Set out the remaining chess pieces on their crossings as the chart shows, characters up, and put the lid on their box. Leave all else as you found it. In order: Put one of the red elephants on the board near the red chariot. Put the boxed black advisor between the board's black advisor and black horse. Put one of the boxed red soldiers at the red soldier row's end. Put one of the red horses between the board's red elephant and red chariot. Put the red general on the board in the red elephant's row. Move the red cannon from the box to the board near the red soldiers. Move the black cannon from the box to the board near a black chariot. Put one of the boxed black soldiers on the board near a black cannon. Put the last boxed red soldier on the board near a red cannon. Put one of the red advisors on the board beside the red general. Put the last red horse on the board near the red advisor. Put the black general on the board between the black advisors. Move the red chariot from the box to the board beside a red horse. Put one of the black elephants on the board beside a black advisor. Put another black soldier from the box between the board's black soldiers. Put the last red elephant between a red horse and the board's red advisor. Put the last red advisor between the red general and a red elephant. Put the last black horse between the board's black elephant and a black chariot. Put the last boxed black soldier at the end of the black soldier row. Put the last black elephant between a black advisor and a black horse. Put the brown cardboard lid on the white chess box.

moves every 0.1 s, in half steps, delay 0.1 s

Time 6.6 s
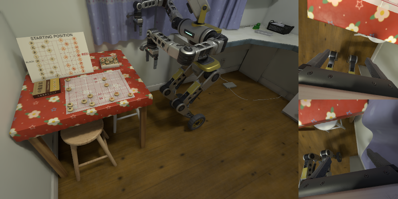C542 R479616612500600500455500589110e539555651 L509633498500600500455500589110e554587443

hold
B500500504
B500500515
B500500531
R500500498 L500500498 B500500545
R498500498 B501500557
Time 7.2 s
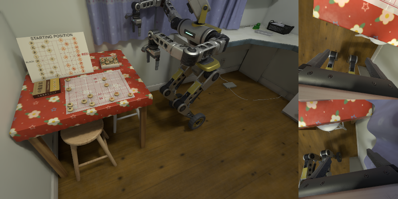C542 R473616602500600500448500585110e531555645 L513633491500600500448500585110e563587439

R498500498 B501500565
B501500570
L502500500 B500500572
B500500571
B500500565
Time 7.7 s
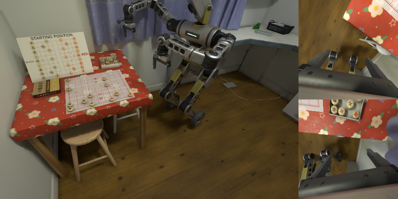C542 R462616567500600500428500569110e506556624 L530633470500600500428500569110e590587433

B501500556
B501500545
B500500532
L498500500 B500500516
R502500504 L498500502 B504500505
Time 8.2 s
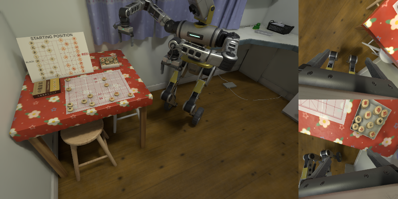C542 R460616546500600500418500558110e495556609 L541633460500600500418500558110e607587432

L498500502 B514500502
B527500505
B539500508
B549501510
B557501512
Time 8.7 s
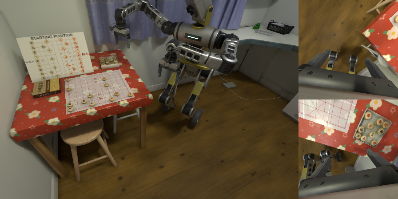C542 R451616531500600500417500556110e485555594 L533632447500600500417500556110e600587420

B562501513
B563500513
B561500512
B556501511
B548501510
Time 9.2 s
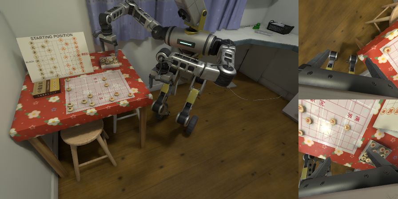C542 R433616496500600500415500552110e464555561 L519633416500600500415500552110e587587393

B538500508
B526500505
B512500502
hold
hold
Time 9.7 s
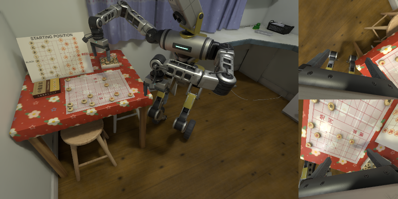C542 R427616484500600500414500551110e457555549 L515633405500600500414500551110e583587383

hold
hold
hold
R497508516500496500500 L506502494496506498500
R494518536500492500500 L515504487492512496500
R491528560500488500500 L523506477488520493500
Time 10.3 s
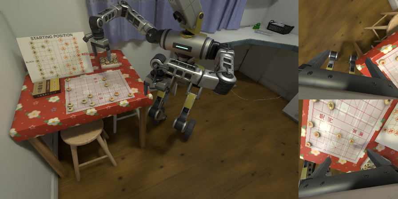C542 R427617486500600500413500549110e459555552 L516633404501600498415502553110e583586383

R486534577500484500500 L529508469484526489500
R486540587500482500500 L532508465480528489500
R486542589500480500500 L532506463480530489500
R486542591500480500500 L532506463480530489500
R486542591502480500500 L532508463480530489500
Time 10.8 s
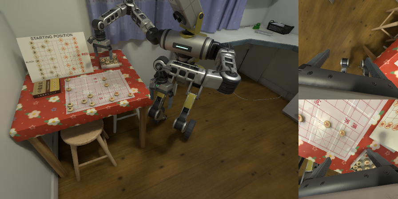C542 R424627508500600499406500534110e470553562 L524635396507598481432518571110e588584381

R486542591502480500500 L532508465480530489500
R486542589500480500500 L532508465481528487500
R486542589500482500500 L530506465481528487500
R486540583502482502500 L530506465480530489500
R489530566502486502500 L530506465480530489500
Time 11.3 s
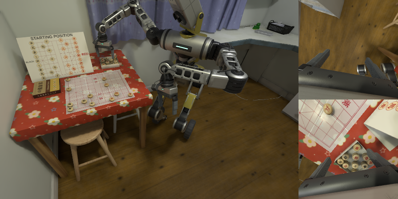C542 R420639532501600499401501517110e476555567 L532637386510592462456539581110e594582380

R494520546500490500500 L530506465480528489500
R497510524 L530506465482528489500e534484496
L530508465482530489500
R500500500 L530506465480530489500
L526506467482528489500
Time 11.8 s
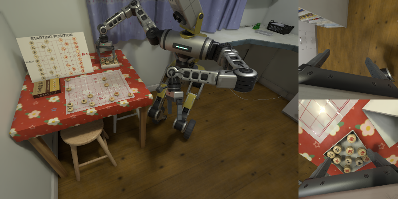C542 R418642540500600499401500511110e477556568 L540639377505583444484556581110e603579379

L521504475486522491500
L515502483490516496500
L508502492494508498500
L502502498
hold
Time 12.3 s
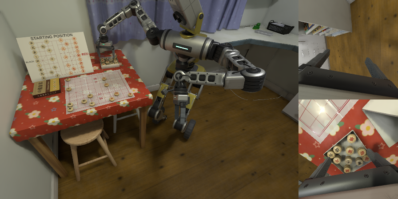C542 R418642540500600500401500511110e477556568 L544639372500577436500564577110e607579379

hold
R500506502500492500460
R498512504500484500460
R496520508500474500460
R496524510502468500467
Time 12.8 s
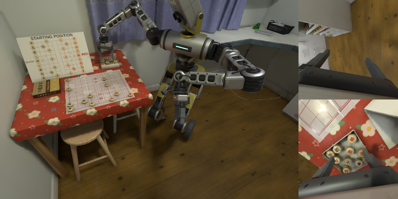C542 R418644541500600500400500503068e477558569 L544640372500577436499564577110e607579379

R496520508502472500500
R498514506500480500500
hold
R500502500500496502500
hold
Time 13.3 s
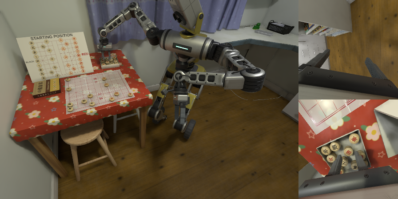C542 R418648543500600500401500484039e476560569 L544639372500577436499564577110e607579379

R500500500500500500500
hold
hold
R500516500
R500530502
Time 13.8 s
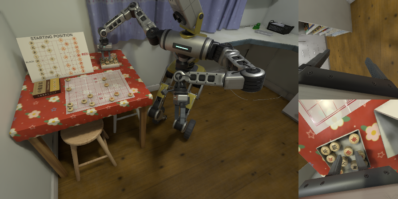C542 R418648543500600500401500484039e475560569 L544640372500577436499564577110e607579379

R500538502
R500534502
R500522500
hold
hold
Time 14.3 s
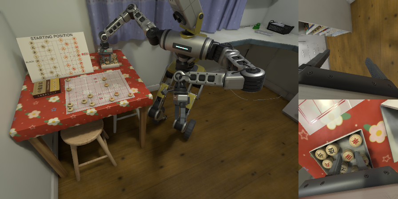C542 R418656543500600500401500484039e473562568 L544639372500577436499564577110e607579379

hold
hold
R500500500500500500461
hold
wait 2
R500496500
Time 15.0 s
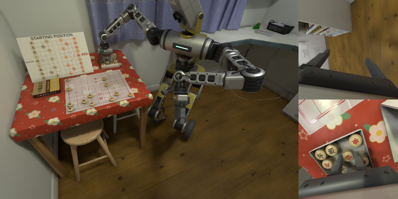C542 R418656543500600500401500484032e473562568 L544640372500577436499564577110e607579379

R500480500
R502462498500502500500
R511450484500504500500
R522448465500508500500
R537468440500514500500
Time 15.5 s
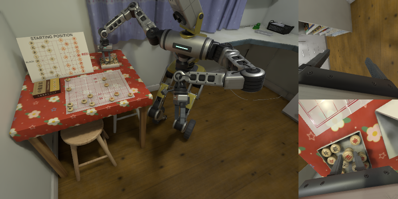C542 R420646539499600500401499487032e477558569 L544639372500577436499564577110e607579379

R550492420500518498500
R554506410500520498500
R556508409498522500500
R556506409498522500500
R556506411500520500500
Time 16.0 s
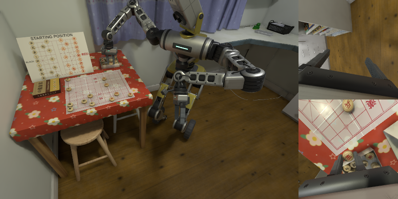C542 R434646516500600500400500506032e473555565 L544639372500577436499564577110e607579379

R556506411500520498500
R554506410498522500500
R554506410498522500500
R556506411500522500500
R556506411500522500500
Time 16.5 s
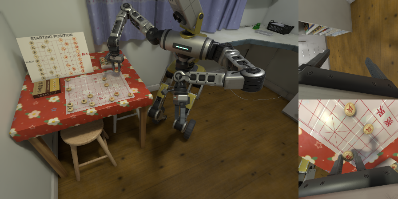C542 R449648492500600500403500525032e459563557 L544639372500577436499564577110e607579379

R556506411500522500500
R556506409498522498500
R554506410498522498500
R550510418500520500500e460622410
R543516430500518500500e476598413
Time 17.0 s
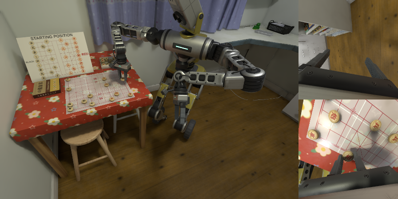C542 R463649468500600500410500543032e444593538 L544639372500577436499564577110e607579379

R528524453500512500500 L500500500
R515532477
R506532492
R502528498
R500524500
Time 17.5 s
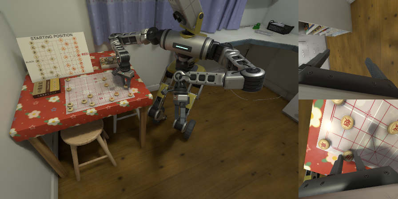C542 R467657462500600500412500548032e443603529 L544639372500577436499564577110e607579379

R500524500
hold
R500504500
hold
hold
R500500500500500500510
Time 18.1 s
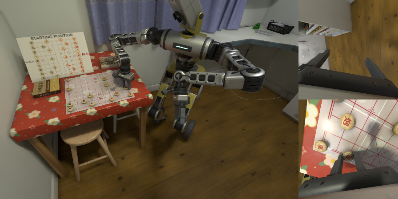C542 R467660461500600500412500548032e443604529 L544639372500577436499564577110e607579379

R500500500500500500507
hold
hold
R500490500
R500470500
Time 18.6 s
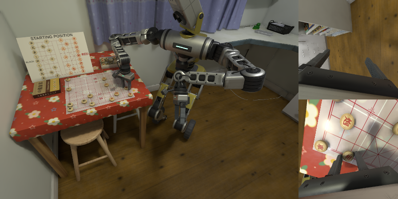C542 R468659461500600500412500548039e443604529 L544639372500577436499564577110e607579379

R493456512500502502500
R482452535500508502500
R471460561498516502500
R462478582498522502500
R456492594498524502500
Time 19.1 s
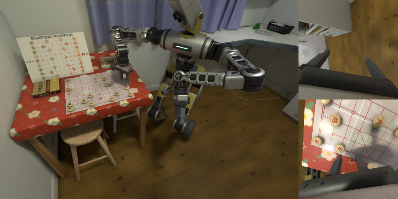C542 R462649473498600499418499557039e446585544 L544639372500577436499564577110e607579379

R454496596498524502500
R454494596498524502500
R454494596498526504500e582406550
R451494598498526504500e582430544
R453494598498524504500
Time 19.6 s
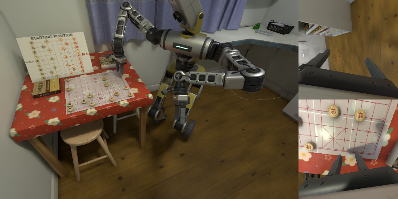C542 R449648499496600497433499574039e467555560 L544639372500577436499564577110e607579379

R454494596498524504500
R454494596498526502500
R453496598498526502500
R453496598500524504500
R454494596500524504500
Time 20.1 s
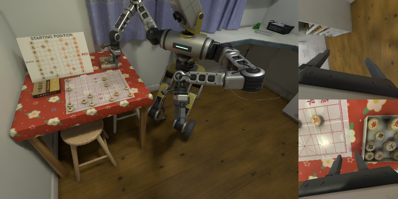C542 R437647526492600497452499588039e483547566 L544639372500577436499564577110e607579379

R454494596498524502500
R454496596498526502500
R456498594500526504500
R462502580500522504500
R473512555500514502500
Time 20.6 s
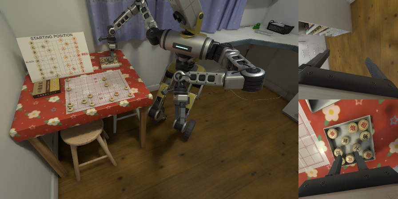C542 R425646550489599497473500596039e488551571 L544639372500577436499564577110e607579379

R485516527
R496510510
hold
R500500500
hold
hold
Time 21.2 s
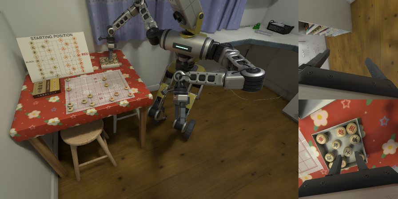C542 R423648554488599497475500597039e487553571 L544639372500577436499564577110e607579379

hold
R498514498
R496530498
R496536498
R496532496
R496520498
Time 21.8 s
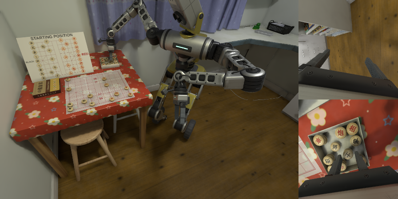C542 R423654554489599497475500597039e483555571 L544639372500577436499564577110e607579379

hold
hold
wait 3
R502500502
hold
hold
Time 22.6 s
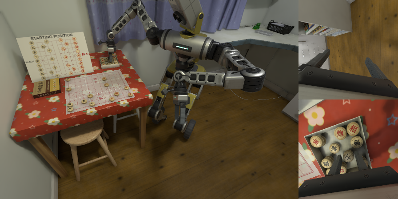C542 R423656554488599497475500597039e483556571 L544639372500577436499564577110e607579379

hold
R500498500498502500461
hold
R500500500500500500500
hold
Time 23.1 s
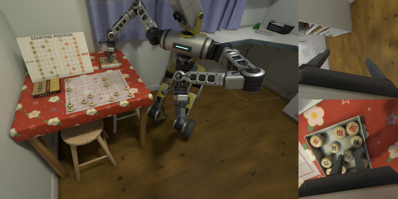C542 R423656554488599497476500597032e483556571 L544639372500577436499564577110e607579379

R500490500
R500472500
R498454492
R493444476500498500500
R486454449500496502500
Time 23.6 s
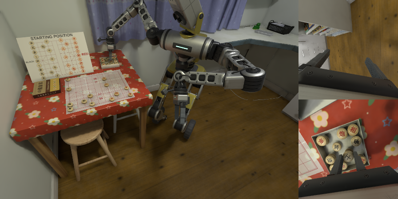C542 R422649552488599497476500597032e485554571 L544639372500577436499564577110e607579379

R480480421500496502500
R476500403498494502500
R475506397498494502500
R475504397498494502500
R475504397500494502500
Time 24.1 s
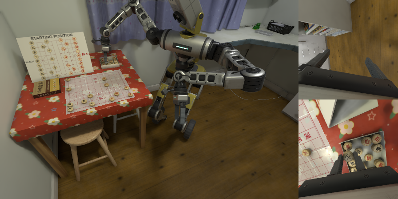C542 R416645527487599496471500596032e474553564 L544639372500577436499564577110e607579379

R473504399500494502500e441534473
R473504399498494502500
R473504399498494504500
R471504401498494504500
R467504400498492502500
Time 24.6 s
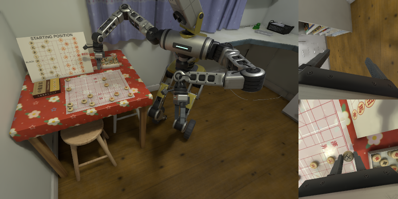C542 R408646499485599494465500594032e458564555 L544639372500577436499564577110e607579379

R465504400498492502500
R462504402500494502500
R460504404500494504500
R456506404498494504500
R454504404498494504500
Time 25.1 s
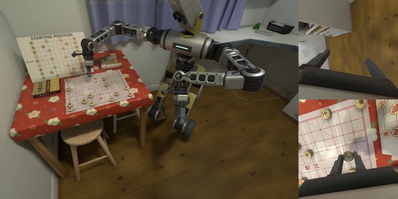C542 R398647473484598492460501591032e444591539 L544639372500577436499564577110e607579379

R454504404500494502500
R456504404500494504500e481550385
R454504404500494504500
R452502404498492504500
R456506408498492504500
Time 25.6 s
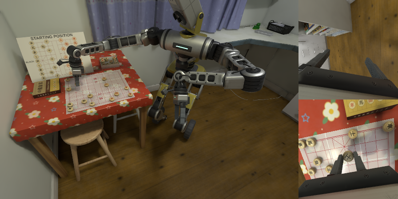C542 R386648447484598491455501589032e440604507 L544639372500577436499564577110e607579379

R460510418500494506500
R469516438500496506500
R480526465
R489530487
R494528498
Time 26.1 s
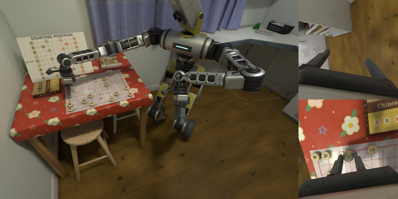C542 R379654434482598490452500588032e443602487 L544639372500577436499564577110e607579379

R498526500
R498524500
R498518500
R500508500
R500502500
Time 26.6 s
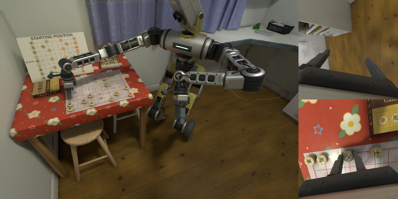C542 R379659434482598490452500588032e444604486 L544639372500577436499564577110e607579379

hold
hold
R500500500500500500510
R500500500500500500507
hold
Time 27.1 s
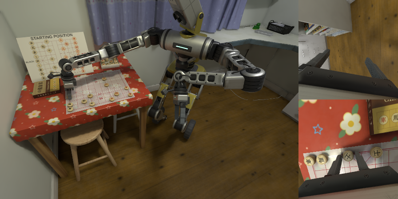C542 R379659434482598490452500588039e444604486 L544639372500577436499564577110e607579379

hold
R500488500
R500470500
R505456514500502498500
R516456541500510498500
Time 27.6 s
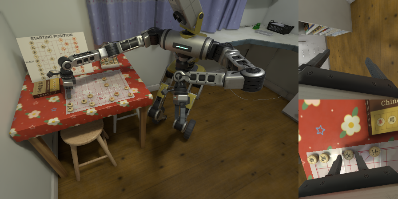C542 R379654435482598490452500588039e443603488 L544639372500577436499564577110e607579379

R529468567500516496500
R538482588500520494500e486504620
R544494598500522494500e494496626
R545498602500524494500
R543498602500524492500
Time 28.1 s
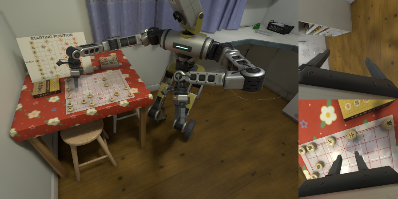C542 R389649457483598493469501595039e441603519 L544639372500577436499564577110e607579379

R543496602500524492500
R543496600500524492500
R544496598500524492500
R544496598500524494500
R545496600498524494500e543378564
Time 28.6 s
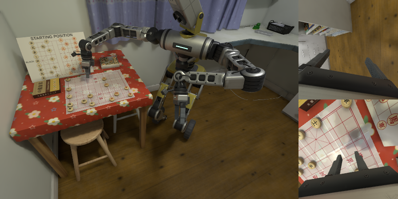C542 R401648484487599497491502600039e447581545 L544639372500577436499564577110e607579379

R545496602498524492500e550392550
R543496602498524492500
R541496600500524494500
R542494598500524494500
R543496600500522494500
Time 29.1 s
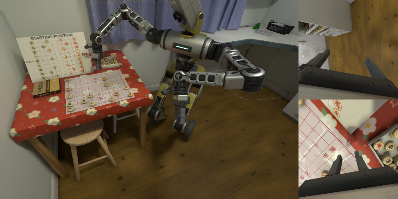C542 R413647511492600498513503599039e462557556 L544639372500577436499564577110e607579379

R543496600500522494500
R544496598500524494500
R544496598502524494500
R544496598502522492500
R542498596500522494500
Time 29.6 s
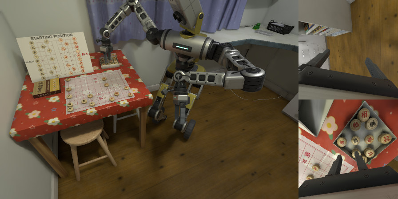C542 R425646537497600500534501594039e478548564 L544639372500577436499564577110e607579379

R534504582500520496500
R523514555500514496500
R513516529
R506510510
R502502502502500500500
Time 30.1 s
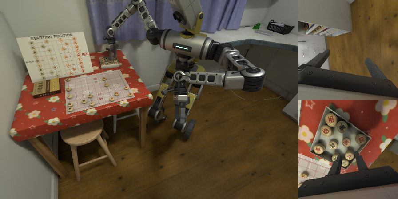C542 R430648550500600499544501590039e484547567 L544639372500577436499564577110e607579379

R500500500
hold
hold
R498512500
R498524500
R500530498
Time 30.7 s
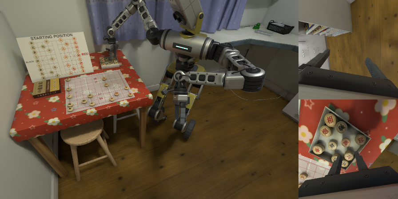C542 R430650550500600500544500590039e482548566 L544639372500577436499564577110e607579379

R502528498
R506522498
R506516496
R506508498
hold
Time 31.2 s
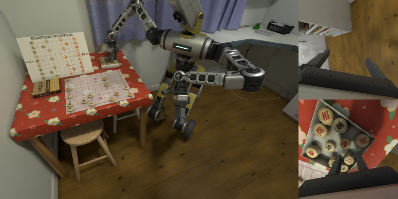C542 R431656550500600500544500590039e480550566 L544639372500577436499564577110e607579379

R500500500
hold
R500500500500500500489
R500500500
hold
hold
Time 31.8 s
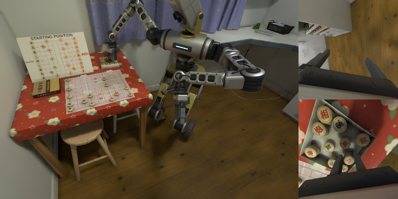C542 R431656550500600500544500590032e480550566 L544639372500577436499564577110e607579379

R500496500500500500494
R500480500
R500464500
R500454500
R500456500
R500474500
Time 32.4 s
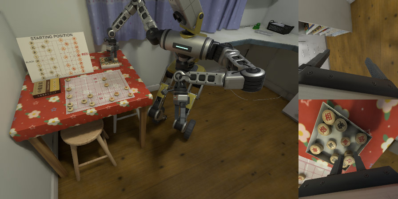C542 R431648550500600500544500590032e485546566 L544639372500577436499564577110e607579379

R500492500
hold
hold
R493502482500496500500
R482504461500492500500
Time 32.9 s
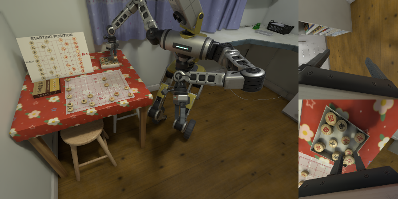C542 R431646548500600500543500590032e484546566 L544639372500577436499564577110e607579379

R471506437500486500500
R464506420500482500500
R458506410500478500500
R456508406500478500500
R458508404500478500500
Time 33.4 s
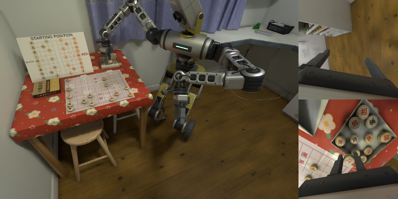C542 R421648527500600500527500596032e470552560 L544639372500577436499564577110e607579379

R458508406498480500500
R462512416498480500500
R467518428500482502500
R478526453500488502500
R489530477
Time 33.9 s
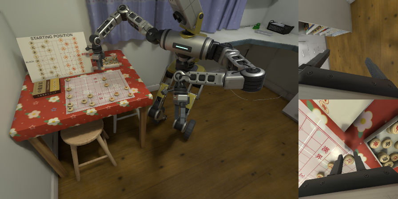C542 R412652507500600500511500599032e456564553 L544639372500577436499564577110e607579379

R496530492
R498528498
R500526500
R500522500
R500514500
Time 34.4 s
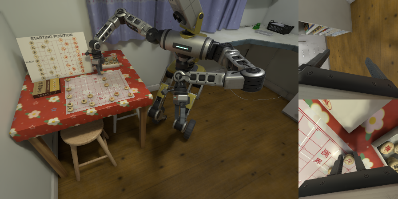C542 R411659506500600500510500599032e454568552 L544639372500577436499564577110e607579379

hold
hold
hold
R500500500500500500510
R500500500500500500507
hold
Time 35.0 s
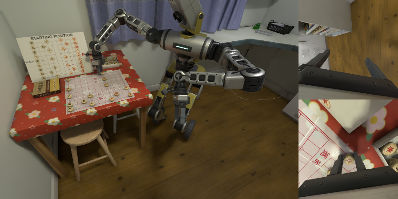C542 R411660506500600500510500599040e453568551 L544639372500577436499564577110e607579379

hold
R500490500
R500472500
R502450504
R504436510
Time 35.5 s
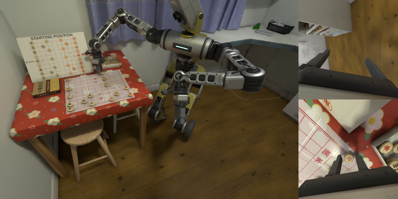C542 R411654506500600500510500599039e455565553 L544639372500577436499564577110e607579379

R509442532500492500500
R515466567500482500500
R522486591500474498500
R523494599500472498500
R525498601500474500500
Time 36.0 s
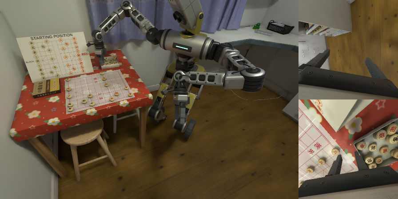C542 R416646524500600500494500600039e467555560 L544639372500577436499564577110e607579379

R525498603500474500500
R523498601500472500500
R523500599502472500500
R520508581502478500500
R513516555500486500500
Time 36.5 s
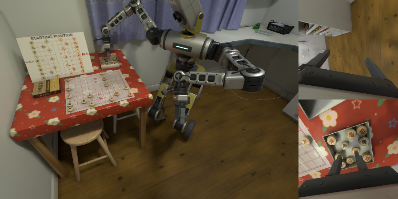C542 R422646550500600500471500596039e481552568 L544639372500577436499564577110e607579379

R507516528
R502508510502498498500
R500502502
hold
hold
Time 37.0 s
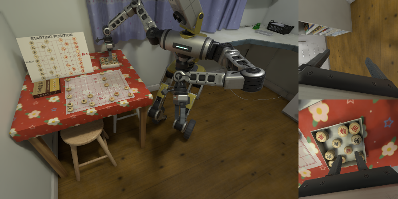C542 R423648554501600500468500595039e481553569 L544639372500577436499564577110e607579379

hold
R500514500
R500528500
R500536500
R500538500500500502500
R500536500
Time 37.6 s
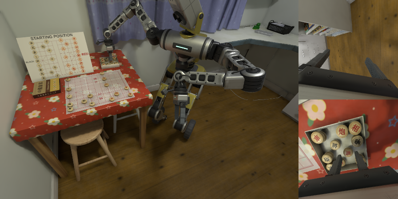C542 R423655554500600500468500595039e478556569 L544639372500577436499564577110e607579379

R500532500
R500518500
R500506500
hold
hold
R500500500500500500461
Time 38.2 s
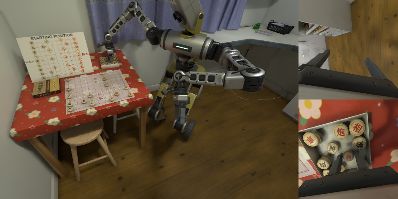C542 R423660554500600500468500595039e476558568 L544639372500577436499564577110e607579379

hold
hold
hold
R500496500
R500480500
R500460500
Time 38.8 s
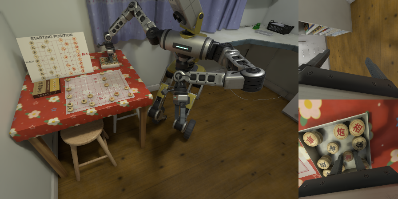C542 R423659554500600500468500595032e477557569 L544639372500577436499564577110e607579379

R502440496
R507434486500498500500
R520452459500486500500
R533478431498472498500
R542496416500466498500
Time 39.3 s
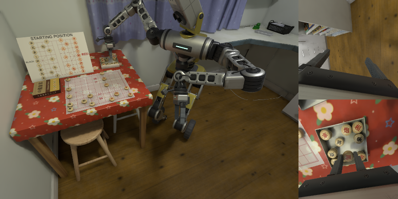C542 R426645547500600500461500592032e483551568 L544639372500577436499564577110e607579379

R544502408500464500500
R546504404498464500500
R546506404498464500500
R546506404500464500500
R546506404500464500500
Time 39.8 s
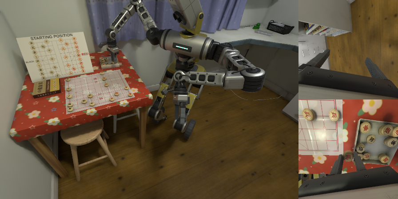C542 R438646523500600500433500574032e478549564 L544639372500577436499564577110e607579379

R546506404500464498500e451524484
R546506404498464498500e445538481
R546504404498466500500
R548504404500466500500
R546506404500464500500
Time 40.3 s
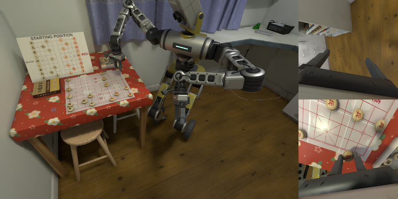C542 R449647499500600500414500551032e466556560 L544639372500577436499564577110e607579379

R546506404498464500500
R546506404498464500500
R546506404500464500500
R546506404500464500500
R546506406500466500500e471634385
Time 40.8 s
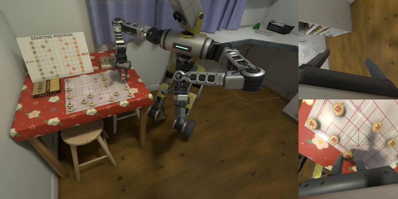C542 R463649471500600500401500516032e444594538 L544639372500577436499564577110e607579379

R540508418500468500500
R533514433500472500500
R522524457500482500500
R511532476
R504532492
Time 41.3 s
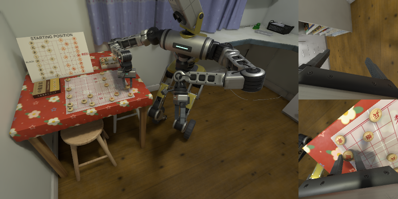C542 R471653453500600500400500493032e443611518 L544639372500577436499564577110e607579379

R502528498
R500524500
R500522500
R500514502
R500506502
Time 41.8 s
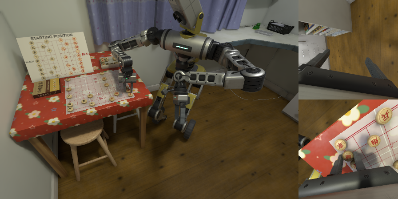C542 R472660453500600500400500493032e444613519 L544639372500577436499564577110e607579379

hold
hold
hold
R500500500500500500510
R500500500500500500507
hold
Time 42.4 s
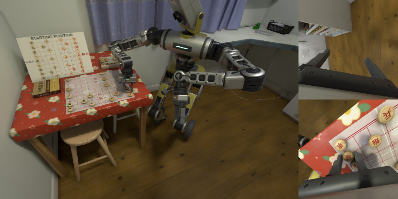C542 R472660453500600500400500493042e444613519 L544639372500577436499564577110e607579379

hold
R500488498
R500470498
R493456514500502500500
R484452539500506500500
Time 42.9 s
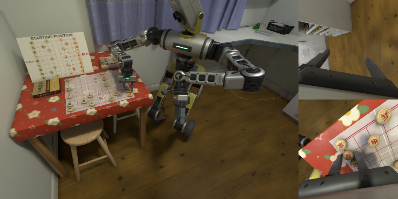C542 R472656453500600500400500493039e443611519 L544639372500577436499564577110e607579379

R473462565500510500500
R464480586500512500500
R459492598500512500500
R459496602500514498500
R457494602500514498500
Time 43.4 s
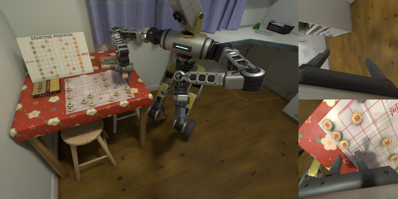C542 R463649474500600500400500503039e448580546 L544639372500577436499564577110e607579379

R455494602500514500500e579358568
R455494600500514500500
R455494600500514500500
R457494602500514500500
R457496602502514500500
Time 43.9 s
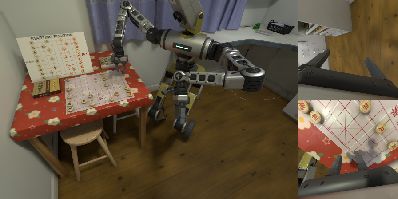C542 R452648501501600499401501516039e469551560 L544639372500577436499564577110e607579379

R457496600502514502500
R457496600500514502500
R457494602500514500500
R457494602502514500500
R457496600502514500500
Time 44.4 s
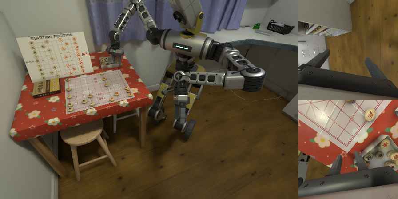C542 R442647526500600499404500528039e482546565 L544639372500577436499564577110e607579379

R457496600502514500500
R457496600500514500500
R457496600500514500500
R464504584502512500500
R477516557502508500500
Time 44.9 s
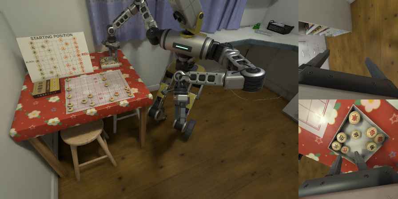C542 R429646555500600499409500541039e487551571 L544639372500577436499564577110e607579379

R487518529
R493508512
hold
hold
hold
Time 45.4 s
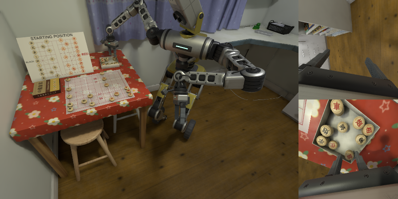C542 R427648561500600500410500543039e486553571 L544639372500577436499564577110e607579379

hold
R500512500
R500526500
R500532500
R502528502
R504522504
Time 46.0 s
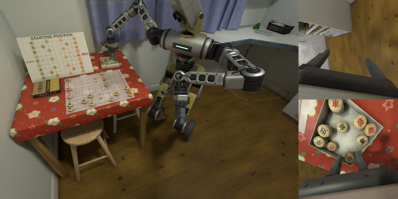C542 R427653561500600500410500543039e483555571 L544639372500577436499564577110e607579379

R502516506
R502508506
hold
hold
hold
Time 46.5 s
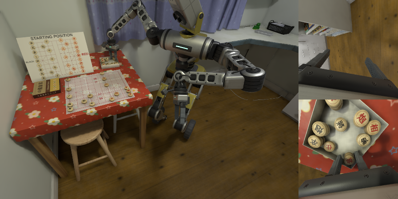C542 R427656562500600500410500543039e483556571 L544639372500577436499564577110e607579379

R500500500500502500489
hold
hold
hold
R500490500500500500494
R500470500
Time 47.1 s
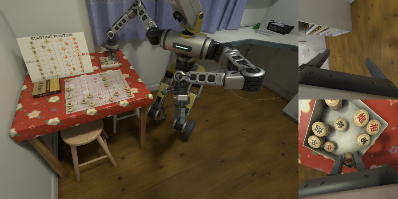C542 R427656562500600500410500544033e483556571 L544639372500577436499564577110e607579379

R500456500
R500454498
R500464498
R500482500
hold
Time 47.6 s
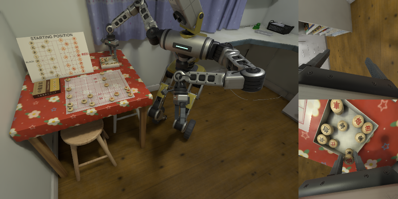C542 R427646562500600500410500544033e487552571 L544639372500577436499564577110e607579379

hold
hold
hold
R507502480500504500500
R516502457500508500500
R525502429500512500500
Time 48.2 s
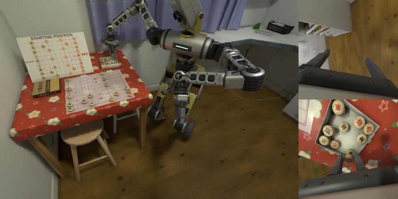C542 R429646558500600500412500547033e487551570 L544639372500577436499564577110e607579379

R532504409500518500500
R537506400500520500500
R539504396498520498500
R539504396498520498500
R537504398500520500500
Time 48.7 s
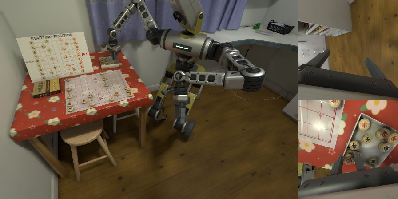C542 R438647531500600500421500561033e481544563 L544639372500577436499564577110e607579379

R537506396500522500500
R537506396498522500500
R537504398498520500500
R537504398498520500500
R539504396500522500500
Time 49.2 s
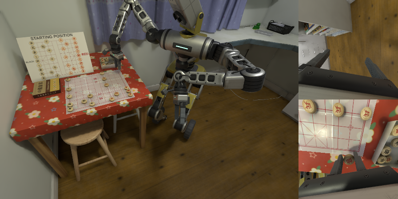C542 R448649503500600500434500575033e467546554 L544639372500577436499564577110e607579379

R537506398500522500500e427566469
R534510405498522500500e429586473
R530514417498520500500
R521522445
R509532470500504500500
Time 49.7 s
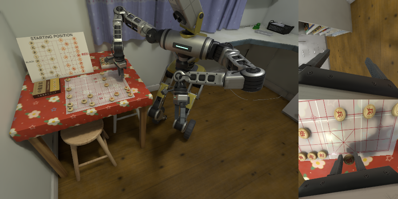C542 R457652481500600500447500585033e450568546 L544639372500577436499564577110e607579379

R503532488
R500528498
R500524500
R500524500
R500516500
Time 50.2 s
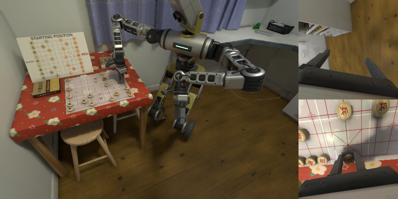C542 R457659479500600500447500585033e448575545 L544639372500577436499564577110e607579379

hold
hold
hold
R500500500500500500510
R500500500500500500506
hold
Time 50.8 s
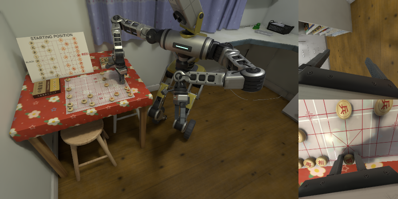C542 R457660479500600500447500585040e447577545 L544639372500577436499564577110e607579379

hold
R500496500
R500480500
R498464502500502500500
R489454516500506500500
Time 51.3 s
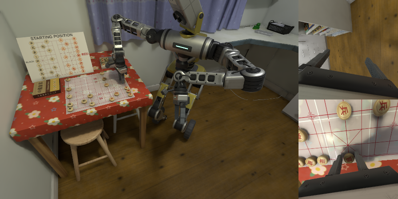C542 R457656479500600500448500585039e448573545 L544639372500577436499564577110e607579379

R478454533500514500500
R463468554500524500500
R451484572500532500500
R442492581500534500500
R442494581500536500500
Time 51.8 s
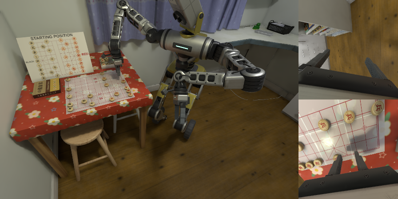C542 R446649495500600500468500595039e461551551 L544639372500577436499564577110e607579379

R442494581500536500500
R442494581500534500500
R442494583500534500500
R442494583500536500500
R444494582502536500500
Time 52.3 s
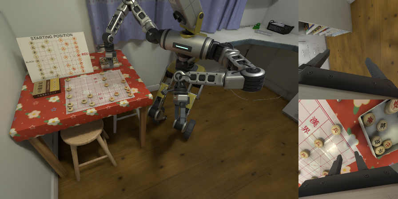C542 R431647517500600499501501600039e470546556 L544639372500577436499564577110e607579379

R444494582502536500500
R442494581502534500500
R442496581500534500500
R446498576500534500500
R453500568502532500500
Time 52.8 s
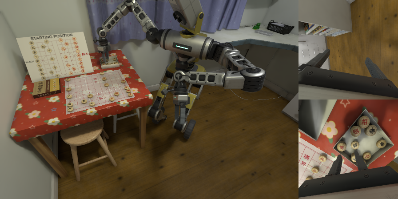C542 R416646539500600499534501594039e470549560 L544639372500577436499564577110e607579379

R466508548502522500500
R481516529500510502500
R491514514500504502500
hold
hold
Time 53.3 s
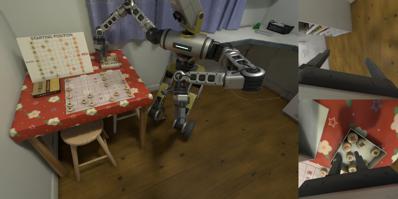C542 R410648546500600500544500590039e468553560 L544639372500577436499564577110e607579379

hold
hold
R500512500
R500524500
R498530498
R498528498
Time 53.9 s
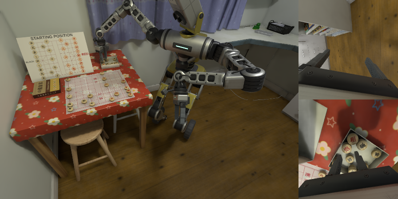C542 R410653546500600500544500590039e467554560 L544639372500577436499564577110e607579379

R496522502
R494516504
R494508502
hold
hold
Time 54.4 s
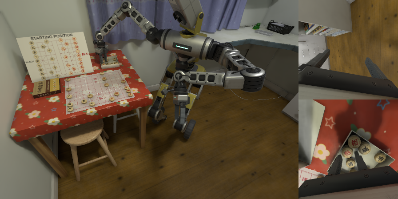C542 R409656546500600500544500590039e465557559 L544639372500577436499564577110e607579379

hold
R500500500500500500490
hold
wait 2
R500490500
R500470500500500500495
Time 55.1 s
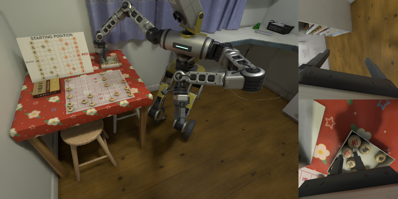C542 R409655546500600500544500590032e465556559 L544639372500577436499564577110e607579379

R500456500
R500452500
R500464500
hold
R500496500
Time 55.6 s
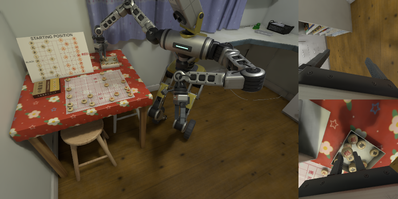C542 R409646546500600500544500590032e469552560 L544639372500577436499564577110e607579379

R500500500
hold
R504502490
R513502473500496500500
R524504447502494500500
R536506424502492500500
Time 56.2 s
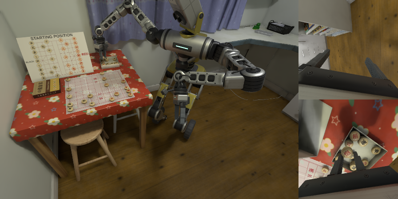C542 R411646542500600500542500591032e469552560 L544639372500577436499564577110e607579379

R544508406500490500500
R547506402498490500500
R547506400498490498500
R547508400500490498500
R546512406500488500500
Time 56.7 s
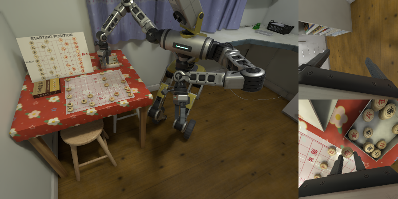C542 R424648514500600501533499594032e465548553 L544639372500577436499564577110e607579379

R542514414498488500500
R531520433498492500500
R518528461e475520483
R507532482e481516485
R502530494
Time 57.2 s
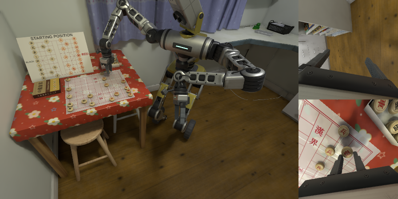C542 R431654500500600500527500596032e458552549 L544639372500577436499564577110e607579379

R500526498
R500524502
R500520502
hold
hold
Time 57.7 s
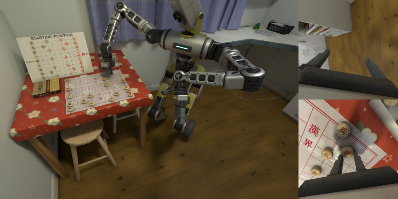C542 R431660500500600500527500596032e455556547 L544639372500577436499564577110e607579379

hold
R500500500500500500510
R500500500500500500507
hold
hold
R500490500
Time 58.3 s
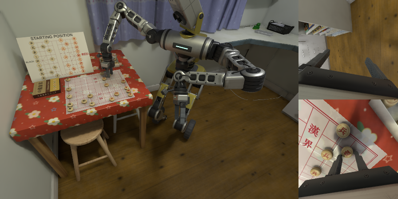C542 R431660500500600500527500596039e455556547 L544639372500577436499564577110e607579379

R500470500
R498448504
R497434512500502500500
R494444536500506500500
R489468572500512498500
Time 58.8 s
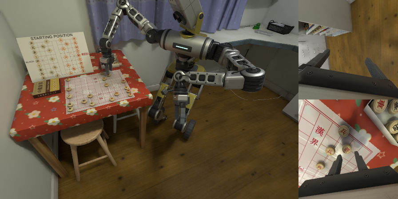C542 R431648502500600500528500596039e463548550 L544639372500577436499564577110e607579379

R484488595500516498500
R483494605500516500500
R483496605500516500500
R483498603500518500500
R486506587502514500500
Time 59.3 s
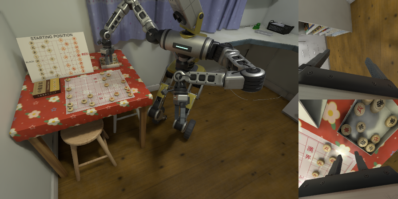C542 R427645527500600499542500591039e474544558 L544639372500577436499564577110e607579379

R491516562502510500500
R495518532
R497510512
hold
hold
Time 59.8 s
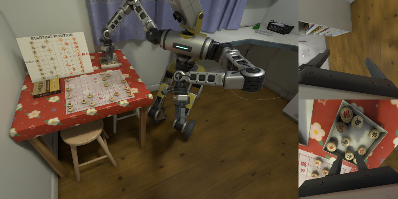C542 R425648539500600500547500588039e475546560 L544639372500577436499564577110e607579379

hold
hold
R500512500
R500524500
R500530500
R502530500
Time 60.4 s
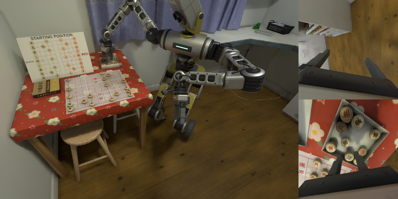C542 R425651539500600500547500588039e473547560 L544639372500577436499564577110e607579379

R504524498
R506516496
R504508496
hold
R500500500
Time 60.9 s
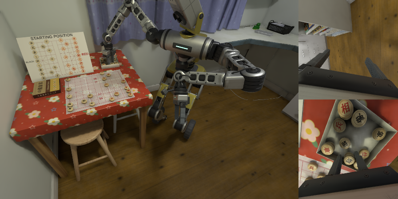C542 R426656538500600500547500588039e471549559 L544639372500577436499564577110e607579379

hold
R500500500500500500490
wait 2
R500500500500500500494
R500496500
R500480500
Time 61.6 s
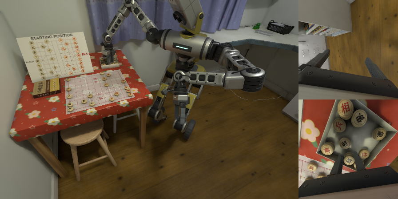C542 R426656538500600500547500588032e471549559 L544639372500577436499564577110e607579379

R500462500
R500454500
R500456500
R500474500
R500492500
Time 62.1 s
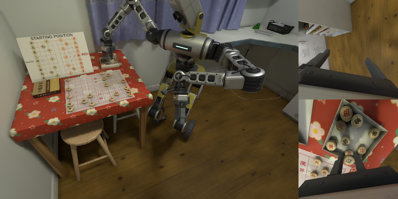C542 R426646538500600500547500588032e476544560 L544639372500577436499564577110e607579379

R500500500
hold
R498500498
R489500483
R480502463
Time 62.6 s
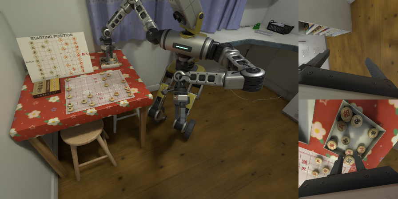C542 R425646537500600500547500588032e475545560 L544639372500577436499564577110e607579379

R465504436
R452504416
R444504407
R442504407
R440504411
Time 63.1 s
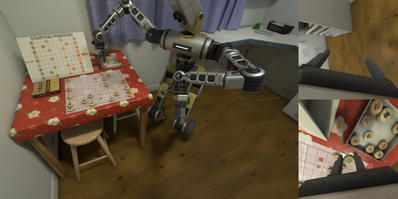C542 R412647516501600501547499588032e461553552 L544639372500577436499564577110e607579379

R434504413
R432504419500500502500
R433506425
R437506437
R438506447498500502500e470660453
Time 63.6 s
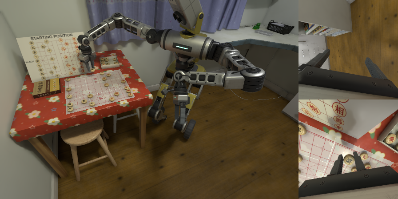C542 R395648495501600501547499588032e446582544 L544639372500577436499564577110e607579379

R438506451e480644423
R435506439500500504500
R439516439502500502500
R454520456
R473526475
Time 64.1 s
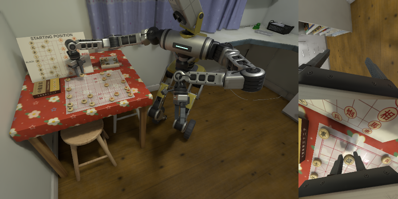C542 R380652482501600500548499587032e441605519 L544639372500577436499564577110e607579379

R486528491
R494524498
R498524498
R498522500
R500516500
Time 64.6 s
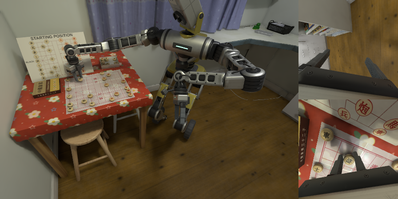C542 R379659481500600500548500588032e442607516 L544639372500577436499564577110e607579379

hold
hold
hold
R500500500500500500510
R500500500500500500507
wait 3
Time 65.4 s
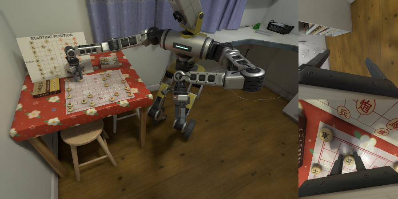C542 R379660481500600500548500588039e442607516 L544639372500577436499564577110e607579379

hold
R498498500
R498480500
R502462502
R519452517
R540454536
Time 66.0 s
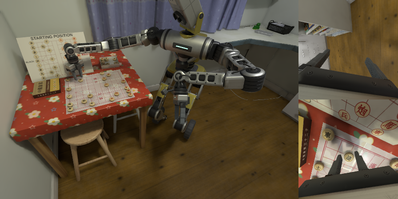C542 R380653482499600500548500588039e442605520 L544639372500577436499564577110e607579379

R556468551500498500500e515454609
R564484553e519404615
R570492553500498498500
R575494560500498498500e535344572
R577494564
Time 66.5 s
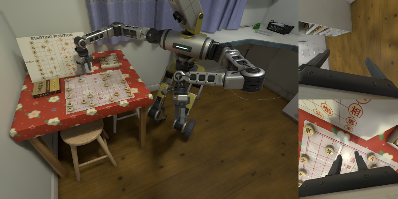C542 R397648496498600501546500589039e448578545 L544639372500577436499564577110e607579379

R577494576
R576496582498500496500
R574494586
R570494587500498498500
R566494591
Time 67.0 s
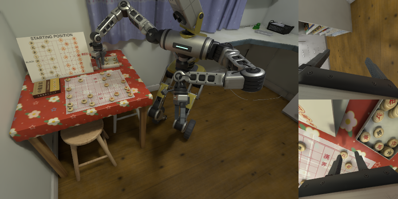C542 R417647517499600500545500589039e464552555 L544639372500577436499564577110e607579379

R562494591
R560494591
R556498585500498500500
R541508564
R524516539
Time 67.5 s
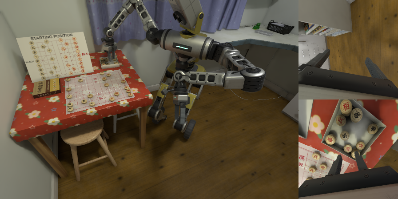C542 R432647540499600500544501590039e481544563 L544639372500577436499564577110e607579379

R511514517
R504504506
hold
hold
hold
R500512500
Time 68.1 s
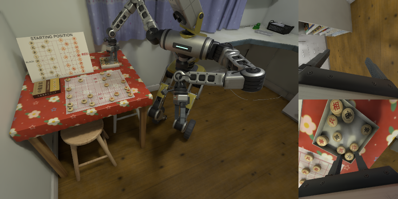C542 R433648542499600500544500590039e482544564 L544639372500577436499564577110e607579379

R500526500
R500530500
R500528498
R504522498500500498500
R506516496
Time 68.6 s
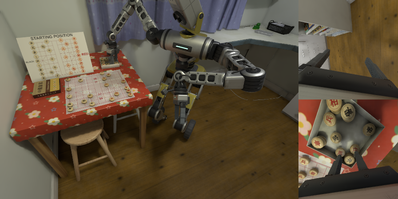C542 R433655542500600500544500590039e477547563 L544639372500577436499564577110e607579379

R506508498
hold
R500500500
hold
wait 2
R500500500500500500489
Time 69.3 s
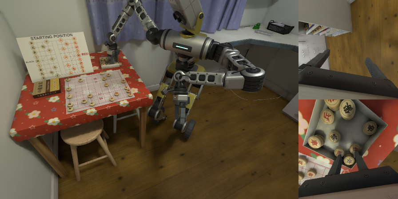C542 R434656541500600500544500590039e477547563 L544639372500577436499564577110e607579379

hold
hold
hold
R500490500500500500494
R500472500
R500456500
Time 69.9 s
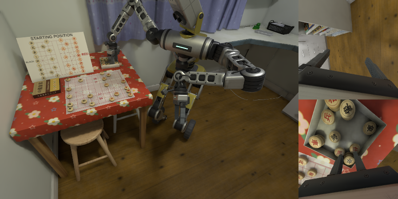C542 R434653541500600500544500590032e479546563 L544639372500577436499564577110e607579379

R500452500
R500464500
R500484500
hold
hold
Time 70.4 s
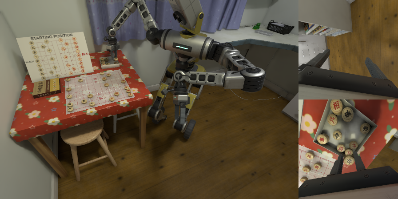C542 R434646541500600500544500590032e483543564 L544639372500577436499564577110e607579379

hold
R491502486
R480502467
R465502444
R453504428
R448506419
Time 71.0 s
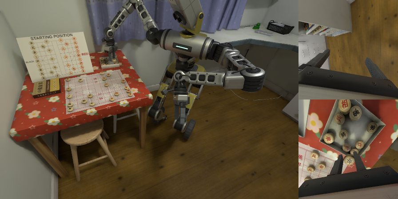C542 R429646533501600500544500590032e474546560 L544639372500577436499564577110e607579379

R446504417
R446504415
R446506413
R446506415
R446504415500498502500
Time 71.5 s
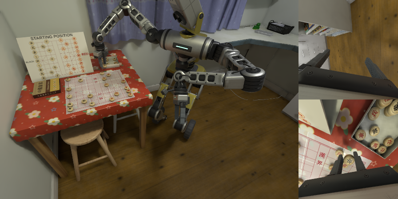C542 R414648510501600500544499590032e457558552 L544639372500577436499564577110e607579379

R446504415
R446504415
R446504417
R448506421e467658440
R453512428e476630421
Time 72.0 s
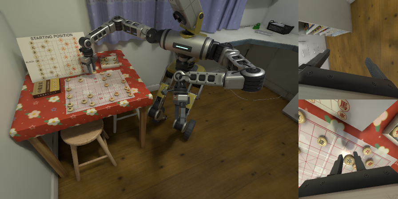C542 R399649488501600500544499590032e445591540 L544639372500577436499564577110e607579379

R459512432
R472520453
R485528475
R492528492
R498526498
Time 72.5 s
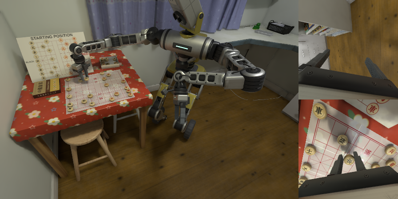C542 R392655476500600501544499590032e443604526 L544639372500577436499564577110e607579379

R500524500
R500524500
R498516500
hold
hold
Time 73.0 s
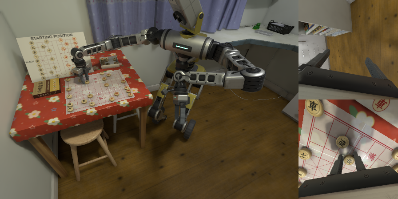C542 R392660476500600500543500590032e443606526 L544639372500577436499564577110e607579379

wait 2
R500500500500500500510
R500500500500500500507
hold
R500500500
R500490500
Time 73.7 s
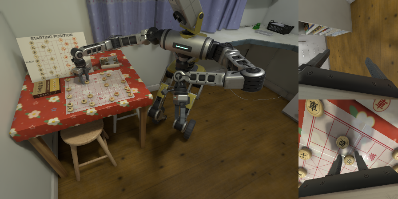C542 R392660476500600500543500590039e443606526 L544639372500577436499564577110e607579379

R500470500
R510454508
R531452527
R550462546
R564476555500498500500
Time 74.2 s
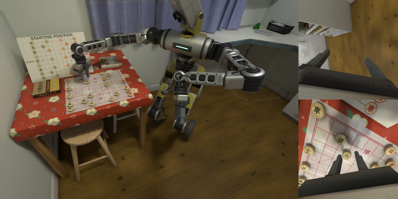C542 R396651479500600500543500590039e444597536 L544639372500577436499564577110e607579379

R573488559e531344575
R581494568500498498500e544334554
R578494582e556360545
R566494593
R547494600498500498500
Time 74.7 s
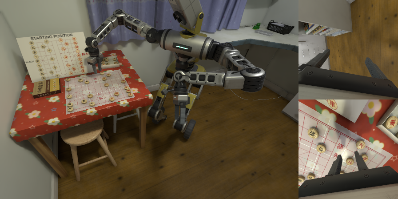C542 R415648498499600501542500591039e456560551 L544639372500577436499564577110e607579379

R523494607
R501492610500498498500
R481494609
R469494607500498500500
R463496604
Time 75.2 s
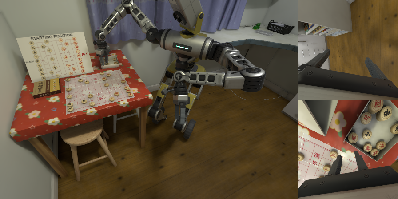C542 R417646526500600500541500591039e469551559 L544639372500577436499564577110e607579379

R465498599502498500500
R475510573
R484518543
R493514520
hold
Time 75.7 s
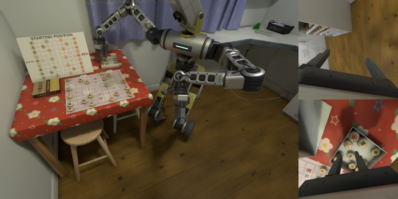C542 R410648546500600500540500592039e469555562 L544639372500577436499564577110e607579379

hold
hold
hold
R500516500
R500534500
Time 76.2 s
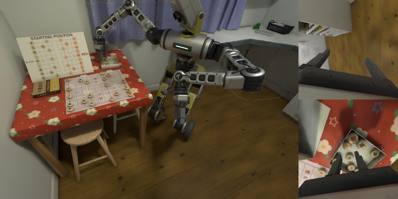C542 R411649546500600501540500592039e469555562 L544639372500577436499564577110e607579379

R498544498
R498542500
R496534502
R492522504
R494512502
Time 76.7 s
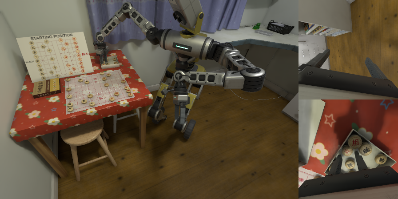C542 R409659546500600500540500592039e465560561 L544639372500577436499564577110e607579379

hold
hold
hold
R500500500498500500489
hold
R500498500500500500500
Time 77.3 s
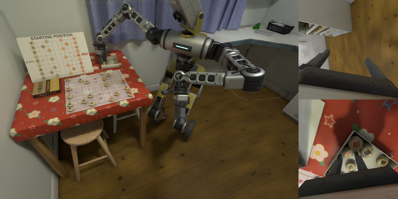C542 R409660546500600500540500592032e464560561 L544639372500577436499564577110e607579379

hold
R500494500
R500482500500500500495
R500464500
R500448502
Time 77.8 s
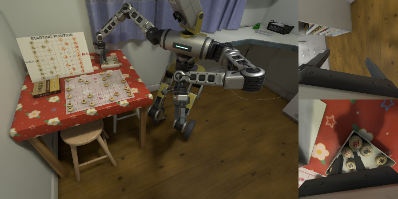C542 R409656546500600500540500592032e466558561 L544639372500577436499564577110e607579379

R500446500
R500456500
R500474500
R500490500
hold
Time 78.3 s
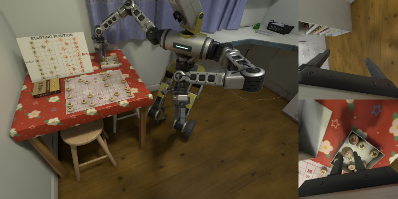C542 R409646546500600500540500592032e470555562 L544639372500577436499564577110e607579379

R500500500
hold
R504500490
R513500475
R522500453
R533502427500498500500
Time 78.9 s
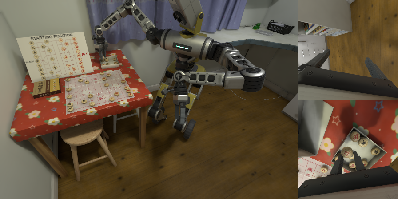C542 R412646541500600500540500592032e470553562 L544639372500577436499564577110e607579379

R542504412
R546502408
R546502406
R544502406498498498500
R542502406
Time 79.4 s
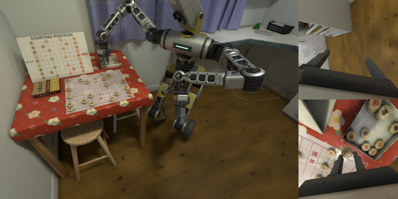C542 R424647516500600500538500592032e467550557 L544639372500577436499564577110e607579379

R540502406
R539504402500498500500
R535504401
R531504401
R529504399
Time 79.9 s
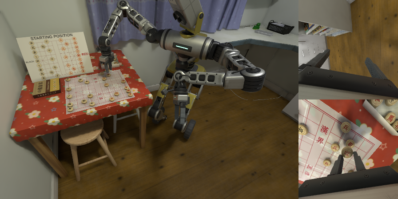C542 R433647490500600500537500593032e456558550 L544639372500577436499564577110e607579379

R524506405498498500500
R518506419
R513504429
R516504425e478678447
R518506413e488672413
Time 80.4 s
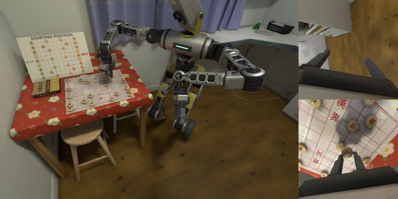C542 R438649468501600499537500593032e445594540 L544639372500577436499564577110e607579379

R520506407e493624396
R520510413e494568404
R515518435500498502500e497532432
R510528462e500514464
R505532484e503510488
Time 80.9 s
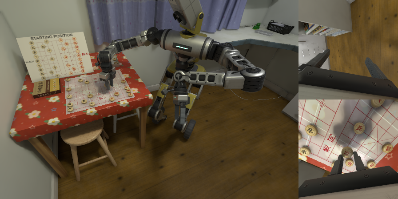C542 R443653449500600500536500593032e444613519 L544639372500577436499564577110e607579379

R500530494
R500526498
R502526502
R502520502
R500510500
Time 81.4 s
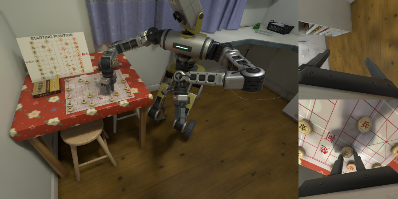C542 R443660448500600500536500593032e445615520 L544639372500577436499564577110e607579379

hold
hold
hold
R500500500500500500510
R500500500500500500507
hold
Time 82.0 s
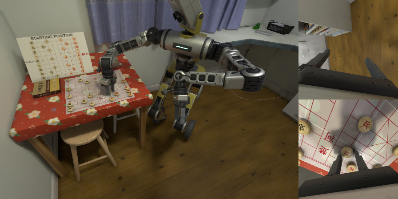C542 R443660448500600500536500593039e445615520 L544639372500577436499564577110e607579379

hold
R500488500
R500470500
R497456514
R494452540
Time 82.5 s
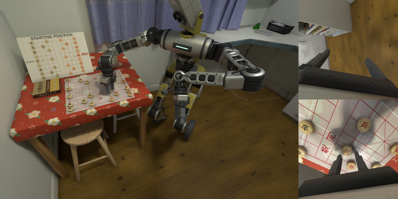C542 R443655449500600500536500593039e444613520 L544639372500577436499564577110e607579379

R491460568
R488480592500502498500
R487492600
R490494594502502500500
R490494590502502500500e533334560
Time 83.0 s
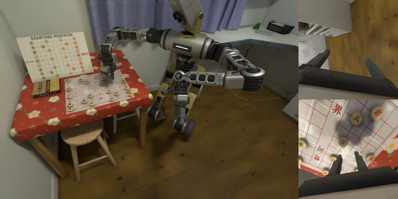C542 R440649472500600500537500593039e446585543 L544639372500577436499564577110e607579379

R488494596500504500500e550348546
R485494603
R485494607500502500500
R485494607500502500500
R485494605500504500500
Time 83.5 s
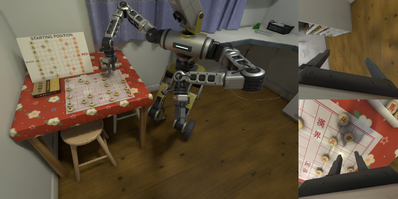C542 R436648499500600500539501592039e462553554 L544639372500577436499564577110e607579379

R487494606
R485494607502502498500
R485496607502502498500
R485496605500502500500
R487494606500502500500
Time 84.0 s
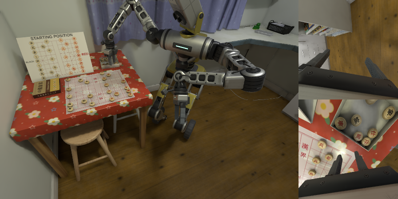C542 R433646528500600499542501591039e477546562 L544639372500577436499564577110e607579379

R487496606502502500500
R487500598502502500500
R491510572
R494516542
R497512518
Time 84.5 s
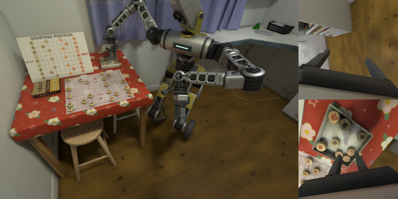C542 R430648549500600499543500590039e484548567 L544639372500577436499564577110e607579379

R500504506
hold
R500500500500502500500
hold
hold
R500518500
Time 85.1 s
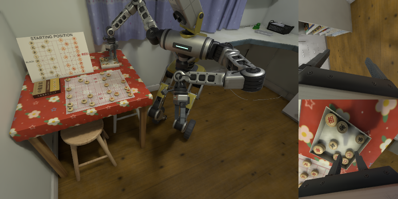C542 R430648550500600500544500590039e484548567 L544639372500577436499564577110e607579379

R500534500
R500544498
R500542498
R504534498
R508524496
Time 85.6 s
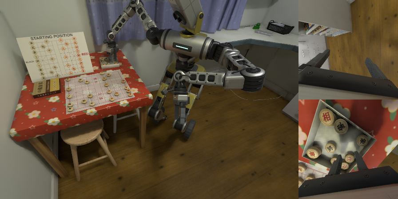C542 R430657550500600500544500590039e478552567 L544639372500577436499564577110e607579379

hold
hold
R500500500
hold
R500500500500500500490
hold
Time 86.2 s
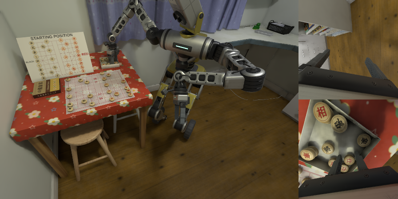C542 R431660549500600500544500590032e478552567 L544639372500577436499564577110e607579379

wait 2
R500498500500500500494
R500488500
R500474500
R500456500
R500444500
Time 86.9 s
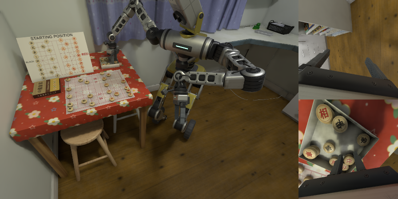C542 R431656549500600500544500590032e481550567 L544639372500577436499564577110e607579379

R502450500
R500464500
R500482500
hold
hold
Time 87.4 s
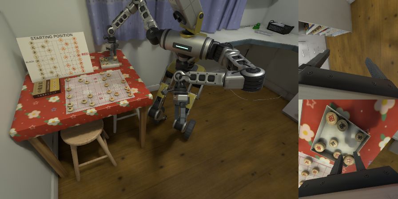C542 R431646549500600500544500590032e485546567 L544639372500577436499564577110e607579379

hold
hold
R507502480
R514502459
R523504433e487490485
R532506413e481488479
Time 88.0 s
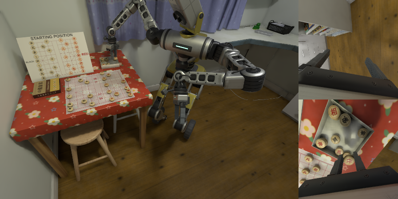C542 R434647541500600500544500590032e484545565 L544639372500577436499564577110e607579379

R537506402e471488475
R537506400500500500500e465492472
R537506400e459500472
R537506400
R537506400
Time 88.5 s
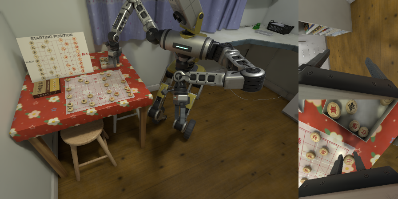C542 R444648514500600500544500590032e473544557 L544639372500577436499564577110e607579379

R537508402
R534510409
R530516421
R518524447
R509532474
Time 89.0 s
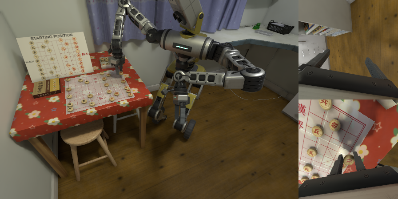C542 R452652492500600500544500590032e458554550 L544639372500577436499564577110e607579379

R502530492
R500528498
R500526500
R500524500
R500514500
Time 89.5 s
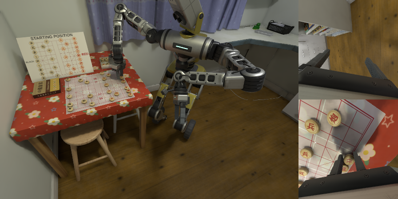C542 R452660491500600500544500590032e454560548 L544639372500577436499564577110e607579379

hold
hold
R500500500500500500510
R500500500500500500507
hold
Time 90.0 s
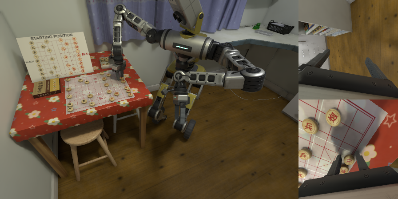C542 R452660491500600500544500590042e454561548 L544639372500577436499564577110e607579379

hold
R500496500
R500480500
R498462502
R487452519
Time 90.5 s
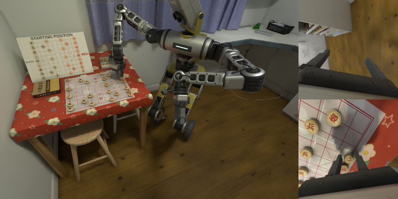C542 R452656492500600500544500590039e456557549 L544639372500577436499564577110e607579379

R476452543
R463466566500502500500
R452482582
R446492590500502500500
R446492592500502500500
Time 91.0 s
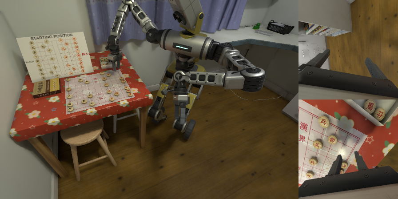C542 R442648509500600500545500589039e470545555 L544639372500577436499564577110e607579379

R446490592502502500500
R448490592502502500500
R448492590500502500500
R450496584500502500500
R463506562502502500500
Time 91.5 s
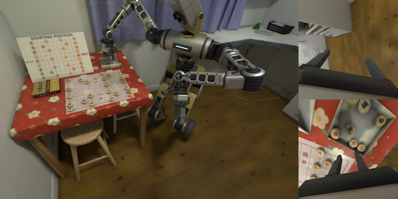C542 R427646534500600499547501588039e477546562 L544639372500577436499564577110e607579379

R478516539
R489514518
hold
R500500500
hold
hold
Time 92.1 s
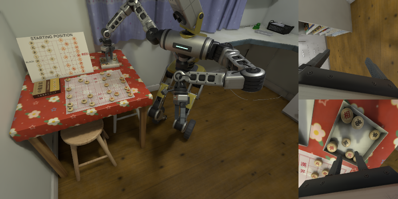C542 R425648539500600500547500588039e475548563 L544639372500577436499564577110e607579379

R500516500
R500534500
R500544500
R502542500
R506534498
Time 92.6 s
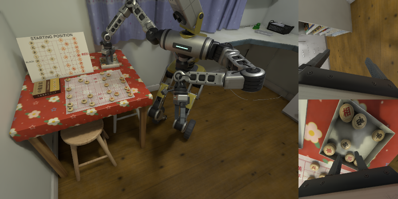C542 R425657539500600500547500588039e471552562 L544639372500577436499564577110e607579379

R508522496
R506510496
hold
hold
hold
R500500500498500500489
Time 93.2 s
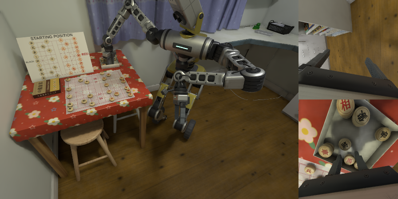C542 R426660538500600500547500588039e470552561 L544639372500577436499564577110e607579379

hold
R500500502
hold
R500492500500500500494
R500480500
R500464500
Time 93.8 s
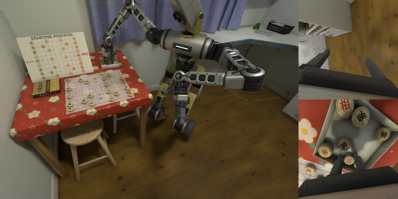C542 R426658538500600500547500588033e471552562 L544639372500577436499564577110e607579379

R500448500
R500446500
R500458500
R500476498
R500490498
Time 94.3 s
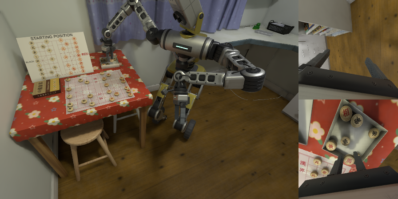C542 R426647538500600500547500588033e477547563 L544639372500577436499564577110e607579379

R500498500
hold
hold
R509502486502496500500
R520504467502492500500
R535506446500486500500
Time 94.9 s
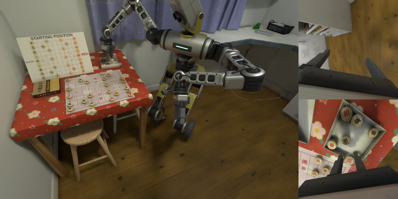C542 R426646537500600500546500589033e477547563 L544639372500577436499564577110e607579379

R545508430498482500500
R550510420500480500500
R550512418500480500500e477502485
R545516426498480500500
R537520440498482500500
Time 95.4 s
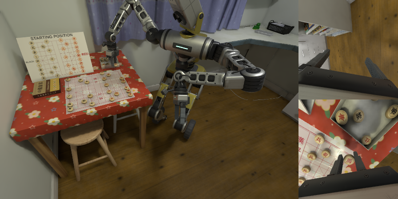C542 R439649517500600500530500595033e472546558 L544639372500577436499564577110e607579379

R524526461500490500500
R513530481
R504530492
R502526498
R500524502
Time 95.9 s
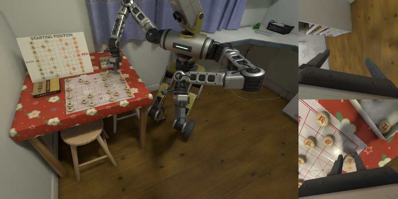C542 R444656509500600500524500597033e465550555 L544639372500577436499564577110e607579379

R500524502
R500516500
hold
hold
R500500500500498500510
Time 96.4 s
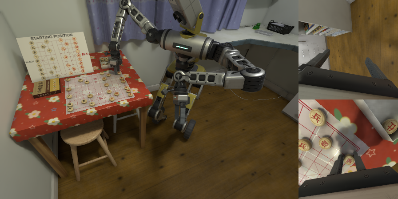C542 R444660509500600500524500597033e463552554 L544639372500577436499564577110e607579379

R500500500500498500506
R500500500500500500500
hold
R500496500
R500480500
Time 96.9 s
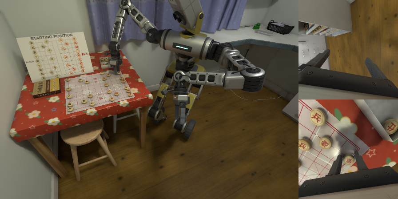C542 R444660509500600500523500597039e463552554 L544639372500577436499564577110e607579379

R500460502
R496442508
R489436516500496504500
R476454535500486510500
R461478556499476518500
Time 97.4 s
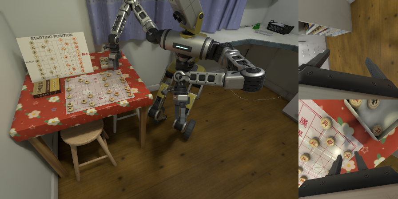C542 R441647513496600500519501598039e474544558 L544639372500577436499564577110e607579379

R453494570501470522500
R451498574501470522500
R449498574501470522500
R449498574501470522500
R453498568501470522500
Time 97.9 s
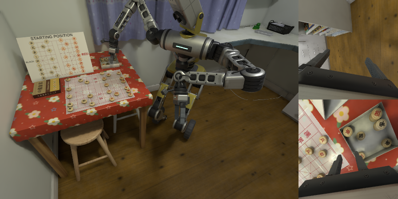C542 R428646533476597496491502600039e485543564 L544639372500577436499564577110e607579379

R459500560499472520500
R470510545499482514500
R481518529502490508500
R491514514
R498504504
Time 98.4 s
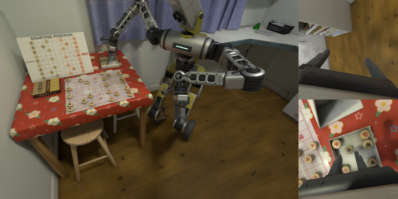C542 R421648543467594492476500597039e488548569 L544639372500577436499564577110e607579379

hold
hold
hold
R496512498
R490526498
R486536497
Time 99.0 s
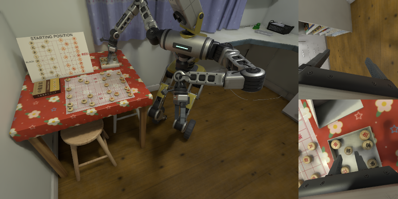C542 R420651543467594492476500597039e485549569 L544639372500577436499564577110e607579379

R486536497
R488534497
R490530498
R494518500
hold
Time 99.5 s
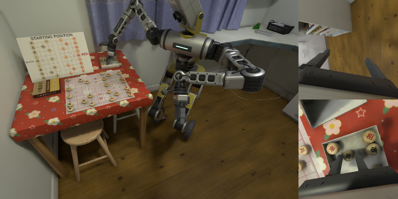C542 R417659542467594492476500597039e478553567 L544639372500577436499564577110e607579379

hold
R500500500500500500490
hold
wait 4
R500498498
R500486498498500500493
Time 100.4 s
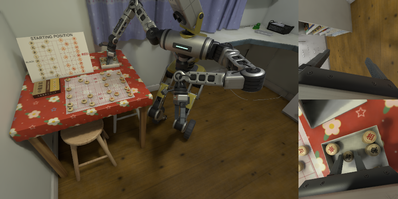C542 R417659542467594492476500597033e478553567 L544639372500577436499564577110e607579379

R500472500500500500504
R500454502e534488512
R500446500500500500500
R500450500
R500466500
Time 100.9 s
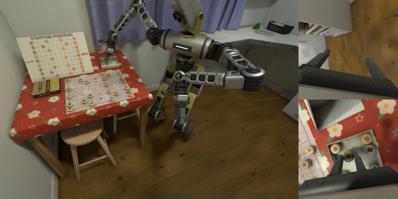C542 R417649542466594492476500597033e486550569 L544639372500577436499564577110e607579379

R500482500
hold
hold
hold
R493500482500494500500
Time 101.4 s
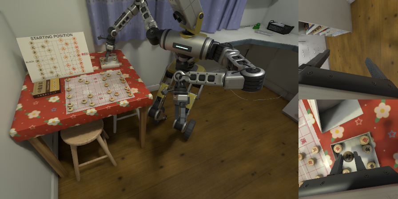C542 R417645542467594492476500597033e487549570 L544639372500577436499564577110e607579379

R486500457500486500500
R479502429500478500500
R474504409500472500500
R469504396500468502500
R469502394500468502500
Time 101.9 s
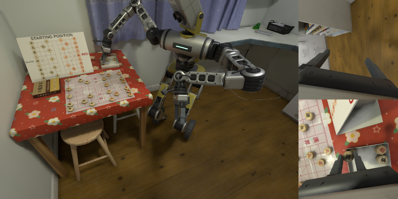C542 R411646523469594485456500590033e476553566 L544639372500577436499564577110e607579379

R469500396500468502500
R469502394500468500500
R465502396500468500500
R463502398500468502500
R461502398498466502500
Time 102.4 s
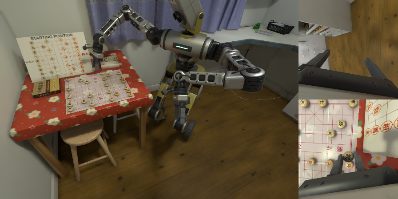C542 R402646495474594477431499573033e459566558 L544639372500577436499564577110e607579379

R459504400498466502500
R455504402500468502500
R450504404500468502500
R448504406500468502500
R446506407500468502500
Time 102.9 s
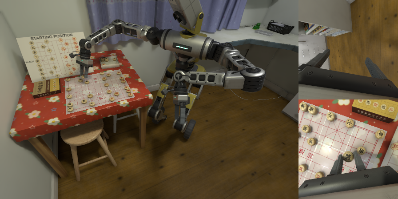C542 R389647468483594469412499548033e445588540 L544639372500577436499564577110e607579379

R446504405500468502500
R448506408500470502500e476548373
R454508418500472502500
R461512430500474502500
R474522455502484502500
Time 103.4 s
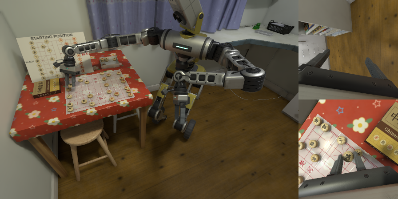C542 R377650445492593465402500521033e439600507 L544639372500577436499564577110e607579379

R485530477502494504500
R490530496
R496528502
R498526500
R500524500
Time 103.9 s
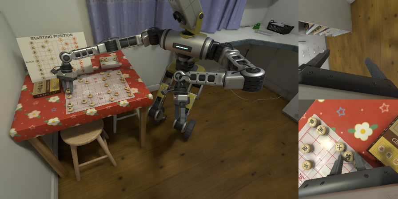C542 R375658443492594466402498519033e440602500 L544639372500577436499564577110e607579379

R500514500
hold
hold
hold
R500500500500500500510
R500500500500500500506
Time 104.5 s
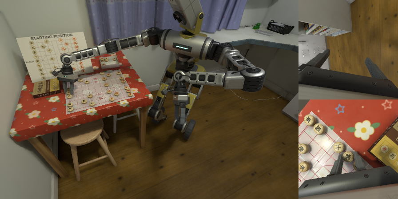C542 R375659442492594466402498519033e441603499 L544639372500577436499564577110e607579379

hold
hold
R500498500
R500480502
R504460504
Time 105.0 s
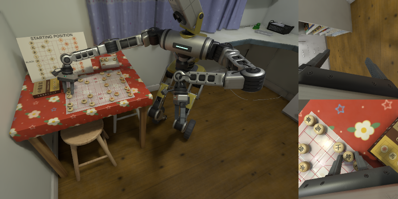C542 R375659442492594466402498519039e440602500 L544639372500577436499564577110e607579379

R521456519502502498500
R544462534504504496500
R566474551506508496500
R581486562508508496500
R589496568510508494500
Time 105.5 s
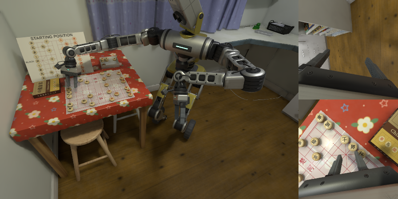C542 R386649451491595469403499523039e440599523 L544639372500577436499564577110e607579379

R593496568510508494500
R593496568508508494500
R591496568508508494500
R591498568510508492500
R591498570510508492500e537430560
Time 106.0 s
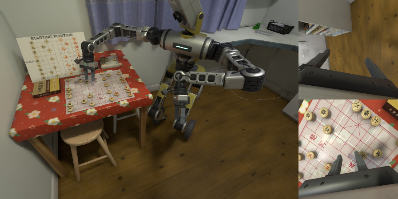C542 R410648469493597479405499530039e448582546 L544639372500577436499564577110e607579379

R585496576510510494500e543434556
R574494584510510494500
R552496596510510494500
R527496605510510494500
R499496608508508494500
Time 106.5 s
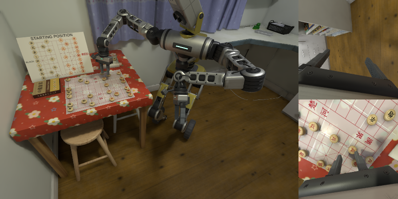C542 R428647492495599488408500539039e461564559 L544639372500577436499564577110e607579379

R477494607508506494500
R463494606508506496500
R457496604508508496500
R455498602508508496500
R455498598508506496500
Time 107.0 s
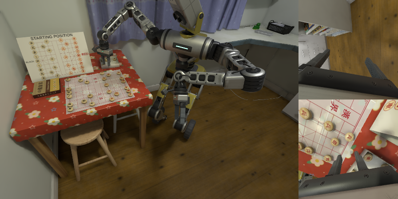C542 R421646520499600496411501545039e470558565 L544639372500577436499564577110e607579379

R464506576506504498500
R478518551504504498500
R489516524
R496506508
hold
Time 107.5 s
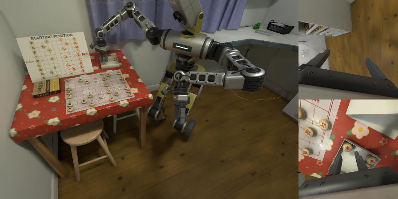C542 R414648535501600499412501548039e470559565 L544639372500577436499564577110e607579379

hold
hold
R502512500
R502526500
R500532498
R500528498502500502500
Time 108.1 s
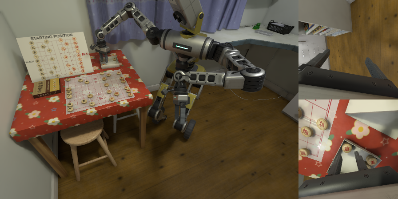C542 R414652535500600500412501548039e469560564 L544639372500577436499564577110e607579379

R498522496
R496516494
R496510496
hold
hold
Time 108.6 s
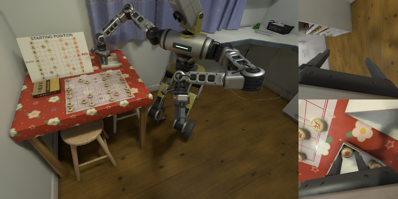C542 R414656534499600500412499548039e467562563 L544639372500577436499564577110e607579379

hold
R500500500500500500490
hold
hold
R500500500500500500495
R500488500
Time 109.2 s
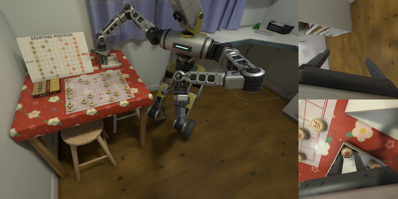C542 R414656534499600500412499548032e467562563 L544639372500577436499564577110e607579379

R500470500
R500456500
R500454500
R500464500
hold
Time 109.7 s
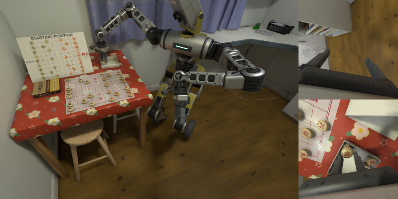C542 R413647534499600500412499548032e470558565 L544639372500577436499564577110e607579379

R500496500
hold
hold
R514502493
R533504485500498500500
R557506475500496500500
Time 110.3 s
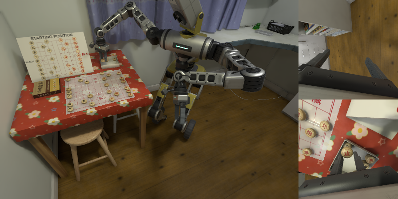C542 R416646533499600500412499548032e472557565 L544639372500577436499564577110e607579379

R576508467
R586510464498496498500
R588512464
R578516468500496498500e516488503
R563520473e504496500
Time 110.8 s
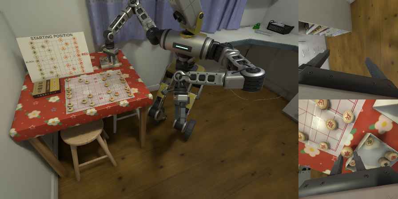C542 R436649524500600500411500545032e478552566 L544639372500577436499564577110e607579379

R539526482
R520530491
R508530496
R502526500
R500526502
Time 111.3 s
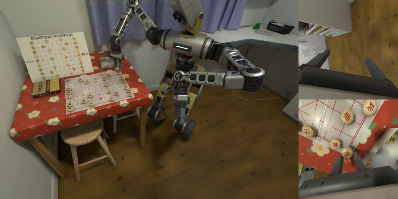C542 R444656521500600500410500544032e474553565 L544639372500577436499564577110e607579379

R500524500
R500514500
hold
hold
R498500500500500500510
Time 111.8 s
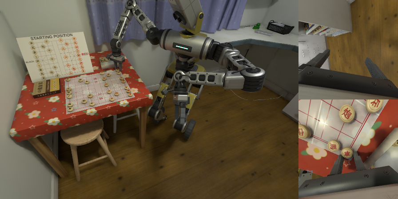C542 R444660521500600500410500544032e472555564 L544639372500577436499564577110e607579379

R498500500500500500507
hold
hold
R500496500
R500480500
R500462500
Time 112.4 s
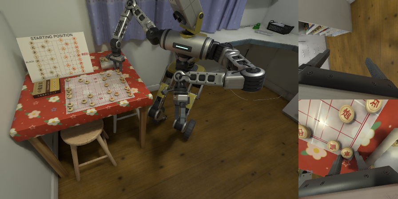C542 R444659521500600500410500544039e473554564 L544639372500577436499564577110e607579379

R498444504
R494438510500504500500
R489456514500516502500
R485480515498528502500
R483492519498534502500
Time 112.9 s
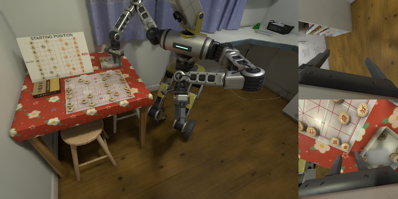C542 R442647523499600500414499551039e482549567 L544639372500577436499564577110e607579379

R481496525500536504500
R481498527500538504500
R479500527500538502500
R479500527500536502500
R479500527498536502500
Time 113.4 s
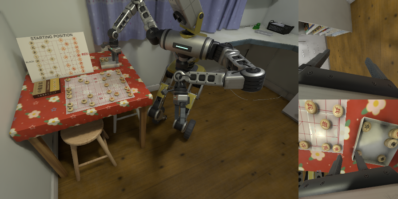C542 R437646530497600500436498577039e483547567 L544639372500577436499564577110e607579379

R479500527498536504500
R479500525500536504500
R479500525500536504500e502502502
R479498527500536502500
R479498527500536502500
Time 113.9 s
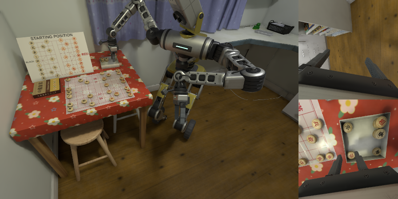C542 R431646537494600500465497594039e484548567 L544639372500577436499564577110e607579379

R479500527500536504500
R479500527500536504500
R481498527500536502500
R481500525498534502500
R479500527498534504500
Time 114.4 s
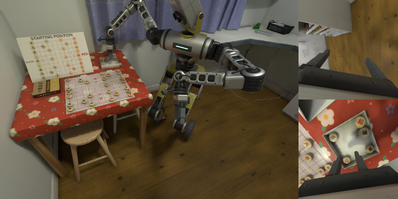C542 R426646544492600502499497600039e483547566 L544639372500577436499564577110e607579379

R479500527500536504500
R479498527500536504500
R481500525500536502500
R483500525500536502500
R483502521500536504500
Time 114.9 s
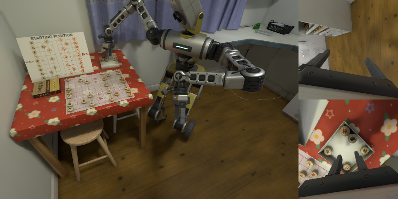C542 R420646552490599505532499595039e480547565 L544639372500577436499564577110e607579379

R485504517500532504500
R487512517500522502500
R489516516500512500500
R494512510
hold
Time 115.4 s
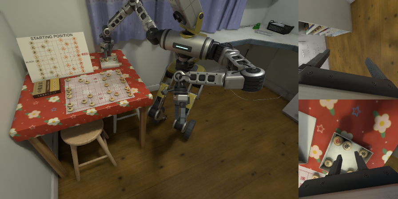C542 R417648556490599507551500586039e477549564 L544639372500577436499564577110e607579379

hold
hold
hold
R498512500
R496526500
R494530500
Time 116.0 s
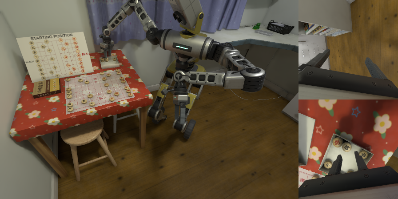C542 R416650556490599507551500586039e476550564 L544639372500577436499564577110e607579379

R494526502500500502500
R492520506
R492516506
R494508504
hold
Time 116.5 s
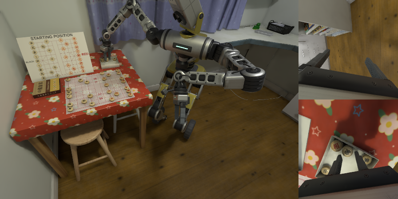C542 R414656557489599506551500586039e473553564 L544639372500577436499564577110e607579379

hold
hold
R500500500500500500490
hold
R500500500500500500494
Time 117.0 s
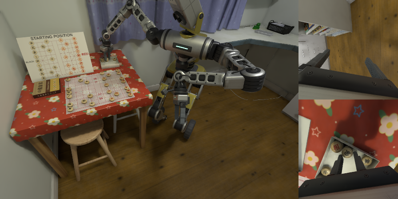C542 R414656557489599506551500586032e473553564 L544639372500577436499564577110e607579379

hold
R500490500
R500470500
R500456500
R500452500
R500464500
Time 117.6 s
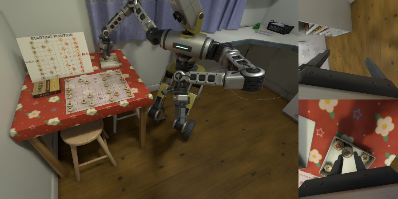C542 R414648557489599507551500586032e477550564 L544639372500577436499564577110e607579379

R500484500
hold
R500500500
hold
R498500490500496500500
R495502472500490500500
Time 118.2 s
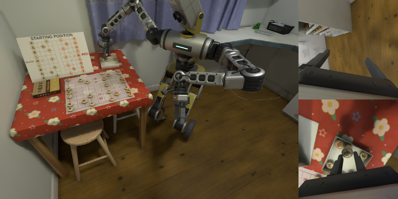C542 R414646557489599506551500586032e478549564 L544639372500577436499564577110e607579379

R495502446500480500500
R492502422500470502500
R488502407500464502500
R489502401500462502500
R489502401500460502500
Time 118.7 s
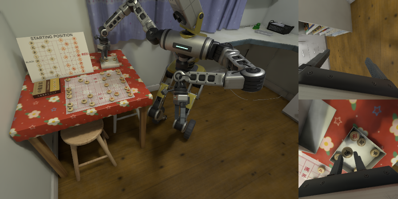C542 R412646539487599504529500596032e472550561 L544639372500577436499564577110e607579379

R489502401502460502500
R487502401502462502500
R482502403500462502500
R474502409500462502500
R468502412500462502500
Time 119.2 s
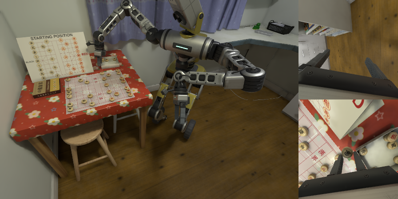C542 R408647512485599499492499600032e460558555 L544639372500577436499564577110e607579379

R460504414500462502500
R452504420500462502500
R443504423500462502500
R435504427500462502500
R431504429502462504500
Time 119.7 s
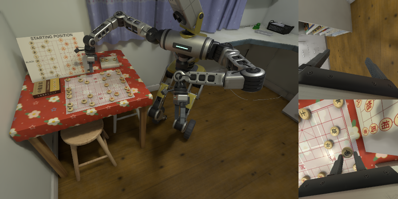C542 R395647490485599494458499591032e448580546 L544639372500577436499564577110e607579379

R429504431502462504500
R429504431500462504500
R429504431500462504500
R433506435502464504500
R443508443502466504500
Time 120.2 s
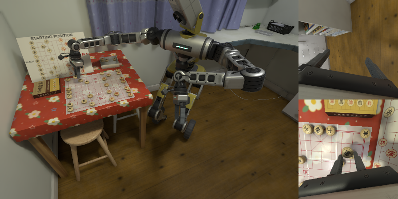C542 R377649472487598489429498570032e441603518 L544639372500577436499564577110e607579379

R458514458502474504500
R471524475
R482530489
R492528498
R496526502500500502500
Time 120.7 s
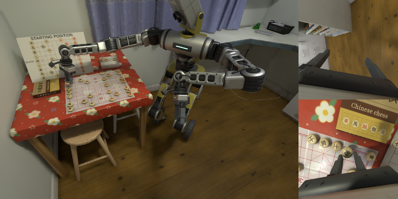C542 R369655464487598488419497559032e440602503 L544639372500577436499564577110e607579379

R498524502
R500518500
hold
R500502500
hold
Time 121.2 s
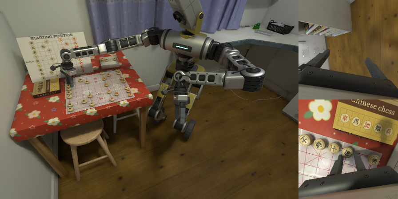C542 R368660464486598488419496559032e441604503 L544639372500577436499564577110e607579379

hold
R500500500500500500510
R500500500500500500507
hold
hold
R500488500
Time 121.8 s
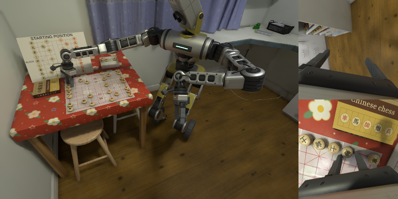C542 R368660464486598488419496559039e441604503 L544639372500577436499564577110e607579379

R500470500
R512456505
R535456514502498498500
R561464523e500498592
R581480528502496496500e507486608
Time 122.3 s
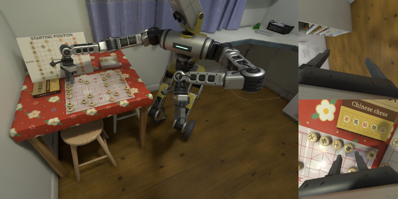C542 R373651466487598489419496558039e440603515 L544639372500577436499564577110e607579379

R595492532504494496500e513474609
R602496535504494494500
R604494535502496494500
R604496535502496494500
R604496535502494494500
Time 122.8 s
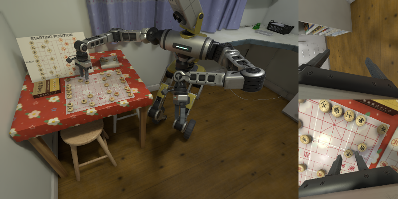C542 R399648475489599491416496555039e445588541 L544639372500577436499564577110e607579379

R604496537504494494500
R600496543504496492500
R592496554504496492500
R573494571504494494500
R542494588502494494500
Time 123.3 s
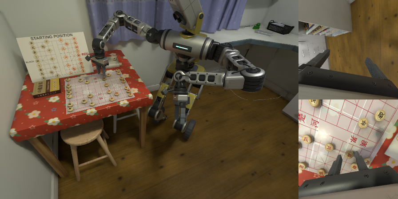C542 R425647487494600495413497550039e456562552 L544639372500577436499564577110e607579379

R509494599502496494500
R481496603502496494500
R465496601504496496500
R457496600504496498500
R457496598504496498500
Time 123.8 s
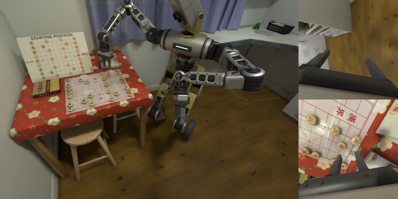C542 R424646513498600498411499546039e468552559 L544639372500577436499564577110e607579379

R458498596502496496500
R462504584
R473514561502498500500
R486518535504498500500
R493510514
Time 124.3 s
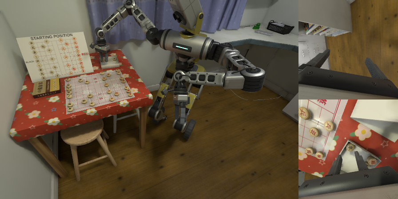C542 R414647534500600499410500544039e469555562 L544639372500577436499564577110e607579379

hold
hold
hold
hold
R500518500
R500534500
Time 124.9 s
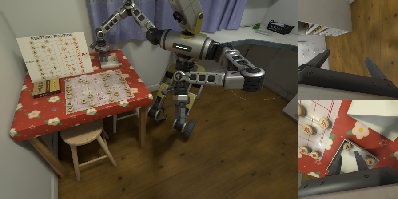C542 R414648535500600500410500544039e468555562 L544639372500577436499564577110e607579379

R500544500
R500544500
R498536498
R496522494
R498510494
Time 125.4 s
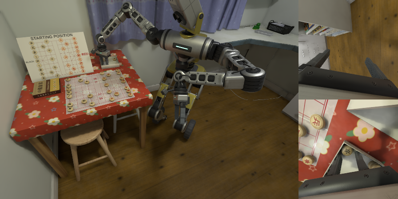C542 R414659535500600500410500544039e464560560 L544639372500577436499564577110e607579379

hold
hold
R500500500
R500500500500500500489
hold
hold
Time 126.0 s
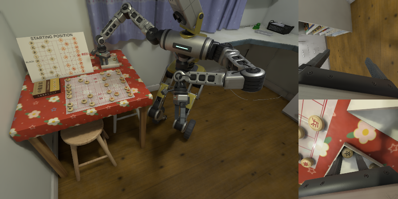C542 R413660534500600500410500544032e464560560 L544639372500577436499564577110e607579379

hold
R500498500500500500494
R500488500
R500472500
R500454500
R500444500
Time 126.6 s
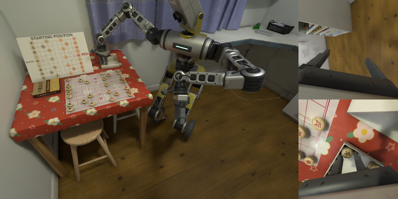C542 R413654534500600500410500544032e466557561 L544639372500577436499564577110e607579379

R500452500
R500466500
R500482500
R500494500
hold
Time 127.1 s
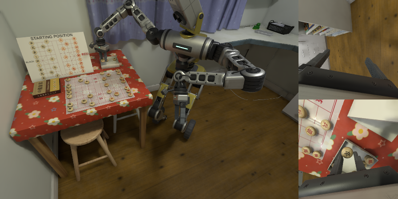C542 R413646534500600500410500544032e469555562 L544639372500577436499564577110e607579379

hold
R497502480500498500500
R494502454500496500500
R492504424500494500500
R488504405500492500500
R485506393500492500500
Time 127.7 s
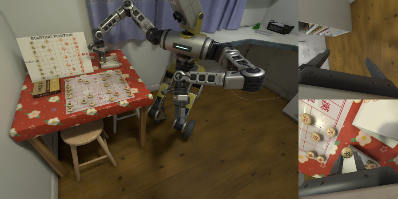C542 R412647522500600500409500541032e463558558 L544639372500577436499564577110e607579379

R485506391500492500500
R487506391498490500500
R487506389498490500500
R485504389500492500500
R485506391500492502500
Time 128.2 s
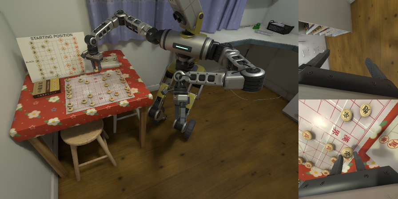C542 R408648493501600500405501533032e449578547 L544639372500577436499564577110e607579379

R485506391500490502500
R487506391500490500500e470608407
R489510397500492500500
R490514409500492502500
R493526440500494502500
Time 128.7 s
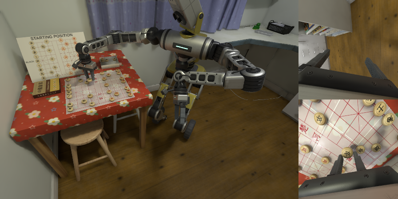C542 R404650465501600500403501525032e441603524 L544639372500577436499564577110e607579379

R495532470
R498532490
R500528498
R500526500
R500524502
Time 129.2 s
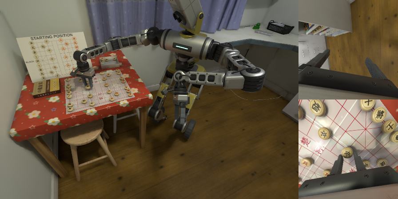C542 R404657458500600500403500523032e442607520 L544639372500577436499564577110e607579379

R500516500
R500504500
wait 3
R500500500500500500510
R500500500500500500507
hold
hold
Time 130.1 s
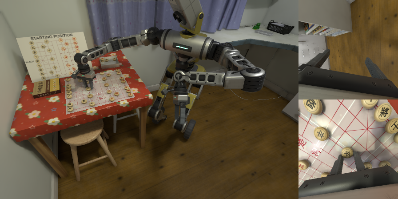C542 R404660459500600500403500523032e442607520 L544639372500577436499564577110e607579379

hold
hold
R500496500
R500480500
R500460502
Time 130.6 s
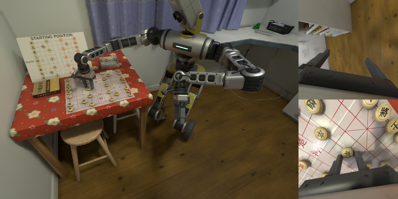C542 R404659459500600500403500523039e442607520 L544639372500577436499564577110e607579379

R503452514500508500500
R509456532500518500500
R512472551500528500500
R513488563500534498500
R515496569500536498500
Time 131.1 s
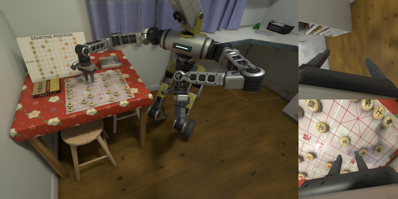C542 R406649469500600500409500541039e442600531 L544639372500577436499564577110e607579379

R517498571500536500500
R519496569500538500500
R519496569500538498500
R517496569500538498500
R515496571500538500500
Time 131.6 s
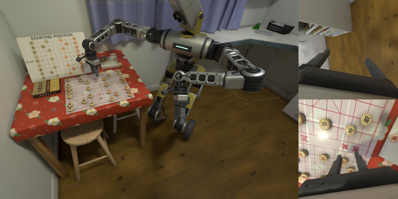C542 R411649487500600500429500570039e448577546 L544639372500577436499564577110e607579379

R517496571500538500500
R517496569500536500500
R515496569500536500500
R513496569500538500500
R511496569500538498500
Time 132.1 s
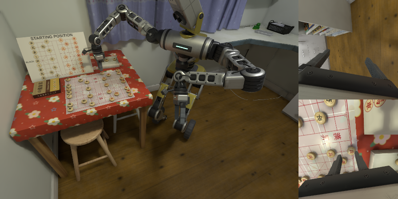C542 R415648506499600500457500591039e458559553 L544639372500577436499564577110e607579379

R507496568500536498500
R505496568500536500500
R501496568500538500500
R495496570500538500500
R491498572500536500500
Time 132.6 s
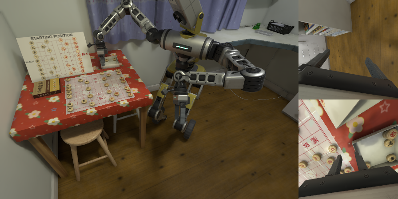C542 R416647525500600499491501600039e466552557 L544639372500577436499564577110e607579379

R487496573500536500500
R483496573502538500500
R479496571502538500500
R477498569500536500500
R479498565500536500500
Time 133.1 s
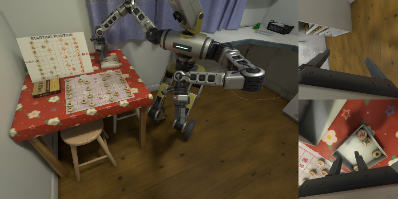C542 R411646544500600500526500597039e469551560 L544639372500577436499564577110e607579379

R481502557500534500500
R486510543500524500500
R491518530502512500500
R495514516502504500500
hold
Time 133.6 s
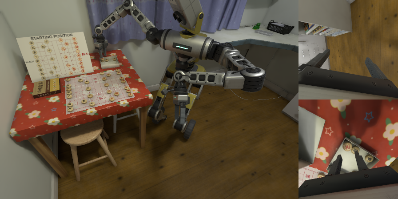C542 R408648554500600500544500590039e468554560 L544639372500577436499564577110e607579379

R500500500500500500500
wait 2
Re504508508
Re511520521
R500500500e513530527
Re513532527
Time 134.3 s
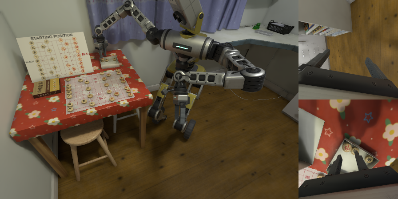C542 R408648554500600500544500590039e470558564 L544639372500577436499564577110e607579379

Re513534525
Re511536523
Re513540523
Re511540521
Re511540519
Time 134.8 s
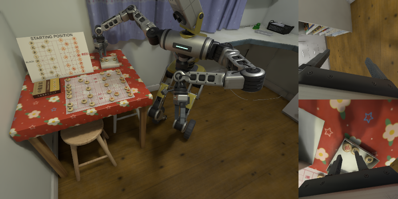C542 R407648554500600500544500590039e473568570 L544639372500577436499564577110e607579379

Re511540517
Re509544514
Re507548512
Re508548510
Re508548508
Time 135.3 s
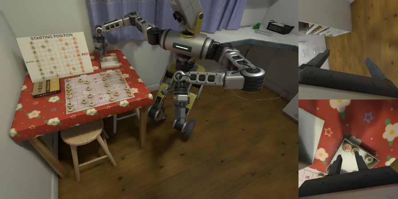C542 R407648554500600500544500590039e476580574 L544639372500577436499564577110e607579379

Re504546506
Re502536500
hold
hold
hold
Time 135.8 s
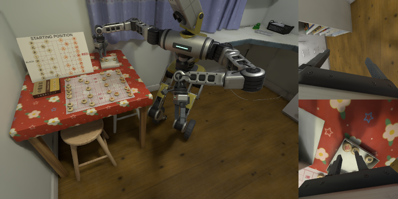C542 R408648554500600500544500590039e477587575 L544639372500577436499564577110e607579379

hold
R500512498
R498524498
R498530500
R498528500
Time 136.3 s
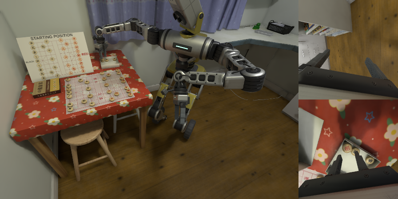C542 R407652554500600500544500590039e476588574 L544639372500577436499564577110e607579379

R496522502
R492516504
hold
hold
hold
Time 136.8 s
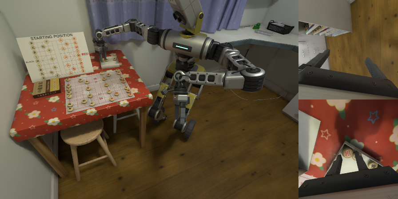C542 R406656555500600500544500590039e475588573 L544639372500577436499564577110e607579379

R500500500500500500489
hold
hold
hold
R500490500500500500494
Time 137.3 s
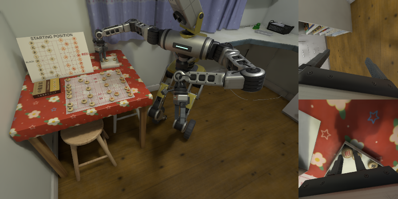C542 R406656555500600500544500590032e475588573 L544639372500577436499564577110e607579379

R500472500
R502458500
R502454500
R500464500e504498502
Re502506500
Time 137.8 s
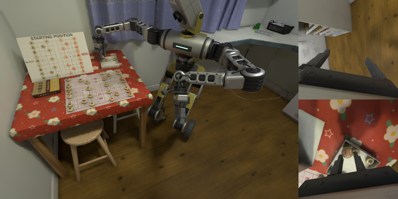C542 R406647555500600500544500590032e476586574 L544639372500577436499564577110e607579379

R500496500
hold
hold
R511502484500506500500
R528502465500512500500
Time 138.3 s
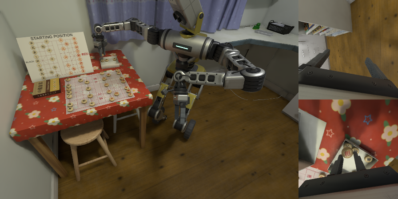C542 R407646554500600500544500590032e476587574 L544639372500577436499564577110e607579379

R545504442500520500500
R557504427500526500500
R566506417500528500500
R568506415498530498500e510506504
R568506415498530498500e504508502
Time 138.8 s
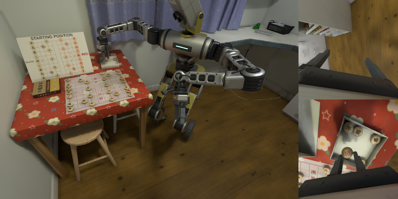C542 R421647537499600501562500578032e481587577 L544639372500577436499564577110e607579379

R568504415498530500500e496504498
R568504413500530500500e484498493
R568506415500530498500e473504485
R566506415498530498500
R566506417498530500500
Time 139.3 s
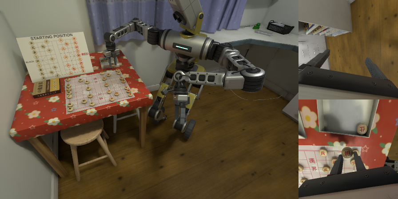C542 R439649514500600501581500558032e475587574 L544639372500577436499564577110e607578379

R562510423500528500500
R551514434500526500500
R532524457498516498500e467506474
R517530479
R506530492
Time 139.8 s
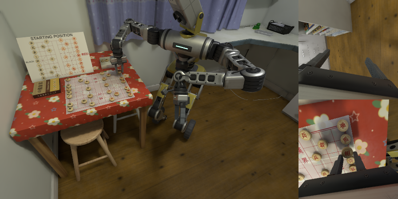C542 R451653497500600500591500541032e465587567 L544640372500577436499564577110e607579379

R502528498
R500526500
R498524500
R500514500
hold
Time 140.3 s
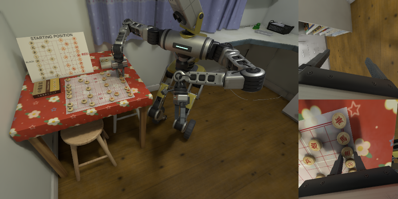C542 R452660497500600500591500541032e463586565 L544639372500577436499564577110e607579379

hold
hold
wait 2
R500502500500500500510
R500502500500500500507
hold
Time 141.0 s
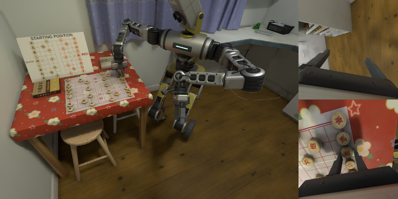C542 R452660497500600500591500541039e463587565 L544639372500577436499564577110e607579379

hold
R498490500
R498472500
R498458506500498500500
R493452520500492500500
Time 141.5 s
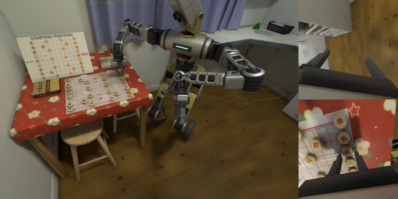C542 R452656497500600500591500541039e464586566 L544639372500577436499564577110e607579379

R484458539500484500500e541506528
R475474559500474500500e554504537
R469488571500468500500e558502535
R468492577502466500500e559500533
R468492577500466500500
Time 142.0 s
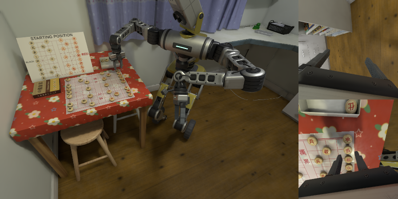C542 R445648513500600500579500561039e479587576 L544639372500577436499564577110e607579379

R468492577500466500500
R468494577502466500500
R466492577502464500500e539498516
R469494573500464500500
R471496567500466500500
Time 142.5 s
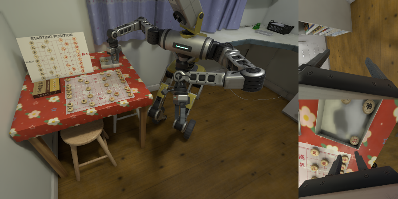C542 R437646533500600500555500583039e491586581 L544639372500577436499564577110e607578379

R478504553500474502500
R484512535502486502500
R491514520502494500500
R496508508
R500502502
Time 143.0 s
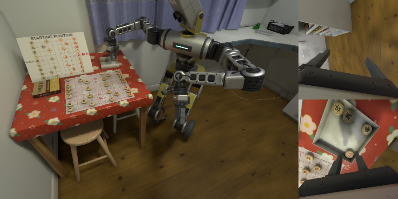C542 R433648542500600500544500590039e493585581 L544639372500577436499564577110e607579379

hold
hold
hold
R500516500
R500534500
R500544498e494514498
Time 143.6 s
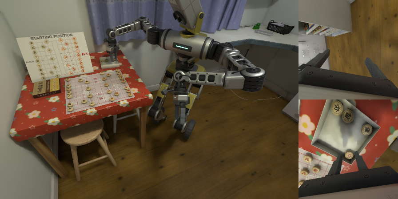C542 R433652542500600500544500590039e492586581 L544639372500577436499564577110e607579379

R502544498e496520498
R504534498e500510500
R506522496e500502500
R506512496
hold
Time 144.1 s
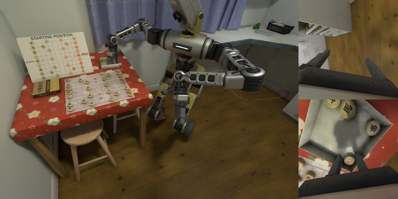C542 R434660541500600500544500590039e492588581 L544640372500577436499564577110e607579379

hold
hold
R500500500500500500489
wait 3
R500498500500500500494
R500486500
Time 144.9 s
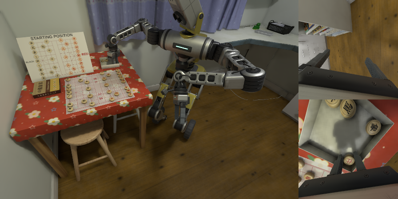C542 R434660541500600500544500590033e492588581 L544639372500577436499564577110e607579379

R500472502
R500456500
R500446500
R500450500e506492502
R500464500e504498502
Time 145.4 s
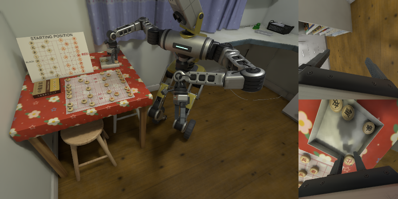C542 R434649541500600500544500590033e494586581 L544639372500577436499564577110e607579379

R500482500
hold
hold
hold
R507502480500504500500
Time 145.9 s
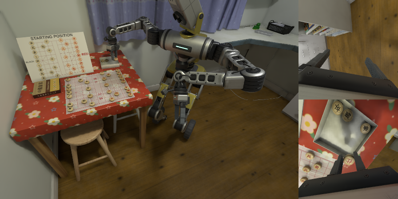C542 R434646541500600500544500590033e494585581 L544639372500577436499564577110e607579379

R516502459500508500500
R527504435500514500500
R536504416500518500500e468506489
R539504404500520500500e453508484
R541506402498522500500e443508475
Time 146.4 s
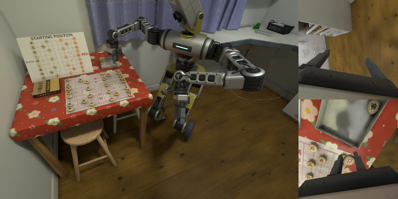C542 R442647523500600501556500583033e486586579 L544639372500577436499564577110e607579379

R541506402498522500500e435506471
R541504402498522500500e426502461
R541504402500524500500e416504448
R541506402500524500500
R541506402498522500500
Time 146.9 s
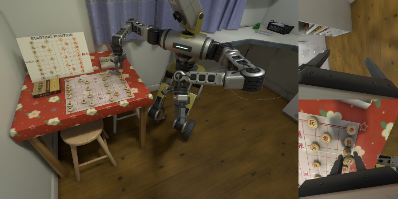C542 R452648496499600501572500570033e465587567 L544639372500577436499564577110e607579379

R541506404498522498500
R536508412498522498500
R532514423500520500500
R520524449500512500500
R511532474
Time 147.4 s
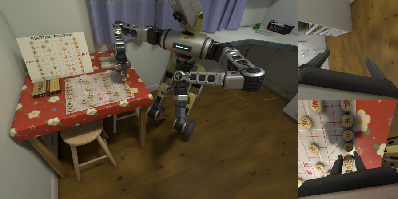C542 R461652475500600501582500557033e447586544 L544639372500577436499564577110e607579379

R504530492498502500500
R500526498
R500526500
R498524500
R500514500
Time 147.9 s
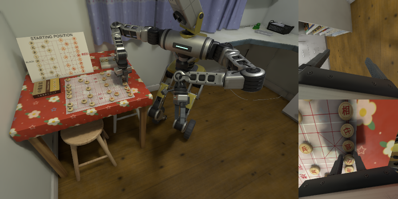C542 R462660474500600500583500556033e445587542 L544639372500577436499564577110e607579379

hold
hold
hold
R500500500500500500510
R500500500500500500506
hold
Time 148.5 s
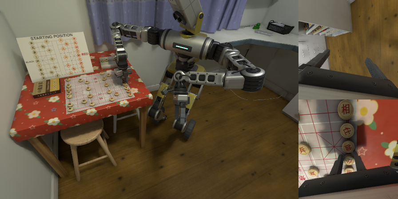C542 R462660474500600500583500556042e445587542 L544639372500577436499564577110e607579379

hold
R500496500
R500480500
R498462504
R485452523500496500500
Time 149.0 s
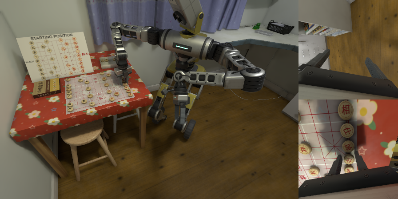C542 R462657474500600500583500556039e446586543 L544639372500577436499564577110e607579379

R472454549502494502500
R461470572502492502500e556502583
R452486588504488502500e570508587
R448494596504488502500e576508582
R448496596504488504500e577504570
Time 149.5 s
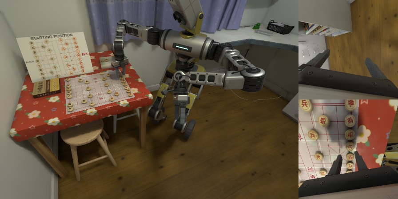C542 R452649491498600501578501562039e462587564 L544639372500577436499564577110e607579379

R448496596504488504500
R446494596504488504500
R446494596504488502500
R446494596504488502500e557500531
R448494596504488504500e549500524
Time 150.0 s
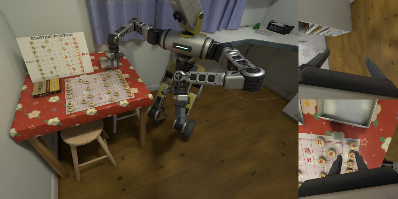C542 R438647517496600503571501570039e480586576 L544639372500577436499564577110e607578379

R448496596504488504500e539498516
R446494596504488504500e530498511
R446494596504488504500e524496509
R448496594504488504500e514496505
R452498588504488504500e508498502
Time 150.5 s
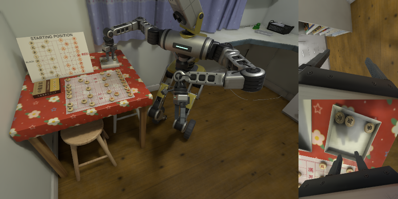C542 R424646543492600505563501578039e488586580 L544639372500577436499564577110e607579379

R463508566504492502500e500500500
R476516541502494502500e496504498
R489514518e500502500
R498506506e500500500
Re500500500
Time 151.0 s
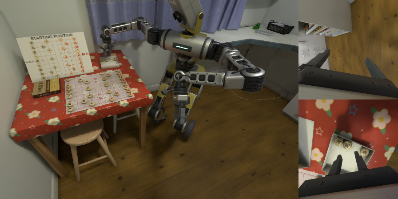C542 R417648555490599506558501581039e488586580 L544639372500577436499564577110e607579379

hold
hold
hold
R498516502
R496534504
R494542504502500500500
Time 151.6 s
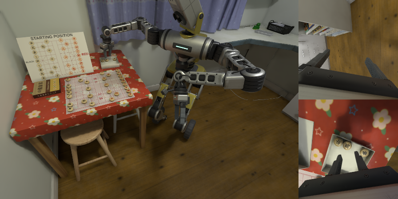C542 R416651556490599507559500581039e488587580 L544639372500577436499564577110e607579379

R492540504
R490532506
R490522506
R494510506
hold
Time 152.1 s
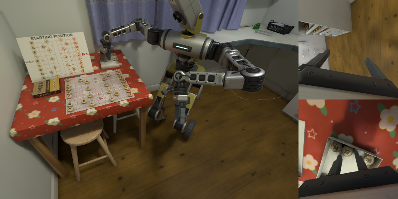C542 R414659557490599507559500581039e485588579 L544639372500577436499564577110e607579379

hold
hold
R500500500500502500490
hold
hold
hold
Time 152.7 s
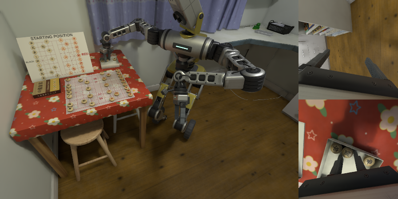C542 R414659557490599508559500581033e485588579 L544639372500577436499564577110e607579379

R500492500500498500494e502508500
R500480500e506502502
R500462500e504490502
R500446500e504488502
R500442500
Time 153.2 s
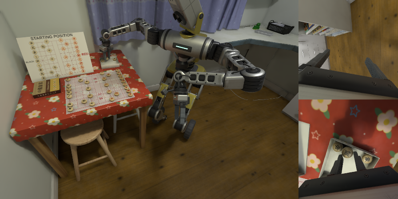C542 R414651557490599507558500581033e486587579 L544639372500577436499564577110e607579379

R500456500
R500474500
R500488500
hold
hold
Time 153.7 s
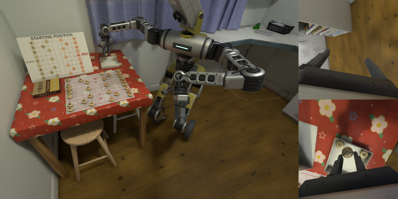C542 R414645557490599507558500581033e487585579 L544639372500577436499564577110e607579379

hold
R499502480500502500500
R498502456498504502500
R499500428498506502500
R498500408498508504500
R495500396498510504500e451504476
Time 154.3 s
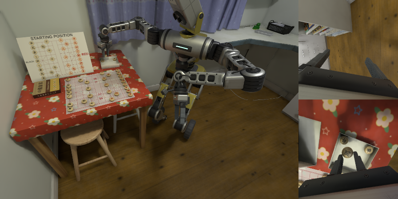C542 R414645546489599507561501579033e481585577 L544639372500577436499564577110e607579379

R493502396498510504500e443508469
R485502397498510504500e438504463
R475502399498510504500e432502453
R460502402498510506500e428502445
R448504408498510506500e429500437
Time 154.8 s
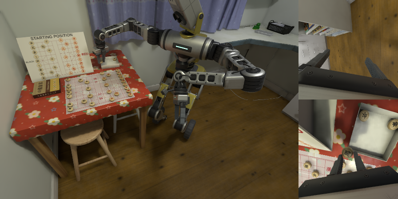C542 R409645518486599507568505573033e464586566 L544639372500577436499564577110e607579379

R440504413496510506500e431500429
R432504419496510506500
R428504423498510506500
R425504424498510506500
R423504424498510506500
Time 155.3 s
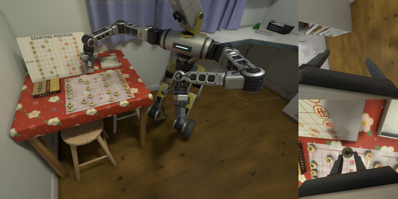C542 R392647496482598506575509566033e447586545 L544639372500577436499564577110e607579379

R423504426498508506500
R425504426498508506500
R425506426498510506500
R429510433498510506500
R439514441498508506500
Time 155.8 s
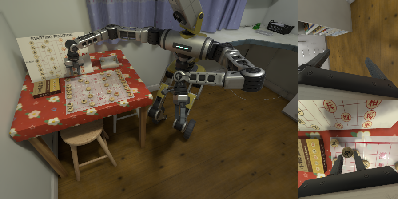C542 R372648476479598506580514558033e438587515 L544639372500577436499564577110e607579379

R462522462
R481530483500502504500
R490532498
R496528500
R500526500
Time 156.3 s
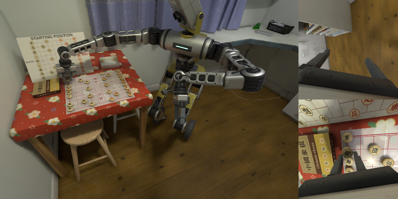C542 R364655469477597506582516555033e439592502 L544639372500577436499564577110e607579379

R500522500
R500514502
hold
hold
hold
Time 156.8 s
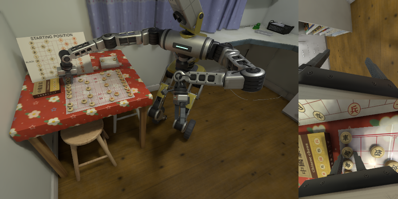C542 R364659469477597506582516555033e439593501 L544639372500577436499564577110e607579379

R500500500500500500510
R500500500500500500506
hold
hold
R500490500
R500472500e498482508
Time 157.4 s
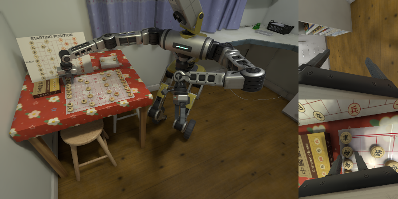C542 R364659469477597506582516555039e439593501 L544639372500577436499564577110e607579379

R512460507500498498500e496470534
R535462520500494496500
R555470533500492496500
R574482541500490496500
R588492546500488494500
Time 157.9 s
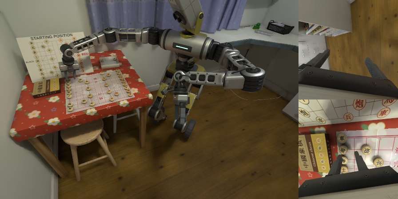C542 R373650473478597505579515559039e439586521 L544639372500577436499564577110e607579379

R594496550500488492500
R594496552500488492500
R594496550500488492500
R594496552500488492500
R594496552500488492500
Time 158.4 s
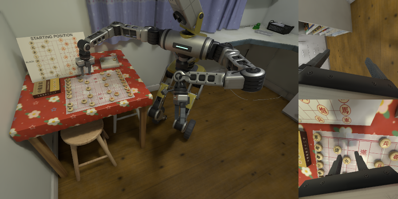C542 R398649487483598503573511568039e448585547 L544639372500577436499564577110e607579379

R594496552500486492500e551502574
R590496554500486490500e555506571 Le500500500
R583496562500486490500e563506569
R567496575500486492500
R544496588500486492500
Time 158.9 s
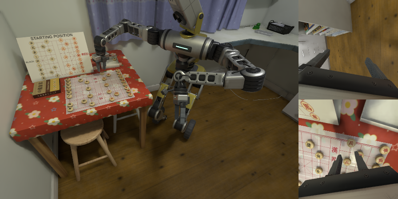C542 R421647502489599501564506576039e464586566 L544639372500577436499564577110e607578379

R514496597500486492500
R487496600500488492500e556502537
R467496599500490492500e539504524
R458498596500490494500e523502513
R454498594502490496500e512498507
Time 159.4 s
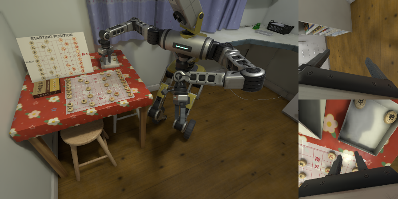C542 R420646528496600500556503583039e478586575 L544639372500577436499564577110e607579379

R454496592502492496500e504498502
R454496590500492496500e496500498
R458502582500490496500e492500496
R471514561e486500493
R482518535502496498500e494502496
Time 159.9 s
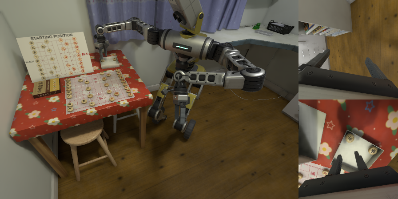C542 R409646551500600500549500587039e477586575 L544639372500577436499564577110e607579379

R491512514
hold
hold
hold
hold
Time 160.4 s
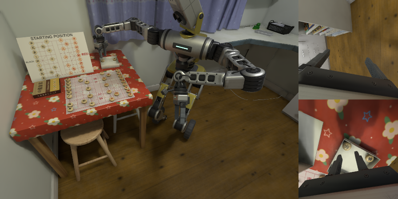C542 R407648554501600500548500588039e476586574 L544639372500577436499564577110e607579379

R500506500500496502500
R500516500500492502500
R500528500500494500500
R500536500
R500536500
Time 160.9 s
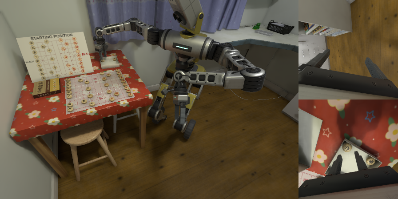C542 R407654554500600500544500590039e476587574 L544639372500577436499564577110e607579379

R498532500
R494524502
R494516504
R496508502
hold
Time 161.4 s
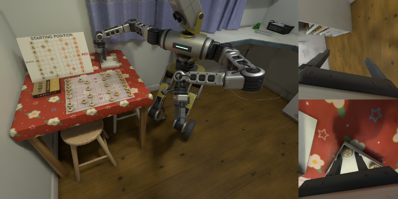C542 R406660555500600500544500590039e474588573 L544639372500577436499564577110e607579379

hold
R500500500500500500490
hold
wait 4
R500498500
R500488500500500500495
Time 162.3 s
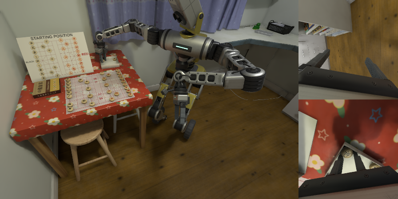C542 R406660555500600500544500590032e474588573 L544639372500577436499564577110e607579379

R500474500
R500456500
R500444500
R500450500e504496502
R500464502
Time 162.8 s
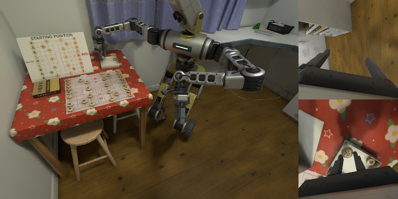C542 R406648555500600500544500590032e475586574 L544639372500577436499564577110e607578379

R500482500
hold
R500500500
hold
R500500498
R509502482
R520502463500502500500
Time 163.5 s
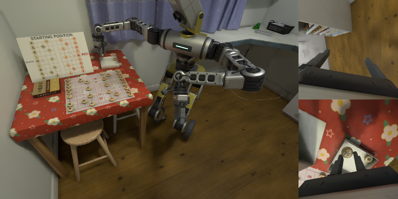C542 R406646554500600500544500590032e476586574 L544639372500577436499564577110e607578379

R533502439500504500500
R544502420498504500500
R550502410498506500500e500502500
R548502406500506500500e490506494
R539502402500506500500
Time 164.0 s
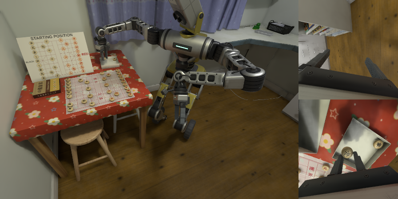C542 R417647535499600500548500588032e476586575 L544640372500577436499564577110e607579379

R523504399498506498500
R495506402498508498500
R466506406500508500500
R442506419500506500500
R423506430500506500500
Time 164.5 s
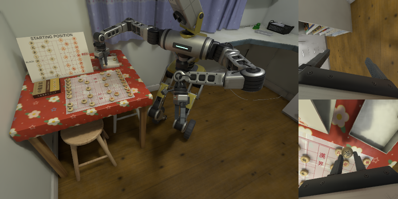C542 R416648509500600500553500585032e460585562 L544639372500577436499564577110e607578379

R413504440498506500500
R411506444498506502500
R418510450500506502500
R430516459
R451524474500502502500
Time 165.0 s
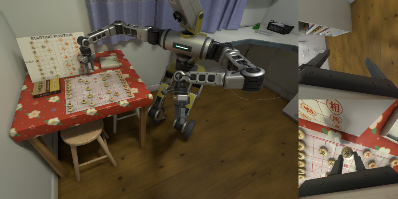C542 R394650494501600500558499581032e445586541 L544639372500577436499564577110e607578379

R474530489
R490530498
R498526500
R500526500
R500524500
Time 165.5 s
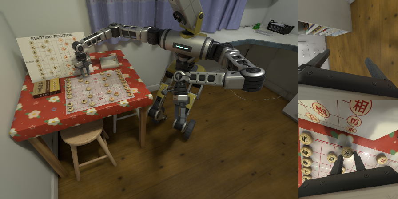C542 R389658491500600500559500581032e443587536 L544639372500577436499564577110e607578379

R500514502
hold
hold
R500500500
R500500500500500500510
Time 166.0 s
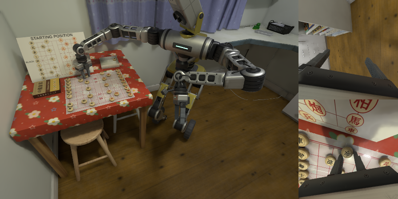C542 R389660491500600500559500581032e443587536 L544639372500577436499564577110e607578379

R500500500500500500507
hold
hold
R500496500
R500480500
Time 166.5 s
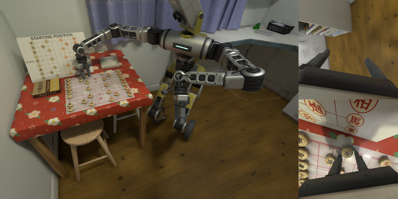C542 R389660491500600500559500581039e443587536 L544639372500577436499564577110e607578379

R502462500
R514450509
R527446523
R550462542
R569484557500498500500e548502582 Le498500500
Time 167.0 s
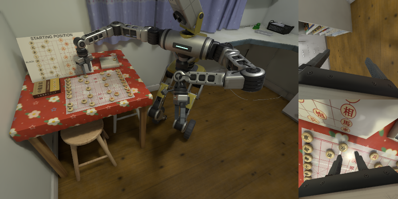C542 R395648496500600500559500581039e447585545 L544639372500577436499564577110e607578379

R577496570e558506587
R575498574e566506583
R566496581500498498500e569502575
R558498589e575502570
R548498594500498498500e573502559
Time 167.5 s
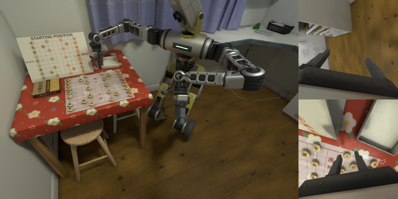C542 R414647517499600500557501582039e465586567 L544639372500577436499564577110e607578379

R538496596e574502551
R531496600
R529496601500498500500
R529496601
R527496599e565498525
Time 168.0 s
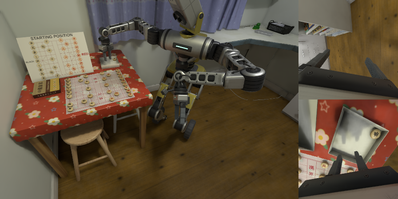C542 R423646543499600499556501583039e486586579 L544639372500577436499564577110e607578379

R525498599502498498500e557500519
R524500593e551502514
R519508569
R512518543
R505514520
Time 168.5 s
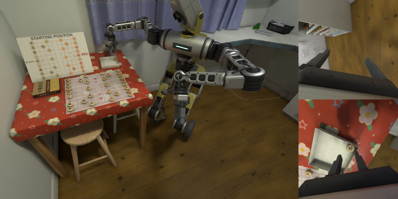C542 R428648564500600500555500583039e498586582 L544639372500577436499564577110e607578379

hold
hold
hold
hold
R498516500500500502461
R498530500
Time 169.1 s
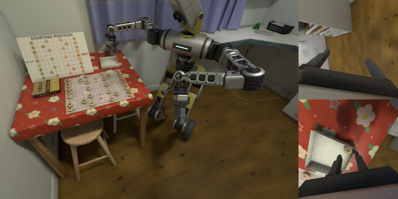C542 R428649565500600500555500583024e498587582 L544639372500577436499564577110e607578379

R500536500
R500534500
R500526500
R500518500
hold
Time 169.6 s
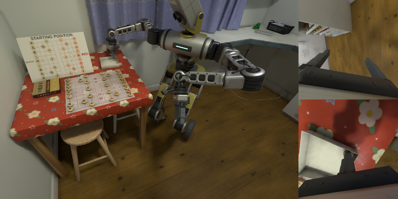C542 R428657565500600500555500583000e497589582 L544639372500577436499564577110e607578379

hold
R496504498
R494504494
R492504492
R492504492
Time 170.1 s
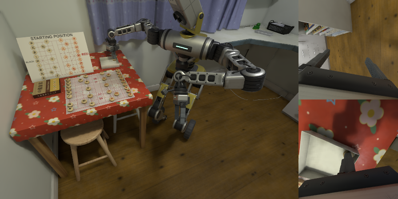C542 R428657564500600500555500583000e496589582 L544639372500577436499564577110e607578379

R490504494
R490504494
hold
R498500496
R498486498
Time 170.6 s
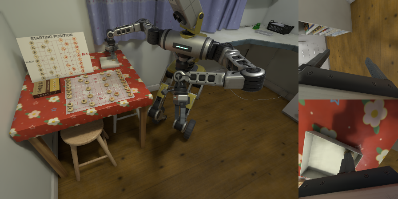C542 R426657563500600500555500583000e495589582 L544639372500577436499564577110e607578379

R500468500e502498500
R502456500
R500460500
R500476500
R500490500
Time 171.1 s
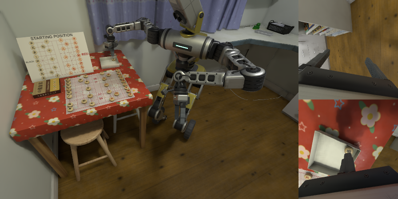C542 R426648563499600500555500583000e496587582 L544639372500577436499564577110e607578379

hold
hold
hold
R500500500500506500539
R498500500502514500500
R498500498504524502500
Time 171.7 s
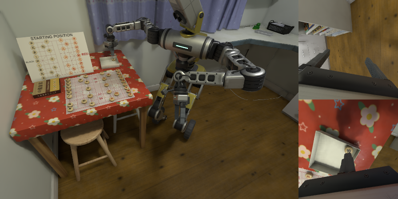C542 R426648563499600500558500582021e495587582 L544639372500577436499564577110e607578379

R498502496506532502500
R500502498506536502500
R500500498506536502500
R500500498506536502500
R498500496506536502500
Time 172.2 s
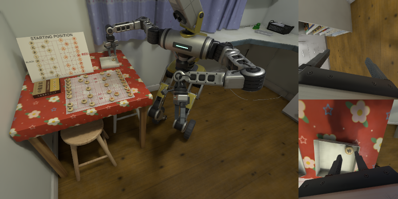C542 R426648562498600506580498560039e494585582 L544639372500577436499564577110e607578379

R498500496506538502500e490502498
R500500498506538502500
R500500498504536502500
R500500498504536502500
R500500496506536502500
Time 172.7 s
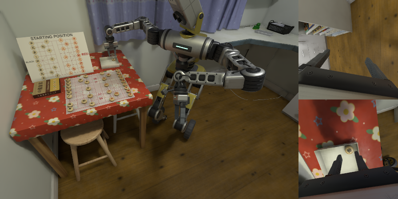C542 R425648561499599511596498529039e492585581 L544639372500577436499564577110e607578379

R500500496506536502500e488506495
R498500498506536502500
R498500498506536502500
R500500498506536502500
R500500498506534502500
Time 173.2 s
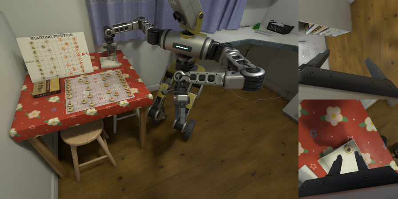C542 R425648560502599516600499496039e490586580 L544639372500577436499564577110e607578379

R500500498504528502500
R500500498502520500500
R500500498502510500500
hold
hold
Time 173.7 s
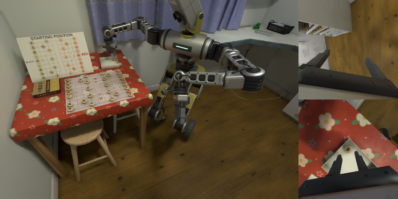C542 R425648560504598519597500477039e488585580 L544639372500577436499564577110e607578379

hold
hold
R502512504
R502526506
R504534506
R502536506
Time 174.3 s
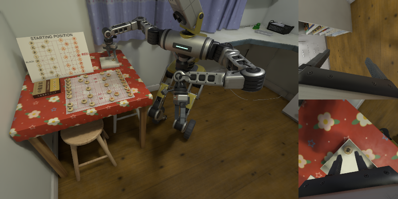C542 R426652561504598519597500477039e488586580 L544639372500577436499564577110e607578379

R502534506e502516500
R502530506
R502518504
hold
hold
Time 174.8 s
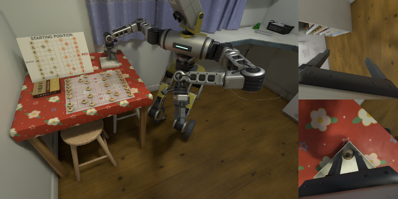C542 R426659562504598519597500477039e488588580 L544639372500577436499564577110e607578379

R500500500500500500461
hold
hold
hold
R500496500
R500478500
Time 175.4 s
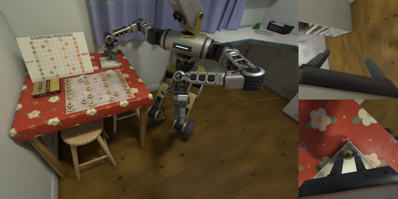C542 R426659562504598519597500477032e488588580 L544639372500577436499564577110e607578379

R500458500
R500440494
R497432484500498500500
R486450451500490500500
R474476419500480502500e455502484
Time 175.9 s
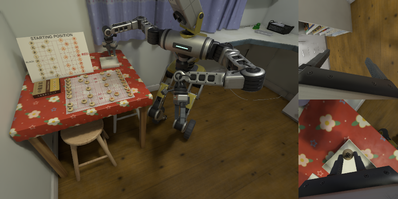C542 R425645557503598519598501480032e487584579 L544639372500577436499564577110e607578379

R469494400500476504500e441508475
R467500396500476504500e435506469
R467504392498476504500
R467506392498476504500
R469504394500476504500
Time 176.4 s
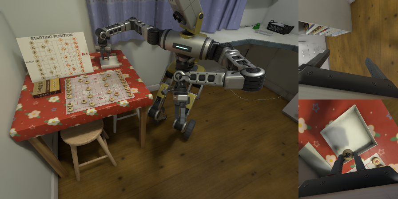C542 R416645529496598518600504502032e469585570 L544639372500577436499564577110e607578379

R467504394500476506500
R467504394500476506500
R469504394500476504500
R469504392498476504500
R467504392498476504500
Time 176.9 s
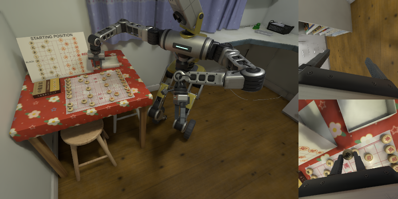C542 R407646501488598516597508524032e452585553 L544639372500577436499564577110e607578379

R467504394500476504500
R467502394500476506500
R469502392500474506500e462502414
R469504392500474504500e468498410
R467504392498476504500e474498407
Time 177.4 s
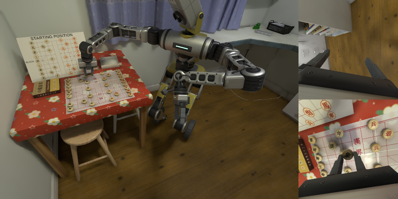C542 R399647472481597513588511546032e441586529 L544639372500577436499564577110e607578379

R467504394498476506500e482502407
R469502394500476506500e488500403
R469502392500476506500
R469502392498476506500
R469506394498476504500
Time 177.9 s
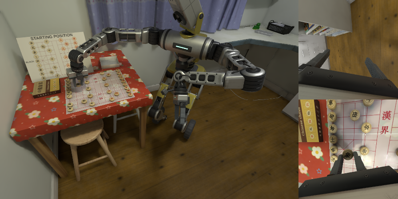C542 R390647443475596507575515564032e438587502 L544639372500577436499564577110e607578379

R470508403500476504500
R474514413500478506500
R483522443500486504500
R489532471
R494532492
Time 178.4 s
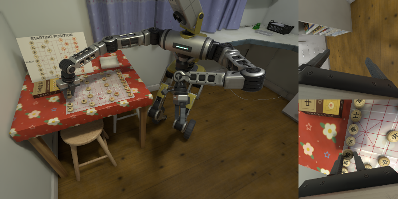C542 R385651424472596504564516575032e444590480 L544639372500577436499564577110e607578379

R498530498
R498526502
R500524500
R500514500
hold
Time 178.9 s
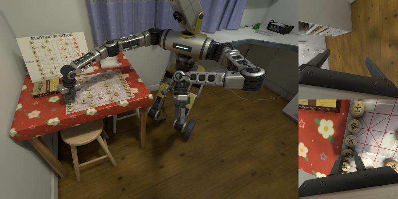C542 R384659424472596503564516575032e447595476 L544639372500577436499564577110e607578379

hold
hold
R500500500500500500510 L500500500500500500460
R500500500500500500507 L500500500500500500460
L500500500500500500460
L500500500500500500460
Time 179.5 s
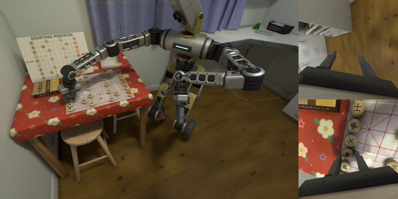C542 R384659424472596503564516575039e447595476 L544639372500577436499564577068e607578379

L500500500500500500460
L500500500500500500463
hold
hold
R500490500
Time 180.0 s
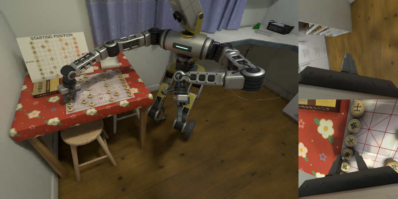C542 R384659424472596503564516575039e447595476 L544639372500577436499564577000e607578379

R500470500
R504448500498500500500
R512436497498498500500e485462529
R529444489494494502500
R553466480486488501500 L500500498
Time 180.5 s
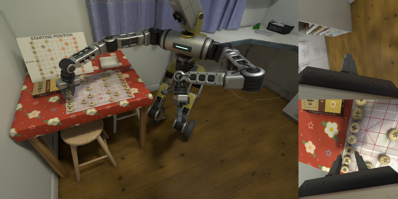C542 R387646422471596500563519576039e443588482 L544640372500577436499564577000e607579379

R569482475480484501500
R585490470476482503500
R598492464474480503500
R606494463472478503500e492502552
R606492461472476503500e494498538
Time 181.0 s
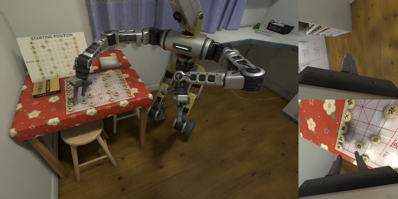C542 R411643414470592474548538579039e439587499 L544639372500577436499564577000e607578379

R606492461472476503500
R606492461472478501500
R606492463472478501500
R602492465474478503500
R583494472480482503500
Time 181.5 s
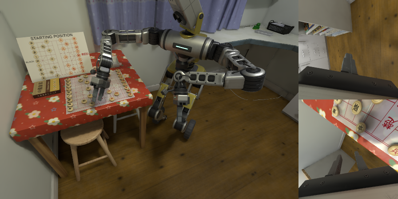C542 R439640404476581446530559575039e438589504 L544639372500577436499564577000e607578379

R561494479486486501500e500502496
R533496489492492500500
R510498496
hold
hold
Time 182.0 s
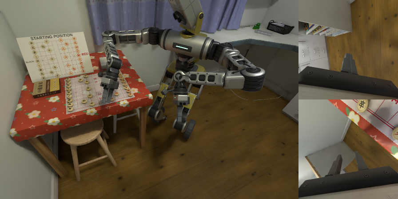C542 R447640401479577440525564572039e438590503 L544639372500577436499564577000e607578379

hold
hold
hold
R498502500
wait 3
Le496488502
Le492468504
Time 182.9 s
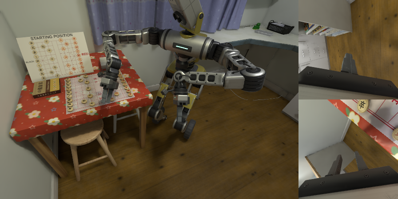C542 R447640401479577440525564573039e438590503 L544640372500577436499564577000e607577379

Le486450507
Le481440511
Le477442515
Le477444517
Le481458515
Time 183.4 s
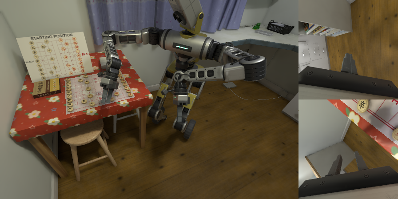C542 R447640401479577440525564573039e438590503 L544640372500576436499564576000e602563382

hold
L500500500
hold
hold
B498500502
B490500511
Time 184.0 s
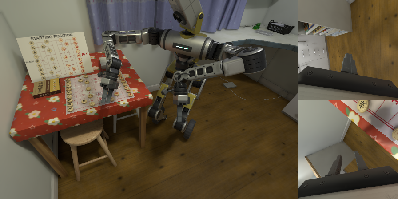C542 R447640401479577440525564573039e438590503 L544639372500577436499564577000e601561383

B477499527
R502496500 L504498500500498500500 B464499544
B453498557
R502498498 B447497565
B444496568
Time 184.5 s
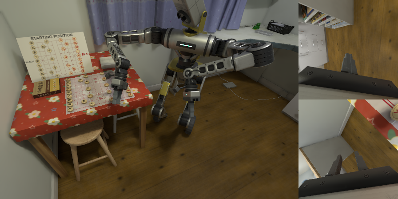C542 R469640400488577437515564576039e447590499 L569640385510577437488564576000e628561408

L500500502 B445497567
B450497561
L500500500 B459498551
B470498537
B484499520
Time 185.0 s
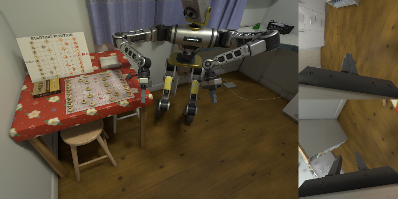C542 R503640405502577436498564577039e458590497 L604639412524577440471564571000e654561445

R498502500 L498500498 B497500508
R496502500 L496502498 B506500509
L498502498 B510500520
R502500500 B514501533
L502500500 B518501544
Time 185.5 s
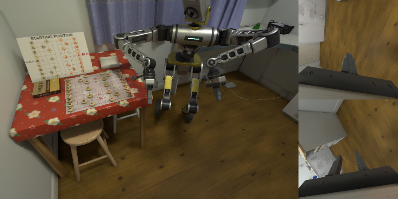C542 R510640400506577436493564576039e460590486 L611639414528577442467564569000e659561448

B522501554
R502500498 L502500500 B525502562
R502500498 B527502568
B529502573
B531502577
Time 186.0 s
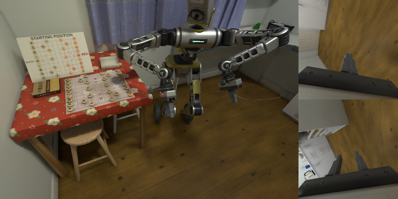C542 R542640374520577439476564573039e475590445 L637639410540577450452564560000e677561455

B533503579
B533503579
B532502578
B530502574
B528502569
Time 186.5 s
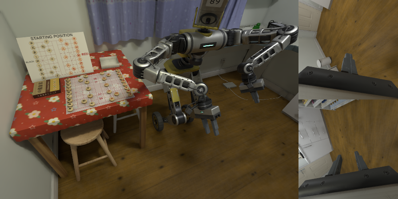C542 R590640352537577448456564563039e506590401 L671639414553577463437564544000e697561468

B525502563
B522501555
B519500546
R498500500 B515500535
B510500524
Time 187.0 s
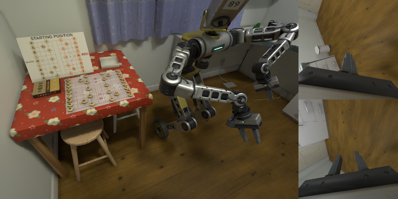C542 R628640346547577456444564552039e532590377 L694639423559577475429564530000e707561480

L498500500 B505500513
R496500500 L498500498 B502500503
B502500496
B505500491
B509500486
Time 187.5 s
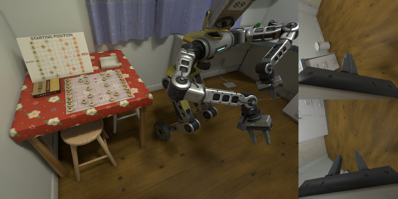C542 R632640345548577458442564551039e534590375 L697639423560577477428564528000e708561479

B512500481
R500500500 B514500477
R498500500 B516500472
L498500498 B519499467
L498500498500502500500 B522499463
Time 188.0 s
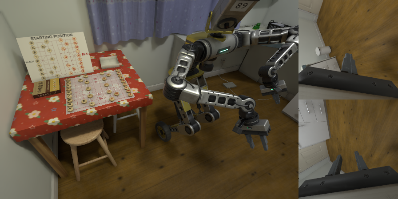C542 R624640336544577454447564556039e528590375 L695640409558577472431564534000e711561462

B524499459
B526499455
B529499451
B531499447
B533498443
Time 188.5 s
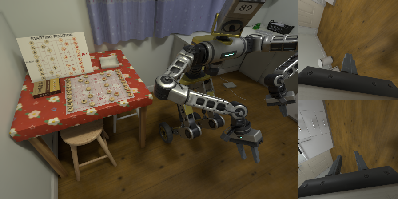C542 R606640321536577447457564564039e517590376 L687640381552577462438564545000e712561430

R498500500 B536498439
B538498435
L500500498 B539498432
B541497430
B543497427
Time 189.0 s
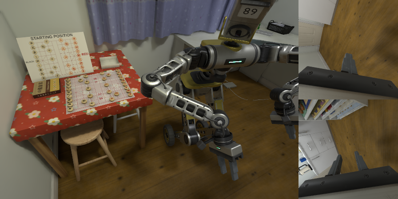C542 R575640306522577440473564572039e502590380 L669639345541577451451564559000e705561385

R500500500500502500500 B544497425
B545497422
R500500500 B547496420
B548496418
L498500500 B549496416
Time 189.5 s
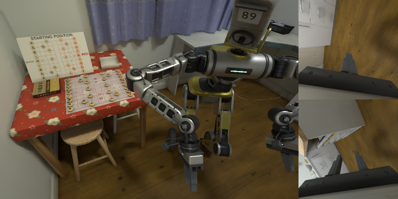C542 R535640298503577436496564577039e486590390 L636639308525577441470564571000e681561336

B549496415
R498500500 B550496414
B550496413
B551496413
B551496413
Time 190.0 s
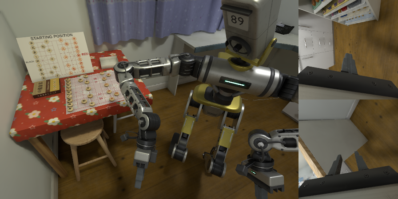C542 R489640303483577438520564574039e472590406 L588639280505577436494564577000e640561292

B551496412
B551496412
B551496413
B550496414
B549496415
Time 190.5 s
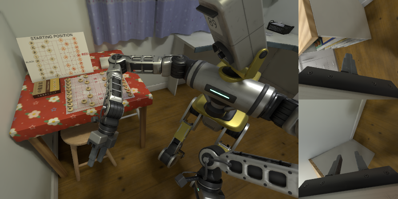C542 R447640323464577447543564563039e465590426 L534640269484577438519564575000e586561263

B549496416
B548496417
B547497419
B546497421
B545497424
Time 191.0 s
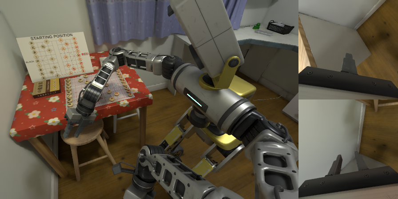C542 R416640353449577461561564547039e464590445 L481639275466577446541564565000e530561254

B543497426
B541497429
B539498432
B538498435
R500500498 B536498438
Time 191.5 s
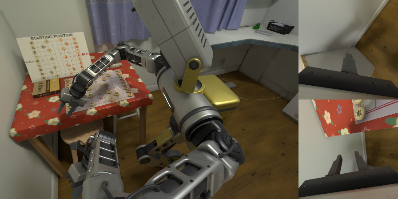C542 R397640386441577476571564529039e468590462 L439639294453577457557564552000e482561260

B534498441
L502500498 B532498445
B530499449
B527499454
B525499458
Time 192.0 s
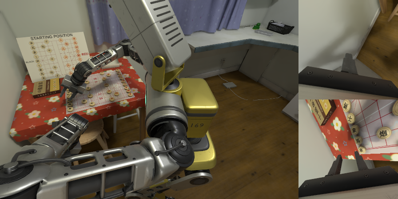C542 R388640414437577489576564514039e473590473 L411640315445577468566564539000e447561272

B522499462
B520499466
R500498498 B517500470
B515500475
B512500480
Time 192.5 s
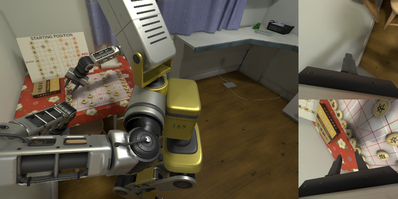C542 R386640432436577497577564504039e478590479 L396640331441577475571564530000e427561283

B509500485
R500500498500498500500 L500500498 B506500489
B503500494
hold
hold
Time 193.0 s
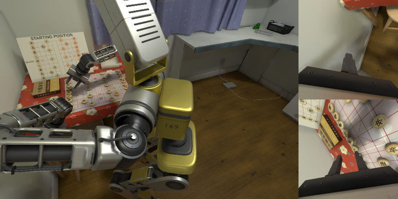C542 R386640438436577499577564501039e479590481 L391640337440577478572564527000e422561287

R482502505500498500461
R461506514500496502500
R437512523500494502500
R417516528500492502500
R404516532500492502500
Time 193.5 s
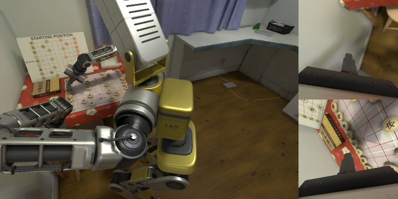C542 R376641442435576497576565504000e473592478 L392639337440577478572564527000e422561287

R404516534500492504500e444506461
R404516534500492504500
R408514534500492504500
R427512525500494502500
R449508518500496502500
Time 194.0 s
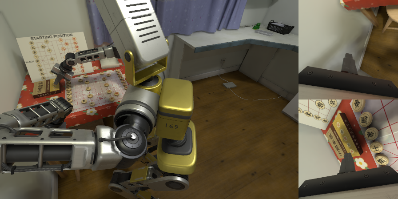C542 R351646450434575492574566509000e457595465 L392640337440577478572564527000e422561287

R474502509
hold
hold
hold
hold
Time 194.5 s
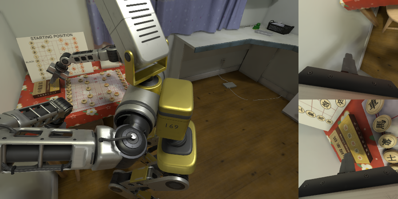C542 R346646452434574491574567510000e454596461 L392640337440577478572564527000e422561287

R500512500
R500522500
R500528498
R498522498
R498518498
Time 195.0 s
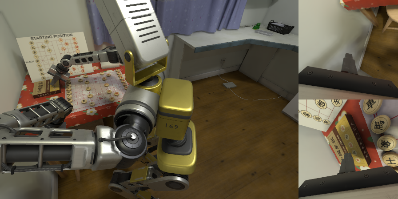C542 R346651452434574491574567510000e454599460 L392640337440577478572564527000e422561287

R500514496
R509508482
R518504463502498500500
R527504443e513486519
R533504429
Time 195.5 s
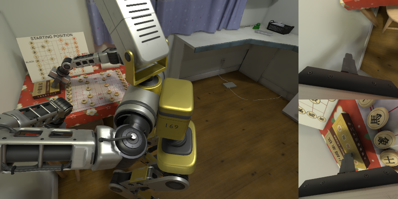C542 R348653447433574491573567511000e456598463 L392640337440577478572564527000e422561287

R536504424
R535504426498498498500
R536504424
R536504424500498500500
R536504424500498500500e494502494
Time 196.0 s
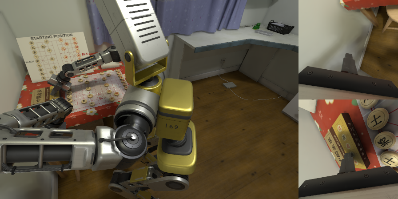C542 R357653427433574490573567511000e457598464 L392639337440577478572564527000e422561287

R536504424e490500490
R536504424500498498500e487502485
R533504425
R529504435500498498500
R524502449 L498500502
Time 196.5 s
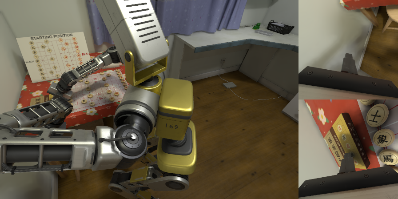C542 R366653407433574489573567512000e454599461 L392640337440577478572564527000e422561287

R513492473 L491504516
R502480492 L485508531500498500500
R492472506500496500500 L476512549500496500500
R483472517500492500500 L467516563500496500500
R470484533500488498500 L465516570500496500500
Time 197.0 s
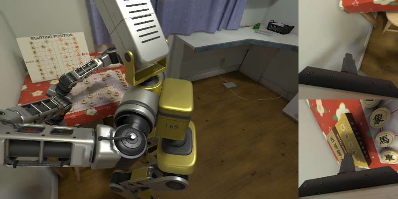C542 R368649403434574488573567514000e454597461 L387641345440577476571564528000e419564297

R460494544500486498500e500482504 L465516570500496500500
R454500550500482498500 L463516570500496500500
R452500552500480498500 L463516570
R452500552500482498500 L463518570500496502500e503530570
R452500552500482498500 L463516570502496502500e507532574
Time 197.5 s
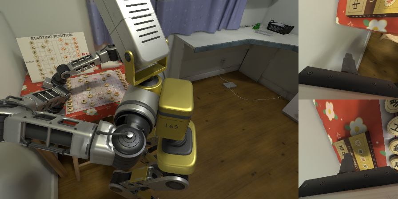C542 R356647415438576478571565525000e453595460 L377646364442577474570564531000e417572316

R456502548502482498500 L463516572502496500500e513532575
R462506540502482498500 L465516568
R475512527502488500500 L471512555500498502500
R487518515 L480510539500498502500
R496514506 L489504522
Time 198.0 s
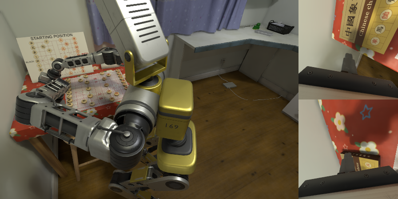C542 R347649426443577471568564535000e449598454 L369650380442577472569564534000e421581333

R498504502500500500500
R500500500
hold
hold
hold
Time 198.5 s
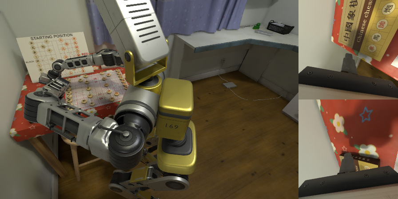C542 R346650426443577471568564535000e449599453 L368650382442577472569564534000e422582334

R500514498 L500512502
R500530496500498500500 L500526502500498500500
R502538494 L502536502
R504534490500498500500 L502534504500498500500
R507522484 L498524510e507528512
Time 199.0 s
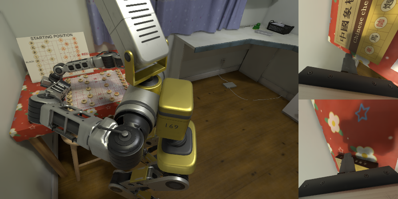C542 R347657425443577470568564536000e448602452 L368657383443577471568564535000e423587336

R507510480 L493512516e509526514
R507500480 L495502518e509520516
R505498480 L497498516e509508514
L497498516
R505498476 L497496514
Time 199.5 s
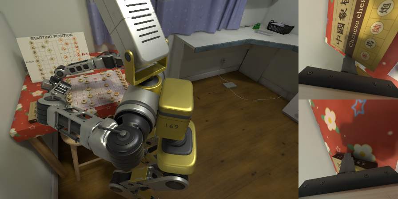C542 R348658423442577472568564536000e449602452 L367658385443577469568564534000e424591339

R505488474 L499484514
R505472474 L499468514
R505454474 L499450514
R509444474 L503440512
R527444471e511466529 L520438509
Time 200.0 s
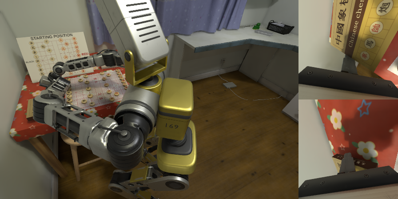C542 R348649423442577472568564536000e449598455 L368650385443576469568564534000e423585337

R548452468e526466543 L540446506
R572470465e540474554 L564464503
R588484462e547480556 L580478498
R592492460 L582486496
R586494462 L574488497e500474492
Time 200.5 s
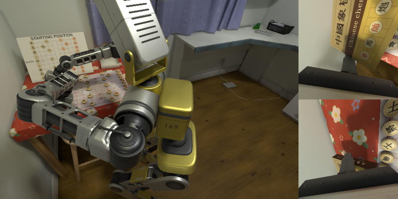C542 R365642420442577472568564536000e460591469 L385642382443576470568565534000e421576330

R568496465 L556492503e506470502
R547498470 L536492506
R527500473 L516494509
hold
L497496512
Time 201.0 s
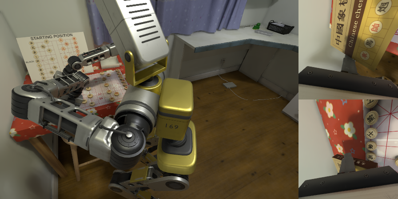C542 R374641418442577472568564536000e466590473 L394641380443577469569564534000e421572330

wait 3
B499500502
B498500504
B496500506
B495500508
B494500511
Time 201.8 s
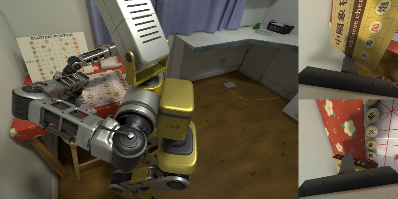C542 R375641416443577471567564537000e465590472 L395641378444577469568564535000e423572328

B493500513
B492500514
B491500515
B490500516
B490500517
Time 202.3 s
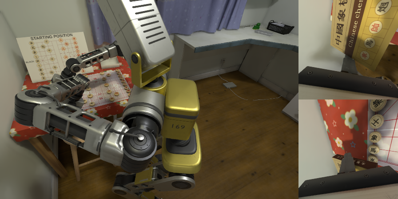C542 R376641408444577468565564540000e463590469 L399641371446577466566564538000e429572323

B490500517
B490499517
B490499517
B491500517
B491500516
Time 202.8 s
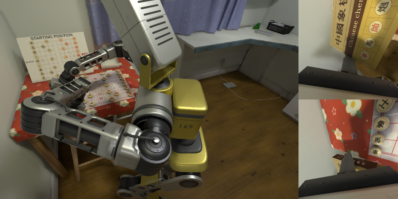C542 R378641399446577465563564544000e462590465 L403641363448577462564564542000e437572317

B492500514
B492500513
B493500512
B494500510
B496500508
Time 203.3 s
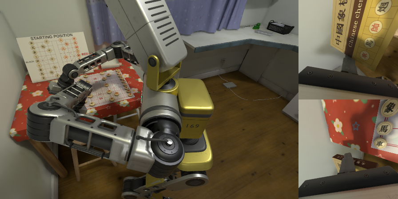C542 R380641391448577462560564548000e460590461 L407641357450577460561564546000e443572312

B497500506
B498500504
hold
B497500504
B494500511
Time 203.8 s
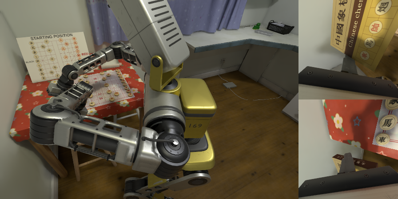C542 R381641389449577461559564549000e460590460 L408641355451577459561564547000e445572311

B489500519
B484500527
R513500479 L494496510 B479499534
B476499542
R513500479 B472499549
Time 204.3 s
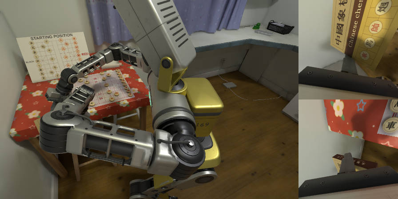C542 R387641375453577456555564554000e458590453 L417641344455577454556564552000e459572303

B468499555
B465498560
R517500481 L492494510 B462497566
B459497571
R519500483498496498500 L492494508502500504500 B457497575
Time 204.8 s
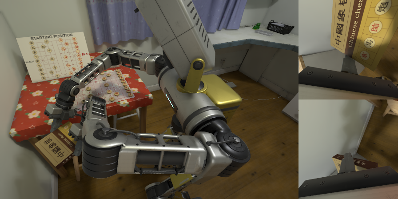C542 R404641345464577447541564565000e456590436 L440641322466577445543564563000e492572290

B455497578
R519502485 B453497580
B452496582
B452496584
B452496584
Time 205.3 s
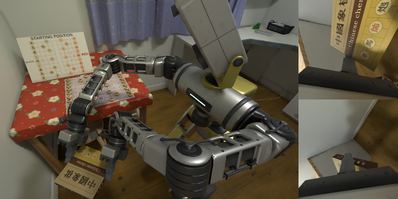C542 R437641312481577439519564574000e460591415 L479641301484576438522564573000e538572287

B452496583
B452496582
B454497581
B456497578
B458497574
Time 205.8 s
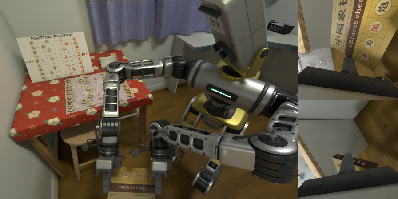C542 R480641291501577436496564577000e470591395 L523641293504576436499564576000e584572297

B459497570
B462498565
B466498559
R522502503 B469499553
B473499548
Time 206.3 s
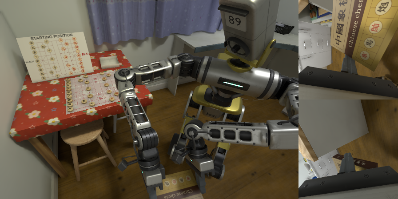C542 R517641284516577438477564573000e482591383 L559641296519576438480564574000e615572314

B477499541
L484496497 B481499533
B485500525
R522500507 B490500518
R520502507 L484498497 B494500510
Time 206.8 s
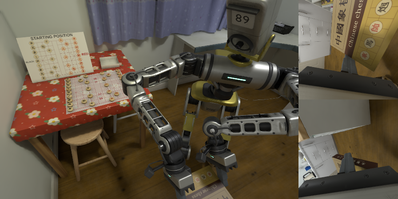C542 R537641284524577441468564570000e489591379 L577641302527576441471565571000e629572325

B496500501
L486496495 B493500492
B485500483
R524498507500500496500 B474501473
R522498509 L486494499 B465501463
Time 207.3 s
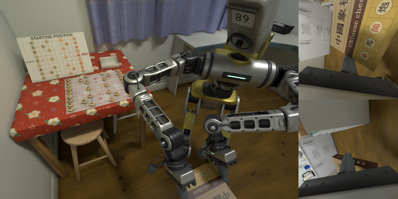C542 R535641291523577440470564570000e489591390 L575641307526576441472564571000e626572331

B458502455
B451502447
L486494499500502504500 B444503440
R522500505 B439504435
L484494499500502506500 B435504430
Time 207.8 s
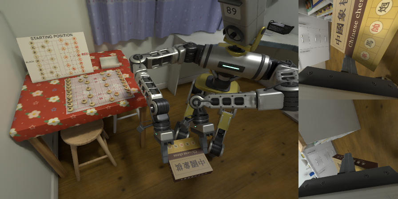C542 R520641332511576436484564575000e494591441 L563641340514576437487564575000e617572355

L486496499 B433505427
B431505425
B430505424
B430505424
B432505426
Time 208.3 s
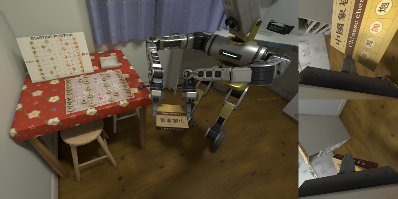C542 R513641394493576436505565576000e519591507 L556641390496576436508564576000e613572390

B435504429
B439504434
B444503439
B450503446
B457502453
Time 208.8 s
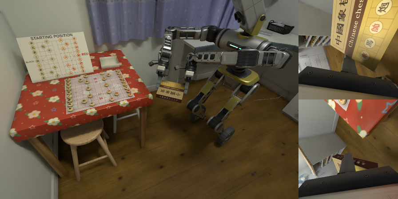C542 R522641449477576440524565572000e554591555 L563641435480576439527564572000e617572419

B465501461
R521502485 B473500470
L488498505 B482500480
B491500490
R519502483 L488498503 B502500494
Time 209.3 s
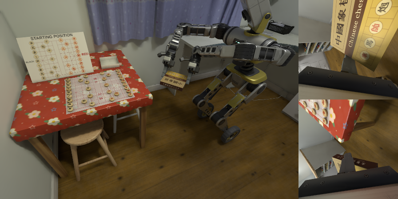C542 R531641474470576443533565569000e572591573 L570641455473576442535564568000e621572431

R519502483 B515500486
B529499471
R517502487 L488498509 B542498457
R517502489 L487496511 B552498447
B558497441
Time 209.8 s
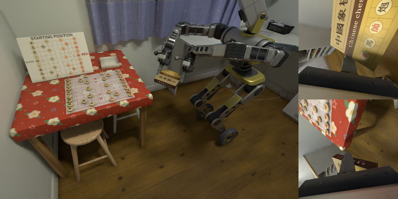C542 R516641483465576446539565566000e565591578 L553641460467577445541564564000e597572431

B560497439
B558496440
B553497445
L491496512 B544498455
B532499467
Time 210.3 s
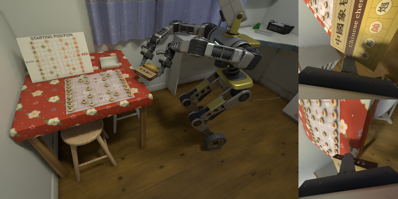C542 R485641508454576455553564556000e554591590 L517641478456577453554564554000e555572440

L494494510 B518499482
R515500479 L494494510
R515500477 B499500500
L494496510 B499501499
B502500498
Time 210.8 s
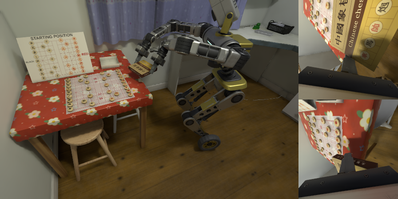C542 R480641514452576457555565553000e553591592 L510641483454577455557564551000e549572442

B503500497
B504500497
B504500496
B505500496
B505500495
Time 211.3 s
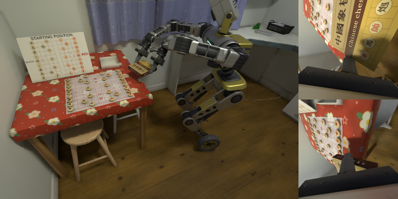C542 R479641516451576458556565552000e553591593 L508641484453577456557564551000e546572443

B506500494
B506500494
B507500493
B507500493
B507500492
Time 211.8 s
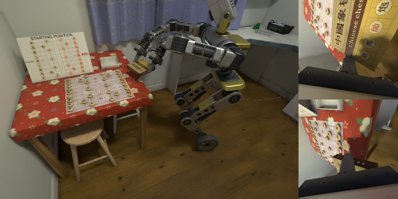C542 R476641519450576459557565551000e552591594 L504641487452577457559564549000e542572444

B508500492
B509500492
B509500491
B509500490
B509500490
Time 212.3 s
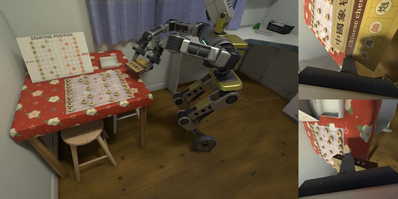C542 R472641523449576460558565549000e550591597 L500641490451577458560564547000e536572447

B510500490
B510500490
B510500490
B511500489
R511500478 B511500489
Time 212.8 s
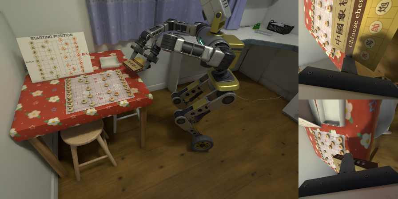C542 R468641529448576462560565547000e549591599 L495641495449577460562564545000e528572450

B511500489
B511500489
B511499489
B511499489
B511500488
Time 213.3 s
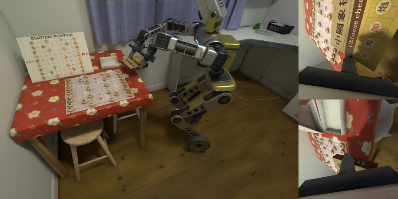C542 R464641535446576465562565544000e548591602 L489641500448577462564564543000e521572454

B511500488
B511500489
B511500489
B511500489
B510500490
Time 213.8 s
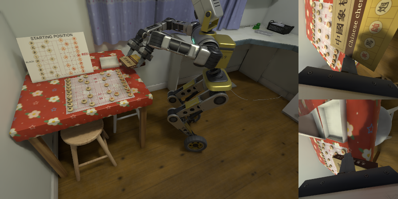C542 R460641542445576467564565542000e546591605 L483641506446577465566564540000e513572458

B510500490
B510500490
B510500490
B509500490
B509500491
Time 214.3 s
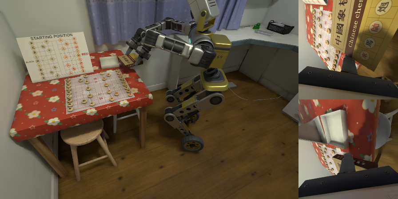C542 R456641548443576469566565539000e545591608 L479641511445577467567564537000e507572462

B509500492
B508500492
B507500492
B507500492
B507500493
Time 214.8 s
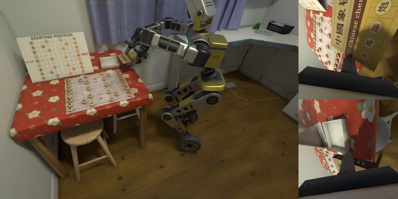C542 R454641553442576471567565537000e545591610 L475641515444577469568564535000e502572466

B506500494
B506500495
B505500495
B505500495
B504500496
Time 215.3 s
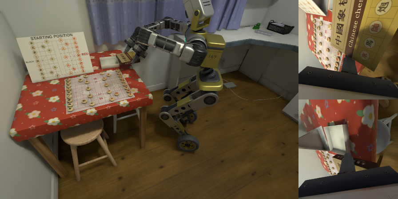C542 R452641556442576472568565536000e544591611 L472641518443577470569564534000e498573468

B503500497
B502500498
B502500498
hold
hold
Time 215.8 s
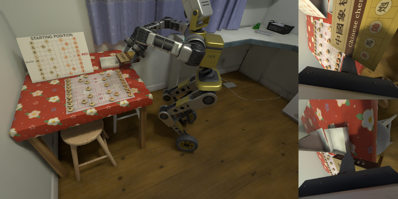C542 R451641558441576473568565535000e544591612 L471641520443577470569564533000e497572469

B505500494
B517499483
B528499472
R505504480 B530499470
R507502478 B519500480
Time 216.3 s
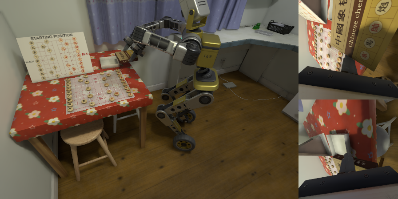C542 R447641568440576476570565531000e543591617 L465641528441577474571564529000e486572478

R507500476
hold
hold
hold
hold
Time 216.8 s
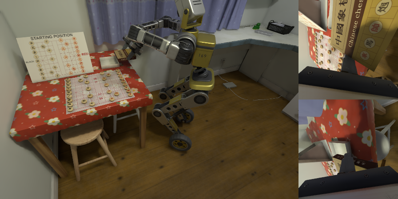C542 R446641571439576477570565529000e543591618 L463641531441577475572564527000e484572479

R503500476 L495496512
R495500474 L485496511
R483500473498498498500 L474496509
R467502468498500496500 L456498504506502500500
R451502468500502496500 L438500501508504498500
R438502465502502496500 L424502498508506498500
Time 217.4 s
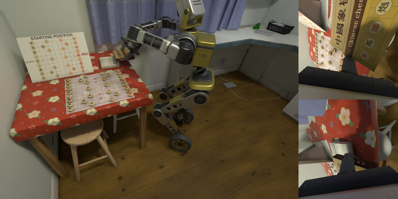C542 R440641570440577479572563529000e536591613 L456641530441577476572563527000e483573475

R430500463502502496500 L418500498508506498500
R426502463500502496500 L414500498510504498500
R426502463502502496500 L414500498510504498500e493510486
R434504465502502496500 L422502498508506498500e494510490
R444502465500502498500 L434502501508506498500e496510494
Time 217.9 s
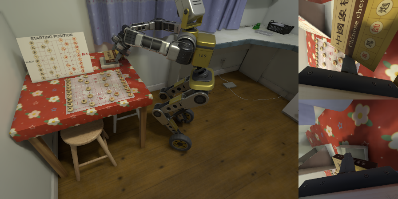C542 R421641567442580484575560530000e520592596 L435643526443580481575560528000e480576469

R461508470500502498500 L456506506
R479512471 L474510509
R493510474
L495498514
hold
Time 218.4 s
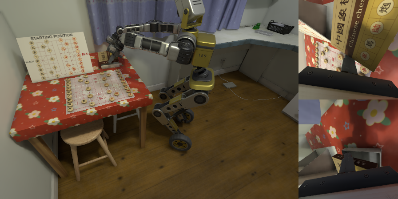C542 R413643566443581486576559529000e515593588 L426645525444581484576559527000e479579469

hold
hold
R499508478496496498500 L501500518504500502500
R495514480496494498500 L499506520504498502500
R495518480498494500500 L499512520504496500500
R499518478498494500500 L499512516
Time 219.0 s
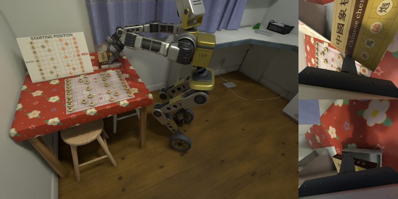C542 R412645566443581485575559530000e514594586 L426647525443581483576559529000e480580470

R501516476 L501512516
R501514476 L501510516
R505510482 L503504520
R509506486 L505498524
R508502490 L507496528
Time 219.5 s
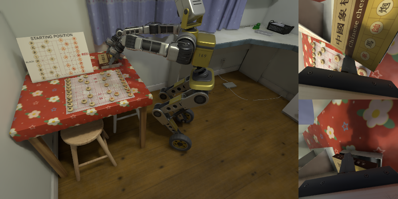C542 R412648567443581485575559532000e515596586 L426650526444581483576559530000e480582472

R509504488 L507496526
R507506484494498500500 L505496522502500502500
R505510482492498502500 L501498518498500504500
R503516480488498503500 L501500518494502506500
R505518480486498503500 L501500518492502508500
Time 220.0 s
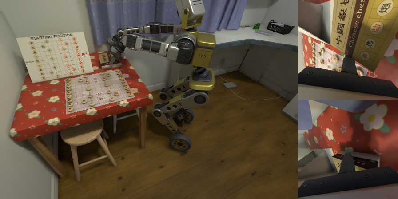C542 R413649569442580483574560530000e516598589 L428651529443580480575560528000e482584476

R505516478486498503500 L501500516494502506500
R503512478490498504500 L501502516496502504500
R501514476 L501506516
R503516476494498500500 L501512514502500502500
R503518474 L501516514
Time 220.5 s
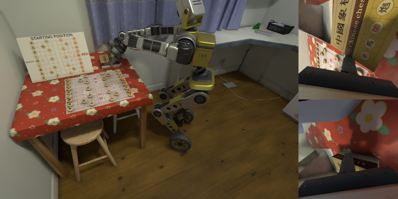C542 R413653570439576478572565526000e518602590 L428652529440576475573564524000e483586479

R501520476 L501516514
R501520476 L499516514
R503518476e498502494 L499514514
R503512476 L501508514
R503510476
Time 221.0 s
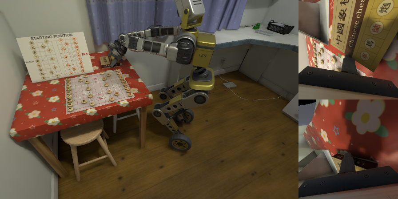C542 R413657570439576477571565525000e518603589 L428656529440576475572565524000e484588480

R503506476 L499498514
R503500476 L499492514
R503492476 L499486514
R503488476 L501482514
R503490476 L501486514
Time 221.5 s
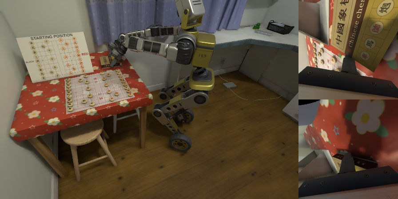C542 R413656570439576477572565525000e518602590 L428655529440576475573565524000e483587479

hold
hold
R501500474
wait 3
R501504476 L499500514
R501508476 L499504514
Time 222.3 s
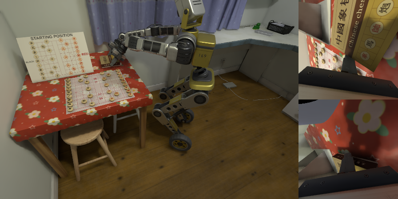C542 R413655570439576477572565526000e518602590 L428654529440576475573565524000e483587479

R503510476 L499508514
R503510476 L501508512e505496512
R501506484 L502504506e502492502
R498502496 L502498498
R498500504 L504492492
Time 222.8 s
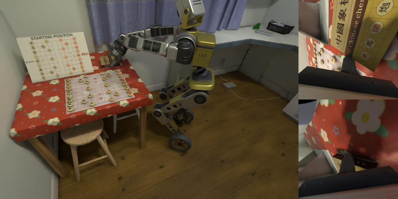C542 R413657570439576476572565526000e517602588 L428656529440576476572565524000e483587479

R497492516 L503482488
R497468516 L503464488
R498446510 L502448492
R498444504 L502450496
R498456504 L500462496
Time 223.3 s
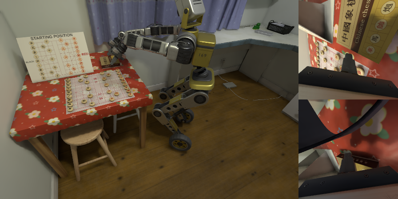C542 R413649572440576476572565525000e517598590 L429647527440576477572565525000e481580474

R500476504 L500480498
hold
R500500500
hold
hold
hold
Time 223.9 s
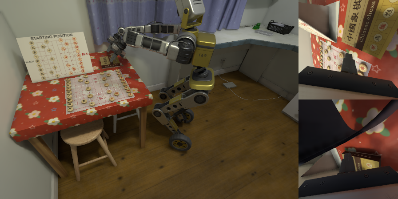C542 R413645573440576476572565525000e517597591 L429644526440576477572565524000e481578474

hold
R498500498
hold
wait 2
R516492497500500500540 L516492495500500500540
R534482492500500500540 L535482490500500500540
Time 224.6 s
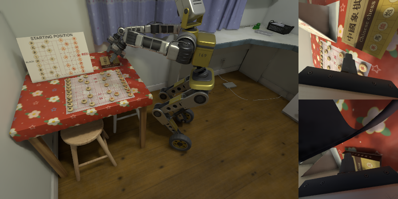C542 R413645572440576476572565525000e518597592 L429644526440576477572565524003e481578473

R553470486500500500540 L553470486500500500540e497464474
R565466481500500500540e545470564 L565466481500500500520e499458474
R573462479500500500540 L571462479e501458474
R573462479500500498540 L571462479e501464476
R561470483500500498520 L559470483e503472484
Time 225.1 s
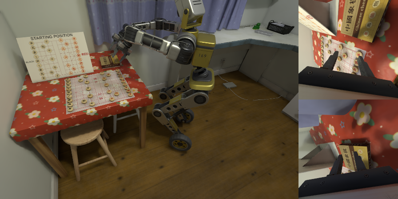C542 R429636568439576476571565525054e530590608 L445635522439576477572565524060e481568466

R543478488 L543478488
R522492493 L522488493
R506496498
hold
hold
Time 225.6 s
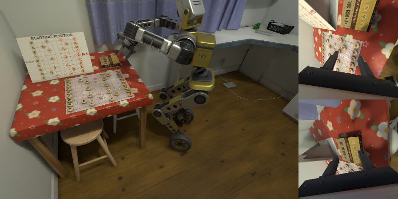C542 R436632565440576476572565526060e534588611 L453631520440576477572565524060e481565464

R500500500
hold
hold
hold
hold
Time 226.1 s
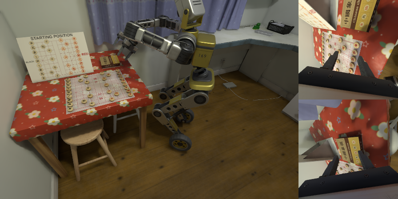C542 R436632566440576476572565525060e534588611 L453631520440576477572565524060e481565465

hold
hold
hold
hold
hold
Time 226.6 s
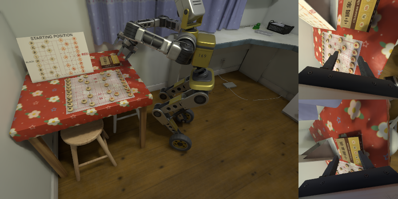C542 R436632566440576476572565525060e534588611 L453631520440576477572565524060e481565465

done
